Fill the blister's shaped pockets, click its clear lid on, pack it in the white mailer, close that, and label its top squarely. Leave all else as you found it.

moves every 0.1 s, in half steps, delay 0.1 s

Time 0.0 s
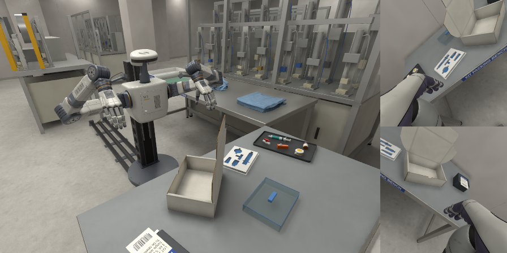C527 R412592453500600500559500419096t515488623i521606624m504606625r487607622l472604602e335596488 L510601517500600500441500581096t515512623i521394624m504394625r487393622l472396602e537584602

hold
Lm500502500
Li498500500m500519499r500511501l500502501
Li496500500m500544485r500542494l502524507
Li495500500m501556462r502564467l506554496
Lm502542456r503552448l507562468
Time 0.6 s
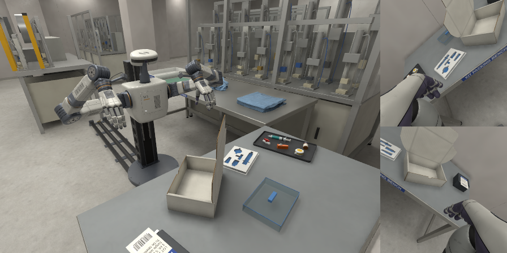C527 R412592453500600500559500419096t515488623i521606624m504606625r487607622l472604602e335596488 L510601517500600500441500581087t515512623i518395624m504426618r487421621l473410608e537584602

Li498500500m502519468r502525453l504539454
Ll501512464
Lm501502493l500500483
Lm500500495r500499497
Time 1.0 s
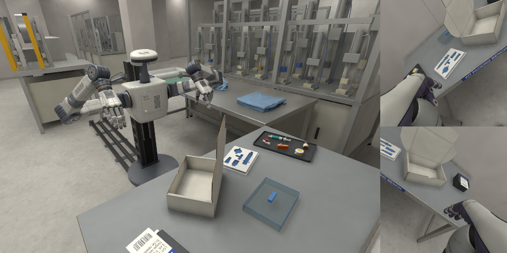C527 R412592453500600500559500419096t515488623i521606624m504606625r487607622l472604602e335596488 L510601517500600500441500581072t515512623i516395624m506456579r490460568l478461564e537584602

R500496500 L500496500r500500498
R500486500e500486500 L500486500r500500499l501500498e500486500
R500472500e500472500 L500472500e500472500
R500458500e500458500 L500456500e500458500
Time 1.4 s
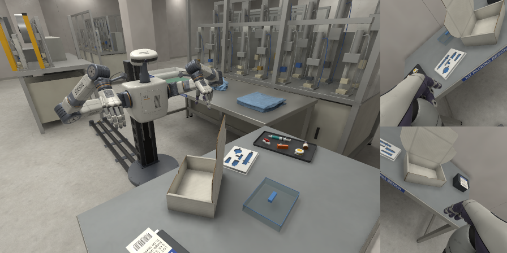C527 R412591453500600500559500419096t515488623i521606624m504606625r487607622l472604602e335595488 L510600517500600500441500581072t515512623i516395624m506456574r490460566l478462560e537584602

R499446502e503452499 L499446502e498452499
R500444500e504450498 L500446500e498450499
R500446500e503448499 L500448500e498448499
R500452500e500452500 L500452500e500452500
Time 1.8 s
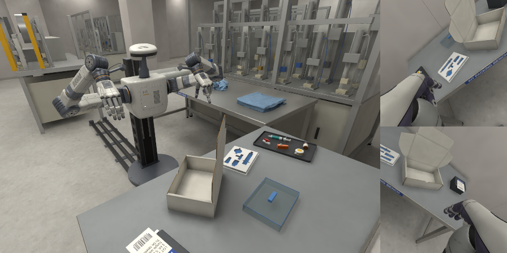C527 R412581453500600500559500419096t515488623i521606624m504606625r487607622l472604602e336586488 L510590517500600500441500581072t515512623i516395624m506456574r490460566l479461560e537575602

R500454500e500454500 L500452500e500454500
R500454500e500454500 L500452500e500454500
R500454500e500454500 L500454500e500454500
R500454500e500454500 L500454500e500454500
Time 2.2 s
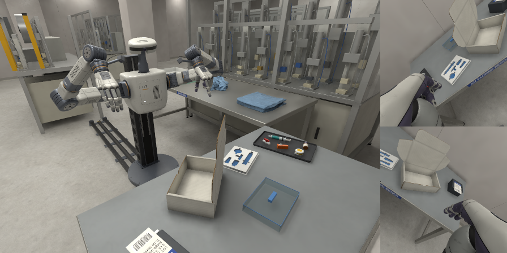C527 R412572453500600500559500419096t515488623i521606624m504606625r487607622l472604602e336577488 L510580517500600500441500581072t515512623i516395624m506456574r490460566l479461560e537566602

R500456500e500454500 L500456500e500454500
R500456500e499454502 L500456500e500454500
R500458500e497456501 L500458500e502456501
R498454499e497454501 L500456500e502454501
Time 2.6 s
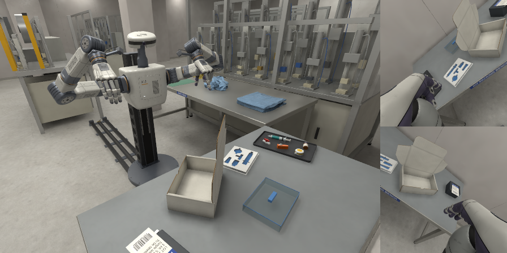C527 R412563453500600500559500419096t515488623i521606624m504606625r487607622l472604602e336568488 L510572517500600500441500581072t515512623i516395624m506456574r490460566l479461560e536557602

R498458499e497456501 L500460500e502454501
R500468500e494462501 L500468500e503462502
L500484500
R500496500
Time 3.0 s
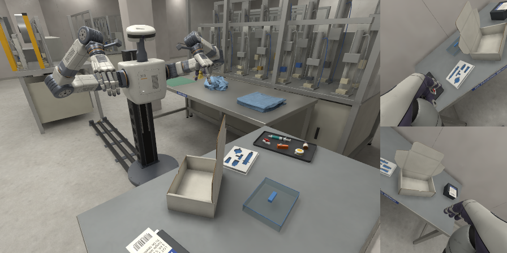C527 R412556453500600500559500419096t515488623i521606624m504606625r487607622l472604602e335560488 L509565517500600500441500581072t515512623i516395624m506456574r490460566l479461560e537549602

hold
hold
hold
R502498501
B501500500
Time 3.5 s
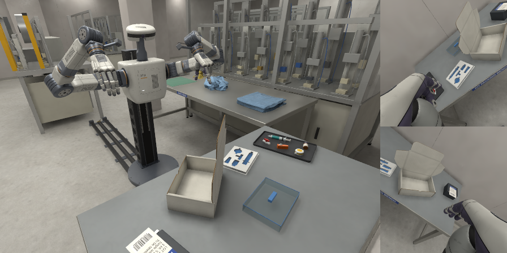C527 R412556453500600500559500419096t515488623i521606624m504606625r487607622l472604602e335559488 L510565517500600500441500581072t515512623i516395624m506456574r490460566l479461560e537548602

B508500500
B518500500
B529501501
B539501501
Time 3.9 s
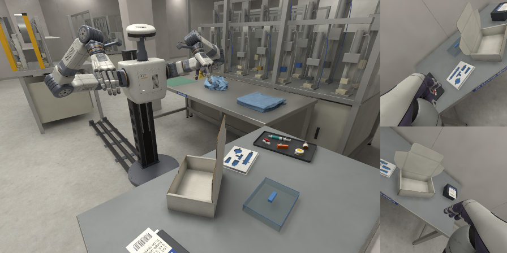C527 R413555451500600500559500419096t515488623i521606624m504606625r487607622l472604602e337559486 L511564515500600500441501581072t515512623i516395624m506456574r490460566l479461560e539548599

B549500501
B556501501
B562501502
B566501502
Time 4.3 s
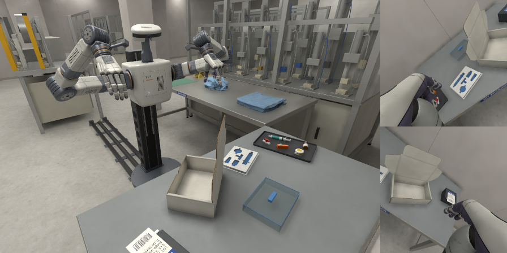C527 R426556435500600500559500420096t515488623i521606624m504606625r487607622l472604602e349559471 L523565500500600500440500580072t515512623i516395624m506456574r490460566l479461560e550548585

B569501502
B571501502
B570500502
B568500501
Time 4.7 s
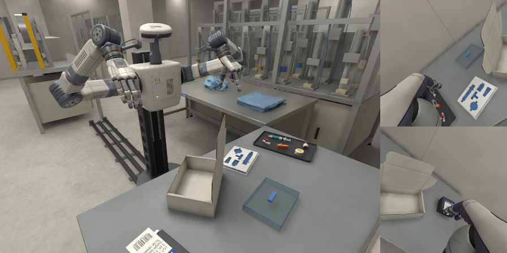C527 R444556412500600500560500420096t515488623i521606624m504606625r487607622l472604602e367559448 L541565477500600500440500580072t515512623i516395624m506456574r490460566l479461560e568548563

B566500501
B560501501
B553501502
B544500501
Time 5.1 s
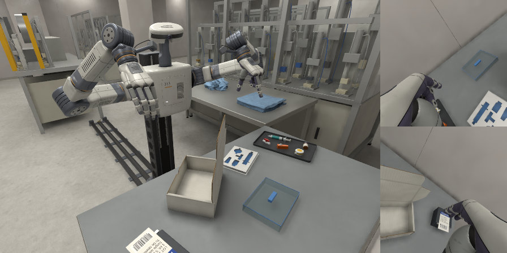C527 R461556390500600500560500420096t515488623i521606624m504606625r487607622l472604602e384559425 L558565456500600500440500580072t515512623i516395624m506456574r490460566l479461560e584548542

B534499501
B523500500
hold
hold
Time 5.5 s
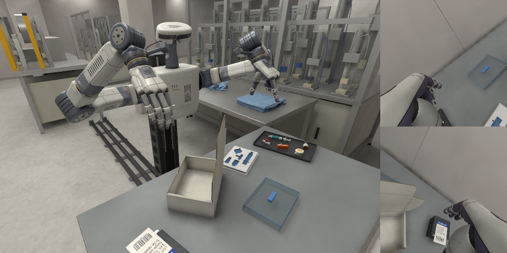C527 R471556378500600500561500420096t515488623i521606624m504606625r487607622l472604602e393559413 L567565444500600500440500580072t515512623i516395624m506456574r490460566l479461560e593548530

hold
hold
hold
hold
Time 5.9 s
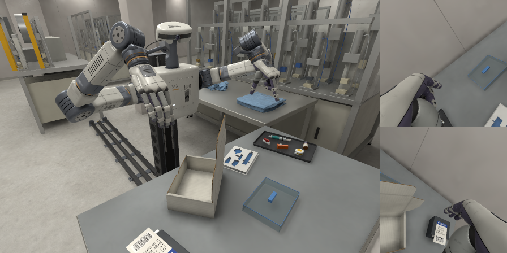C527 R470555379500600500560500420096t515488623i521606624m504606625r487607622l472604602e393559413 L567564445500600500440500580072t515512623i516395624m506456574r490460566l479461560e593548530

hold
hold
hold
hold
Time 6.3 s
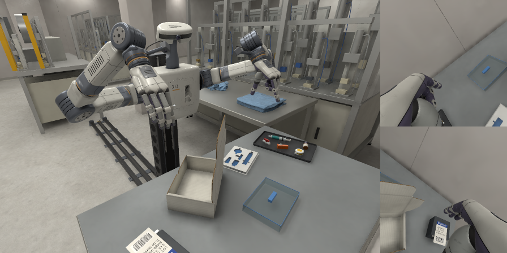C527 R471556379500600500560500420096t515488623i521606624m504606625r487607622l472604602e394559413 L567565444500600500440500580072t515512623i516395624m506456574r490460566l479461560e594548530

hold
hold
Rt500504501i500496501m500495500r500495500l500497502 L514514519t500496501i500504501
Rt500512501i500488501m500488500r500488500l500491505 L531530540t500488501i500511501
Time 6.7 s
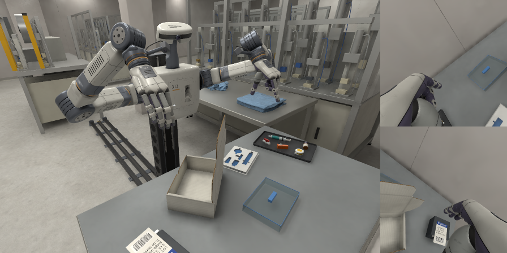C527 R471556378500600500560500420096t515488623i521606624m504606625r487607622l472604602e394559413 L568565444500600500440500580072t515512623i516395624m506456574r490460566l479461560e594548530

Rt500511501i500487501m500488500r500488500 L551552565t500489501i500512501
Rt500513500i500488500m500488500r500488500l501491504 L563562580t500487500i500514500
Rt500512500i500489500m500488500r500488500l501491503 L569570588t499488500i499513500
Rt500512500i500489500m500488500r500488500l501491502 L570570589500502500500t499487500i499513500e520548623
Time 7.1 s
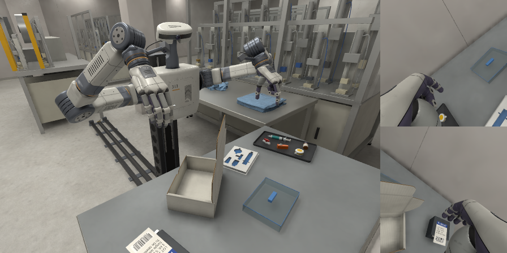C527 R471556378500600500560500420077t515500624i521592626m504593625r488594622l472595607e394559413 L576573454500600500439500580053t515500624i516408625m506456574r490460566l479461560e599555542

Rt500513500i500489500m500488500r500488500l500486501 L569570588t500493500i500506500
Rt500506500i500494500r500493500l500492500 L569570588t500495500i500504500
Rt500508500i500497500m500498500r500495500l500494500 L569570588t501500500
Rt500502500i500495500m500496500r500496500l500497500 L570570589t500494500i500508500m500500499r500499499l500499499
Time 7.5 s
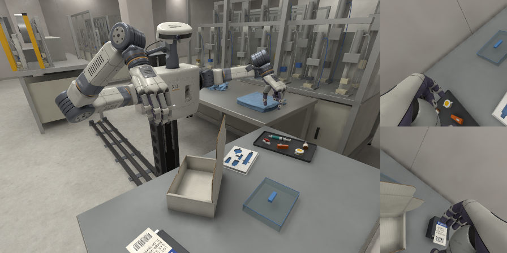C527 R471556378500600500560500420049t515515624i521579626m504579625r488579622l473580609e394559413 L589586471500600500440500580036t515489624i515419625m506456574r490460566l479461560e602564565

Rt500503500m500496500 L569568588t500498500i500501500m500501500r500499500l500499500
Rt500506499i500495499m500497499 L569570588t500494500i500506500m500500499r500500499
Rt501519496i500490498m500495499r500499500 L567570587t500501500i500497500m500500501r500500501
Rt500503500i500498500m500499500 L565566583500502500500t500501500i500497500
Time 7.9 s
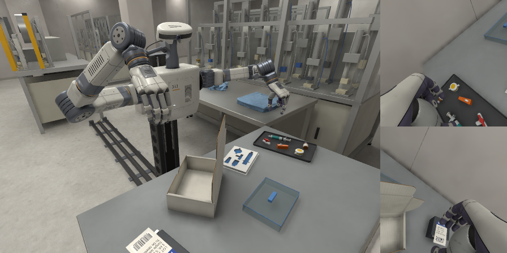C527 R471556378500600500560500420041t515519624i521574625m504575625r488576622l473578609e394559413 L602600488500600500440500580030t515485624i515424625m506457574r490460566l478461559e597571588

Rt500496501i500503501 L553554568
L541540551
Ri500503500 L521522526
Rt500498500 L508508510
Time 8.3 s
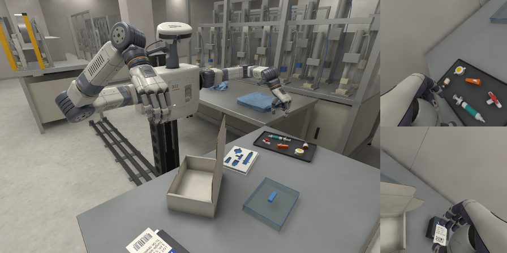C527 R471556379500600500560500420037t515522624i521574626m504574625r488575622l473577609e394559413 L613611501500600500441500581032t515486624i515421625m506456575r490460567l478460560e589572604

hold
L500500500
hold
L508506488504496498500t500495500i500505500
L523516469509488494500
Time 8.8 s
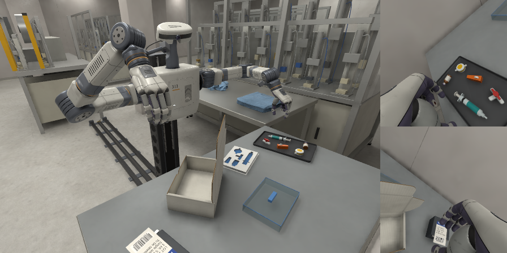C527 R471556379500600500560500420040t515520624i521574625m504574625r488575622l473577609e394559413 L614612503500600500441500581032t515486624i515421625m506456575r490460567l478460560e588572605

L541530441515478488500t500498500i500501500
L558544419521468483500t501491499i501508499m500500498r500500498l501500499e559514378
L571552403524464478500t500500499i500501500m500500499r500500499l500501500e558512347
L575556396525462476500t500493499i500508499m500500499r500500499l500500499
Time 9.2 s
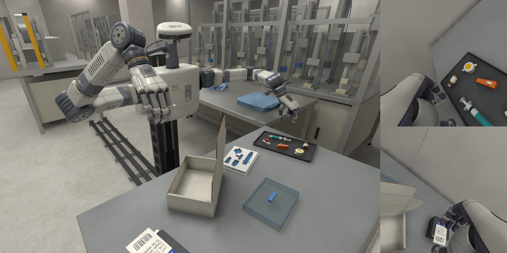C527 R471556379500600500560500420040t515520624i521574625m504574625r488575622l473577609e394559413 L623618492507599511429497570022t515479624i515427625m506456574r490460566l479461559e596574591

L573556400525462476500t499503501i499498501m500500501r500500501l500500501
L570558405524464478500t500502501
L553558427519472482500
L530556458510484488500i500499500
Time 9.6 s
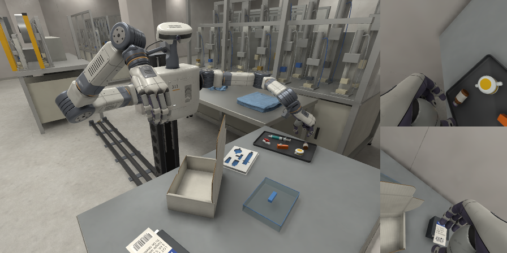C527 R471556378500600500560500420040t515520624i521574625m504574625r488575622l473577609e394559413 L636628474516594529414498551024t515480625i515427626m506457574r490460566l478461560e602577560

L512546486
hold
hold
L500500500
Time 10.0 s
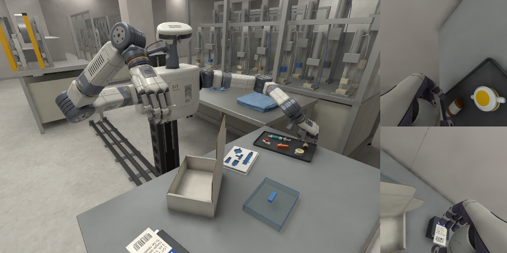C527 R471556379500600500560500420040t515520624i521574625m504574625r488575622l473577609e394559413 L639636471518593533412500547024t515481625i515426626m506457574r490460566l478461560e601581549

hold
L500502500t500494500i500506500
L502512501500498500500
L503524499t500494500i500506500
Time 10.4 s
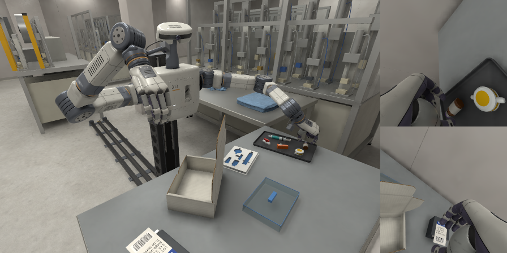C527 R471556378500600500560500420040t515520624i521574625m504574625r488575622l473577609e394559413 L639636471518593533412500547021t515478625i515429626m506457574r490460566l478461560e601581549

L501530498t500495500i500507500
L501526498t500495500i500506500
L500516500t500495500i501507500
Lt500495500i501507500
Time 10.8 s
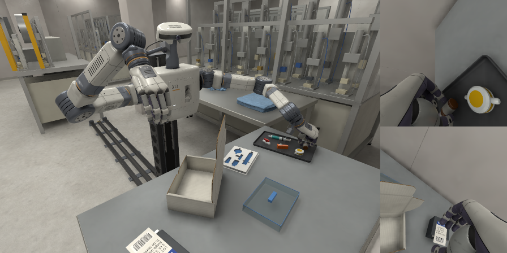C527 R471556378500600500560500420040t515520624i521574625m504574625r488575622l473577609e394559413 L639641470517593533412500547010t515472625i515436626m506457574r490460566l478461560e601583549

Lt500499499i500503499
Lt500495499i500507498m500500499r500500499l500500499
Lt500491497i501510496m500500497r500500497l501500497
Lt501487496i502512496
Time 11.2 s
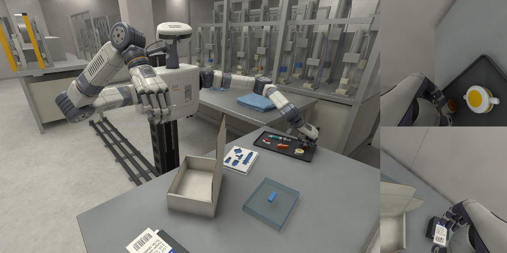C527 R471556378500600500560500420040t515520624i521574625m504574625r488575622l473577609e394559413 L639641471518593533412500547009t515471625i515439626m506456574r490460566l478461559e601584549

Li502511496m500500497r500500497
Li502512497m500500497r500500497l501500497
Lm500500497
L498488499m500500497r500500497e501488498
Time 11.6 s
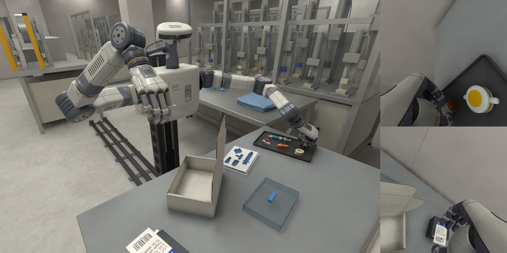C527 R471556378500600500560500420040t515520624i521574625m504574625r488575622l473577609e394559413 L639641471518593533412500547008t515470624i516439626m506456570r490460562l479461556e601584549

L496464499500502500500i502512496m500500497r500500497l500500498
L486452496500514500500
L468458494500528500500m500500497r500499497l500500498
L447472486500548500500
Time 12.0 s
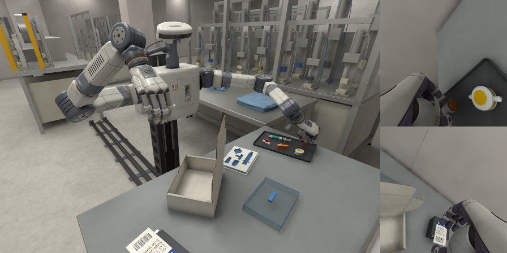C527 R471556378500600500560500420040t515520624i521574625m504574625r488575622l473577609e393559413 L638635470519593532414500551008t515470624i516439626m506456567r490460559l479461553e601581550

L427478480500566500500t502488497m500500497l500499498
L413482476500582500500
L403484477500590500500m500499498r500499499e500486550
L400488477500594500500
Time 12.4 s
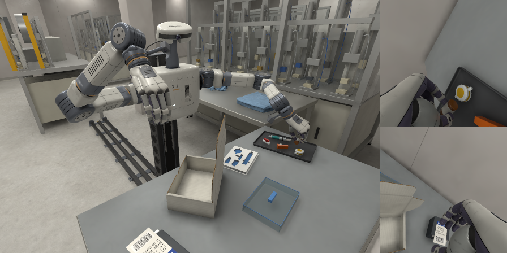C527 R471556378500600500560500420040t515520624i521574625m504574625r488575622l473577609e393559413 L624631466532592521445500584008t516470624i516439626m507456564r490459557l478460551e602579558

L401490476500594500500l500499499
L402494474501596503500r499499499
L402498474501596503500
L404498475499596502500
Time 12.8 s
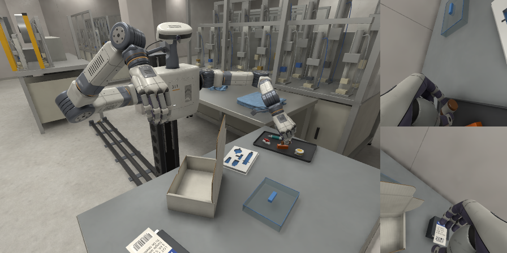C527 R471556379500600500560500420040t515520624i521574625m504574625r488575622l473577609e394559413 L605629461538592499504499600008t516470624i516439626m507455563r490458556l478459551e602577566

L408498476499594502500e501494491
L411498475499596502500e502496475
L414500474501596503500
L417504474501594503500
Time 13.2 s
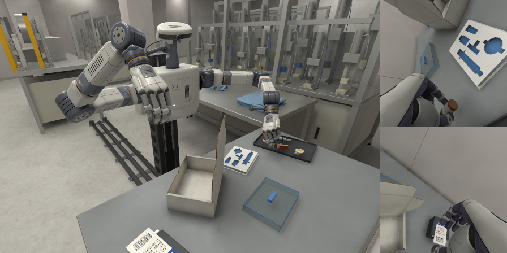C527 R471556379500600500560500420040t515520624i521574625m504574625r488575622l473577609e394559413 L587629455530592477562499578008t516470624i516439626m507455563r490458556l478459551e602576565

L419504473501596503500
L419504473499596502500
L419504473499596502500e491522405
L413508472500596500500e484518394
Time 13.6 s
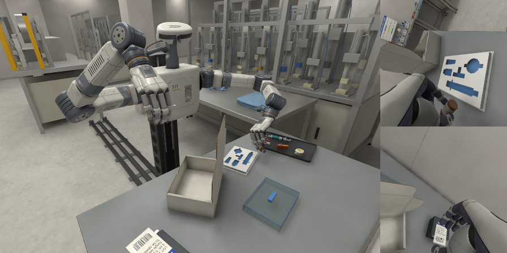C527 R471556378500600500560500420040t515520624i521574625m504574625r488575622l473577609e394559413 L571629450510593464596500527008t516470624i516439626m507455563r490458556l478459551e602581553

L404512468500596500500e473518377
L401518466500590500500e463522375
L405522466500578500500e457516383
L424528474500560500500
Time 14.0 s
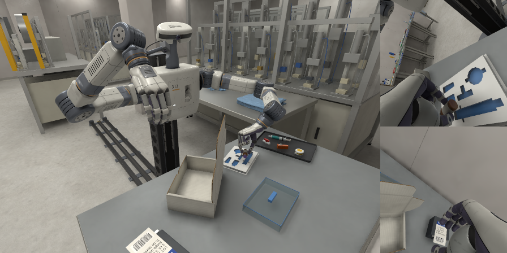C527 R471556378500600500560500420040t515520624i521574625m504574625r488575622l473577609e394559413 L552632444487593464594500467008t516470624i516439626m507455563r490458556l478459551e597584531

L449534483500538500500
L477530492500518500500
L492518497
L500506500
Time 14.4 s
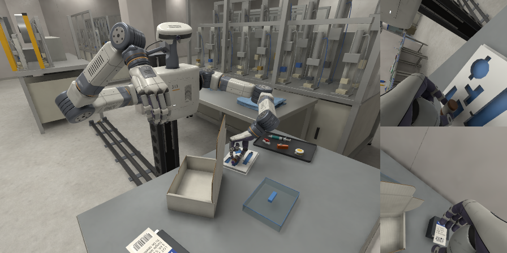C527 R471556378500600500560500420040t515520624i521574625m504574625r488575622l473577609e394559413 L543637441479593468584500446008t516470624i516439626m507455563r490458556l478459551e591588518

hold
hold
L503500502
L506500502
L506506502
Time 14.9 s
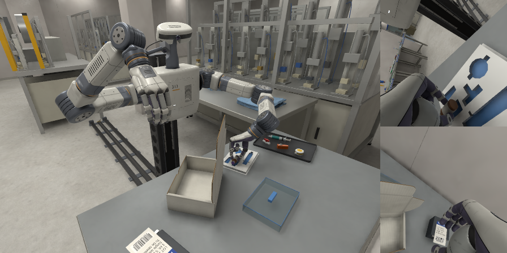C527 R471556378500600500560500420040t515520624i521574625m504574625r488575622l473577609e394559413 L543638442479593468584500446008t516470624i516439626m507455563r490458556l478459551e591588518

L503510499
L500514500
L500512500
hold
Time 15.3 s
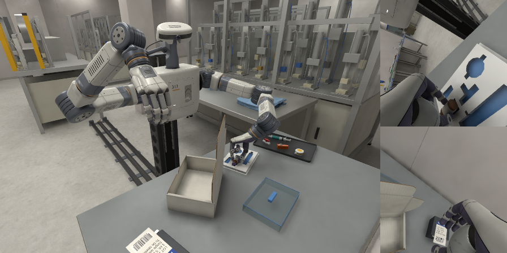C527 R471556378500600500560500420040t515520624i521574625m504574625r488575622l473577609e394559413 L544640442479593468584500446008t516470624i516439626m507455563r490458556l478459551e590589518

L500502500
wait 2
Lt501494499i501506498
L500502500t500499500i500500501
Lt500502500i500498500
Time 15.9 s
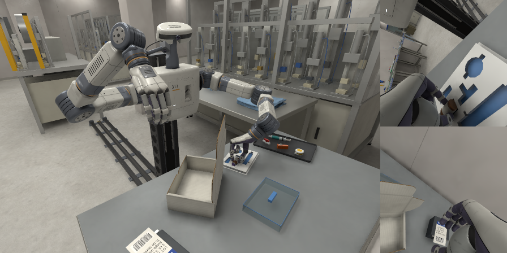C527 R471556378500600500560500420040t515520624i521574625m504574625r488575622l473577609e394559413 L544640442479593468584500446008t516470624i516439626m507455563r490458556l478459551e590589518

L500496500500498500500t500504500i500496500
L502476501t500509500i500488499m500500502r500501502l500501501
L510454507501494498500i499488499m500503504r501503503l501502505
L531450525504478498500t499504500i499493500m500500506r500501506l500501504e526468541
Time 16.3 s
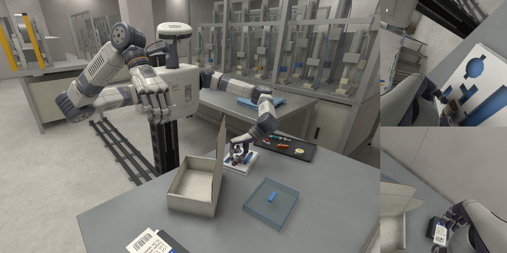C527 R471556378500600500560500420040t515520624i521574625m504574625r488575622l473577609e394559413 L544639442480593468585500447015t516475625i516435626m507455563r490458556l478459551e591589519

L555462544509462497500m500500506r500501504l501502504e536470572
L581474563512446496500m500500506r500500503l501501504e544470603
L596482573515436495500t500499500m500501505r500500502l501500504e541476620
L604488578516428498500m500500502r500500502e534476630
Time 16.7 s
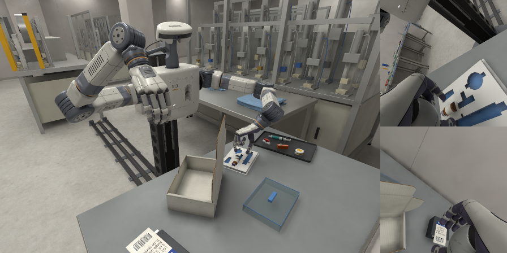C527 R471556378500600500560500420040t515520624i521574625m504574625r488575622l473577609e393559413 L553631449489595469594500466023t515479625i515427626m507456570r490460562l479461556e597583530

L604490578517428499500m500500502r500500502l500500502
L606496579518426502500r500500502
L605498576518426505500r500500502
L607502578519422508500r500500502
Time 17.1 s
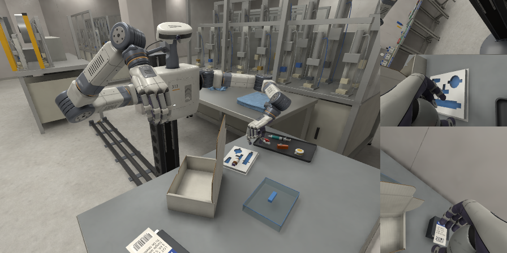C527 R471556379500600500560500420040t515520624i521574625m504574625r488575622l473577609e394559413 L573629464502597478599501513022t515479625i515427626m507457574r490460564l479461559e602579554

L607502578519422508500e490482606
L605504576516422508500e487478592
L605506576516426508500
L605512574513434509500
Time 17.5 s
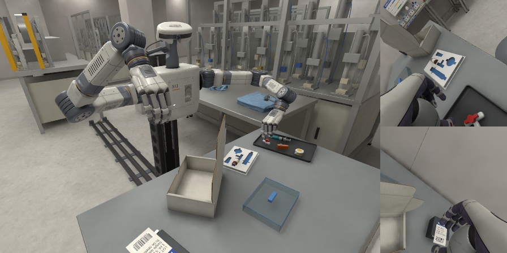C527 R471556379500600500560500420040t515520624i521574625m504574625r488575622l473577609e393559413 L594630479505600492580501560022t515479625i515427626m507457574r490460566l479461559e601576574

L600516570509446508500
L571526552506464506500
L542534530502480504500
L515526510
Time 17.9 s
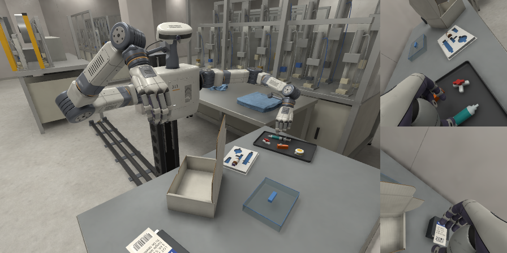C527 R471556379500600500560500420040t515520624i521574625m504574625r488575622l473577609e394559413 L612633492501600500552500585022t515479625i515427626m507457574r490460566l479461559e597576586

hold
L500502500501500498500
hold
hold
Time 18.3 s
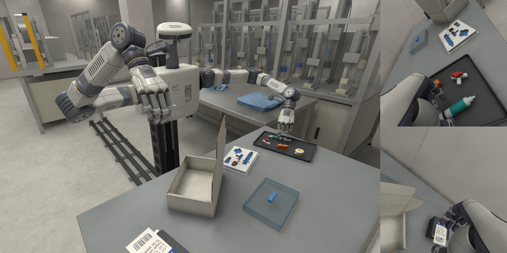C527 R471556378500600500560500420040t515520624i521574625m504574625r488575622l473577609e394559413 L614636494500600500549500587022t515479625i515427626m507457574r490460566l479461559e597577587

hold
L500510500t500495500i500506500
L499520502499502502500
L499528502t500495500i500507500
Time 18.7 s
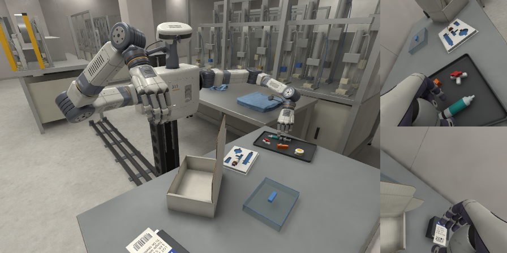C527 R471556378500600500560500420040t515520624i521574625m504574625r488575622l473577609e394559413 L614637494500600500549499587018t515476625i515430626m507457574r490460566l479461559e597577587

L500524500t500495500i500507500
L500516500t500495500i501507500
L500506500t500495500i501507500
Lt500496500i501507500
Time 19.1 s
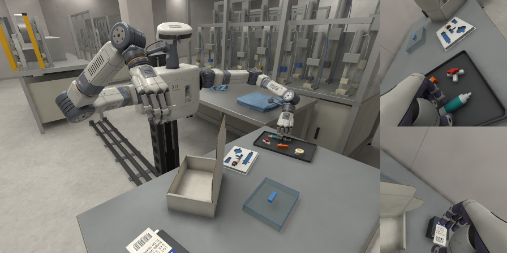C527 R471556378500600500560500420040t515520624i521574625m504574625r488575622l473577609e394559413 L614641494499600500550500587008t515470625i516438626m507457574r490460566l479461559e597578586

Lt500495500
Lt500496499i500505498
Lt500492497i501509496m500500498r500499498l500499498
Lt501488496i502512495m500500497r500500497l501500497
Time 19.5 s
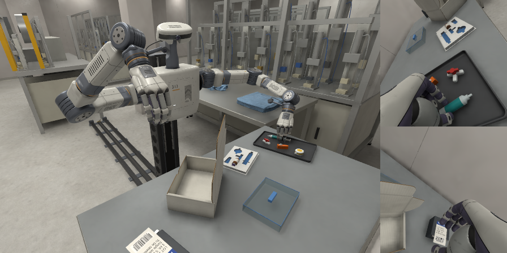C527 R471556378500600500560500420040t515520624i521574625m504574625r488575622l473577609e394559413 L614641494500600500550500587005t515469625i516441626m507457574r490460566l479461559e597578586

Ll501499497
Lt501487496m500500497r500500497l501499497
L498488499m500500497r500500497
L497464498500504500500m500500497l500500498
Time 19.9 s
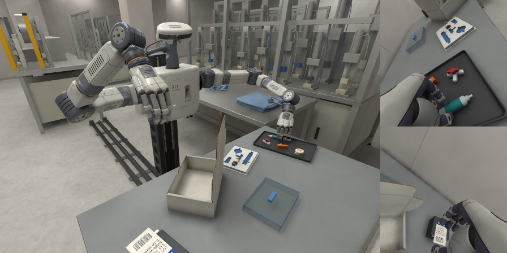C527 R471556378500600500560500420040t515520624i521574625m504574625r488575622l473577609e394559413 L614641494500600500550500587004t515469624i516442625m507457570r490460562l479460556e597578586

L484448487498514499500m500500497r500500497l500500498
L465450472500530500500
L443462453500548500500m500500497r500499497l500499498e519496438
L423472435500568500500e524496408
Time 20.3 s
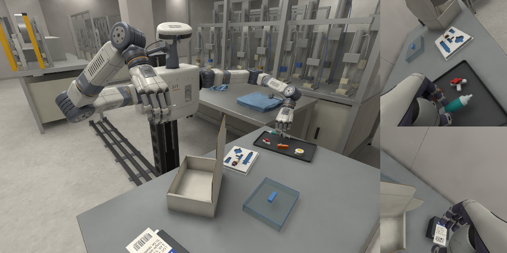C527 R471556379500600500560500420040t515520624i521574625m504574625r488575622l473577609e394559413 L610633491500600500560500580004t515468624i516442625m507456567r490460559l479460553e598577585

L409478421500580500500m500500497r500499498l500499498
L397488416500588500500
L397492416500590500500
L401500418500592500500m500499498r499499499l500499499e496504346
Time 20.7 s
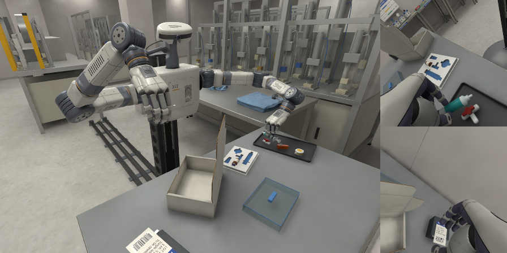C527 R471556378500600500560500420040t515520624i521574625m504574625r488575622l473577609e394559413 L592629476500600500592500538004t515468624i516442625m507456564r490459557l478459551e602577565

L402504419500594500500e482504342
L402508419500592500500e467502342
L403516422500586500500e454508348
L405526423500576500500e443510357
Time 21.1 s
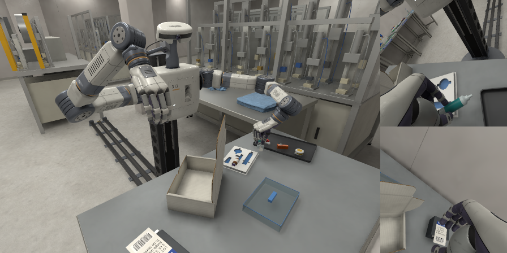C527 R471556378500600500560500420040t515520624i521574625m504574625r488575622l473577609e394559413 L574630461500600500598500478005t515468624i516442625m507455563r490458556l478458551e599578535

L422536437500558500500
L448542459501536498500
L477534480500516500500
L493520496
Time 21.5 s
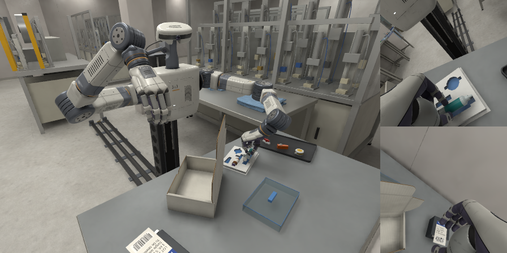C527 R471556378500600500560500420040t515520624i521574625m504574625r488575622l473577609e394559413 L560637450500600501584500446005t515468624i516442625m507455563r490458556l478458551e589581513

hold
hold
hold
L501498498500496500500
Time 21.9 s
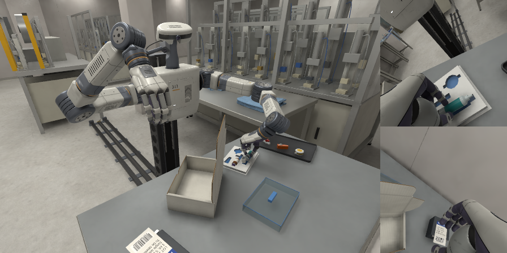C527 R471556378500600500560500420040t515520624i521574625m504574625r488575622l473577609e394559413 L560638450500600500584500445005t515468624i516442625m507455563r490458556l478458551e588582512

L501500498500492500500
L501504498
L500508500
L500508500
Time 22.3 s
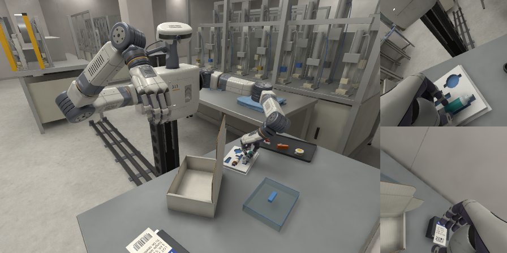C527 R471556379500600500560500420040t515520624i521574625m504574625r488575622l473577609e394559413 L560639450500600500586500448005t515468624i516442625m507455563r490458556l478458551e588583512

L500508500
hold
Lt502488497r500499499
hold
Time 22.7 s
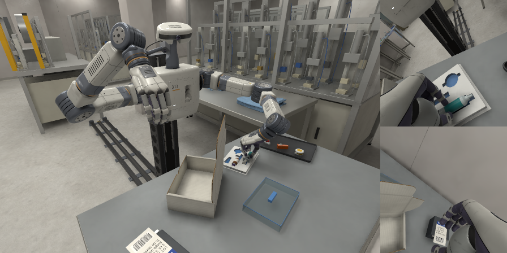C527 R471556378500600500560500420040t515520624i521574625m504574625r488575622l473577609e394559413 L560640450500600500586500448005t515468624i516442625m507455563r490458556l478458551e588583512

hold
Lt501494498i501506498
L500502500t499500500i500500501r500501500
L500500500t500502500i500498500
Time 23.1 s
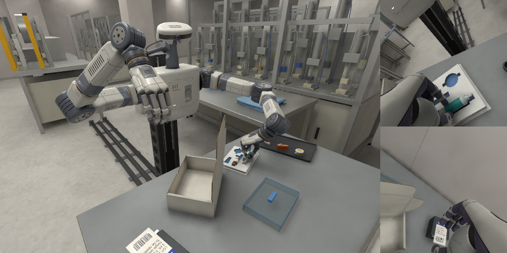C527 R471556378500600500560500420040t515520624i521574625m504574625r488575622l473577609e394559413 L560640450500600500585500448006t515469624i516442625m507455563r490457556l478458551e588583512

L500496500t500504500i500496500
L502474501500498500500t500510500i499489499m500500502r500501502l500501501
L507452507500494500500t500507500m500501507r500501504l501503503
L530446531500480500500t500504500m500501505r500501507l500502504e531468547
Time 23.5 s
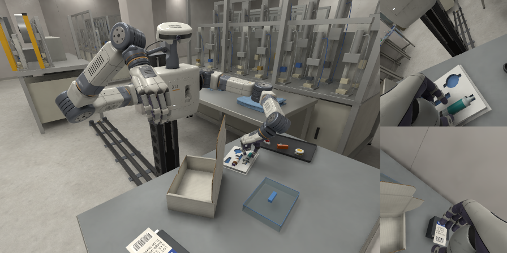C527 R471556378500600500560500420040t515520624i521574625m504574625r488575622l473577609e394559413 L560637450500600500586500449016t515475625i515434625m507455563r490459557l478458551e588583513

L554456560500464500500m499500506l501502506
L576474584500452500500m499500506
L585484592500446500500m500500502r500500502l501500504
L589496597500440500500m500500502r500500502l500500502e540492643
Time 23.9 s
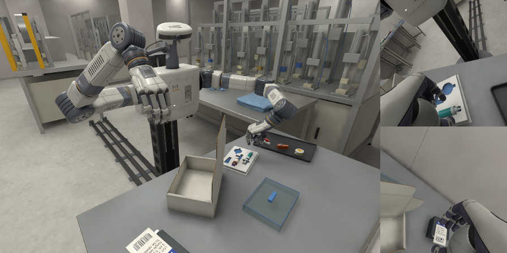C527 R471556378500600500560500420040t515520624i521574625m504574625r488575622l473577609e394560413 L571630461500600500595500470020t515477624i515429625m506457572r490460563l479461557e596578527

L590500595500436500500i500501500m500500502r500500502l500500502
L587504593500440500500r500500502
L579508588502450501500m500500502
L559520563502466501500
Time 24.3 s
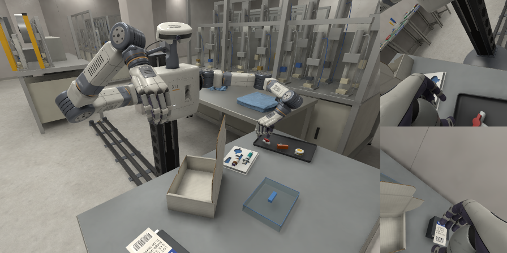C527 R471556379500600500560500420040t515520624i521574625m504574625r488575622l473577609e394559413 L588630479500600500600500510019t515477624i515429625m506457573r490460565l478461559e602578554

L533532536501482498500
L512528510501494498500
L503512502
hold
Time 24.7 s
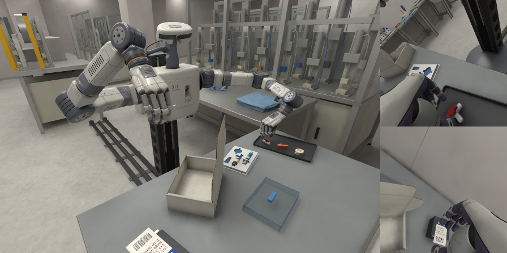C527 R471556378500600500560500420040t515520624i521574625m504574625r488575622l473577609e394559413 L594634486500600500598500522019t515477624i515429625m506457574r490460566l478461560e602579565

hold
L501512503t500495500i500505500
L502524504
L502530504499500502500t500495500i500505500
L502524501t500495500i500505500
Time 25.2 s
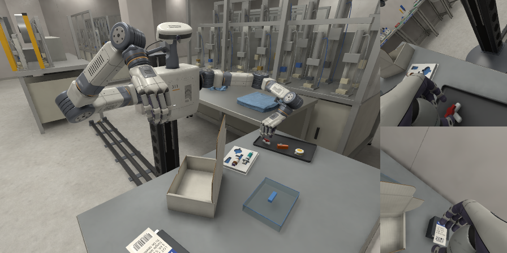C527 R471556378500600500560500420040t515520624i521574625m504574625r488575622l473577609e394559413 L594636486500600501598500521014t515474625i515433625m506457574r490460566l478461560e602580565

L500516500t500495500i500505500
Li500505500
Lt500495500i501506500
Lt500496500i501505500
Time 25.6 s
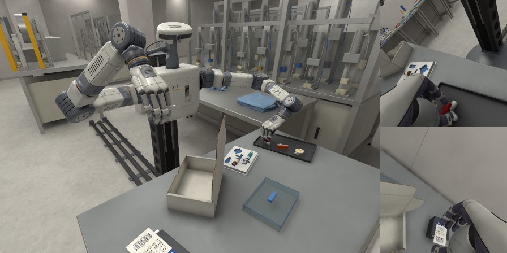C527 R471556378500600500560500420040t515520624i521574625m504574625r488575622l473577609e394559413 L594640486500600500598500521006t515468624i515438626m506457574r490460566l478461560e601581565

Lt500495500i501506500
Lt500498499i500503499
Lt500494497i501507497m500500499r500500499l500500499
Lt501489496i502511496m500500497r500500497l501500497
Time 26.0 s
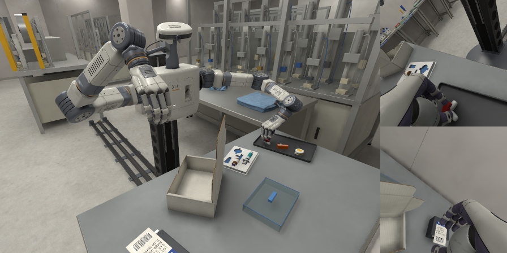C527 R471556379500600500560500420040t515520624i521574625m504574625r488575622l473577609e394559413 L594639486500600500598500521002t515466625i516441626m506457574r490460566l478461560e601581565

Lt501491497i501508497
L500486500t500495499i500504499m500500497r500500497e501488503
L497464498500496500500m500500497r500500497l500500498e501480506
L489450491500486500500m500500497
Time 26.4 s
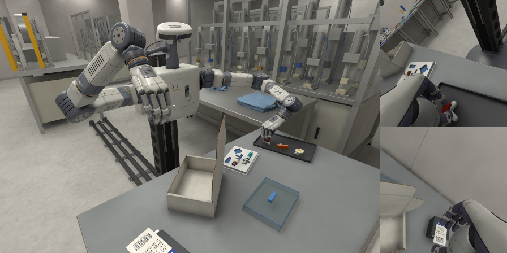C527 R471556378500600500560500420040t515520624i521574625m504574625r488575622l473577609e394559413 L594639486500600500598500521002t515466624i516442625m506456571r490460563l479461557e602581565

L478458483500470500500t501495499m500500497r500499498l500499498
L464472471500452500500
L450480460500432500500
L441484452500420500500
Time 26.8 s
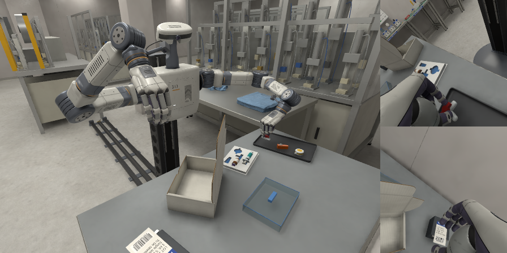C527 R471556378500600500560500420040t515520624i521574625m504574625r488575622l473577609e394559413 L590631483500600500593500538002t515466624i516442626m507456568r490459560l479460555e601578568

L436488448500414500500t500494498i501506498m500500499r500499499e497484522
L438494449500414500500t500492497i501508497m500499498r500499498l500499498
L443496453498418499500t501491497i502509497m500500497
L448500456498424499500t501489497i502510497m500500497r500499497l500499498
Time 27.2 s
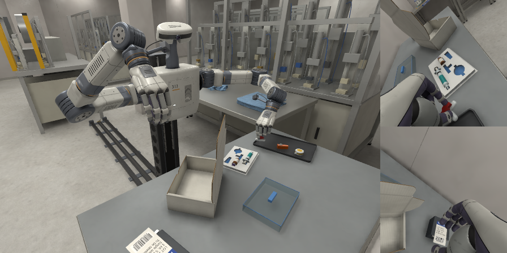C527 R471556379500600500560500420040t515520624i521574625m504574625r488575622l473577609e394559413 L579629474500600501560499580002t515466624i516442625m507456567r490458559l479460554e601575572

L448500459497426501500m500500497l500499498
Re500500500 L450502460499426502500t501489497i501510496m500499498e505516456
L450502460500424500500i501511496r499499499e505540438
L447506453500416500500e499564406
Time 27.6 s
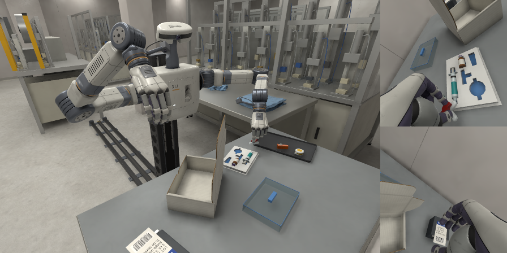C527 R471556378500600500560500420040t515520624i521574625m504574625r488575622l473577609e394559413 L569629466500600501515499599001t515465624i516442626m507455563r490457557l478458551e602575567

L440508449498410499500
L436514444497414501500
L443520448498428499500
L457532464500452500500
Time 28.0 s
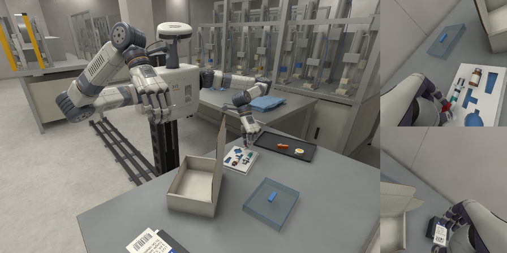C527 R471556378500600500560500420040t515520624i521574625m504574625r488575622l473577609e394559413 L558631457500600500461500592002t515465624i516443625m507455563r490457556l478458551e600585546

L475534479501472498500
L490526493501488498500
Lt501493498i501507498
Lt501496499i501504499m500500501r500501501l501501501
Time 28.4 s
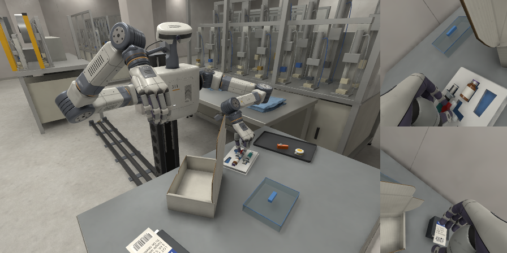C527 R471556378500600500560500420040t515520624i521574625m504574625r488575622l473577609e394559413 L552636452500600500441500581002t515465624i516443625m507455563r490457556l478458551e596590532

Lm500501502r500501502
Lm500501503l501501502
L500500500499502502500r500500502
L498500496497504501500
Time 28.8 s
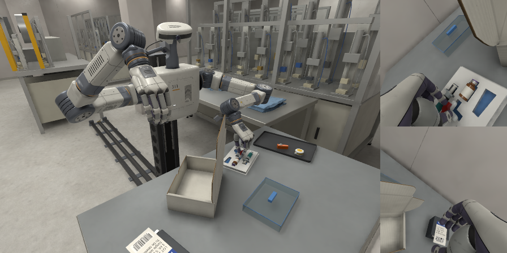C527 R471556378500600500560500420040t515520624i521574625m504574625r488575622l473577609e394559413 L552636452500600500440500580002t516466624i516442626m507456565r490458558l479459552e596591532

L496500495496504502500
L493500496496504502500
L497504498497504501500
L498510499
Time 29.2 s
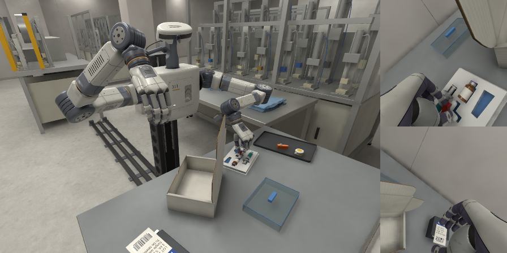C527 R471556378500600500560500420040t515520624i521574625m504574625r488575622l473577609e394559413 L551636451499600498442501582002t516466624i516442626m507456566r490458559l479459553e596591532

L500516500
L500516500
L500512500
hold
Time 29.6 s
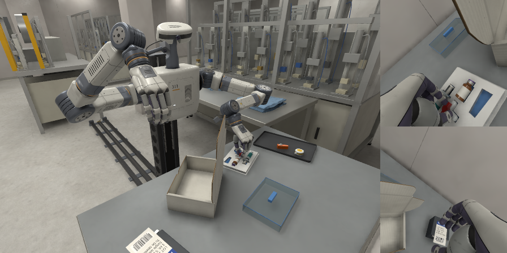C527 R471556378500600500560500420040t515520624i521574625m504574625r488575622l473577609e394559413 L551639451500600498443502582002t516466624i516442626m507456566r490458559l479459553e596592533

L500502500
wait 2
L500502500t500497499i500504499m500500501
Lt500499500i500501500m500500501
Lt500501500i500499500m500500499
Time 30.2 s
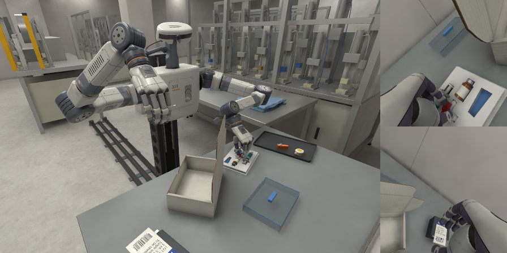C527 R471556378500600500560500420040t515520624i521574625m504574625r488575622l473577609e394559413 L551640451500600498443502582002t516466624i516442626m507456566r490458559l479459553e596593533

L500494500t500503500i500497500m500500499
L503474499t500505500i499494500m500500499
L512454500500502500500t500518500i499482500m500501503r500502503l500501502
L547450505500504500500t500520500i499479500m500502504r500501504l500500503e519462537
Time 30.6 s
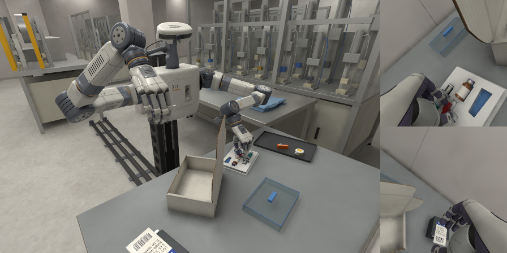C527 R471556378500600500560500420040t515520624i521574625m504574625r488575622l473577609e394559413 L551638451500600498443502582007t515469624i516439626m507456566r490458559l479459553e596592533

L589462511500508500500m500502504r500501505l500500503e524458569
L618474513500508500500m499499506r500500504l500500503
L627484514502510501500r500501503
L630490514502510501500r500500502
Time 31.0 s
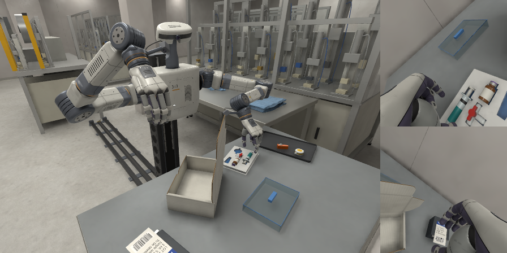C527 R471556378500600500560500420040t515520624i521574625m504574625r488575622l473577609e394559413 L565631452500600498447502585035t515488624i515418626m507458571r490459564l478460557e600585543

L628496513500512500500r500500501l500500501
L628498513500512500500
L627502514501512498500
L630504514501512498500l501501501e501486539
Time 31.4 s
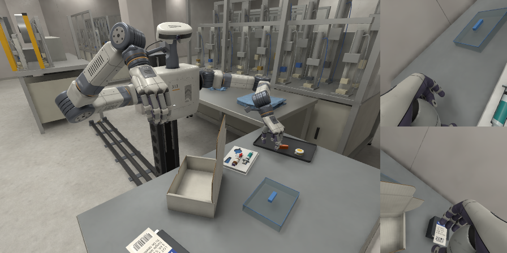C527 R471556378500600500560500420040t515520624i521574625m504574625r488575622l473577609e394559413 L589629455499600499453500588037t515489624i515418626m506456574r490459566l478460558e602583557

L627508514501512498500
L627508514501510498500
L615514514500508500500
L583524509
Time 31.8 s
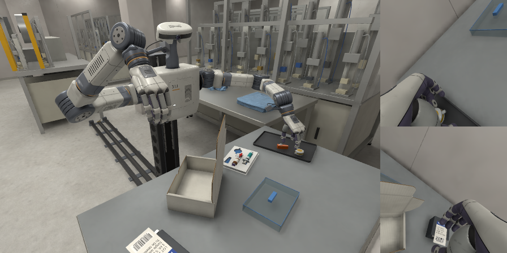C527 R471556378500600500560500420040t515520624i521574625m504574625r488575622l473577609e394559413 L614630457499600500460500592037t515489624i515418626m506456574r490459566l479461559e602581563

L544534505
L513526502501502498500
hold
L498502499
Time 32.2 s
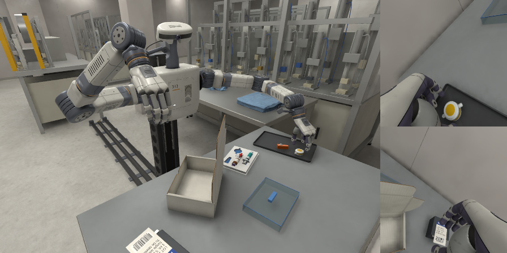C527 R471556378500600500560500420040t515520624i521574625m504574625r488575622l473577609e394559413 L625635459499600500462500592037t515489624i515418626m506456574r490459566l479461559e601583562

hold
hold
hold
L500510500498500499500t500495500i500504500
L500522500
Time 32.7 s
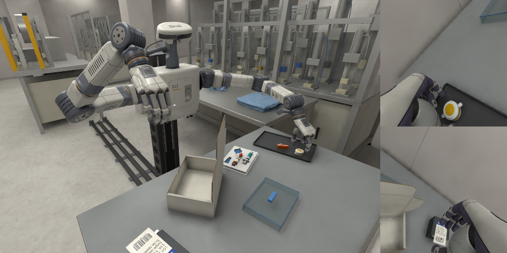C527 R471556378500600500560500420040t515520624i521574625m504574625r488575622l473577609e394559413 L625636459499600500462500593037t515489624i515418626m506456574r490459566l479461559e601583562

L500528500i500505500
L500524500t500496500i500505500
L500516500t500496500i500506500
Li500507500
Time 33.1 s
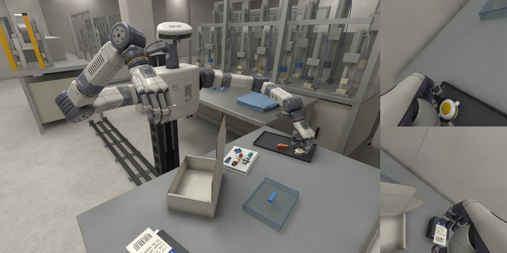C527 R471556378500600500560500420040t515520624i521574625m504574625r488575622l473577609e394559413 L625640458500600500462500593030t515484624i515423626m506456574r490459566l479461559e601585562

Lt500496500i500507500
Lt500496500i500507499
Li500507499
Li500505499
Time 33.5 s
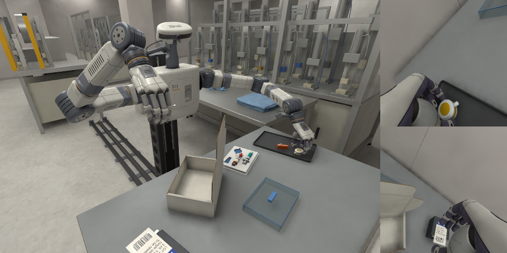C527 R471556378500600500560500420040t515520624i521574625m504574625r488575622l473577609e394559413 L625641459500600500462500593022t516480624i515430626m506456574r490459566l479461559e601585562

Lt500493498i501508498m500500498r500500498l500500499
Lt500488497i501512497m500500497r500500497l500500497
Ll501500497
L498486499m500500497r500500497
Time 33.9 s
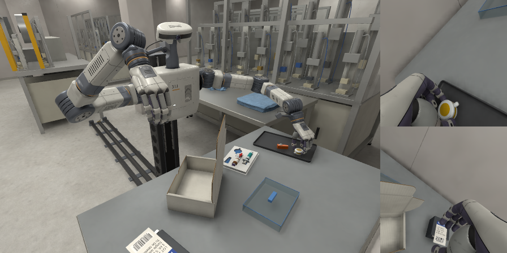C527 R471556378500600500560500420040t515520624i521574625m504574625r488575622l473577609e394559413 L625641459500600500462500593021t515480624i515432625m506456572r490460564l479461558e601585562

L496464499500498500500t501488498m500500497r500500497l501499498
L473446501500492500500m500500497l501500498
L433448506500484500500m500500497r500500497l500500498e502478516
L398458509500476500500m500500497l500500498e501480513
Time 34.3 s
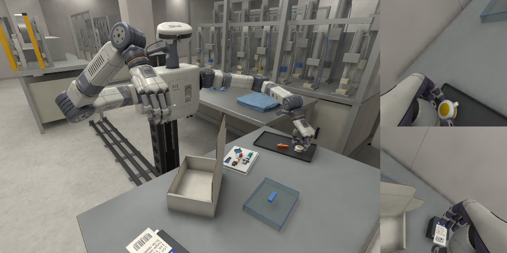C527 R471556378500600500560500420040t515520624i521574625m504574625r488575622l473577609e394559413 L624635458500600499461500592021t515479624i515432625m506456569r490460561l479460555e601583563

L379472509500472500500e501488506
L373482507500470500500m500500497r500499497l500499498e502496487
L370492508502470501500
L372498509502468501500
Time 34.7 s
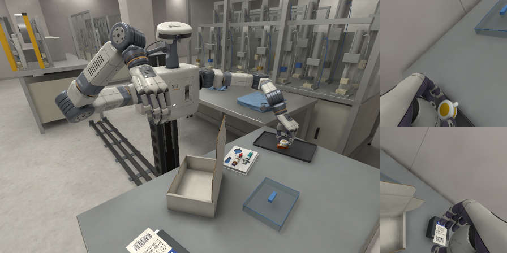C527 R471556379500600500560500420040t515520624i521574625m504574625r488575622l473577609e394559413 L602629460501600499446501584021t515479624i515432625m506456565r490460559l479460553e602581564

L372500509502466501500m500499498r500499499l500499499
L369504510500466500500
L370510508500468500500
L373518507502470501500r499499499e482526392
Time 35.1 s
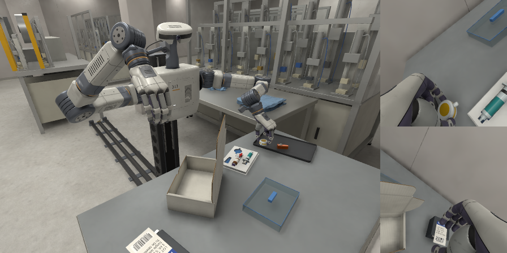C527 R471556379500600500560500420040t515520624i521574625m504574625r488575622l473577609e394559413 L578629462501600499429501570021t515479624i515432625m506455563r490458557l478459551e601583553

L377528508502472501500e472530386
L400534506502480501500
L436540503502488501500
L470534502
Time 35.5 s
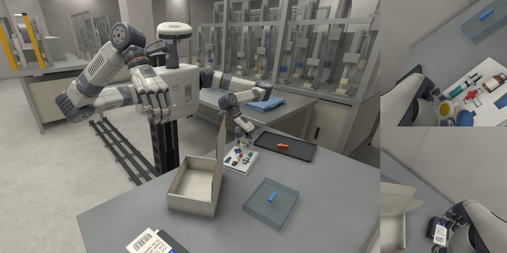C527 R471556378500600500560500420040t515520624i521574625m504574625r488575622l473577609e394559413 L555633464501600499418501557021t515479624i515432625m506455562r490458556l478459551e597589534

L492522502
L499508502
hold
hold
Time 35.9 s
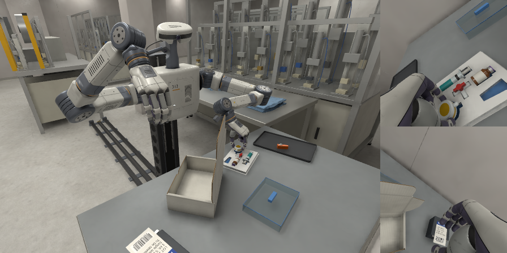C527 R471556379500600500560500420040t515520624i521574625m504574625r488575622l473577609e394559413 L552638464501600500416501555021t515479624i515432625m506455562r490458556l478459551e595593531

L499500497
L499504497
L499508497
L498510499
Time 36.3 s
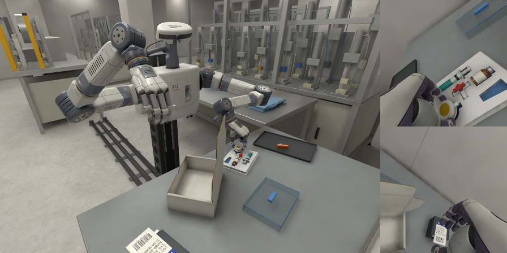C527 R471556378500600500560500420040t515520624i521574625m504574625r488575622l473577609e394559413 L551638464500600500416500555021t515479624i515432625m506455562r490458556l478459551e595593530

L500510500
L500508500
hold
L500502500
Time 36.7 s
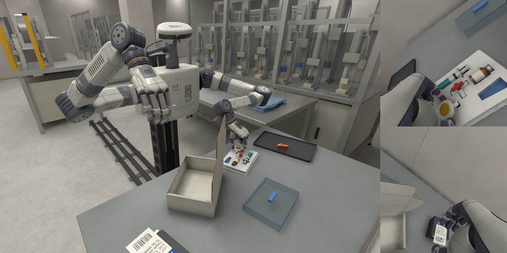C527 R471556378500600500560500420040t515520624i521574625m504574625r488575622l473577609e394559413 L551640464500600500416500555021t515479624i515432625m506455562r490458556l478459551e595594531

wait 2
L500502500t500494499i501506499
Lt500499500i500501500
Lt500502500i500498500
L500494500t500504500i500496500
L503474499500502500500t500506500i500491500m500501503r500501502l500501502
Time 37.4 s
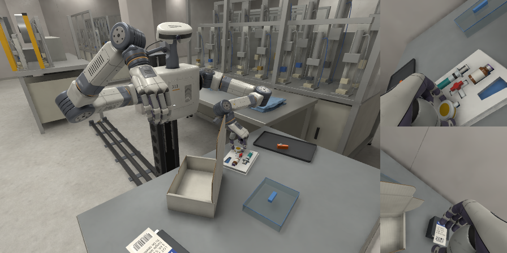C527 R471556378500600500560500420040t515520624i521574625m504574625r488575622l473577609e394559413 L551640464500600500416500555023t515481624i514430625m506455562r490458556l478459551e595594531

L511454502500506500500m500501506r501503503l500501504
L534450506500520500500t500501500i500495500m500500507r500501506l500501503
L561462509500536500500m500500506r500501504l501501505
L592474513500556500500m500500506r500500503l501501504e536452641
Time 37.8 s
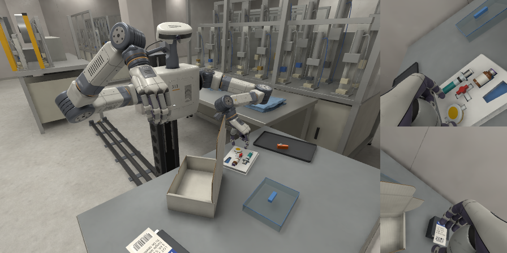C527 R471556378500600500560500420040t515520624i521574625m504574625r488575622l473577609e394559413 L554634464500600500419500559032t515486624i514422625m506456568r490460559l478460554e597590533

L613482517499570502500r500500502l501501504e524452667
L627488519499578502500r500500502e511456672
L628494520499580502500m500500501r500500502e496460644
L618498518499576502500r500500502l500500501e491468602
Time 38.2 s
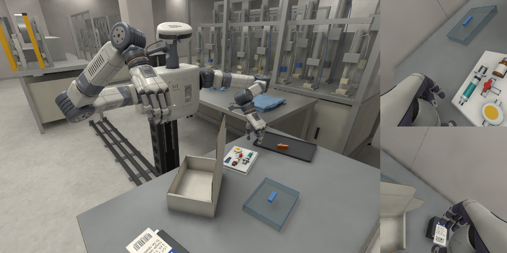C527 R471556379500600500560500420040t515520624i521574625m504574625r488575622l473577609e394559413 L573630467500600501450499587031t515484624i514422625m506456573r490460563l479461559e602582561

L608502514497572501500m500500501r500500502
L601506514497566501500
L605510514498562499500
L601514514498554499500
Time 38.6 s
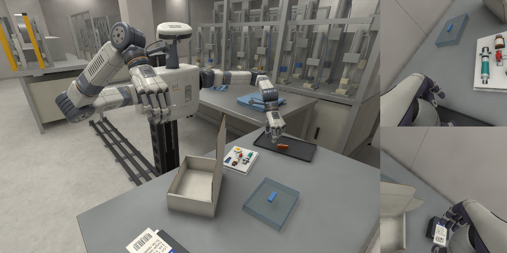C527 R471556378500600500560500420040t515520624i521574625m504574625r488575622l473577609e394559413 L594630470499600501496499600031t515484624i514422625m506456574r490460566l479461560e600577576

L571526508498538499500
L537532505500520500500
L511524502
hold
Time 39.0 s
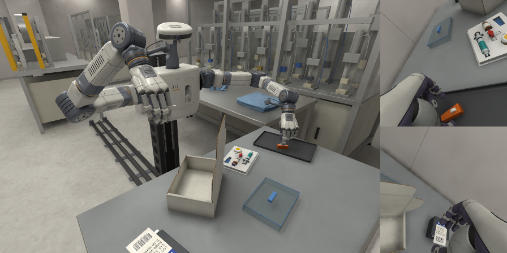C527 R471556378500600500560500420040t515520624i521574625m504574625r488575622l473577609e394559413 L609634472499600500522500598031t515484624i514422625m506456574r490460566l479461560e600580574

hold
L500500500
Lt500498500i501503500
L500508500t500495500i501506500
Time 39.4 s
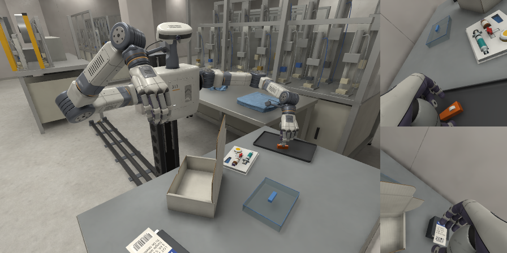C527 R471556378500600500560500420040t515520624i521574625m504574625r488575622l473577609e394559413 L609635472500600500522500597031t515484624i515422625m506456574r490460566l479461560e600580574

L499518502498502499500
L499526502t500496500i500505500
L501526503t500497500i500505500
L500520500t500497500i500505500
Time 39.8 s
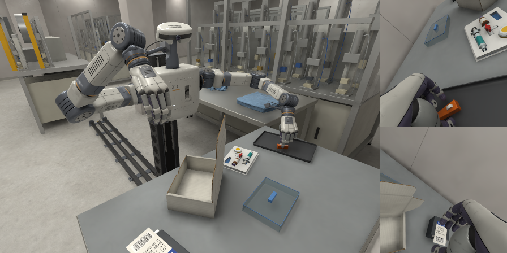C527 R471556378500600500560500420040t515520624i521574625m504574625r488575622l473577609e394559413 L609639472500600499523501597023t515480624i515428626m506456574r490460566l479461560e600581574

Lt500497500i500505500
Lt500496500i500505500
Lt500496500i500505500
Lt500496500i500505500
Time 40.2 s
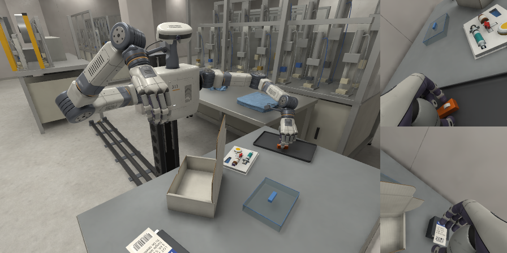C527 R471556378500600500560500420040t515520624i521574625m504574625r488575622l473577609e394559413 L609641472500600499523501597016t515476624i516434626m506456574r490460566l479461560e600582574

Lt500496500i500506500
Lt500496500i500506500
Lt499496500i500506500
Lt500496500i501506500
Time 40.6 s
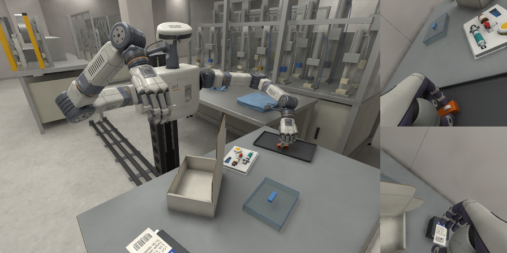C527 R471556378500600500560500420040t515520624i521574625m504574625r488575622l473577609e394559413 L609641472500600499523501597008t515471624i516440626m506456574r490460566l479461560e600582574

Lt500499500i501503499
Lt501495498i501507497m500500499r500500499l500500499
Lt501490497i501510496m500500497r500500497l501500497
Lt501488496i501511496
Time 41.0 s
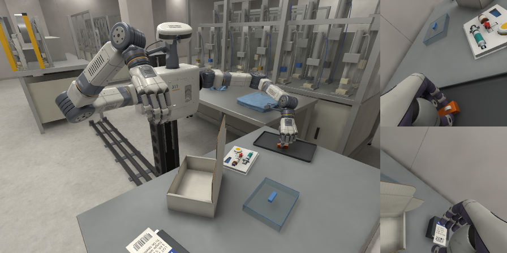C527 R471556378500600500560500420040t515520624i521574625m504574625r488575622l473577609e394559413 L609641472500600499523501597007t515471624i516443625m506456574r490460565l478461559e600582574

Lt501488497m500500497r500500497
Lm500500497r500500497l501500497
Lm500500497
Lm500500497r500500497
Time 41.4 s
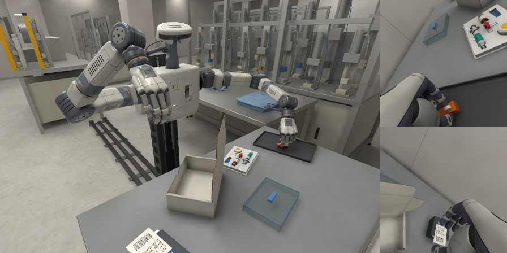C527 R471556378500600500560500420040t515520624i521574625m504574625r488575622l473577609e394559413 L609641472500600499523501597006t515470624i516443625m506456570r490460561l479461556e600582574

L498482499500498500500m500500497r500499497l500500498
L492456497500496500500
L466444487500484500500m500500497r500499498l500499498
L428452474500466500500e502476501
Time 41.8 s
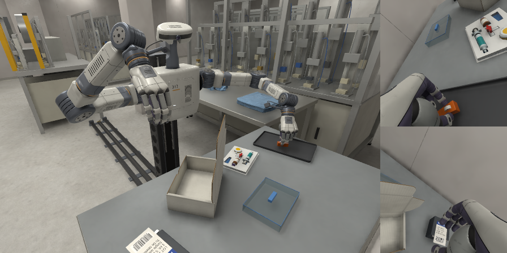C527 R471556378500600500560500420040t515520624i521574625m504574625r488575622l473577609e394559413 L608636472500600499521501598006t515470624i516443625m506456567r490459558l479461553e600581575

L400466463501454498500m500500497r500499498
L387476457500446500500
L381486455500444500500m500499498r499499499l500499499
L376492452499438502500
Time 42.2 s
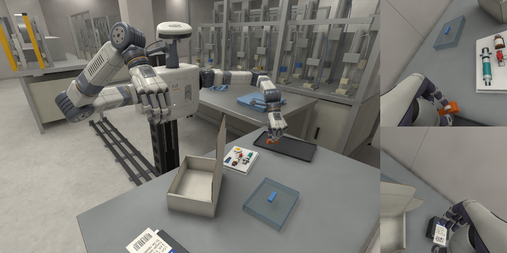C527 R471556379500600500560500420040t515520624i521574625m504574625r488575622l473577609e393559413 L590630465501600500492500600006t515470624i516443625m506455564r490459557l479460552e601578572

L374496451500436500500
L373500450499432502500r500498499l500499499
L373502450500432500500
L373508450500432500500
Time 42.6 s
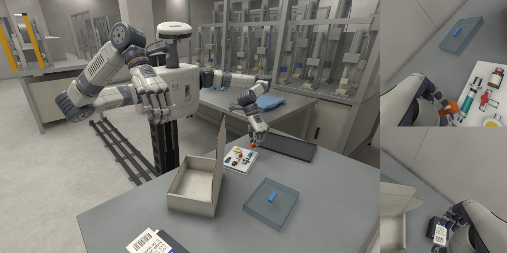C527 R471556379500600500560500420040t515520624i521574625m504574625r488575622l473577609e393559413 L566629456500600500452500588007t515470624i516443625m506455563r490457556l478458551e602581551

L376514452500436500500e435528316
L378526456500444500500e419526332
L397532463500458500500e425508367
L432540477500474500500e445498416
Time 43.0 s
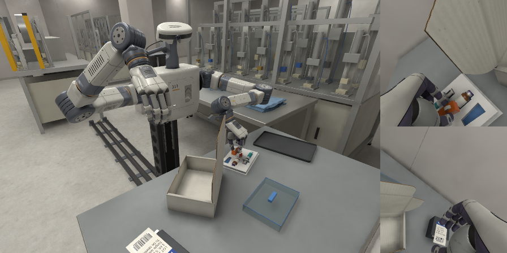C527 R471556378500600500560500420040t515520624i521574625m504574625r488575622l473577609e394559413 L542632447500600500422500562007t515470624i516443625m506454563r490457556l478458551e591586517

L467534488500486500500e471490457
L491520496
hold
hold
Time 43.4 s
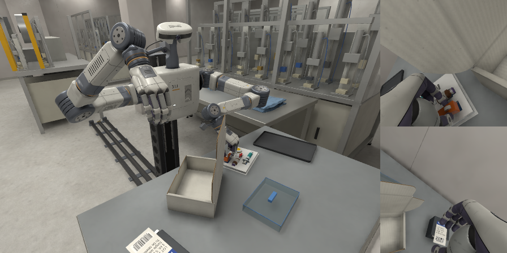C527 R471556379500600500560500420040t515520624i521574625m504574625r488575622l473577609e394559413 L536638445500600500417500555007t515470624i516443625m506454563r490457556l478458551e583586506

hold
L501500498500498500500e499492497
L501500498500494500500e499486494
L502500497500492500500e497480491
Le496484492
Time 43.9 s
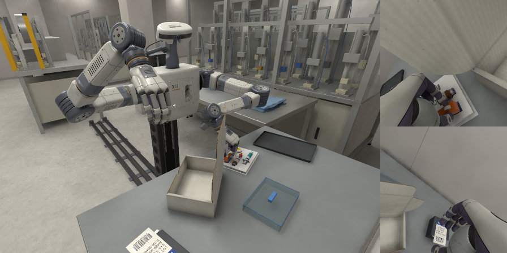C527 R471556378500600500560500420040t515520624i521574625m504574625r488575622l473577609e394559413 L536638445500600500416500554007t515470624i516443625m506454563r490457556l478458551e583584505

L499506497500496500500
L498510499
L500514500
L500512500
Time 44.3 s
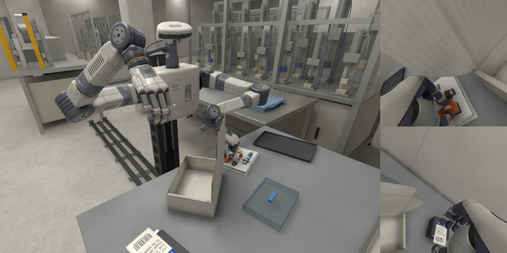C527 R471556378500600500560500420040t515520624i521574625m504574625r488575622l473577609e393559413 L536639444500600500414500551007t515470624i516443625m506454563r490457556l478458551e582583504

hold
hold
L500500500
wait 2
R502500501
R506498502502500497500
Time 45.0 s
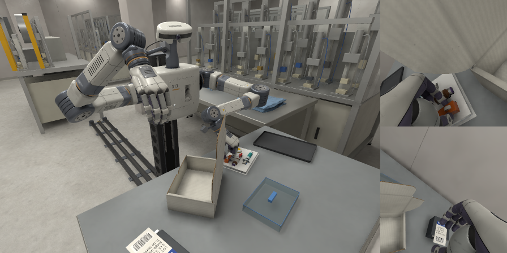C527 R471556378500600500560500420040t515520624i521574625m504574625r488575622l473577609e393559413 L536640444500600500414500551007t515470624i516443625m506454563r490457556l478458551e582584504

R517496507505500489500
R531492511509500479500e499496502
R544486517511500472500e499496502
R555478522517502463500e495492504
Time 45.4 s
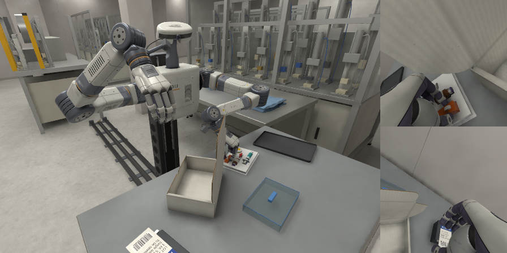C527 R475555380509600504560498420040t515520624i521574625m504574625r488575622l473577609e394559413 L536640444500600500414500551007t515470624i516443625m506454563r490457556l478458551e582584504

R565468528524502456500e496496502
R573458534532502447500e495492504
R578446542540502440500e495492504 Le501490498
R576430545548504434500e495492504
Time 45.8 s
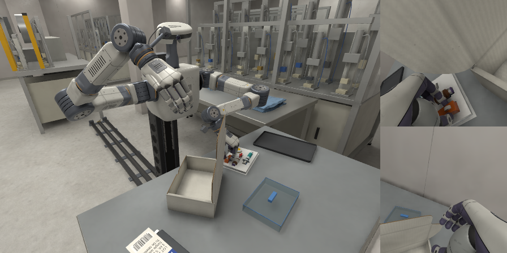C527 R489548386538591520558493419040t515520624i521574625m504574625r488575622l473577609e393558413 L536640444500600500414500551007t515470624i516443625m506454563r490457556l478458551e582584504

R572412547558506430500e495490504
R565396543570506426500e495490504
R553382535578506425500e491490506
R538370525587506423500e491490506
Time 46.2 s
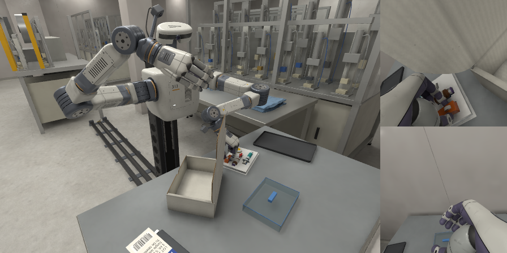C527 R504529396572552546554501416040t515520624i521574625m504574625r488575622l473577609e393556414 L536640444500600500414500551007t515470624i516443625m506454563r490457556l478458551e582583504

R519360515594504423500e491490506 Lt502488497
R502354504596500424500e491490506
R484356492597496425500e490488508
R468364476596494427500e490488508
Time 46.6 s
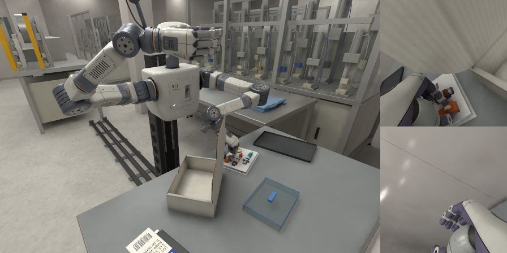C527 R508500399581480555558523422040t515520624i521574625m504574625r488575622l473577609e391554415 L536640444500600500414500551006t516470624i516443625m506454563r490457556l478458551e582583504

R454380460597492430500e490490508
R444398444596492431500e490490508
R436420429594492433500
R435444421589494437500
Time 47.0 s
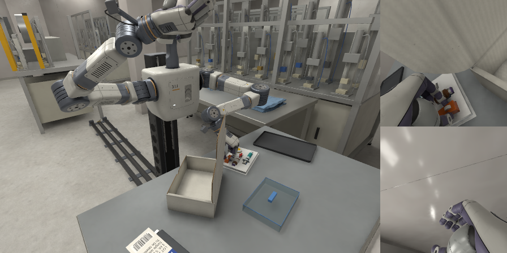C527 R498476390555420525576535444040t515520624i521574625m504574625r488575622l473577609e390551417 L536640444500600500414500551006t516470624i516443625m506454563r490457556l478458551e582583504

R434464416585494441500
R437484418578496446500
R442500424570496452500
R449510433562498457500
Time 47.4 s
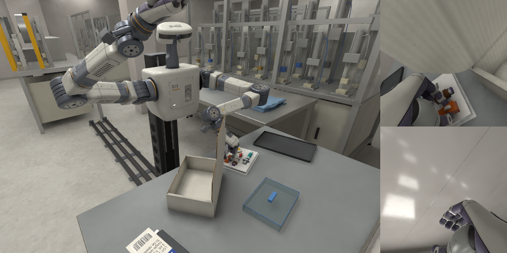C527 R484469372520405477590527465040t515520624i521574625m504574625r488575622l473577609e388549418 L536640444500600500414500551006t516470624i516443625m506454563r490457556l478458551e582583504

R455518441554500461500
R463522451545500468500e494494506
R469520463535500475500
R478516476525502483500
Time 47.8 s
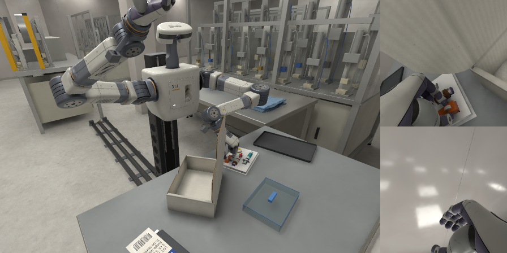C527 R475473360498416446595515473040t515520624i521574625m504574625r488575622l473577609e387549419 L536640444500600500414500551006t516470624i516443625m506454563r490457556l478458551e582583504

R487510484517502489500
hold
hold
hold
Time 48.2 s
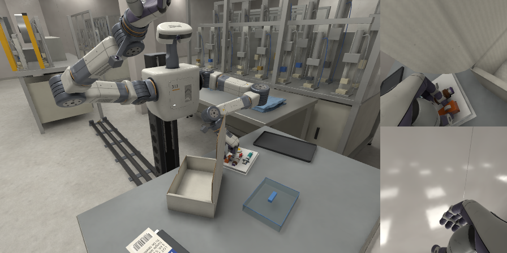C527 R473474357492422438596512474040t515520624i521574625m504574625r488575622l473577609e387548419 L536640444500600500414500551006t516470624i516443625m506454563r490457556l478458551e582583504

hold
R501526498513494494500t500505500i500495500m500495500r500495500l500495500 L500502500t501494498i501506498
R506556494529486488500 Lt500499500i500501500
R508594491549478480500t500501500i500501500m499500500 Lt500502500i500498500
R514618490561474476500t500507499i500497500m500499500l500498500 L500494500t500504500i500496500
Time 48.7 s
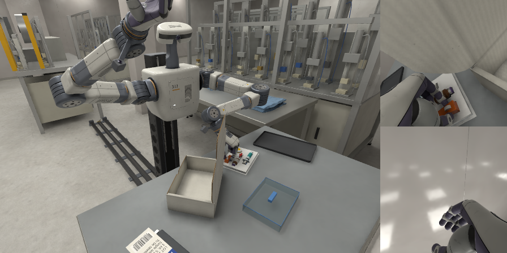C527 R473479356492427432597510478033t515523624i521571625m504571625r488572622l473574609e386549419 L536640444500600500414500551007t516471624i516442626m506454563r490457556l478458551e582583504

R516634494570474474500t500499500i500500501e476524508 L503474499t500509500i499487500m500500502r500501502l500501501
R519640500574476475500t500506499i500495500m500497500e477518509 L512450500t500511500i499485500m500501505r500502504l500502504e511448505
R521640509579480475500t501511497i500493498m500495499e483514508 L541432503499502502500t499505500i499489500m500502507r500504505l501503504e530432531
R525638516580482476500t500499500i500500499m500499500e491514503 L575428502495506504500t499500500i500496500m500501504r500502506l501501505e548436562
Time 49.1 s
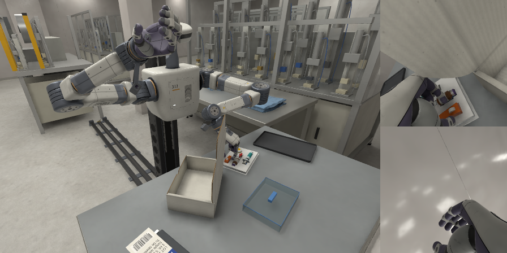C527 R476505354497464407600499497029t515525624i521570626m504570625r488570622l473572609e382554421 L537636444500600500414500551021t516479624i515432626m506455565r490458557l478459552e583580504

R530634524583486476500i500502500m500501500e494510501 L599440484494508506500m500500505r500500504
R532632531584488478500t499492502 L604458458491510506500m500500505r500499503l500500502
R525634535579492485500 L589486427490512508500m500500502r500500502l500500502e519514537
R515638536573494491500 L574508403490512508500m500500502r500500502e504526508
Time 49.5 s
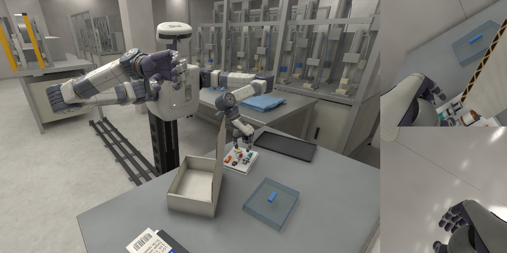C527 R482532358505516401598482502028t515525624i521569625m504569625r488570622l473572609e380556421 L552625441497600497417500555022t515479624i515427626m506456572r490459563l479460557e591570516

R505640537567496494500 L562524388490512508500r500500502l500500502
R499638538560498496500 L557528384488512507500
R495632537553500499500 L552530381488512507500
R494620539548500503500 L546526379488510507500l501500501e463524444
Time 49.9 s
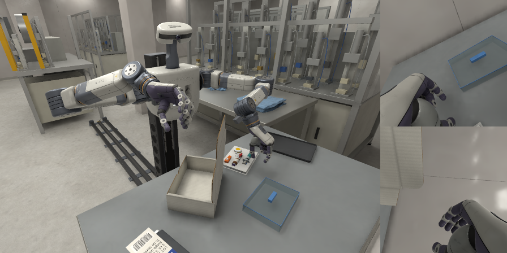C527 R483560366510557418597477496030t515524624i521569625m504569625r488570622l473572609e378560422 L565627421491599491421498562022t515479624i515427626m506456574r490459565l478461559e590575515

R493606536544500503500 L522514376489508505500e448514430
R492598533541500503500 L495500372491506503500e430504413
R490592534538502504500 L467486375494504501500
R489590536538504504500 L454482388497502501500
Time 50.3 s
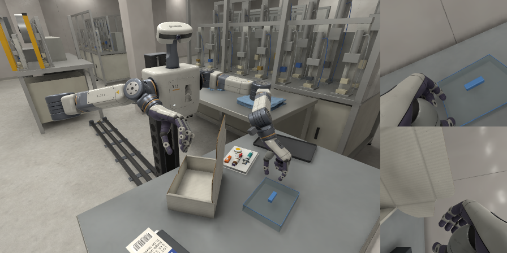C527 R482583374509579439598481489030t515524624i521569625m504569625r488570622l473572609e376564423 L571630398486598486425499566022t515479624i515427626m506456574r490459566l479461560e581578502

R487588537537504503500e494508506 L459498420
R487588542538504504500 L473518454
R487584544538504504500 L488522482
R488584547540506505500 L494512494
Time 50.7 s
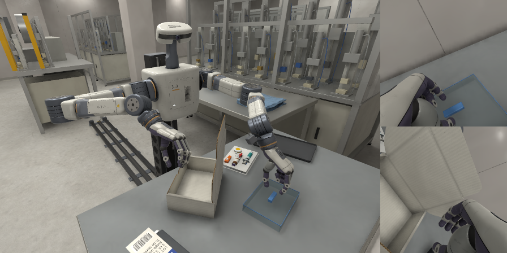C527 R480600382506591460598486483030t515524624i521569625m504569625r488570622l473572609e374566424 L564629382486598485426499567022t515479624i515427626m506456574r490459566l479461560e566579489

R487584549543506504500
R484582549543506504500
R486568543538506504500
R490554534530506505500
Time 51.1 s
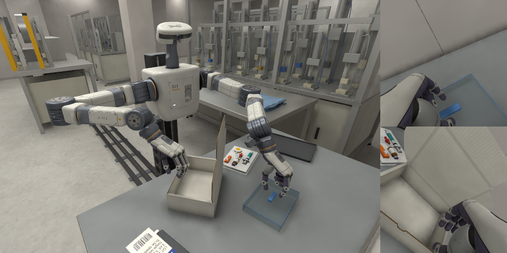C527 R477617392502599486597495477030t515524624i521569625m504569625r488570622l473572609e373569425 L563630381486598485426500567022t515479624i515427626m506456574r490459566l479461560e565580488

R496530521518504502500
R499514509
hold
hold
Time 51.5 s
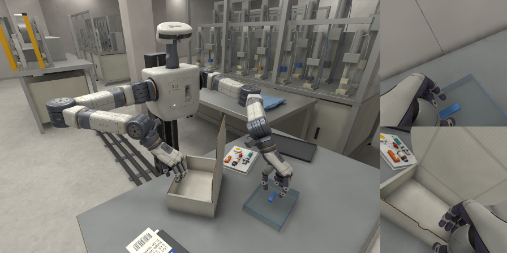C527 R476624397500600500596500473030t515524624i521569625m504569625r488570622l473572609e373570425 L563631381486598485426500567022t515479624i515427626m506456574r490459566l479461560e565580488

R499518497499500502500t500506500i500496500m500495500r500495500l500495500 L500512500t500496500i500506500
R501534496 L500524500
R501546496501498503500i500496500m500495500r500495500l500495500 L500530500t500496500i500506500
R499542497t500505500i500496500m500495500r500495500l500495500 L501524498t500496500i500506500
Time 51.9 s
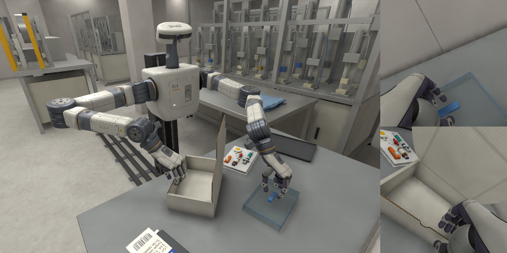C527 R476628397500600499596500473022t515529624i521566625m504565625r488566622l472568609e374570424 L563633381486598485426500567017t515475624i515432626m506456574r490459566l479461560e565581488

R500526500t500504500i500496500m500495500r500495500l500495500 L500514500i500506500
R499512502t500504500i500496500m500495500r500495500l500495500 Lt500496500i500506500
Rt500504500i500495500m500495500r500494500l500495500 Lt500496500i501507500
R500500500t500504500i500496500m500495500r500495500l500495500 Lt500496500i501507500
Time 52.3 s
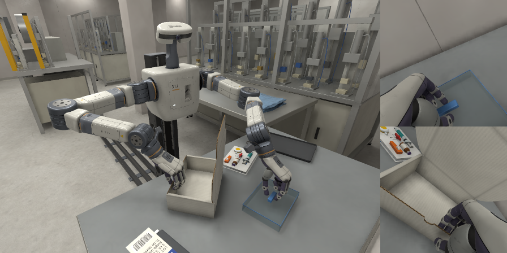C527 R476632397499600500597501474012t515533624i521561625m504559625r488560622l472562609e374571424 L563636381486598485426500567009t515472624i515439626m506456574r490459566l479461560e564582488

Rt500505500i500495500m500495500r500494500l500495500 Lt500496500i501507499
Rt500505500i500495500m500495500r500494500l500495500 Lt500496500i501506499
Rt500505500i500495500m500495500r500495500l500495500 Lt500496499
Ri500495500m500498500 Lt500491497i501510496m500500498r500500498l500500498
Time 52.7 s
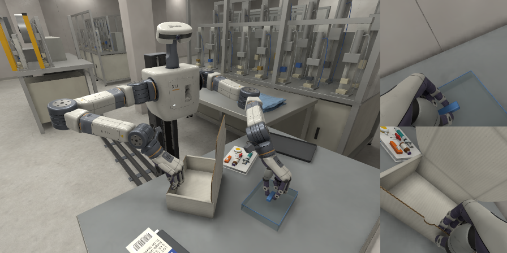C527 R476632397499600500597501474002t515538625i521555625m504554626r487554622l472556609e374571424 L563636381486598485426500567005t515469625i516443626m506456574r490459566l479461560e564582488

Rt500504498i500499499m500499499r500498499l500496500 L502488501t501484494i502517493m500500497r500500497
Rt501510496i500497498m500498498r500497499 L501466503t502478492i504522490m500500497l501500497
Rt501515494i499495497m501496498 L508448524t503478492m500500497r500500497l501500497
Rt502515494 L516450563498498499500t503478492i504522490m500500497r500500497e571468552
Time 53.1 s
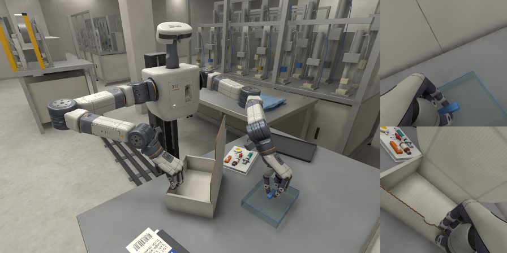C527 R476632397499600500597501474000t515539624i521554625m504553625r487552622l472551609e374571424 L563632382486598485426500567003t515468624i516445625m506456571r490459563l479461557e565581488

Rt501514495i499493498r501497499l501499500 L526462603498494499500m500500497l500500498
Rm500496498 L523476625500492500500t503478492m500500497r500500497l500500498
L514486631502492501500
L504492632502492501500m500500497r500499497l500499498e574492602
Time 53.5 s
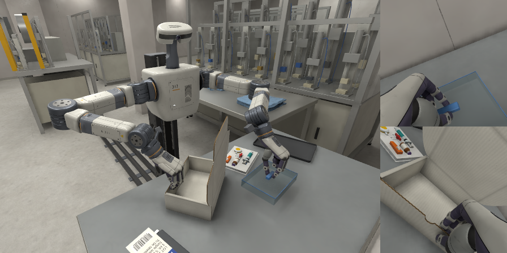C527 R476632397499600500597501474000t515540624i520554625m504553625r488551622l473551609e374571424 L567625400487598483423501564002t515468624i517445626m507456567r490460560l479461554e580577501

L495496631502492501500e562494596
L489500634502490501500e552492592
Re501498503 L477502629502492501500t504478492m500499498r499499498l500499498
L462502623502492501500
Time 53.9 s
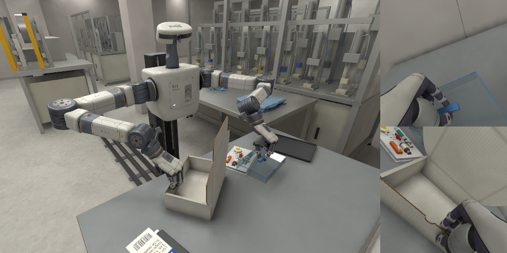C527 R476632397499600500597501474000t515540624i520554625m504553625r488551622l473550609e374571424 L567624425488598482420501560002t514468624i517445626m507456565r490459558l479460553e593576519

L442500613502492501500
L422504600
L427510574502496501500
L450528544e497510493
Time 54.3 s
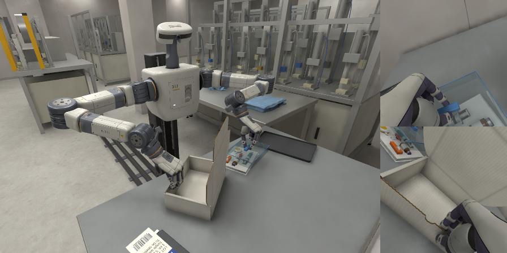C527 R476632397499600500597501474000t515540624i520554625m504553625r488551622l473550609e374570423 L555624446489598482417501556003t515468624i517445626m507455563r490458556l478459551e597576530

L477532521e498512496
L492522504e499504497
R500500500 Le498502496
hold
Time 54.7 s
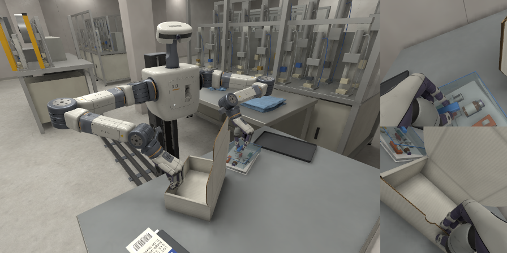C527 R476632397499600500597501474000t515540624i520554625m504553625r488551622l473550609e374570423 L551629450488598482417500555003t515468624i517445626m507455563r490458556l478459551e597578529

hold
L500500500501492498500t505478492m500500499r500499500l500499500
L499500502502486497500
L499500502502482497500
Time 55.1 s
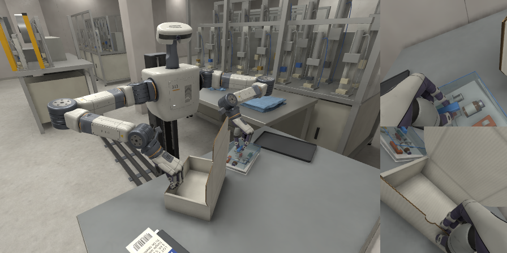C527 R476632397499600500597501474000t515540624i520554625m504553625r488551622l473550609e374571424 L551629450489598483415500553003t515468624i517445626m507455563r490458556l478458551e597578528

L499502502502482497500
L499508502
L500514500
L500518500
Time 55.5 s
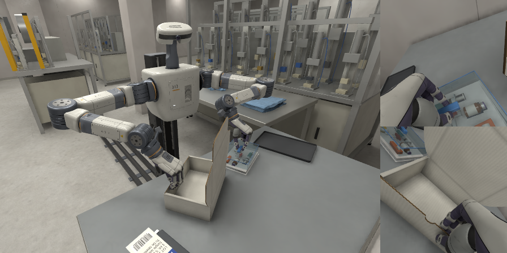C527 R476632397499600500597501474000t515540624i520554625m504553625r488551622l473550609e374571424 L551630450493598483411501545003t516468624i517445626m507455563r490457556l478458551e595579524

L500518500
L500516500
L500514500
hold
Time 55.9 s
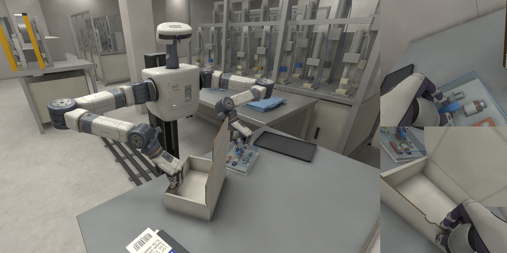C527 R476632397499600500597501474000t515540624i520554625m504553625r488551622l473550609e374571424 L551633450493598483411501545003t516468624i517445626m507455563r490457556l478458551e595581524

hold
hold
L500498500
L500488500
L500476500
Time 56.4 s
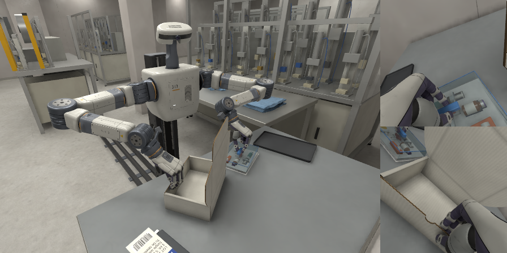C527 R476632397499600500597501474000t515540624i520554625m504553625r488551622l473550609e374571424 L551633450493598483411501545003t516468624i517445626m507455563r490457556l478458551e595581524

L500468500
L500476500
hold
hold
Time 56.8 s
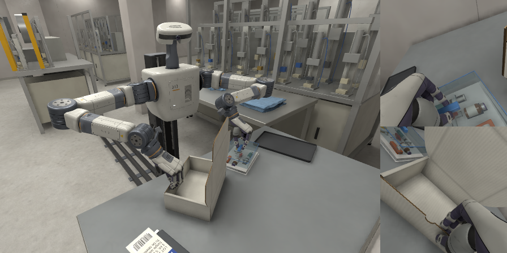C527 R476632397499600500597501474000t515540624i520554625m504553625r488551622l473550609e374571424 L551628450493598483411501545003t516468624i517445626m507455563r490457556l478458551e595579524

hold
L502506501501504498500t505478492
L502510501501506498500
Rt500513496i500493497m500497499 L502516501502506501500
L500518500e499502502
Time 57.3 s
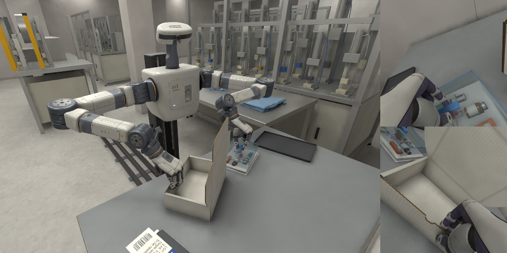C527 R476632397499600500597501474000t515540624i520554625m504553625r488551622l473550609e374571424 L551629450493598483412502547003t517468624i517445626m507455563r490457556l478458551e595579524

L500518500
L500516500
L500516500
L501514498
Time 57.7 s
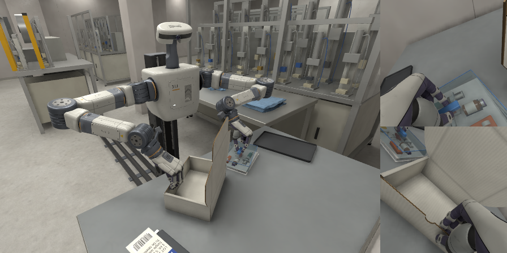C527 R476632397499600500597501474000t515540624i521554625m504553625r488551622l473550609e374570424 L551633450492598484412501548003t517468624i517445626m507455563r490457556l478458551e595580525

L500510500
hold
hold
L500500500
L500488500501500498500
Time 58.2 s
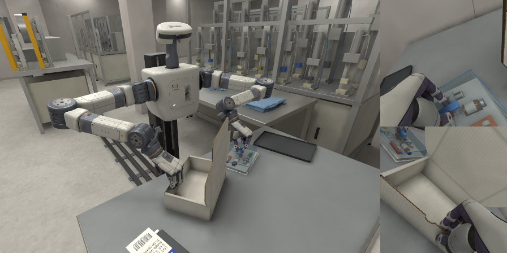C527 R476632397499600500597501474000t515540624i521554625m504553626r488551622l473550609e374570424 L551633450492598483412501548003t517468624i517445626m507455563r490457556l478458551e595580525

L501476498
L501468498
L500478500
hold
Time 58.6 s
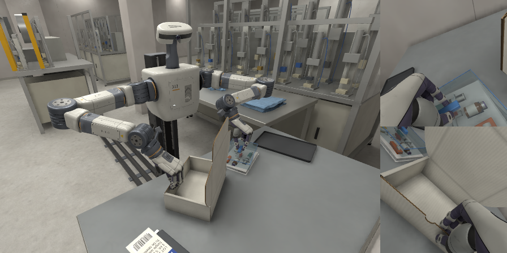C527 R476632397499600500597501474000t515540624i521554625m504553626r488551622l473550609e374570424 L551629450493598484412502548003t518468624i517445626m507455563r490457556l478458551e595579525

hold
hold
L500504500500512500500
L502508501500522500500
L502514501500518500500
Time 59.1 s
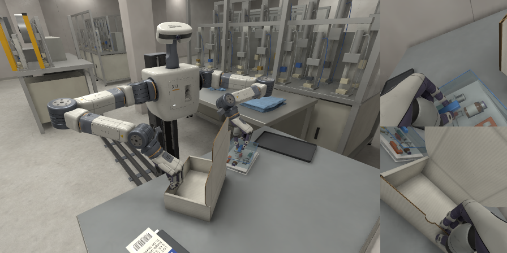C527 R476632397499600500597501474000t515540624i521554625m504553626r488551622l473550609e374570424 L551629450492598484414502552003t518468624i517445626m507455563r490457556l478458551e595578525

L500516500t502477492
L498518499500502500500e500502500
L500518500
L500516500
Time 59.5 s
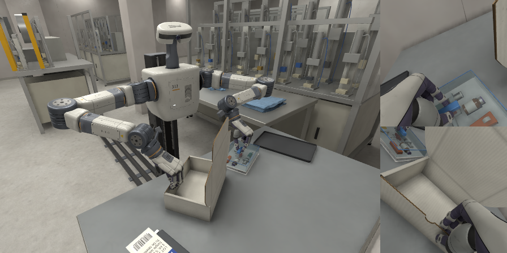C527 R476632397499600500597501474000t515540624i521554625m504553626r488551622l473550609e374570424 L551632450491598485418502557003t517468624i517445626m507455563r490457556l478458551e596579528

L500514500
L500508500
L500504500
hold
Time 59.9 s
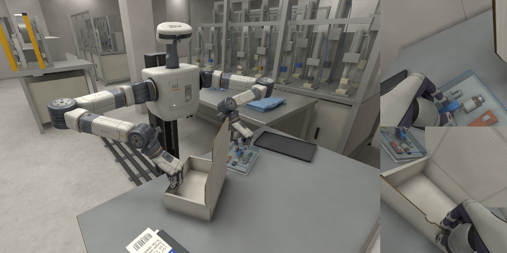C527 R476632397499600500597501474000t515540624i521554625m504553626r488551622l473550609e374570424 L551634450491598485418502557003t517468624i517445626m507455563r490457556l478458551e596580528

hold
R518500509500510500500 L500506500
R538500523500522500500 L500510500
R559500534500530500500 L500514500
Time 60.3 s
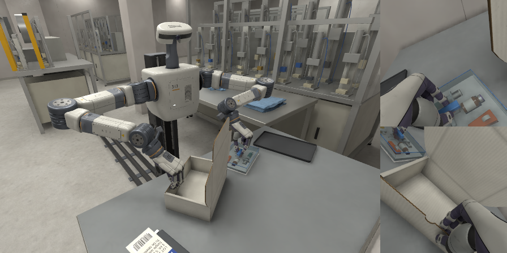C527 R477632398499600500596501471000t515540624i521554625m504553625r488551622l473550609e375570423 L551635450492598485418502557003t517468624i517445626m507455563r490457556l478458551e596580528

R567500540500534500500 L502516501
R562500533500532500500 L502522501
R550500526501526498500e550492471 L502526501
R528500511 L502526501t500479492i503523489
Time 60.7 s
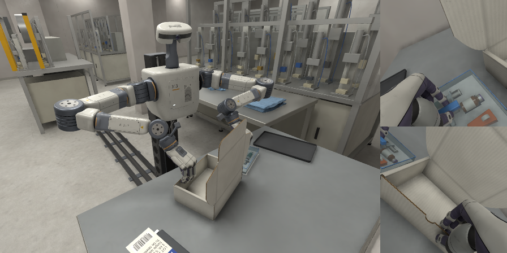C527 R489632405499600500588501452000t515540624i521554625m504553625r488551622l473550609e385570417 L551635450491598484418502557003t517467624i517445626m507455563r490457556l478458551e596581528

R512502503500506500500
R504502498500502500500
R501502498
hold
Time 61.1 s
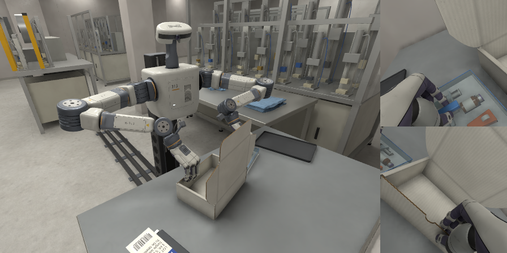C527 R491632406500600500585500448000t515540624i521554625m504553625r488551622l473550609e389569414 L551635450491598484418502557003t517468624i517445626m507455563r490457556l478458551e596582528

L502516501
R502502497 L502498501
L503476502503502499500
L508450503500504500500e508468513
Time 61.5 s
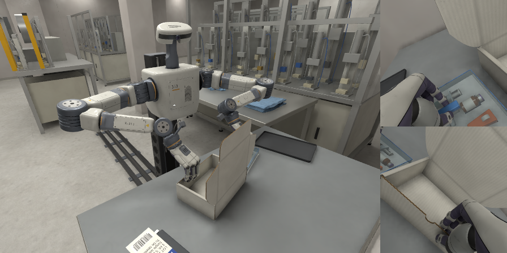C527 R491632406500600500585500448000t515540624i521554625m504553625r488551622l473550609e388569415 L551635450491598485418501557003t516468624i517445626m507455563r490457556l478458551e596581528

L521430509498514499500e516454537
L538426518498524499500
R511500505500502500500 L556428527498534499500
R533500515500508500500 L563430532499538502500t504479492
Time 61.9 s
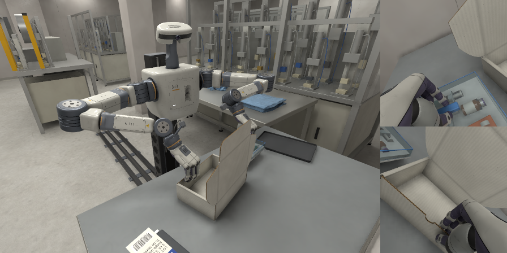C527 R491632405500600500585500448000t515540624i521554625m504553625r488551622l473550609e388569415 L556623452490598486424502565003t514467624i517445626m507455563r490457556l478458551e599575534

R557500526500518500500 L558440529499536502500
R573500534500528500500 L546452521499528502500
R572500533500532500500e607496468 L530470513498518499500
R562500529500528500500 L513486506500508500500
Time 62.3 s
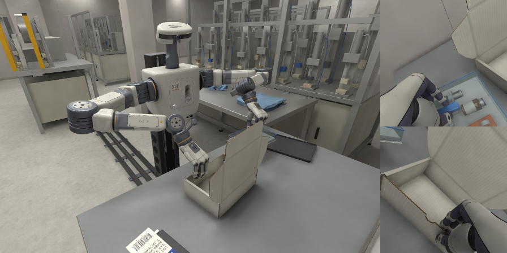C527 R502632410500600500578500437000t515540624i521554625m504553625r488550622l473550609e399569410 L566612457486598487440502580003t515468624i517445626m507455563r490457556l478458551e602570553

R540500519500520500500 L503496502
R519500510 Le500492500
hold
hold
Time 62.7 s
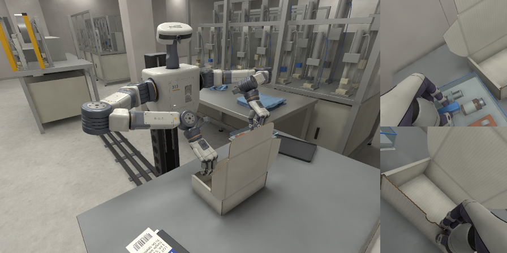C527 R509632413500600500570501428000t515540624i521554625m504553625r488550622l473550609e413568406 L567611458486598488442502581003t515468624i517445626m507455563r490457556l478458551e602569556

hold
hold
R500498500t500508497i500495498m500498499r500499499 Lt505478492
Rt500502500i500499500m500499500r500499500
R500496500t500498500i500502500m500502500r500502500l500502500
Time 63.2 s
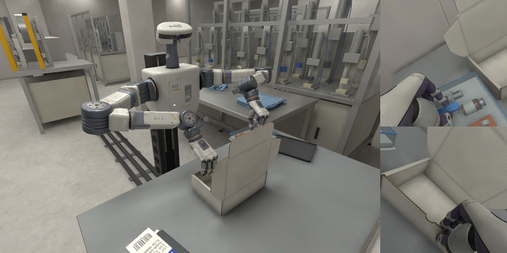C527 R509632414500600500570501429000t515540624i521554625m504553625r488550622l473550609e413568406 L567611458486598488441502581003t515468624i517445626m507455563r490457556l478458551e602569556

R500494500t500497500i500504500m500504500r500504500l500504500 L498500496
R499476502t500494499i500507500m500508500r500510500l500507500 L486500481
R497458505t500482500i500516500m500514500r500519500l500521500 L471500460500498500500
R490440512t500481500i500517500m500518500r500522500l500522500 L450498434
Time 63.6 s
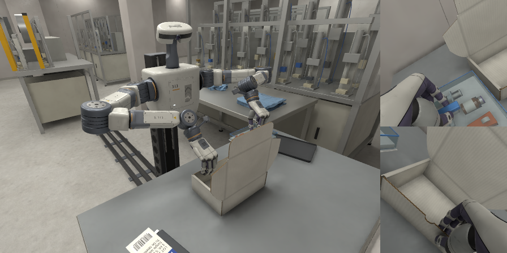C527 R509631414500600500570501429006t515537625i521558625m504557626r488555622l473554609e413567406 L566611457486598488441502581003t516468624i517445626m507455563r490457556l478458551e602569554

R480434516m500515500r500516500 L440498417500496500500e481492387
R464434500504498493500t500494500l500509499 L433498406e470488375
R446440476510498488500r500502500 L433498406498494499500
R429454441516496479500 L431498404
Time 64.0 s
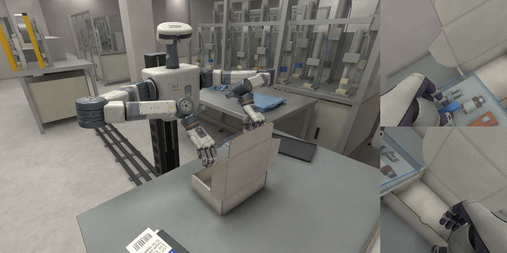C527 R506619416501600501570500429041t515519625i521575625m504575626r488576622l473576609e408563408 L556611442486598487440502580003t517468624i517445626m507455563r490457556l478458551e599568535

R422468415519494474500 L428498405499494502500
R424478397523494469500e377524560 L431498404499496502500e441496397
R434482392524494470500 L433498406499496502500e436496401
R456486385524494470500 L435498407498496499500e430494406
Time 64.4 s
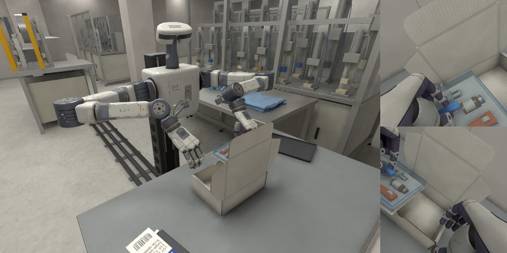C527 R492612402516598513572497431042t515518625i521575625m504576626r488576622l473578609e384567417 L543611424486598487437502578003t517468624i517445626m507455563r490457556l478458551e589568513

R481490380523494469500 L437500413e427498414
R508496376520494470500 L449500428497496501500
R524500377519494472500 L463500447
R535502382518494473500 L483498472
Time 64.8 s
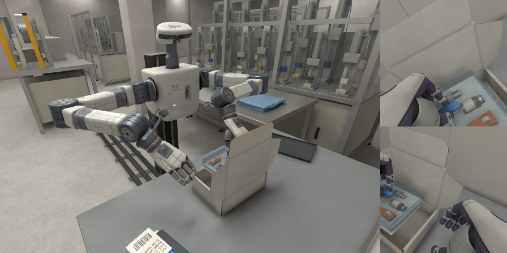C527 R488609380534590529574493433042t515518625i521575625m504576626r488576622l472578609e380569420 L531611408487598486436502576003t517468624i517445626m507455563r490457556l478458551e576567497

R535500389518496476500 L495498489
R528502411513496480500
R521500435510498485500
R509500465
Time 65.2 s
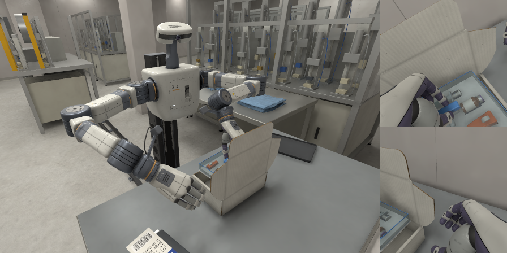C527 R494609360546579540575489435042t515518625i521575625m504576626r488576622l472578609e394574412 L529611404486598485435502576003t517468624i517445626m507455563r490457556l478458551e573567494

hold
L499498502
R500500500
hold
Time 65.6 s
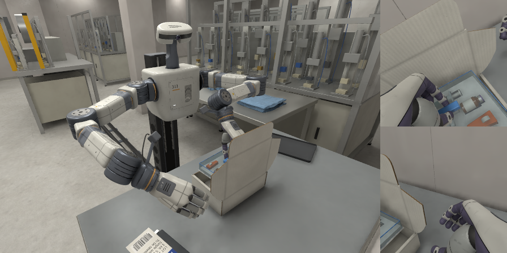C527 R496609355549577542575488435042t515518625i521575625m504576626r488576622l472578609e398576410 L528611404486598485435503576003t517468624i517445626m507455563r490457556l478458551e573567494

hold
R522510485 L504520493501508498500
R542518473e558506481 L509544489502514497500
R566528462e584510478 L509568489501514498500
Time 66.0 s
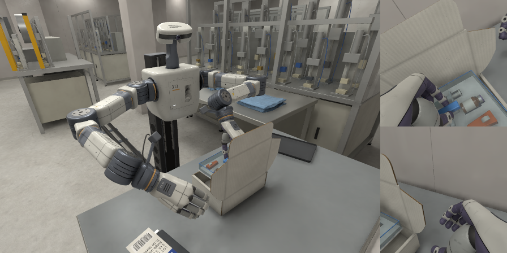C527 R496609354549577541575488435042t515518625i521575625m504576626r488576622l472578609e400576410 L528612404487598485436503577003t517468624i517445626m507455563r490457556l478458551e573568494

R575532463501500498500e596512477 L507580493
R575530487 L501580498
R568524516500500500500 L499572502500500500500
R561516538 L498556503e495526497
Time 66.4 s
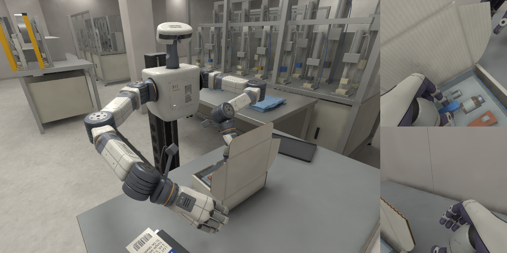C527 R510615348549576543575488435042t515518625i521575625m504576626r488576622l472578609e416578406 L530626402486598487441503581003t517468624i517445626m507455563r490457556l478458551e574575494

R551512546 L499538502
R522508546 L500528500
R490508541 L500524500
R469504540
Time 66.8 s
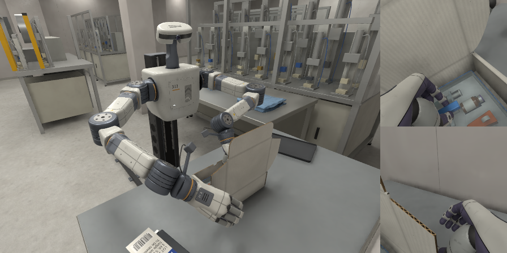C527 R519618356549577542575488435042t515518625i521575625m504576626r488576622l472578609e417579406 L530634402486598487441503581003t517468624i517445625m507455563r490457556l478458551e573580494

R468504541 L500518500
R482498546500494500500
R493488551499490502500t500496500
R511476553497486501500t501493500e487478501 Lt501479492
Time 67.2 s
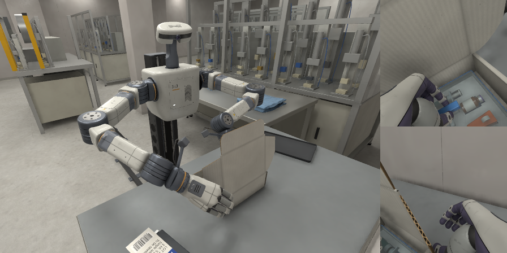C527 R514618364549577542575487435036t514524624i521575625m504576626r488576622l472578609e407578408 L529635402486598486441503581003t517468624i517445626m507455563r490457556l478458551e573580495

R523468549500488500500t504491501e501478498
R537466539507496497500t506491501e509480497
R543470526518510495500t507493501
R549480509530524491500t507496500 L502518501
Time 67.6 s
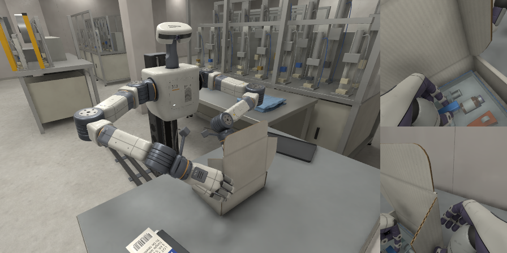C527 R517613373546577545579487441043t511517624i521575625m504576626r488576622l472578609e406575408 L529635402486598487441503581003t516468624i517445625m507455563r490457556l478458551e573580494

R555484493539532488500t507499500
R556494477537530488500t507502500
R554500466530524491500t506504500
R542504465518514495500t504506500
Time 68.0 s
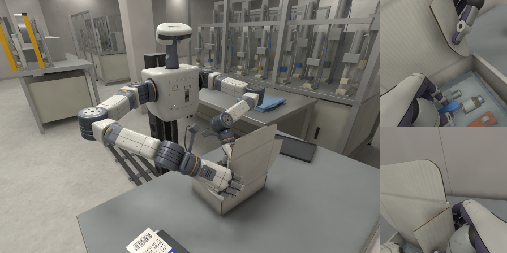C527 R526609373559563551568496426049t516512624i521575625m504576626r488576622l472578609e410574407 L529635402486598486441503581003t516468623i517445626m507455563r490457556l478458551e573580494

R530504472511508498500t502507500
R520504480t501508500
R514502483t501508500
R507502490t500508500
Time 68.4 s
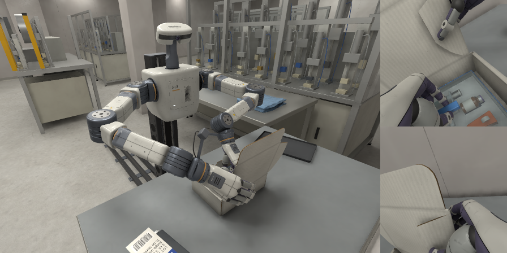C527 R533609368563557552563501422046t518514625i521575625m504576626r488576622l472578609e417576406 L529635402486598486441503581003t516468623i517445626m507455563r490457556l478458551e573580494

R501502498
R489502509t499507500
R478502519t499507499
R462500525
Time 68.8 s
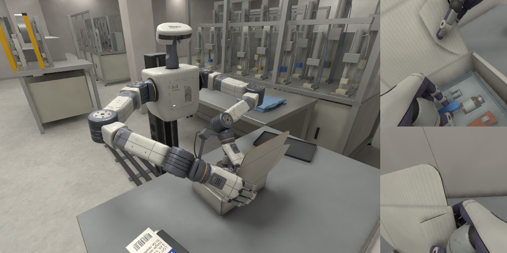C527 R533609368564557552562501422042t517518625i521575625m504576626r488576622l472578609e417576406 L529635402486598486441503581003t516468623i517445626m507455563r490457556l478458551e573580494

R449496524e437482511
R433488506t498502500
R429478484500500500500t499500500
R427470459t499499500
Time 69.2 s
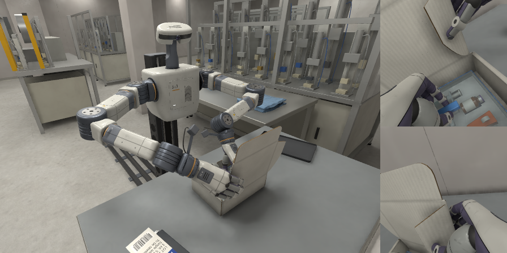C527 R523608373564557551562501422038t516522624i521575625m504576626r488576622l472578609e406574408 L529635402486598486441503581003t516468623i517445626m507455563r490457556l478458551e573580494

R428464443t500497500
R438466442t500497500
R454474453t500497500
R477486473
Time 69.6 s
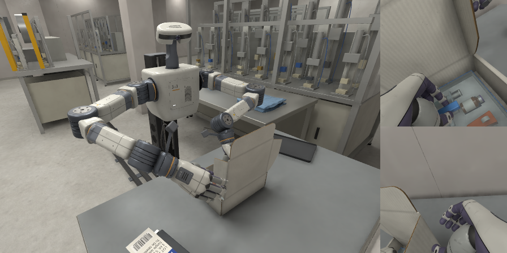C527 R509601364564557551562501422040t515520624i521575625m504576626r488576622l472578609e399574410 L529635402486598486441503581003t516468623i517445626m507455563r490457556l478458551e573580494

R493496486
hold
hold
hold
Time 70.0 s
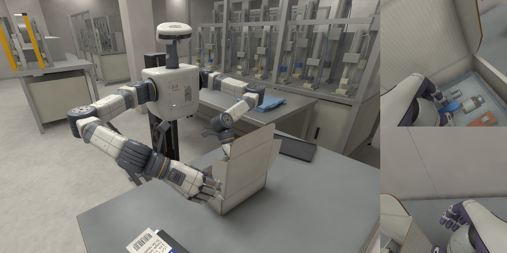C527 R506599361564557552562501422042t515519624i521575625m504576626r488576622l472578609e399573410 L529635402486598486441503581003t516468623i517445626m507455563r490457556l478458551e573580494

hold
hold
R503506495
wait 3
R512522508491494503500e503498499
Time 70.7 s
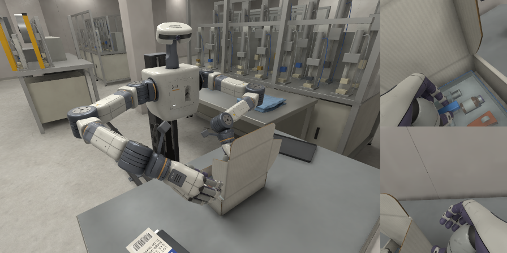C527 R506599361564557552562501422042t515519624i521575625m504576626r488576622l472578609e400574410 L529635402486598486441503581003t516468623i517445626m507455563r490457556l478458551e573580494

R522540517481486507500e511502498
R530556527472480510500e519506493
R530562527469478511500
R529562529469476511500
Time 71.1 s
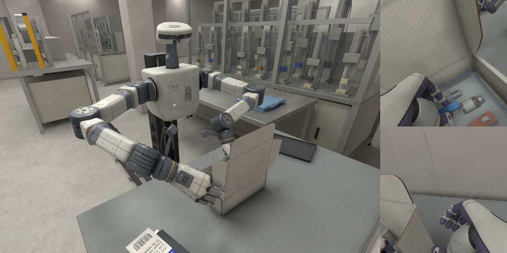C527 R510607364556567549569494428042t515519624i521575625m504576626r488576622l472578609e402574409 L529635402486598486441503581003t516468623i517445626m507455563r490457556l478458551e573580494

R531554530472478510500
R530524534480482506500
R531492537491488503500
R535472530507500497500
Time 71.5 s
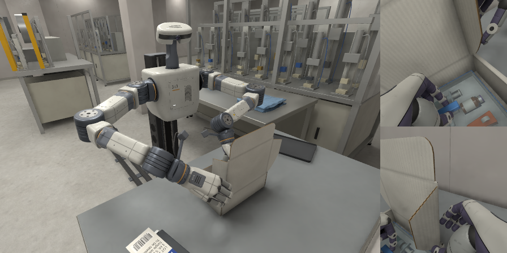C527 R515615371546577544579487440042t515519624i521575625m504576626r488576622l472578609e405576408 L529635402486598486441503581003t516468623i517445625m507455563r490457556l478458551e573580494

R542474520519512493500
R547482505531526489500
R550486490537532488500e523490494
R553496475535530490500
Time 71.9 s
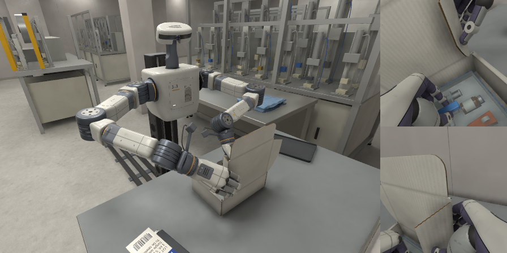C527 R523610374554569549572492431043t514517624i521575625m504576626r488576622l472578609e407575407 L529635402486598486441503581003t516468623i517445626m507455563r490457556l478458551e573580494

R550504464527522492500
R539508466518514495500t502502500
R526506474t502503500
R518504480t503504500
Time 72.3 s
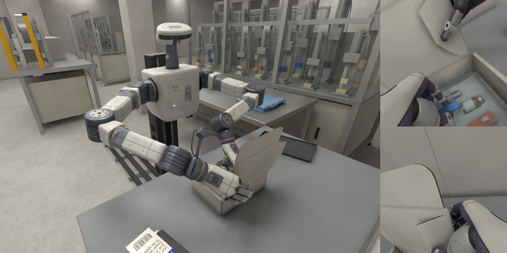C527 R531609369564558551562501422045t514516624i521575625m504576626r488576622l472578609e415575406 L529635402486598486441503581003t516468623i517445626m507455563r490457556l478458551e573580494

R513502484
R505504492t503505500
R501502498t503506500
Rt503507500
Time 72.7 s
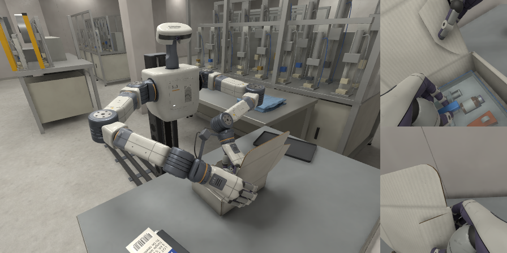C527 R533609367564557551562501422045t515516625i521575625m504576626r488576622l472578609e418576406 L529635402486598486441503581003t516468623i517445626m507455563r490457556l478458551e573580494

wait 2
Rt502506499
hold
Rt501506499
hold
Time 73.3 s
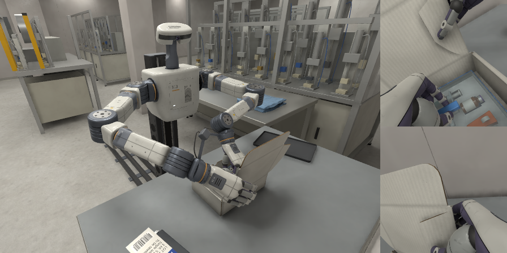C527 R533609368564557551562501421043t516518625i521575625m504576626r488576622l472578609e418576406 L529635402486598486441503581003t516468623i517445626m507455563r490457556l478458551e573580494

hold
R489502509
R473502523
R455498528
R442494522e437484511
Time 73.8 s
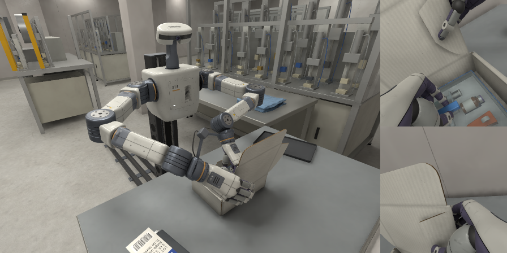C527 R531609370564557551562501421040t516520624i521575625m504576626r488576622l472578609e414576406 L529635402486598486441503581003t516468623i517445626m507455563r490457556l478458551e573580494

R434486502t500502500
R429478480t499501500
R429470455t499500500
R430466442t499497500
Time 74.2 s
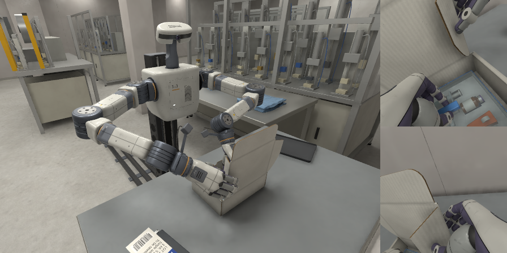C527 R519606371564557551562501421038t516522624i521575625m504576626r488576622l472578609e403574409 L529635402486598486441503581003t516468623i517445626m507455563r490457556l478458551e573580494

R444468444t499496500
R459476456
R479488474
R492496487 Lt503479493
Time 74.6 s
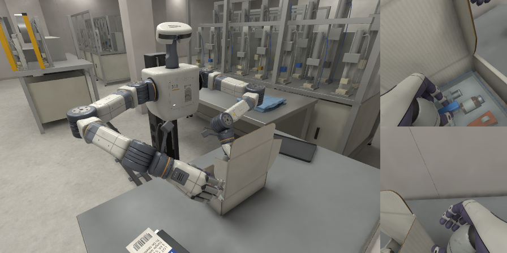C527 R507600362564557551562501421041t515519624i521575625m504576626r488576622l472578609e399573410 L529635402486598486441503581003t516468623i517445626m507455563r490457556l478458551e573580494

hold
hold
L502516501t501489497i501512495
R498504499 L502512501t499500500i499500500
R483502515e476492508 L502508501t500502500i500498500
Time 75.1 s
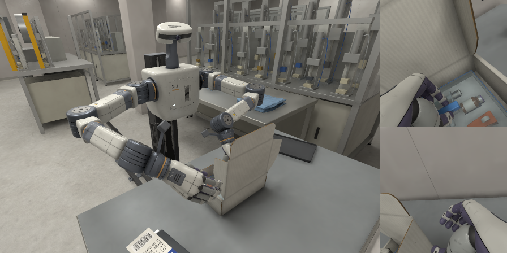C527 R506599361564557551562501421042t515519624i521575625m504576626r488576622l472578609e399573410 L529635402486598486441503581003t516468623i516444625m507455563r490457556l478458551e573580494

R464500536e446490520 L502502501t500505500i500496500
R441496564499500502500e416488536 L501490503t500511500i500486499m500500502r500501502l500501501
R432498585492498504500e408492549 L497474505t499513500i499483499m500503504r500501504l501502505
R451498604476492515500e418482549 L492448512t499509501i499488500m500500505l500501503
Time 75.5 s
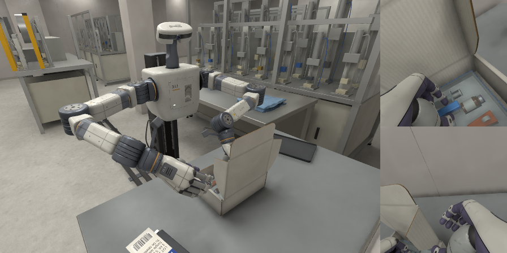C527 R499599369564558551562501421042t515519624i521575625m504576626r488576622l472578609e391572413 L530634402486598487441502581014t516475624i516436625m507455563r490458557l478458552e573580494

R483506613459488526500 L487432520t499500501i499497501m500500506r500501507l501502505
R516510614447484532500 L492422531499500502500m500500506r500501505l501501504
R531516609441482535500 L502424540498502503500i500502500m500500506r500501505e527458528
R542518604438480536500 L529440562495504508500t500498500m500500502e555472558
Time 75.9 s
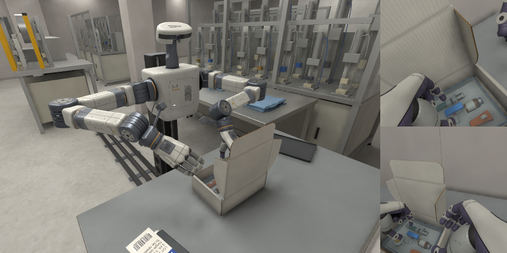C527 R495601389549579536568491427042t515519624i521575625m504576626r488576622l472578609e378569421 L528621407486598486441503581021t515478625i515429626m507456571r490459564l479461558e575574496

R549520600438480536500 L553458580491508511500m500500502l500500501e578486592
R569522588442482534500 L572476598488510514500l500500501
R589526573450484529500 L580480600487512516500
R605526548460488521500 L584484598488512518500
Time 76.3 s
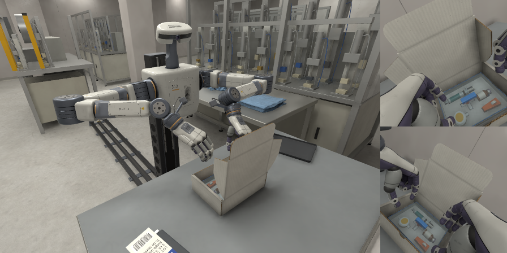C527 R505606406526596506579482442042t515519624i521575625m504576626r488576622l472578609e387563416 L537613422479596481445504583019t515477625i515430625m507457573r490460566l479461559e588571511

R611528528470492516500e650476458 L588486589488512518500e562516656
R611530513478494512500e644482470 L597488559485512519500e544514641
R604536509482494510500 L608490521484514521500e525512615
R578552506487496508500 L612494476484514521500
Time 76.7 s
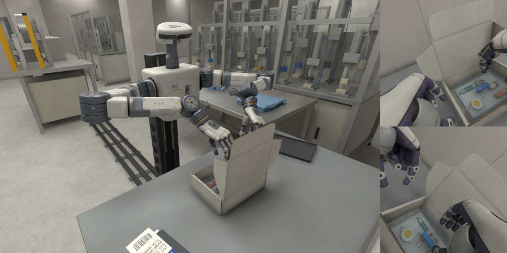C527 R525611411515598488585481450042t515519624i521575625m504576626r488576622l472578609e414559407 L554610436466590474451506587019t515477625i515430625m507457574r490460566l479461559e600574539

R549568501492498504500 L610498443485512519500
R521578497 L604500425485510516500
R506578499 L598500421486510515500
R499568502e507536497 L589506420487510513500
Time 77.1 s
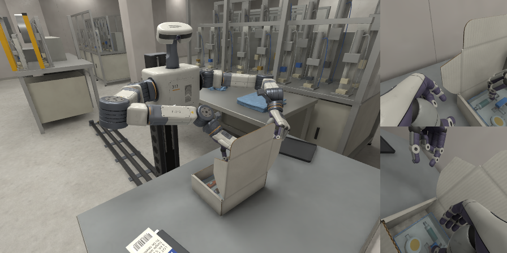C527 R534624411512598484586481452042t515519624i521575625m504576626r488576622l472578609e429563405 L574609426452582469458509590019t515477625i515430625m507457574r490460566l479461559e601578545

R499558502e504526498 L578510417490508512500
R500546500 L558520416493506507500
R498536499 L541526417
R498524499 L522530426
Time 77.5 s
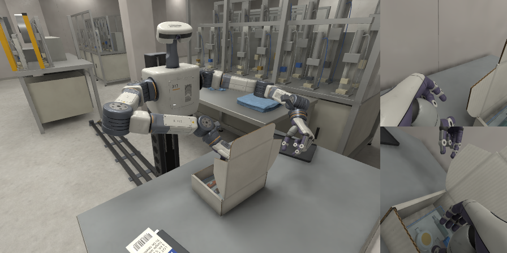C527 R535633412513598484586481452041t514519624i521575625m504576626r488576622l472578609e430569405 L588611410445577467462512592019t515477625i515430625m507457574r490460566l479461559e597584532

L518524440
Rt502496502 L511518462500498500500
L507510483
R498522496t503496502
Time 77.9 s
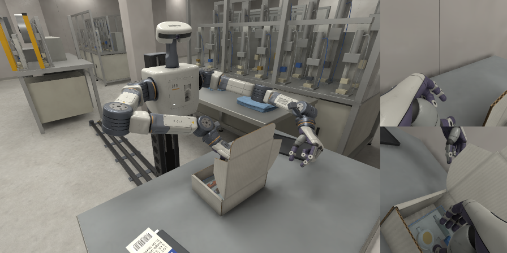C527 R534633412512598484586481452040t514521623i521575625m504576626r488576622l472578609e431570405 L590614400445577467462512592019t515477625i515430625m507457574r490460566l479461559e591587519

Rt503495502
hold
Rt503494502
Rt503493501
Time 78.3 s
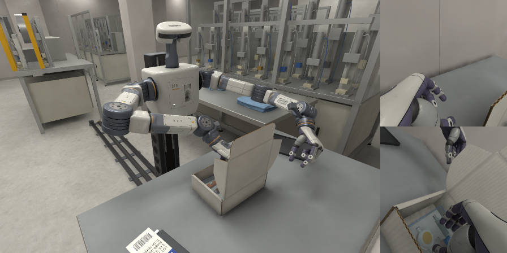C527 R534633412512598484586481452039t514521624i521575625m504576626r488576622l472578609e431570405 L590614401445577467461512591019t515477625i515430625m507457574r490460566l479461559e591587519

Rt504492501 L504506493
hold
Rt504492501
Rt504491501
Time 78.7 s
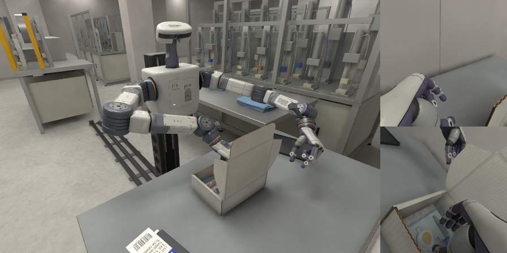C527 R534633412512598484586481452040t514521624i521575625m504576626r488576622l472578609e431569405 L591615400445577467461512591019t515477625i515430625m507457574r490460566l479461559e591587518

hold
Rt504491501
Rt504490501
hold
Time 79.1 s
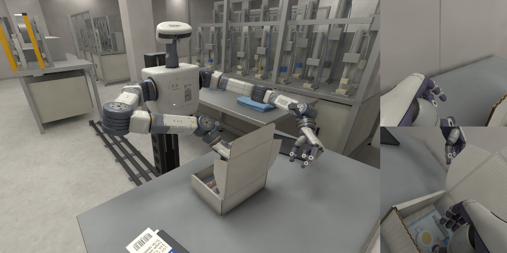C527 R534633412512598484586481452040t515520624i521575625m504576626r488576622l472578609e431569405 L591615400445577467461512591019t515477625i515430625m507457574r490460566l479461559e591587518

hold
Rt504490501
Rt504489501
Lt499502500i500497500m499500502
Lt499510502i500487502m499498516r500502507l501501503
Rt504489500 Lt499523501i500476501m498482538r499495532l501502519
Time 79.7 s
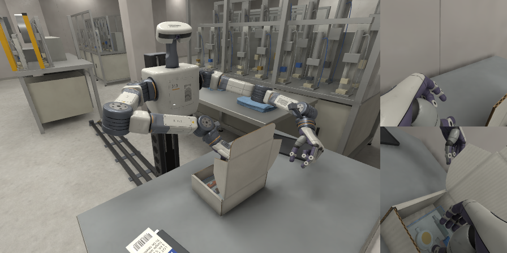C527 R534633412512598484586481452041t515520624i521575625m504576626r488576622l472578609e431569405 L591615400445577467461512591020t515477625i515429625m506457574r490460566l479461559e591587518

Rt504488500 Lt500529499i503474499m498451547r496465553l498486542
Lt501525497i503481498m498442535r498441548l493452544
Li505487498m500461515r499444524l492438525
Lt500507498m500480500r500463503l494452504
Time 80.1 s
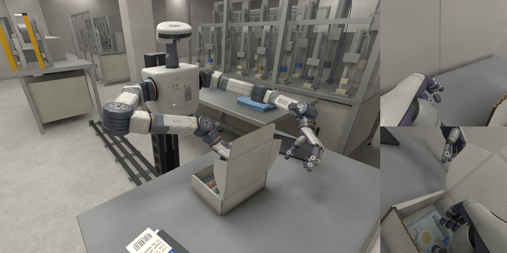C527 R535633411512598484586481452041t515519623i521575625m504576626r488576622l472578609e431570405 L591615400445577467461512591082t515505625i518401626m504416624r487432619l477448601e591587518

Rt504488502 Lm500491499r500483498l500478495
Ll501491496
L499504494t500491501i500505500m500505500r500505499l501504502
L482508483t500490501i500511500m500512500r500511500l500504502
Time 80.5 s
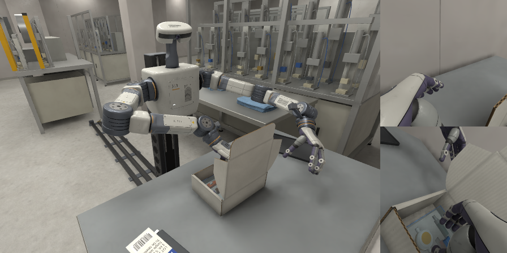C527 R535633411513598484586481452042t515519624i521575625m504576626r488576622l472578609e431570405 L591615400445577467461512591096t515512623i521396625m504395625r487394622l472400604e591587518

L461512472t500491501m500512500r500511500
R497524501500500500500 L443516463t500494500m500505500r500504500l500503501e487500472
L442516464500502500500m500502500r500503500e487498477
Rt504487501 L451512484t500493501i500500501m500502500
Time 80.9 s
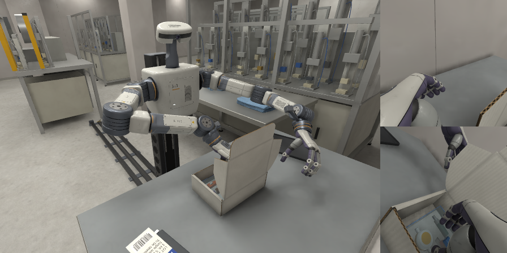C527 R535633411512598484586481452042t515519624i521575625m504576626r488576622l472578609e431569405 L584616396445577467461512591080t515502624i521408625m504407625r487405622l472404607e589587516

L463510512t500499500i500500501m500501500l500501501
L471508533502498501500l500502501
L471508541505496503500l500501501
R496526499 L466504533513492509500i500500499l500499500
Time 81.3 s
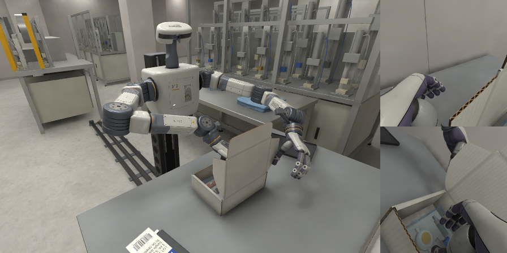C527 R535633411512598483586481453042t515519624i521575625m504576626r488576622l472578609e431570405 L576618397445577467462512592075t515497624i521407626m504408625r487407622l472406608e590587517

L463498524519490510500t500505500
L463478509512502508500t502508500
Rt505489501 L462460499497520501500t504510500e498488492
L461442491477538495500t506511499e494510491
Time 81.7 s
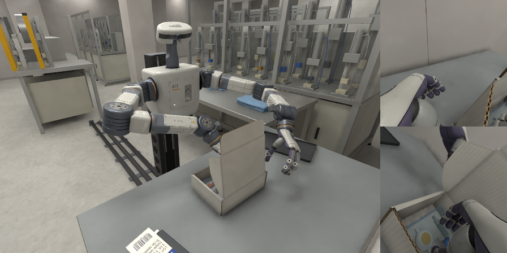C527 R535633411512598484586481453042t515518624i521575625m504576626r488576622l472578609e431569405 L570617403443577471457503590070t511493625i521408625m504408625r487407622l472406607e593583521

L460432488462550489500t507509499e489528488
L463428490453556488500t508506499e483544486
L467426492446556488500t508503500e478546478
L472430496442550490500t508500501
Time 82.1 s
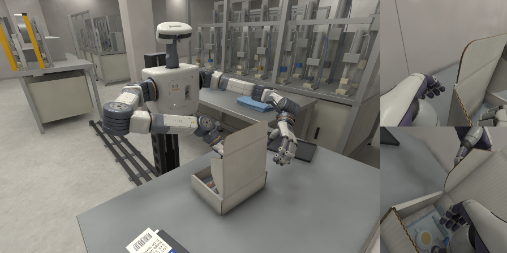C527 R535633411512598483586481453042t515518624i521575625m504576626r488576622l472578609e431569405 L563605402439575473486524596082t512504623i521408625m504408625r487407622l472406607e591587519

L475432498437542494500t508498501
Rt504489501 L477438495433536497500t507495501
L478448490432532498500t506492501
L475464484433530489500t504491501
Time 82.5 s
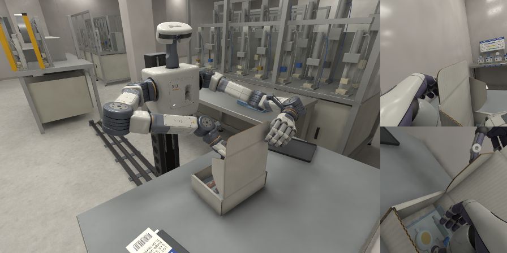C527 R535633411512598483586481453042t515518624i521575625m504576626r488576622l472578609e431570405 L558591402434565463516560578084t517507623i521408625m504408625r487407622l472406607e586597514

Rt505490501 L474480481436530477500t499494501i500502500r500504500l500503501
L474498492439530465500t495490502i501505501m500502500r500507500l500506502
L477512506443530460500t493489502i501505501e477494470
L481530514447528458500t492489501i502502501r500497500l500497499
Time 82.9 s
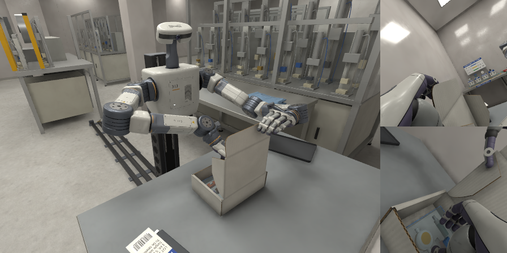C527 R535633411512598483586481453042t515518624i521575625m504576626r488576622l472578609e431570405 L553585399432555451538583541081t523504624i519410625m504408625r487410622l472409608e577601505

L486544515454524460500
Rt504489501 L490562508468520469500t492493500i502504500m500501500
L496574499482514481500t492498500
L500576493496506492500i502507501m500499500
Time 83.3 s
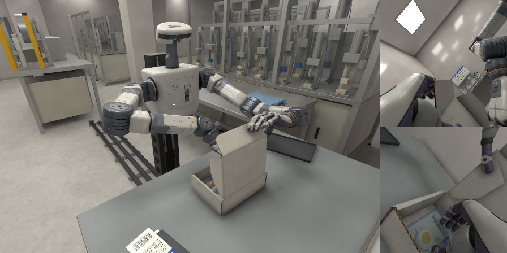C527 R534633412512598483586481453041t515519624i521575625m504576626r488576622l472578609e431570405 L550590403437554444560579509070t522491625i519404625m504410625r487408622l472406607e575602503

L503570488504500498500t495504499i502512501m500502500r500510500l500508502
L505550489507498500500t497505499i501511501l500509502
L504532491506498499500
L503526492t497505500r501500500
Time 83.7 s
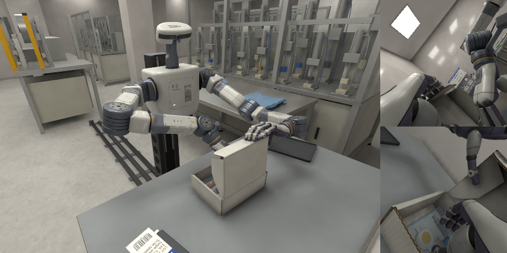C527 R534633412512598483586481453041t515520624i521575625m504576626r488576622l472578609e430570405 L550599403437553443561579505069t518492625i521408625m503408625r487410622l472413609e573605503

Lr501500500
Rt504488501 Li500504500
Lm501504500r500501500
L506508499510496499500t497504499i500503500m501503500r500501500l500499500
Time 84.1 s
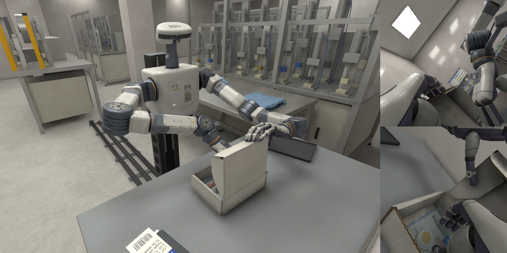C527 R534633412512598483586481453041t515520624i521575625m504576626r488576622l472578609e431570405 L550599403437553443561579505071t518494625i521409625m503407625r487407621l472415609e573606503

Rt505487501 L509490508516492505500t497505500i500500501m501501501r500499500l500496499e522506529
L519470522520484513500t497505500i500497501m501499501l501493499
L532458531526480519500t498504500i500497501r500498500l500491498
Rt504488501 L548452539526480519500t498502499
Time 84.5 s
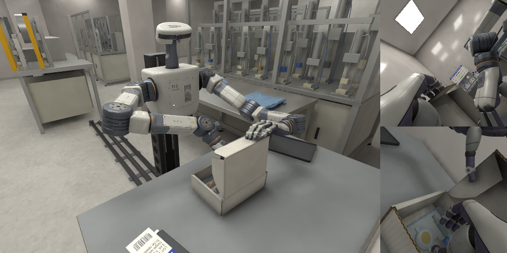C527 R534633411513598484586481453041t516519624i521575625m504576626r488576622l472578609e430570405 L551596405437554444558581513078t517499625i521406625m504407626r487406621l472411609e576607507

L560450544521484516500m500499499l500497499
Rt504488501 L561456542511492509500
L553462535
L536476521502500501500e520482518
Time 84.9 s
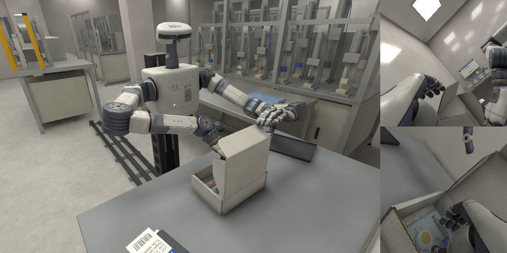C527 R534633411512598483586481453042t516519624i521575625m504576626r488576622l472578609e431570405 L561587413438555444547583530081t515501624i521405626m504406625r487405621l472405607e583607518

L519490508
hold
Rt503488501 L502502497
hold
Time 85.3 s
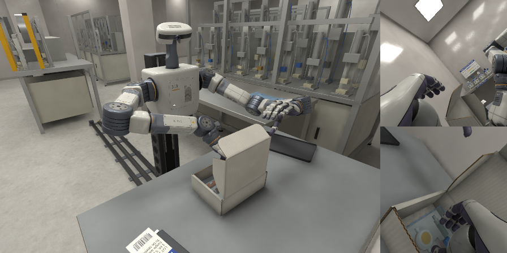C527 R535633411512598484586481453042t515519624i521575625m504576626r488576622l472578609e430570405 L565583417438555444546583530081t515501624i521405626m504406625r487405621l472405607e586605520

R497520501 L502502497503498502500t500491500i500505499m500508500r500508500l500506502
R495496504 L499496494513490506500t500486500i500510499m500512500r500513500l500511502
R490468508 L497490493526482512500t500486500i500510499m500512500r500513500l500510502
R488434511e486458503 L493478493540472519500t500487500i500513500m500512500r500512500l500512500
R481410511498498499500t498504500 L489470495551464524500t500498500i500503500m499500500r500504500l500504500
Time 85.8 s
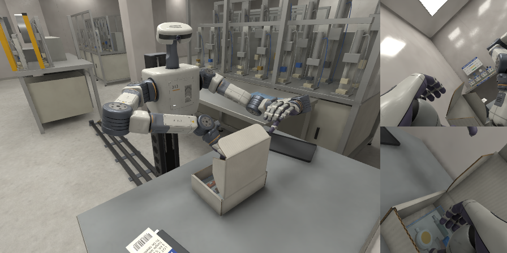C527 R534632412512598484586482452051t518510625i521575625m504576626r488576622l472578609e430569405 L565583416439557445541582539060t515490624i521414625m504416625r487417621l472415609e587604522

R456412505497494501500t497509500 L486466496556460525500t501491499i500506500m500502500r500504500l500504500
R425430494499490502500t497510499 L488470492557460526500t500501500i500501500r500502500l500502500
R396452480501484503500 L487472487557460526500t500493500i500505500m500504500e534402525
R380470471501480503500 L485476483559458527500t499500500m500504500e526390512
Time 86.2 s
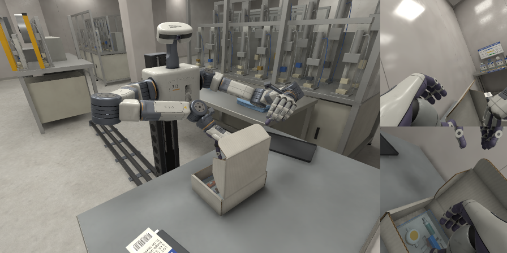C527 R526616413512598483588481455045t516515625i521575625m504576626r488576622l472578609e420560406 L563577415442566453516567573046t516482624i521421625m504420625r487423621l472421609e594594529

R374480465499476504500 L483482475559458527500t500493500i500504500m500501500e512394493
R381484460498474506500 L481490463556458527500t501486497i500508499m500504499
R395490441500468507500 L477502451556460527500t500497500i500502500m500501500
R414498424499460509500 L474510442556462525500t500506501i500498501
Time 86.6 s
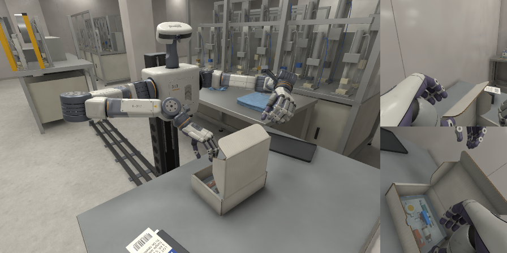C527 R503611407512598484594483469042t515518624i521575625m504576626r488576622l472578609e392560414 L560574411441572463484534593036t515476624i521426625m504423625r487424621l472422609e597575528

R433502406499454509500 L474514437554464524500e458434422
R445508399499452509500 L474514437552464522500e448440418
R462512391499448509500 L471518442546466521500e444448422
R477518386498444511500 L463524451541470518500e444466429
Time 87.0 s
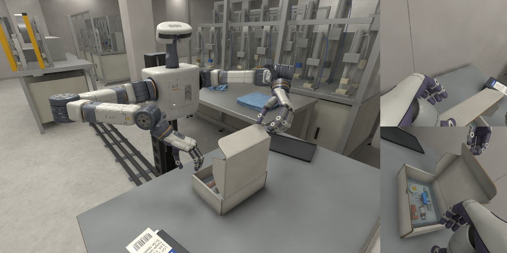C527 R489611391511599487599489495042t515518624i521575625m504576626r488576622l472578609e381563419 L555576400437573475459496591042t515481624i521425626m504424625r487424621l472422609e589562514

R508524390496444509500 L458528473527480510500
R541530398497450508500 L458528499509492501500
R569538414497456508500e645510447 L461530522496500492500
R586538425497462508500e659516459 L467528536490504486500
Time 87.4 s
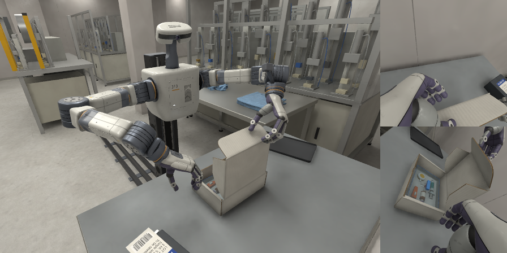C527 R488615370509599490595494530042t515518624i521575625m504576626r488576622l472578609e396565411 L547581394435573480448476582042t515481624i521425626m504424625r487424621l472422609e582558505

R580534437497468505500e652516473 L470530538488506482500
R562530450497478505500 L471534536486506481500t499500500
R551524469496486502500 L472538532486506481500t498500500
R557526490 L473542530484506480500t497500500
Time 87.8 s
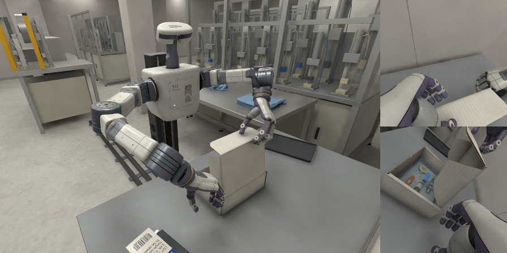C527 R503622358507599491587498550042t515518624i521575625m504576626r488576622l472578609e424568405 L542586401442578476448488585042t517482625i521425626m504424625r487424621l472422609e587558511

R570528510 L473544530482506476500
R580530524 L473542530479506474500e515504524
R587524538 L472540535478506471500e513506520
R587516550 L471538536478506471500t496500499e512514518
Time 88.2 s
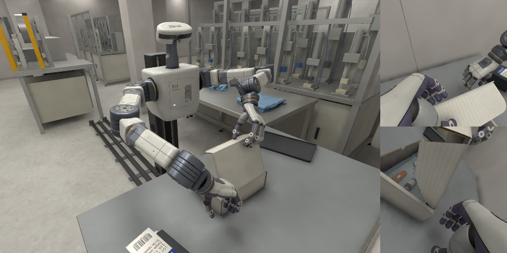C527 R515627359507599490585499553042t515518624i521575625m504576626r488576622l472578609e438572406 L537594406453582468451506587042t516482625i521425626m504424625r487424621l472422609e590559516

R585512561 L472536535480504472500e509522511
R581510563 L477534528480502475500e507530504
R577510561 L480530523483502479500e507530504
R574508558 L485528519485502483500t497499500e505528503
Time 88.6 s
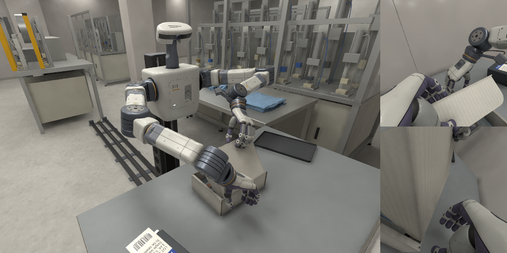C527 R532629369507599490585499552042t515518624i521575625m504576626r488576622l472578609e446572407 L532600413466584458456526586044t515482624i521424626m504424625r487424621l472422609e592562518

R567508558 L487526516487502484500
R561506557e532494509 L487526516487500484500m500501500
R542506552e519494503 L491530511488500485500i501501499
R518504545e497486498 L498536503489500488500t497498500
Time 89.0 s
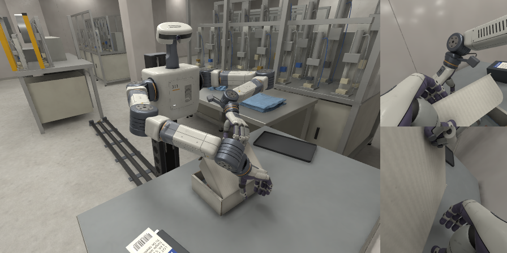C527 R545631380507599490585499552042t515518624i521575625m504576626r488576622l472578609e453572409 L529604416475583450461539584044t515483624i521424626m504424625r487424621l472422609e592567518

R501502532e484492495 L501542498487500487500e502526497
Re488494497 L501548498487498484500m500502501e496550495
L499548502485496483500t500495500i500501500m500501500r500505500l500505500e493560493
L496550507485496483500t501491499i499503500m500501500e493564496
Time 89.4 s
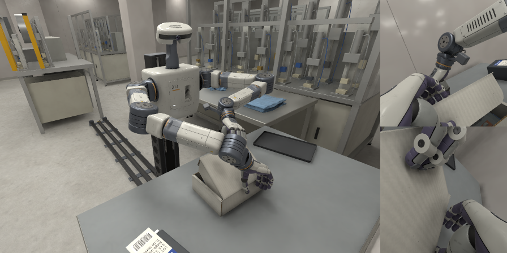C527 R547631387507599490585499552042t515518624i520575625m504576626r488576622l472578609e452570408 L529611417482580443465549580044t514484624i522425625m504424625r487424621l472422609e592573518

L493544510488496485500
L492540509495496489500r500501500
L495528504502496494500m500502500l500501500
Ri502500500 Lt500494499
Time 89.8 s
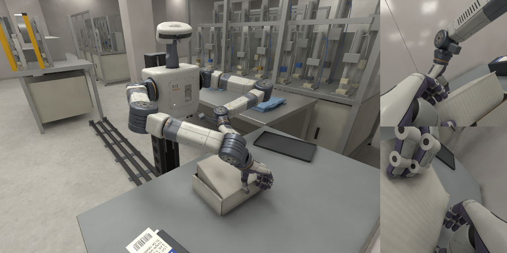C527 R547631387507599490586499552042t515518624i520575625m504576626r488576622l472578609e452570408 L527619419490577437469558575042t515483624i521427625m504424625r487426622l472427609e591583517

Lt499496499i500499500m500501499r500501500
L504504498500498500500t499497500m500501500
hold
hold
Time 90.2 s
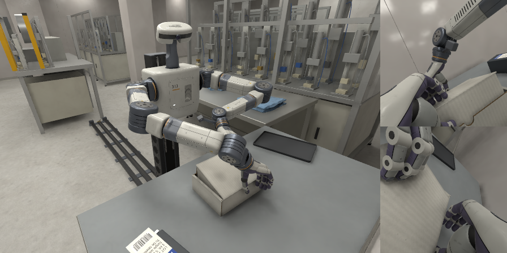C527 R547631387507599490586499552042t515518624i521575625m504576626r488576622l472578609e452570408 L527620419492577437469558575043t515483624i521427625m504424625r487425622l472428609e590584516

L504488498502500504500t499497500r500501500
R498502499502500501500 L503472499503502507500t500499500m500501500r500501500
L502458501504504508500t500501500i500499500m500498500r500499500l500499500e509466508
R499500497 L502456501504504508500t500502500m500498500r500498500l500498500e511460509
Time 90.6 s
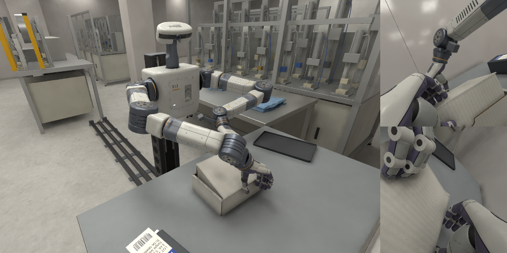C527 R547631387507599490586499552042t515518624i521575625m504576626r488576622l472578609e452570408 L527618420490577438468557576043t515483625i521426625m504425625r487425622l472428609e591583517

L506458494509504511500i500498500r500496500l500496500e507458507
Re502500501 L513460484515502514500i500498500e506456506
R500502500 L516462479516502515500t499499500e505454503
Re502496501 L515466481515500514500e502456501
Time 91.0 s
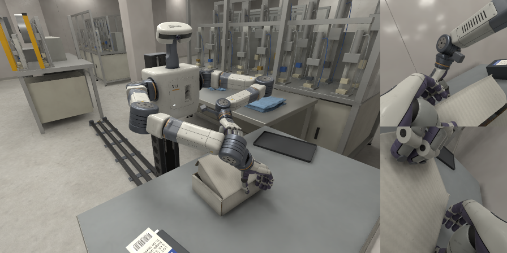C527 R547631386507599491586499552042t515518624i522576625m504576626r488576622l472578609e452570409 L527610419483580443466550580048t516486625i521424625m504423625r487422622l472424609e592575518

Ri500499500 L509478487508500510500t499497499
L504492493t498496499
Ri499499500 Lt498495499
hold
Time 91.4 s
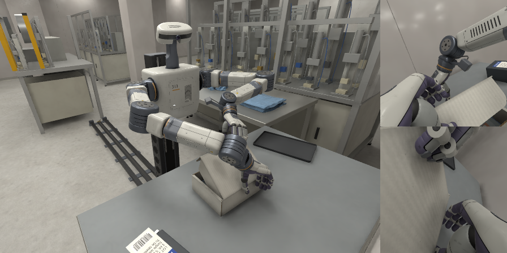C527 R547631386507599491586499552042t515518624i522575625m504576626r488576622l472578609e452570409 L529605417477582448463542583049t516487624i521424625m504423625r487421622l472424609e592569518

hold
Lt498496500
Lt498496500
R497498501 Lt498496500
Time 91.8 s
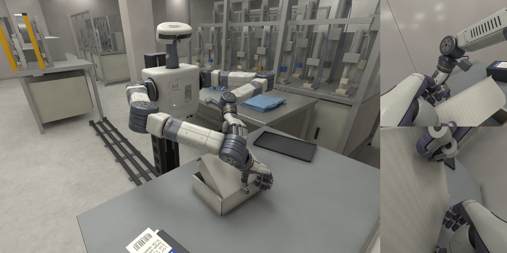C527 R547631386507599491586499552042t515518624i521575625m504576626r488576622l472578609e452570409 L529605417477582448463542583047t515485624i521424625m504423625r487421622l472424609e592569518

Lt498496500
hold
Ri501500500
hold
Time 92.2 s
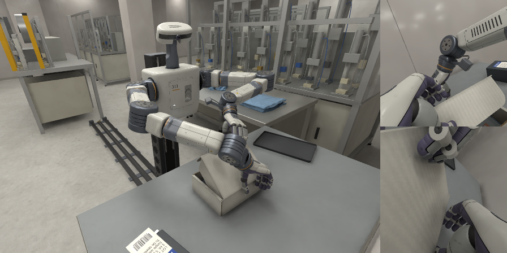C527 R547631386507599491586499551042t515518624i520575625m504576626r488576622l472578609e452569408 L529605417477582448463542583046t515484624i521424625m504423625r487421622l472424609e592569518

hold
L502516497498500496500t500495499i500501500m500501499r500503500l500498500
Ri501499500 L503530495493500493500t500491499i500503500m500502499
L503544495487500487500t501487498i500506499m500504499
L499548497484498485500t500492499i500503500m500502500r500505500l500504500
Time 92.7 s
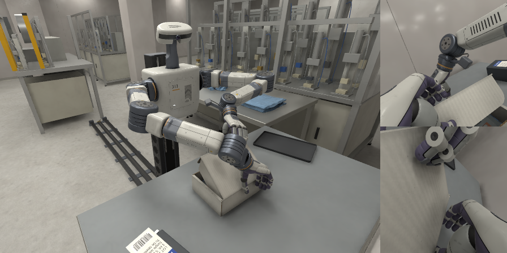C527 R547631386507599490586499551043t515518624i521576625m504576626r488576622l472578609e452569409 L529608417478582447464544582043t516482624i521425625m504424625r487423622l472422609e592571518

L494550506483498482500t499502501i500498501m500500501r500500499l501500500e491552492
Ri501499500 L491550511485496483500t498504501r500499500l500499500e493552496
L490544512490496486500e489538491
L489536509496496492500t497501500l500499500
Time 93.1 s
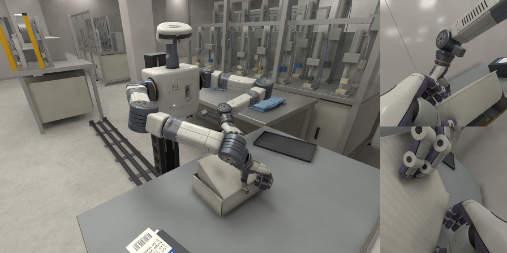C527 R547631386507599490586499551042t515518624i521576625m504576626r488576622l472578609e452569409 L529616417487578439468555577042t517482625i521425626m504425625r487425621l473423609e591581517

L494522506
L496512502501498498500t497498500
L500504500t497497500
Ri501499500 Lt497496500
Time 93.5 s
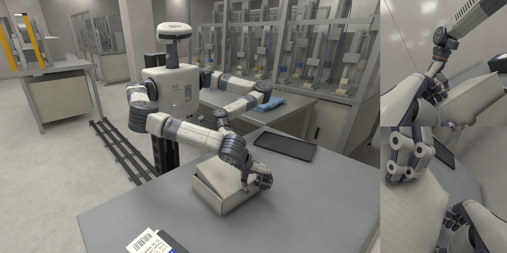C527 R547631386507599490586499551042t515518624i521575625m504576626r488576622l472578609e452569409 L527621419491577437469558575046t516485625i521425626m504424626r487424622l472422609e590584516

Lt497495499
R499498490t500504500i500495500m500494500r500495500l500494500 L501498498505500503500t496496499i500498499m500499499r500498500l500498500
R499494468 L502494497516500508500
R480488446t500504500i500495500r500495500 L502490494531498515500
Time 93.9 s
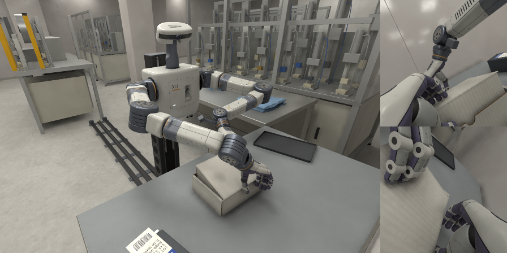C527 R547631385507599491586499552038t515520624i521573625m504573626r488574622l472575609e452569409 L527621419491579439468556577047t515485625i521424625m504422625r487422622l472421609e590584516

R451482432t500499500i500499500m500499500 L500486493545498522500i500499500e498426484
R422478425t500505499i500497499m500498499 L496490495552498522500t499497499
R406474424t500502500i500499500m500499500 L494500498553496518500t501498500r501501499
R400474427499502497500t500504500i500497500m500498500 L492514502547496509500t502501500
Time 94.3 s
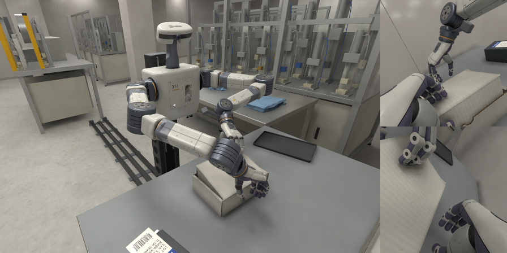C527 R537627373507599491586499552031t515523624i521569625m504569625r488570622l472572609e450570408 L527619419481591463461528588045t512482624i521422625m504422625r487421622l472420609e590573513

R396474436502506494500t501508498i500495499m500497499 L493526503534498503500t502502501m500501501
R388476448504516486500t500500501i500501500m500501500e390496485 L493532503523500498500t502502500r500502500
R384478462508524477500t500498501i500502500e360500494 L495534504516500498500t501501500e488496482
R376480471510530471500e339508504 L496526502511500498500m500502500r499500501e490498486
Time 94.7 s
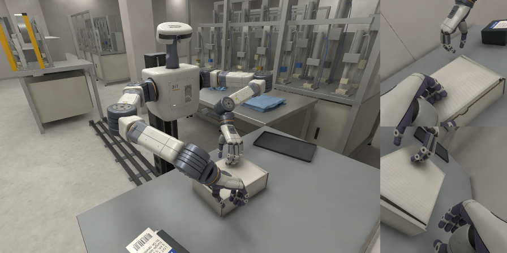C527 R517622361512599491588493546025t515527624i521567625m504568625r488570622l472572609e435570405 L526624420479596482460508591047t514483624i521422625m504421626r488422621l472420609e586567509

R374482477512534467500e339518519 L497512501
R373490479514536464500e343526535 Lm499502500
R375498480515540459500e352540546
R373506481514544457500e359552558
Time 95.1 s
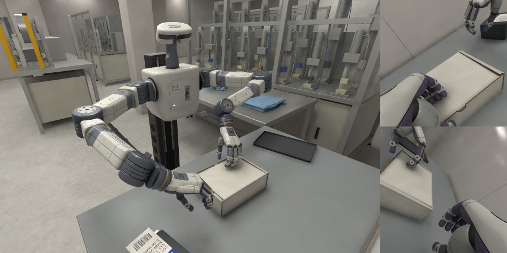C527 R494619357533594494592469524030t515524625i521569625m504570625r488570622l472572609e404573408 L525625420480597485460506591046t515483624i521422625m504423625r487422622l472420609e585567507

R371508482515546455500e367550571 Lm500501500
R387508486514540461500e399536563
R422504487510528473500
R452506490508518481500
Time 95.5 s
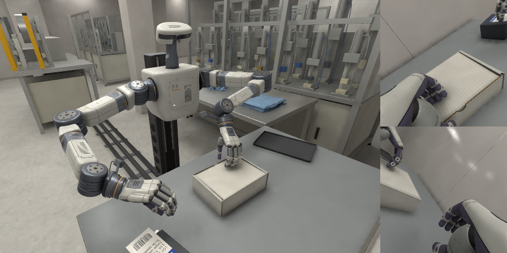C527 R472620354555583489583444495030t515524625i521569625m504570625r488570622l472572609e379581421 L525625420481597485460506591046t515483624i521422625m504423625r487422622l472420609e585567507

R465508491505514484500 Lr501501500
R465508491504514486500
R464508493504514486500 Lm500499500
R462506492505516484500
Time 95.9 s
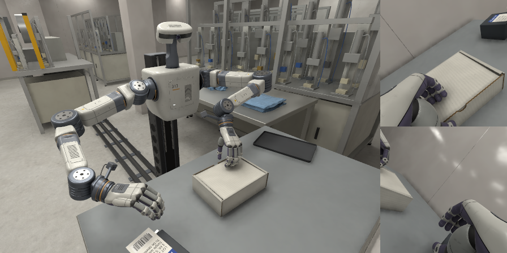C527 R464620352562577486576436485030t515524625i521569625m504570625r488570622l472572609e373584426 L526625420481597485460506591046t515483624i521422625m504424625r488422622l472420609e585567507

R460514481508520481500
R457522467509526475500
R454530458510530471500
R456530457509528472500e511588531 Lm500499500r499501500
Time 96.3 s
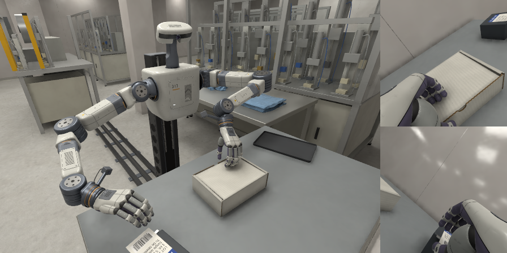C527 R457623348570569480563428472030t515524625i521569625m504570625r488570622l472572609e370593431 L526625420481597485460506591046t515483624i521422625m504423625r488422621l472420609e585567507

R463526459508526477500e517580525
R477518470507518483500
R488510485504510491500 Lm500498500
hold
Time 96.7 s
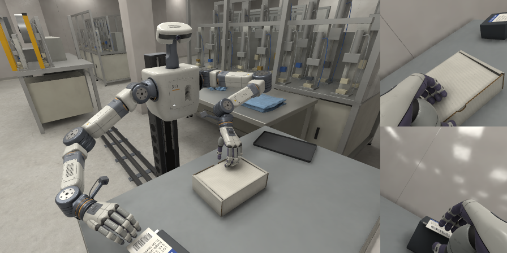C527 R451627341576559473547422460030t515524625i521569625m504570625r488570622l472572609e372608436 L525626420481597485460506591046t515483624i521422625m504423625r487422621l472420609e585567507

hold
R503500499
R504500498t500506500i500496501m500495500r500495500l500495500 L500500500t500495500i500504500m500504500r500505500l500505500
R513500492497500501500 L500484500
R519502486t500506500i500495500m500495500r500494500l500495500 L506464499500502500500i500504500m500504500l500505500
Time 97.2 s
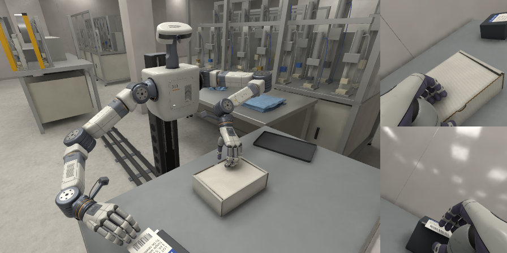C527 R451627341576559472547421460029t515525625i521569625m504569625r488569622l472571609e373609436 L525625420481597485460506591045t515483624i521423625m504422625r487422621l472421609e585567507

R524500482t500505500i500493500m500495500r500494500l500495500e528516487 L522452488501514496500t500496500i500504500m500504500r500505500l500505500
R520498484t500505500i500493500m500495500r500494500l500495500e525516488 L542456480504528491500i500504500m500504500r500504500l500505500
R514498490t500505500i500494500m500495500r500494500l500495500e517510492 L563472470504542486500t500497500i500504500m500504500r500504500l500505500
Rt500505500i500493500m500494500r500494500l500495500e507504497 L574486467504550483500t500497500i500504500m500504500r500504500l500505500
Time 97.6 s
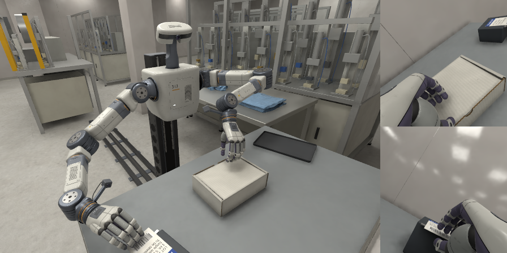C527 R455627338576559472547421461014t515533625i521561626m504562626r488562622l472564609e377612434 L529618418482598488468505594034t515477624i521429625m504428625r487429621l472428609e586562509

Rt500505500i500493500m500494500r500494500l500495500 L581494465504556483500t500496500i500504500m500504500r500504500l500505500
R500500500t500505500i500493500m500494500r500494500l500495500 L579494463504556483500t500496500i500504500m500504500r500504500l500505500
Rt500506499m500499499r500499499l500495500 L577494462502556482500t500496500i500504500m500504500r500504500l500505500
Rt500505499i500497499m501498499r500497499l500492500 L574496465502554482500t500496500i500504500m500504500r500504500l500505500
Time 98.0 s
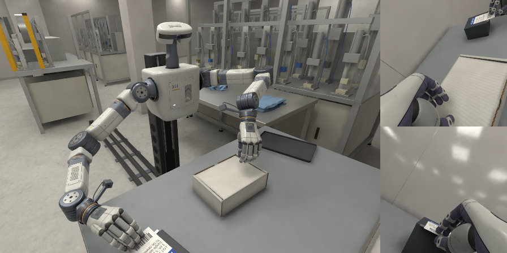C527 R455626338576559472547421461004t515536625i521553626m503557626r487556623l472558609e378612434 L544616412490599496502504600026t515474624i521433625m504433625r487434621l472434609e588561512

Rt500509497i499495498m501497498r500496498 L561498473503544485500t500496500i500504500m500504500r500504500l500505500
Rt500509497i499494498r500497499 L544498481502532489500t500496500i500504500m500504500r500504500l500505500
Rt501511497i499494498m500496499l501497500 L523500491502518494500t500496500i500504500m500504500r500504500l500505500
Rt501511497i500493498m500495499r501497499 L508500496t500496500i500504500m500504500r500504500l501505500
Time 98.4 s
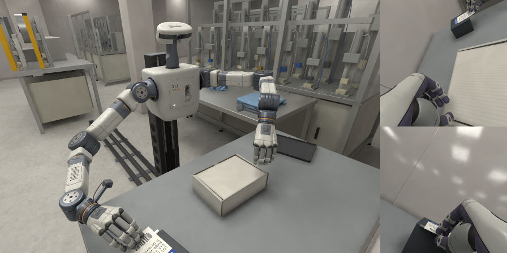C527 R455626338576559471547421461001t515538625i521552626m504556626r487556622l472550609e378612434 L556615407498600500531501595016t515469624i521438625m504438625r487439621l472440609e586566509

Rt501512496 Lt500496500i500504500m500504500r500504500l501505500
Rt501513496i499492497m500495498 Lt500496500i500504500m500504500r500505500
Lt500496500i500505500m500504500r500505500
Lt500496500i500505500m500505500r500505500l500501500
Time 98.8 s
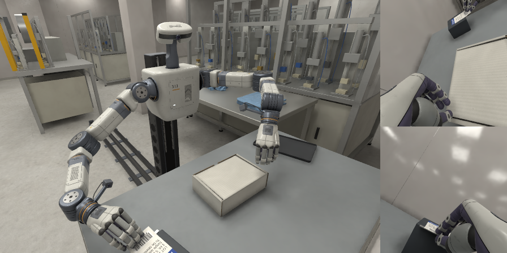C527 R455626338576558471546421461000t515539625i522551626m504556626r488555622l473549609e378612434 L557615406500600500534500594007t515464624i521443625m504442625r487444621l473446609e586566508

Lt500496500i500505500m500505500r500504500
Lt500495500i500504500m500505500
Lt500499500i500501500m500501500
L500500500t500493498i500504498m500501499
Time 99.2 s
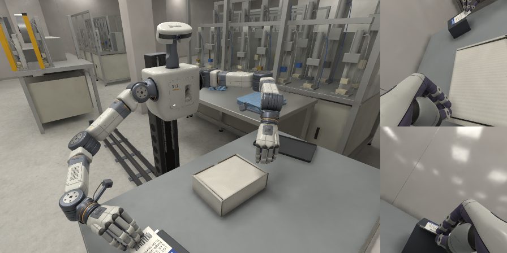C527 R455626338576558471546421461000t515539625i521551626m504556626r488555622l473549609e378612434 L557615406500600500534500594000t515460625i521448626m504448625r487449621l473447609e586566508

Lt501489496i500507497m500503499
R501506498 Lt501487496i500508498
L498500499t501496499i500504499m500501500
Li499504499
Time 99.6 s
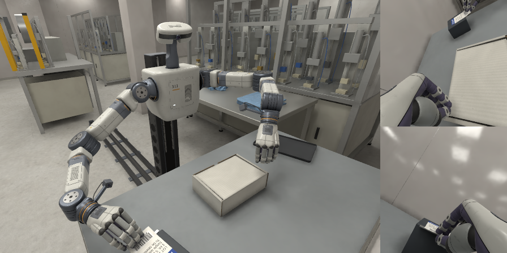C527 R455626338576558471546421461000t515539625i521551626m504556626r488555622l473549609e378612434 L557615406500600500534500594000t515457624i522448626m504450625r487449621l473447609e586566508

Li499503499
hold
R496494502t502512496i500492497
R491476506e486492507 Lt500497499
R486448510e476484511
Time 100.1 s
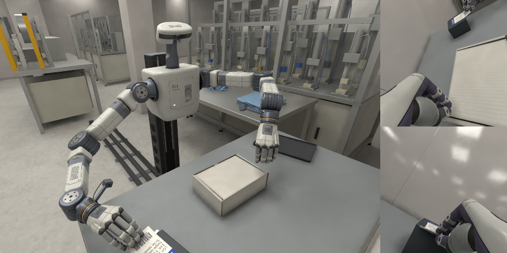C527 R455625338576559471547421461000t515540625i521552626m504555626r488555622l473549609e378612434 L557615406500600500534500594000t515458624i521448626m504450625r487449621l473447609e586566508

R482420517t502509497e472480513
R497408527t502506498i499493497m500498499e472482513
R519412537502502501500e477490516
R554436550502506501500e482498517
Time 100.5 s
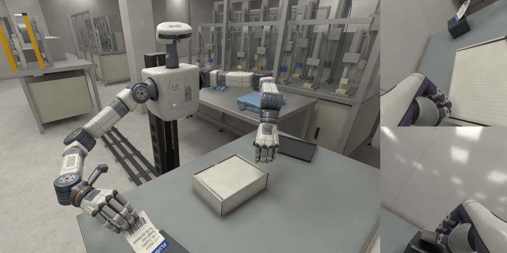C527 R453611342576559472547421460000t515541624i522551626m504554625r488553621l473549609e373609436 L557615406500600500534500594000t515458624i521448626m504450625r487449621l473447609e586566508

R580460560500508500500e482490512
R601482572498508499500e481474504
R606488575498508499500
R596494573500508500500
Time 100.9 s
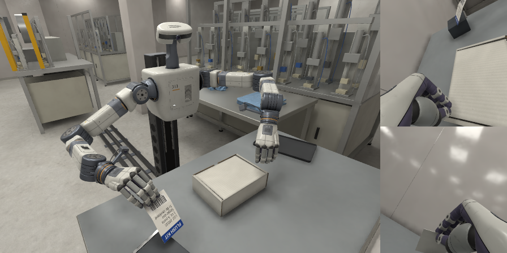C527 R469604353574559468545421458000t515541624i522551625m504554625r488553621l473549609e369606438 L557615406500600500534500594000t515458624i521448626m504450625r487449621l473447609e586566508

R576496562500506500500t502508497 Lt501496499
R562498555500506500500t502509497i499492497m500497499
R557498555499506497500t502510497r500499500
R561500560501508498500t502509497
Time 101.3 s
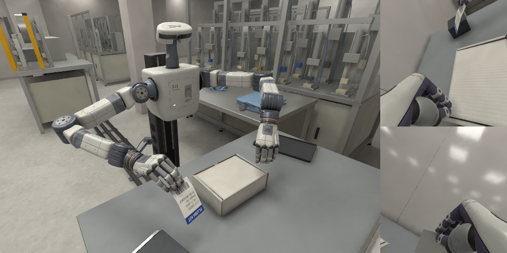C527 R484603365572559465543421456000t515541624i522551626m504554625r488553621l473549609e367592433 L557615406500600500534500594000t515458624i521448626m504450625r487449621l473447609e586566508

R567504566500508500500t502508497i499493497m500498499
R576506574501508503500t502507498
R587506586501508503500t502508497e555550467
R596504594502508501500t502507498i499494498e572566464
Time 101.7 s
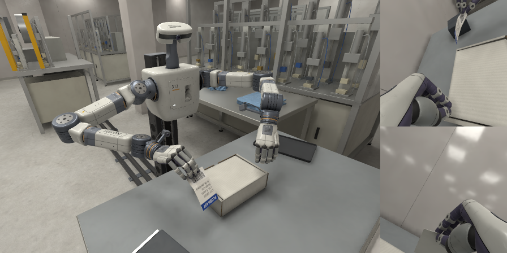C527 R497603378570559461540421454000t515540624i522551625m504554625r488552621l473549609e372588428 L557615406500600500534500594000t515458624i521448626m504450625r487449621l473447609e586566508

R598504595500508500500
R596502594500510500500
R595502592500510500500
R581500580500508500500
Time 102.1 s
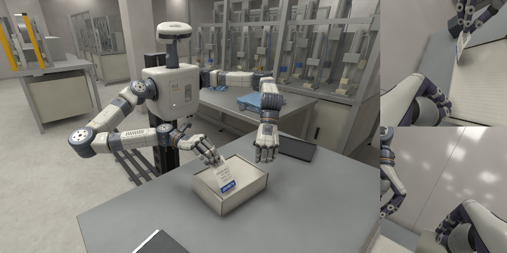C527 R515604395568559457538421451000t515540624i522551626m504554625r488552621l473549609e388601421 L557615406500600500534500594000t515458624i521448626m504450625r487449621l473447609e586566508

R565500562500506500500i499493497
R538500537
R517500518
hold
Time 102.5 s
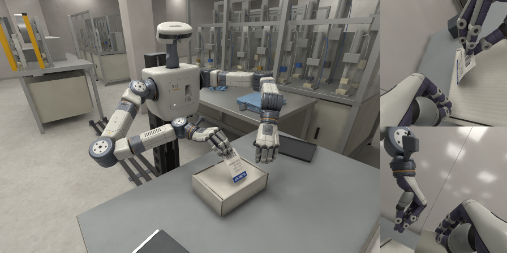C527 R526604406566560454536421450000t515540624i522551625m504554625r488552621l473549609e406612418 L557615406500600500534500594000t515458624i521448626m504450625r487449621l473447609e586566508

R500500500
hold
Lt500497499
hold
hold
hold
hold
hold
hold
hold
hold
hold
hold
hold
hold
hold
Lt501496499
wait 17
Lt500497499
Rt503507498i498492497
hold
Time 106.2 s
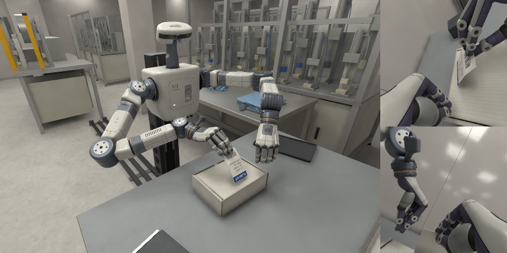C527 R527604406566559454536421450000t515540624i522551625m504554625r488552621l473549609e407612418 L557615406500600500534500594000t515458624i521448626m504450625r487449621l473447609e586566508

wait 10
Lt501496499
hold
hold
hold
hold
hold
hold
hold
hold
hold
Lt500497499
hold
hold
hold
hold
hold
hold
hold
Lt501496499
Rt502507498i500493498m500499500
hold
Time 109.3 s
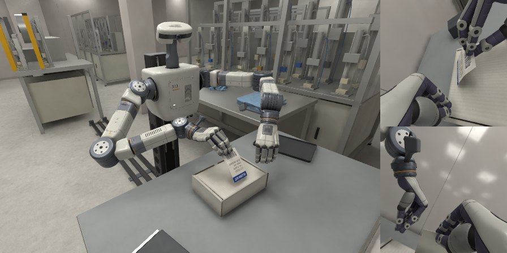C527 R527604406566559454536421450000t515540624i521550625m504554625r488552621l473549609e407612418 L557615406500600500534500594000t514458625i521449626m504450625r487449621l473447609e586566508

hold
hold
Lt501497499
hold
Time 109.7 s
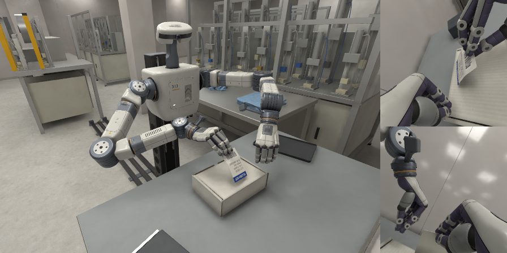C527 R527604406566559454536421450000t515540624i521550626m503554626r488552621l473549609e407612418 L557615406500600500534500594000t515458625i521448626m504450625r487449621l473447609e586566508

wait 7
R499506497505508492500
R498514496510514485500 L497500498
R498522499511514483500 L479500488
R499524502508510488500 L458502477e479490477
R493530507500504493500 L439504469
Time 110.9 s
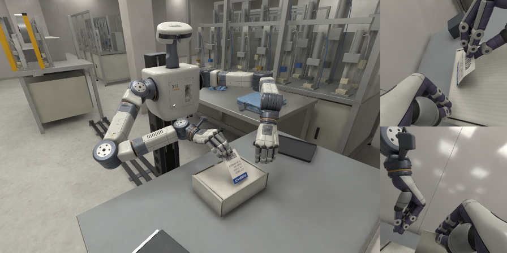C527 R527606406568557453527422444000t515540624i521550626m503554626r488552621l473549609e408616420 L556615406500600500534500594000t515458625i521448626m504450625r487449621l473447609e585566507

R487534516494502494500 L432504465
R483538522492500495500 L432508465499500497500
R485540523493500493500 L435514467
R487544520493500493500 L447528475
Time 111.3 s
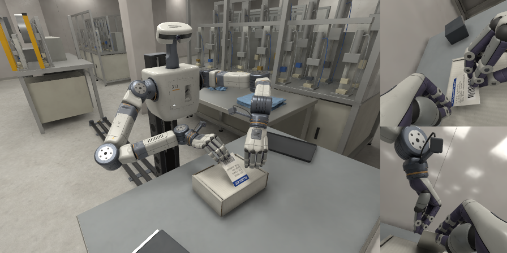C527 R525612408569553450522419445000t515540624i521550626m503554626r488552621l473549609e406621424 L544616399500600500534500594000t515458625i521448626m504450625r487449621l473447609e579565500

R489546517490500493500 L458536480
R491546513490500493500 L474540488
R493540510492500495500 L487536494e491510492
R496528507 L497528498
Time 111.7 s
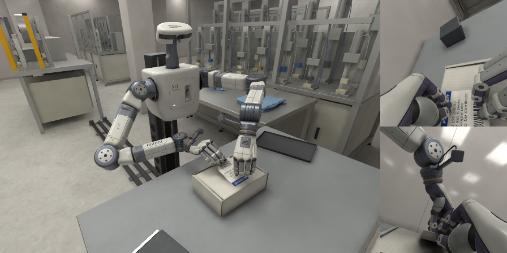C527 R522620412571546447518415450000t515540624i521550626m503554626r488552621l473549609e403626429 L535622395501600500534500594000t515458625i521448626m504450625r487449621l473447609e573568494

L499522502
L499516502i500502499
Lt501493497i500504498m500501499
Lt502489496i499507497m500502499
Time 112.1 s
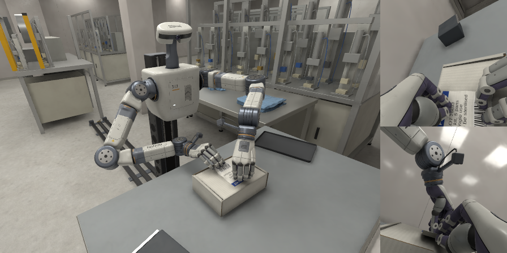C527 R522623413572544446517414452000t515540625i521550626m503554626r488553622l473549609e402627430 L534625395501600499534501594000t514458624i521449626m504450625r487449621l473447609e573569494

Lt502488496m500503499
hold
hold
R502498497t501505498i499496498 L502508501
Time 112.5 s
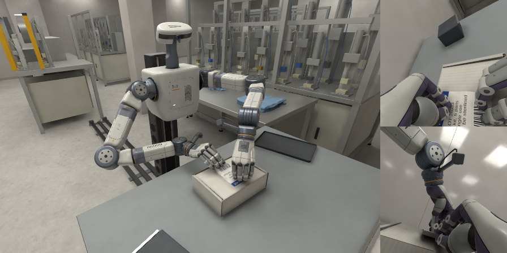C527 R522623413572544447517414452000t515540625i521550626m503554626r488552622l473549609e402627430 L534625395501600499534501594000t514457624i521449625m504451625r487449621l473447609e573569494

R502494497t500502500i500498500m500499500 L499504504m501502499
R502492497t500499500i500501500m500501500r500501500l500501500 L496504509t502490497
R501492498t500497500i500503500m500504500r500504500l500504500 L490504515
Rt500495500i500505500m500506500r500506500l499505500 L488504518
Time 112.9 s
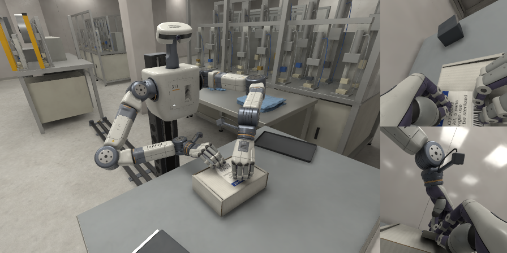C527 R522622412572545447517414451000t515539625i522551626m503554626r488553621l473549609e402627430 L534625396501600499534500594000t514457624i521449626m504450625r487449621l473447609e573568494

Rt500490500i500512500m500507500r500508500l500513500 L488504518t502491497m500502499
Rt501491499i500509500 L488504518
Rt501492499l500508500 L488506518i499507498
Rl500504500 L488506518
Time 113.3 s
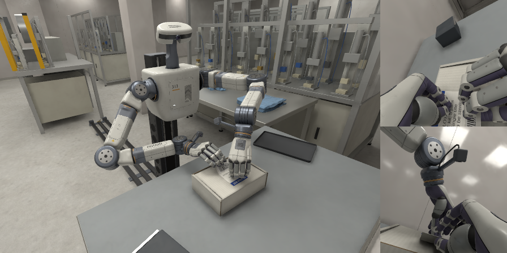C527 R522622412572545447517414451014t514531624i521560625m503561626r488560621l473560609e402627430 L532625399501600499534501594000t514456624i521449626m504450625r487449621l473447609e575567496

L488508518t502493497i499506498
Rm501500499 L493510514t502495498i500505498m500501499
Rt501500501 L496512509
R498500503t501502501 L499512504t502493498i500505498m500502499
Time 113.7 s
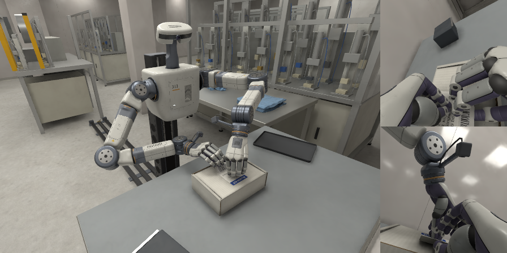C527 R522622412572545447517414451020t515527624i521562625m504562626r488561621l473564609e402627430 L530625402501600499534501594000t513457624i521449626m504450625r487449621l473447609e576567497

R496500507 Lt502492497
R496500507t501503500 Lt502493498
R497498505t501504500 Lt502494498
R497498505 Li499503499
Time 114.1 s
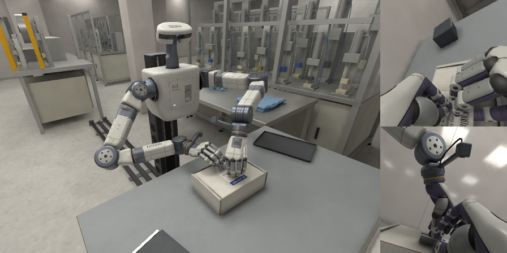C527 R522622413572545447517414451019t515527625i521562625m504562625r488561621l473564609e402627430 L529625402501600499534501594000t513457624i521450625m504450625r487449621l473447609e576567497

Rt501504499
Rt501504499 Lt502493498
Lt502492497i500505498
Li500505498
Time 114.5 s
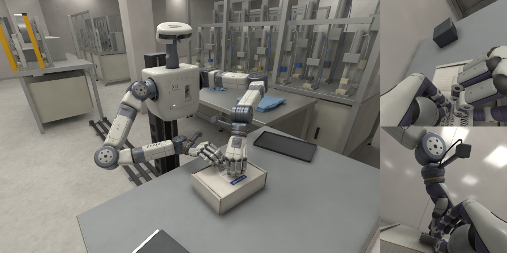C527 R521622413572545447517414451017t515530625i521562625m504562625r488561621l473564609e402627430 L529625402501600499534501594000t513457624i521450626m504450625r487449621l473447609e576567497

Rt501503499
Rt501502499 Lt502493498i499503499
R499500497t500501500
Lt503492498i499504499
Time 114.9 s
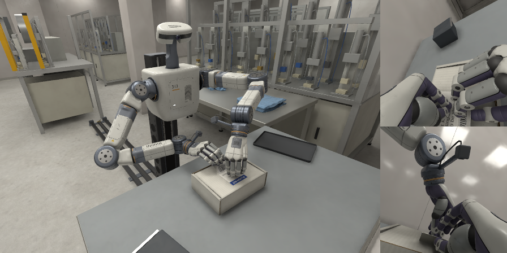C527 R521622414572545447517414451014t516533624i521562625m504562625r488561621l473564609e401627430 L529625402501600499534501594000t513457624i521451625m504450625r487449621l473447609e576567497

Rt499499501 Lt503491497
R497500505
R488500518 Lt502492498
R472494520
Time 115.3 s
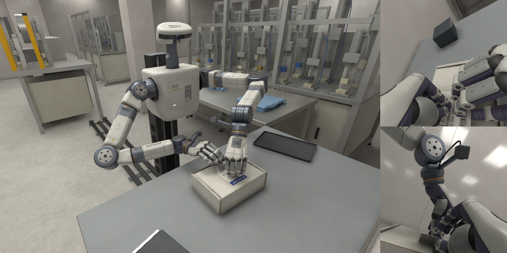C527 R521621414572545447517414451015t515532625i521562625m504562625r488561621l473564609e401627430 L529625402501600499534501594000t513457624i521449626m504450625r487449621l473447609e576567497

R455484499
R439474472 L499510504t502494498i500504498
R435468450 L497508512t502495498
R436468437 L491506521502502501500t502494498
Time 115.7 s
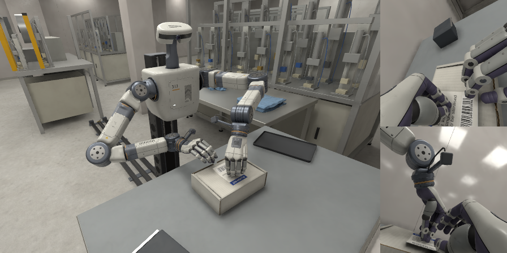C527 R512618413572545447517414451015t515532625i521562625m504562625r488561621l473564609e394623430 L529625402501600499534501594000t514456624i521448626m504450625r487449621l473447609e576567497

R442468424 L485506531t502491497i499507498
R448466418 L480506535t502490496e509486511
R451464415 L477506535t502491497
R454460417 L477506535t502494498i500506498
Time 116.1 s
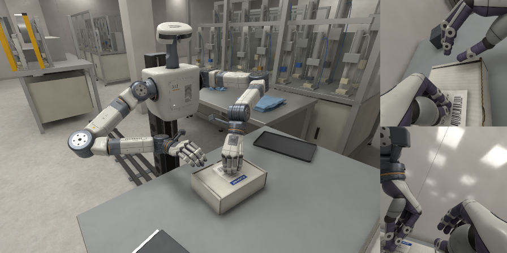C527 R501612399572545447517414451015t515532625i521562625m504562625r488561621l473564609e381608429 L527626407500600499534501594000t514456624i521448626m504450625r487449621l473447609e578565499

R459454420 L478504533
R469454431 L481506528
R476458441 L488508518
R483472460 L496510509t502495498i499504498
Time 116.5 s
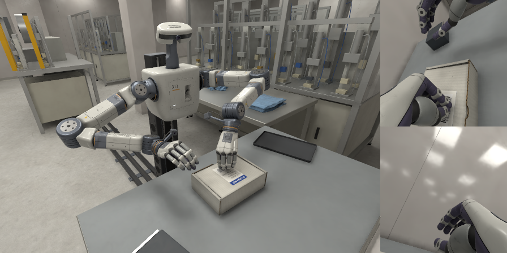C527 R493603385572545447517414451015t515532625i521562625m504562625r488561621l473564609e373594429 L523626413500600499535501594000t514456624i522449626m504450625r487449621l473447609e580563501

R491484477 L499510504
hold
Lt502494498
hold
Rt500496500i500505500m500504500r500505500l500505500 L501508503
Rt500492500i500508500m500508500r500508500l500508500 L501490503t502498499i500499499m500497500r500496501l499496500
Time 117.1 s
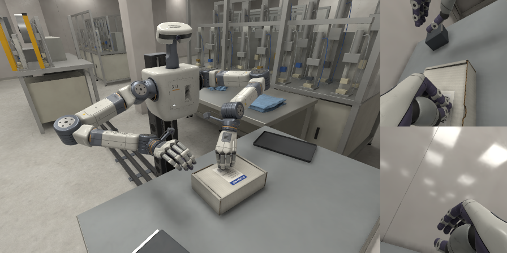C527 R492600381572545447517414451015t515532625i521562625m504562625r488561621l473564609e371591429 L522626413500600499535501594000t513457624i521450625m504450625r487449621l473447609e580563501

Rt500493500 L502468504t502509500i500490501m500492500r500492500l499491500
L513440513t502517501i501482501m500480503r500482500l499485500
L526428526t502517501i501482500m500485501l500489500e520460532
L544428546i500487499m500489500r500489500l500492500e532458553
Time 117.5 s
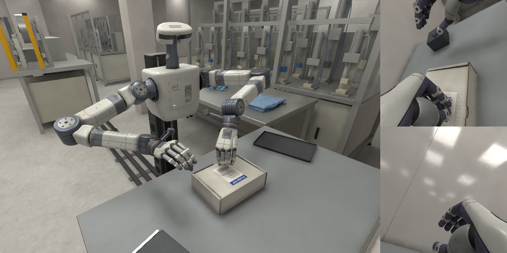C527 R492601381572545447517414451029t515525625i521569625m504569625r488569622l473571609e371591429 L523621414500600500535500594007t515464624i521443626m504441625r487441622l472439609e581561503

L560432558t500505500i499495499l501494500
L568438568
L569438569
L557450559
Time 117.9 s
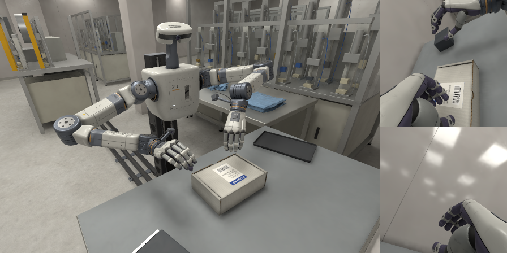C527 R492600381572545447517414451030t515525625i521569625m504570625r488569622l473572609e371591429 L533608424500600499534501594030t515475625i521431625m504431625r487430622l472429609e588554515

L544462543
L523480523e508488527
hold
hold
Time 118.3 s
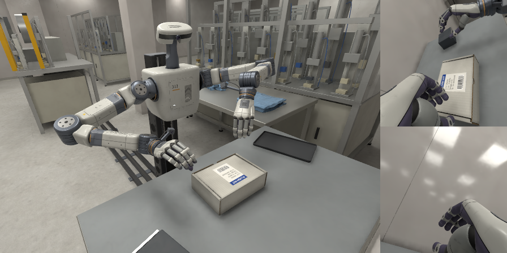C527 R492600381572545447517414451030t515525625i521569625m504570625r488569622l473572609e371591429 L542600433500600499535501594030t515475625i521431625m504431625r487430622l472428609e594552527

hold
hold
hold
hold
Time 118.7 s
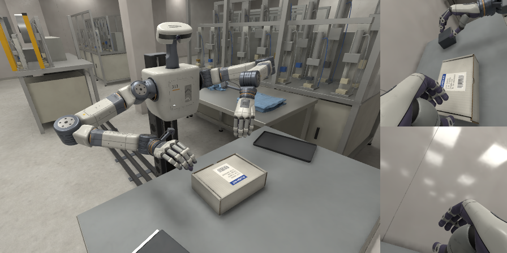C527 R492600381572545447517414451030t515525625i521569625m504570625r488569622l473572609e371591429 L542600433500600500535500594030t515475625i521431625m504431625r487430622l472428609e594551527

hold
hold
hold
hold
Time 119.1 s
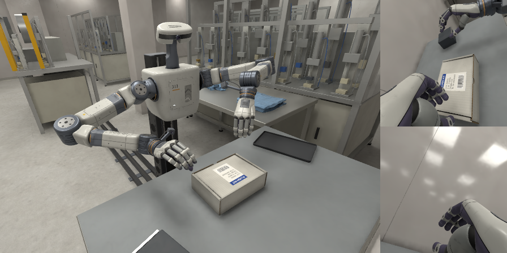C527 R492600381572545447517414451030t515525625i521569625m504570625r488569622l473572609e371591429 L542600433500600500535500594030t515475625i521431625m504431625r487430622l472428609e593551527

hold
hold
hold
hold
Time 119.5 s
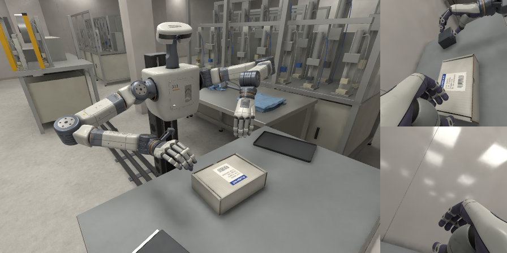C527 R492600381572545447517414451030t515525625i521569625m504570625r488569622l473572609e371591429 L542600433500600500535500594030t515475625i521431625m504431625r487430622l472428609e593551527

done
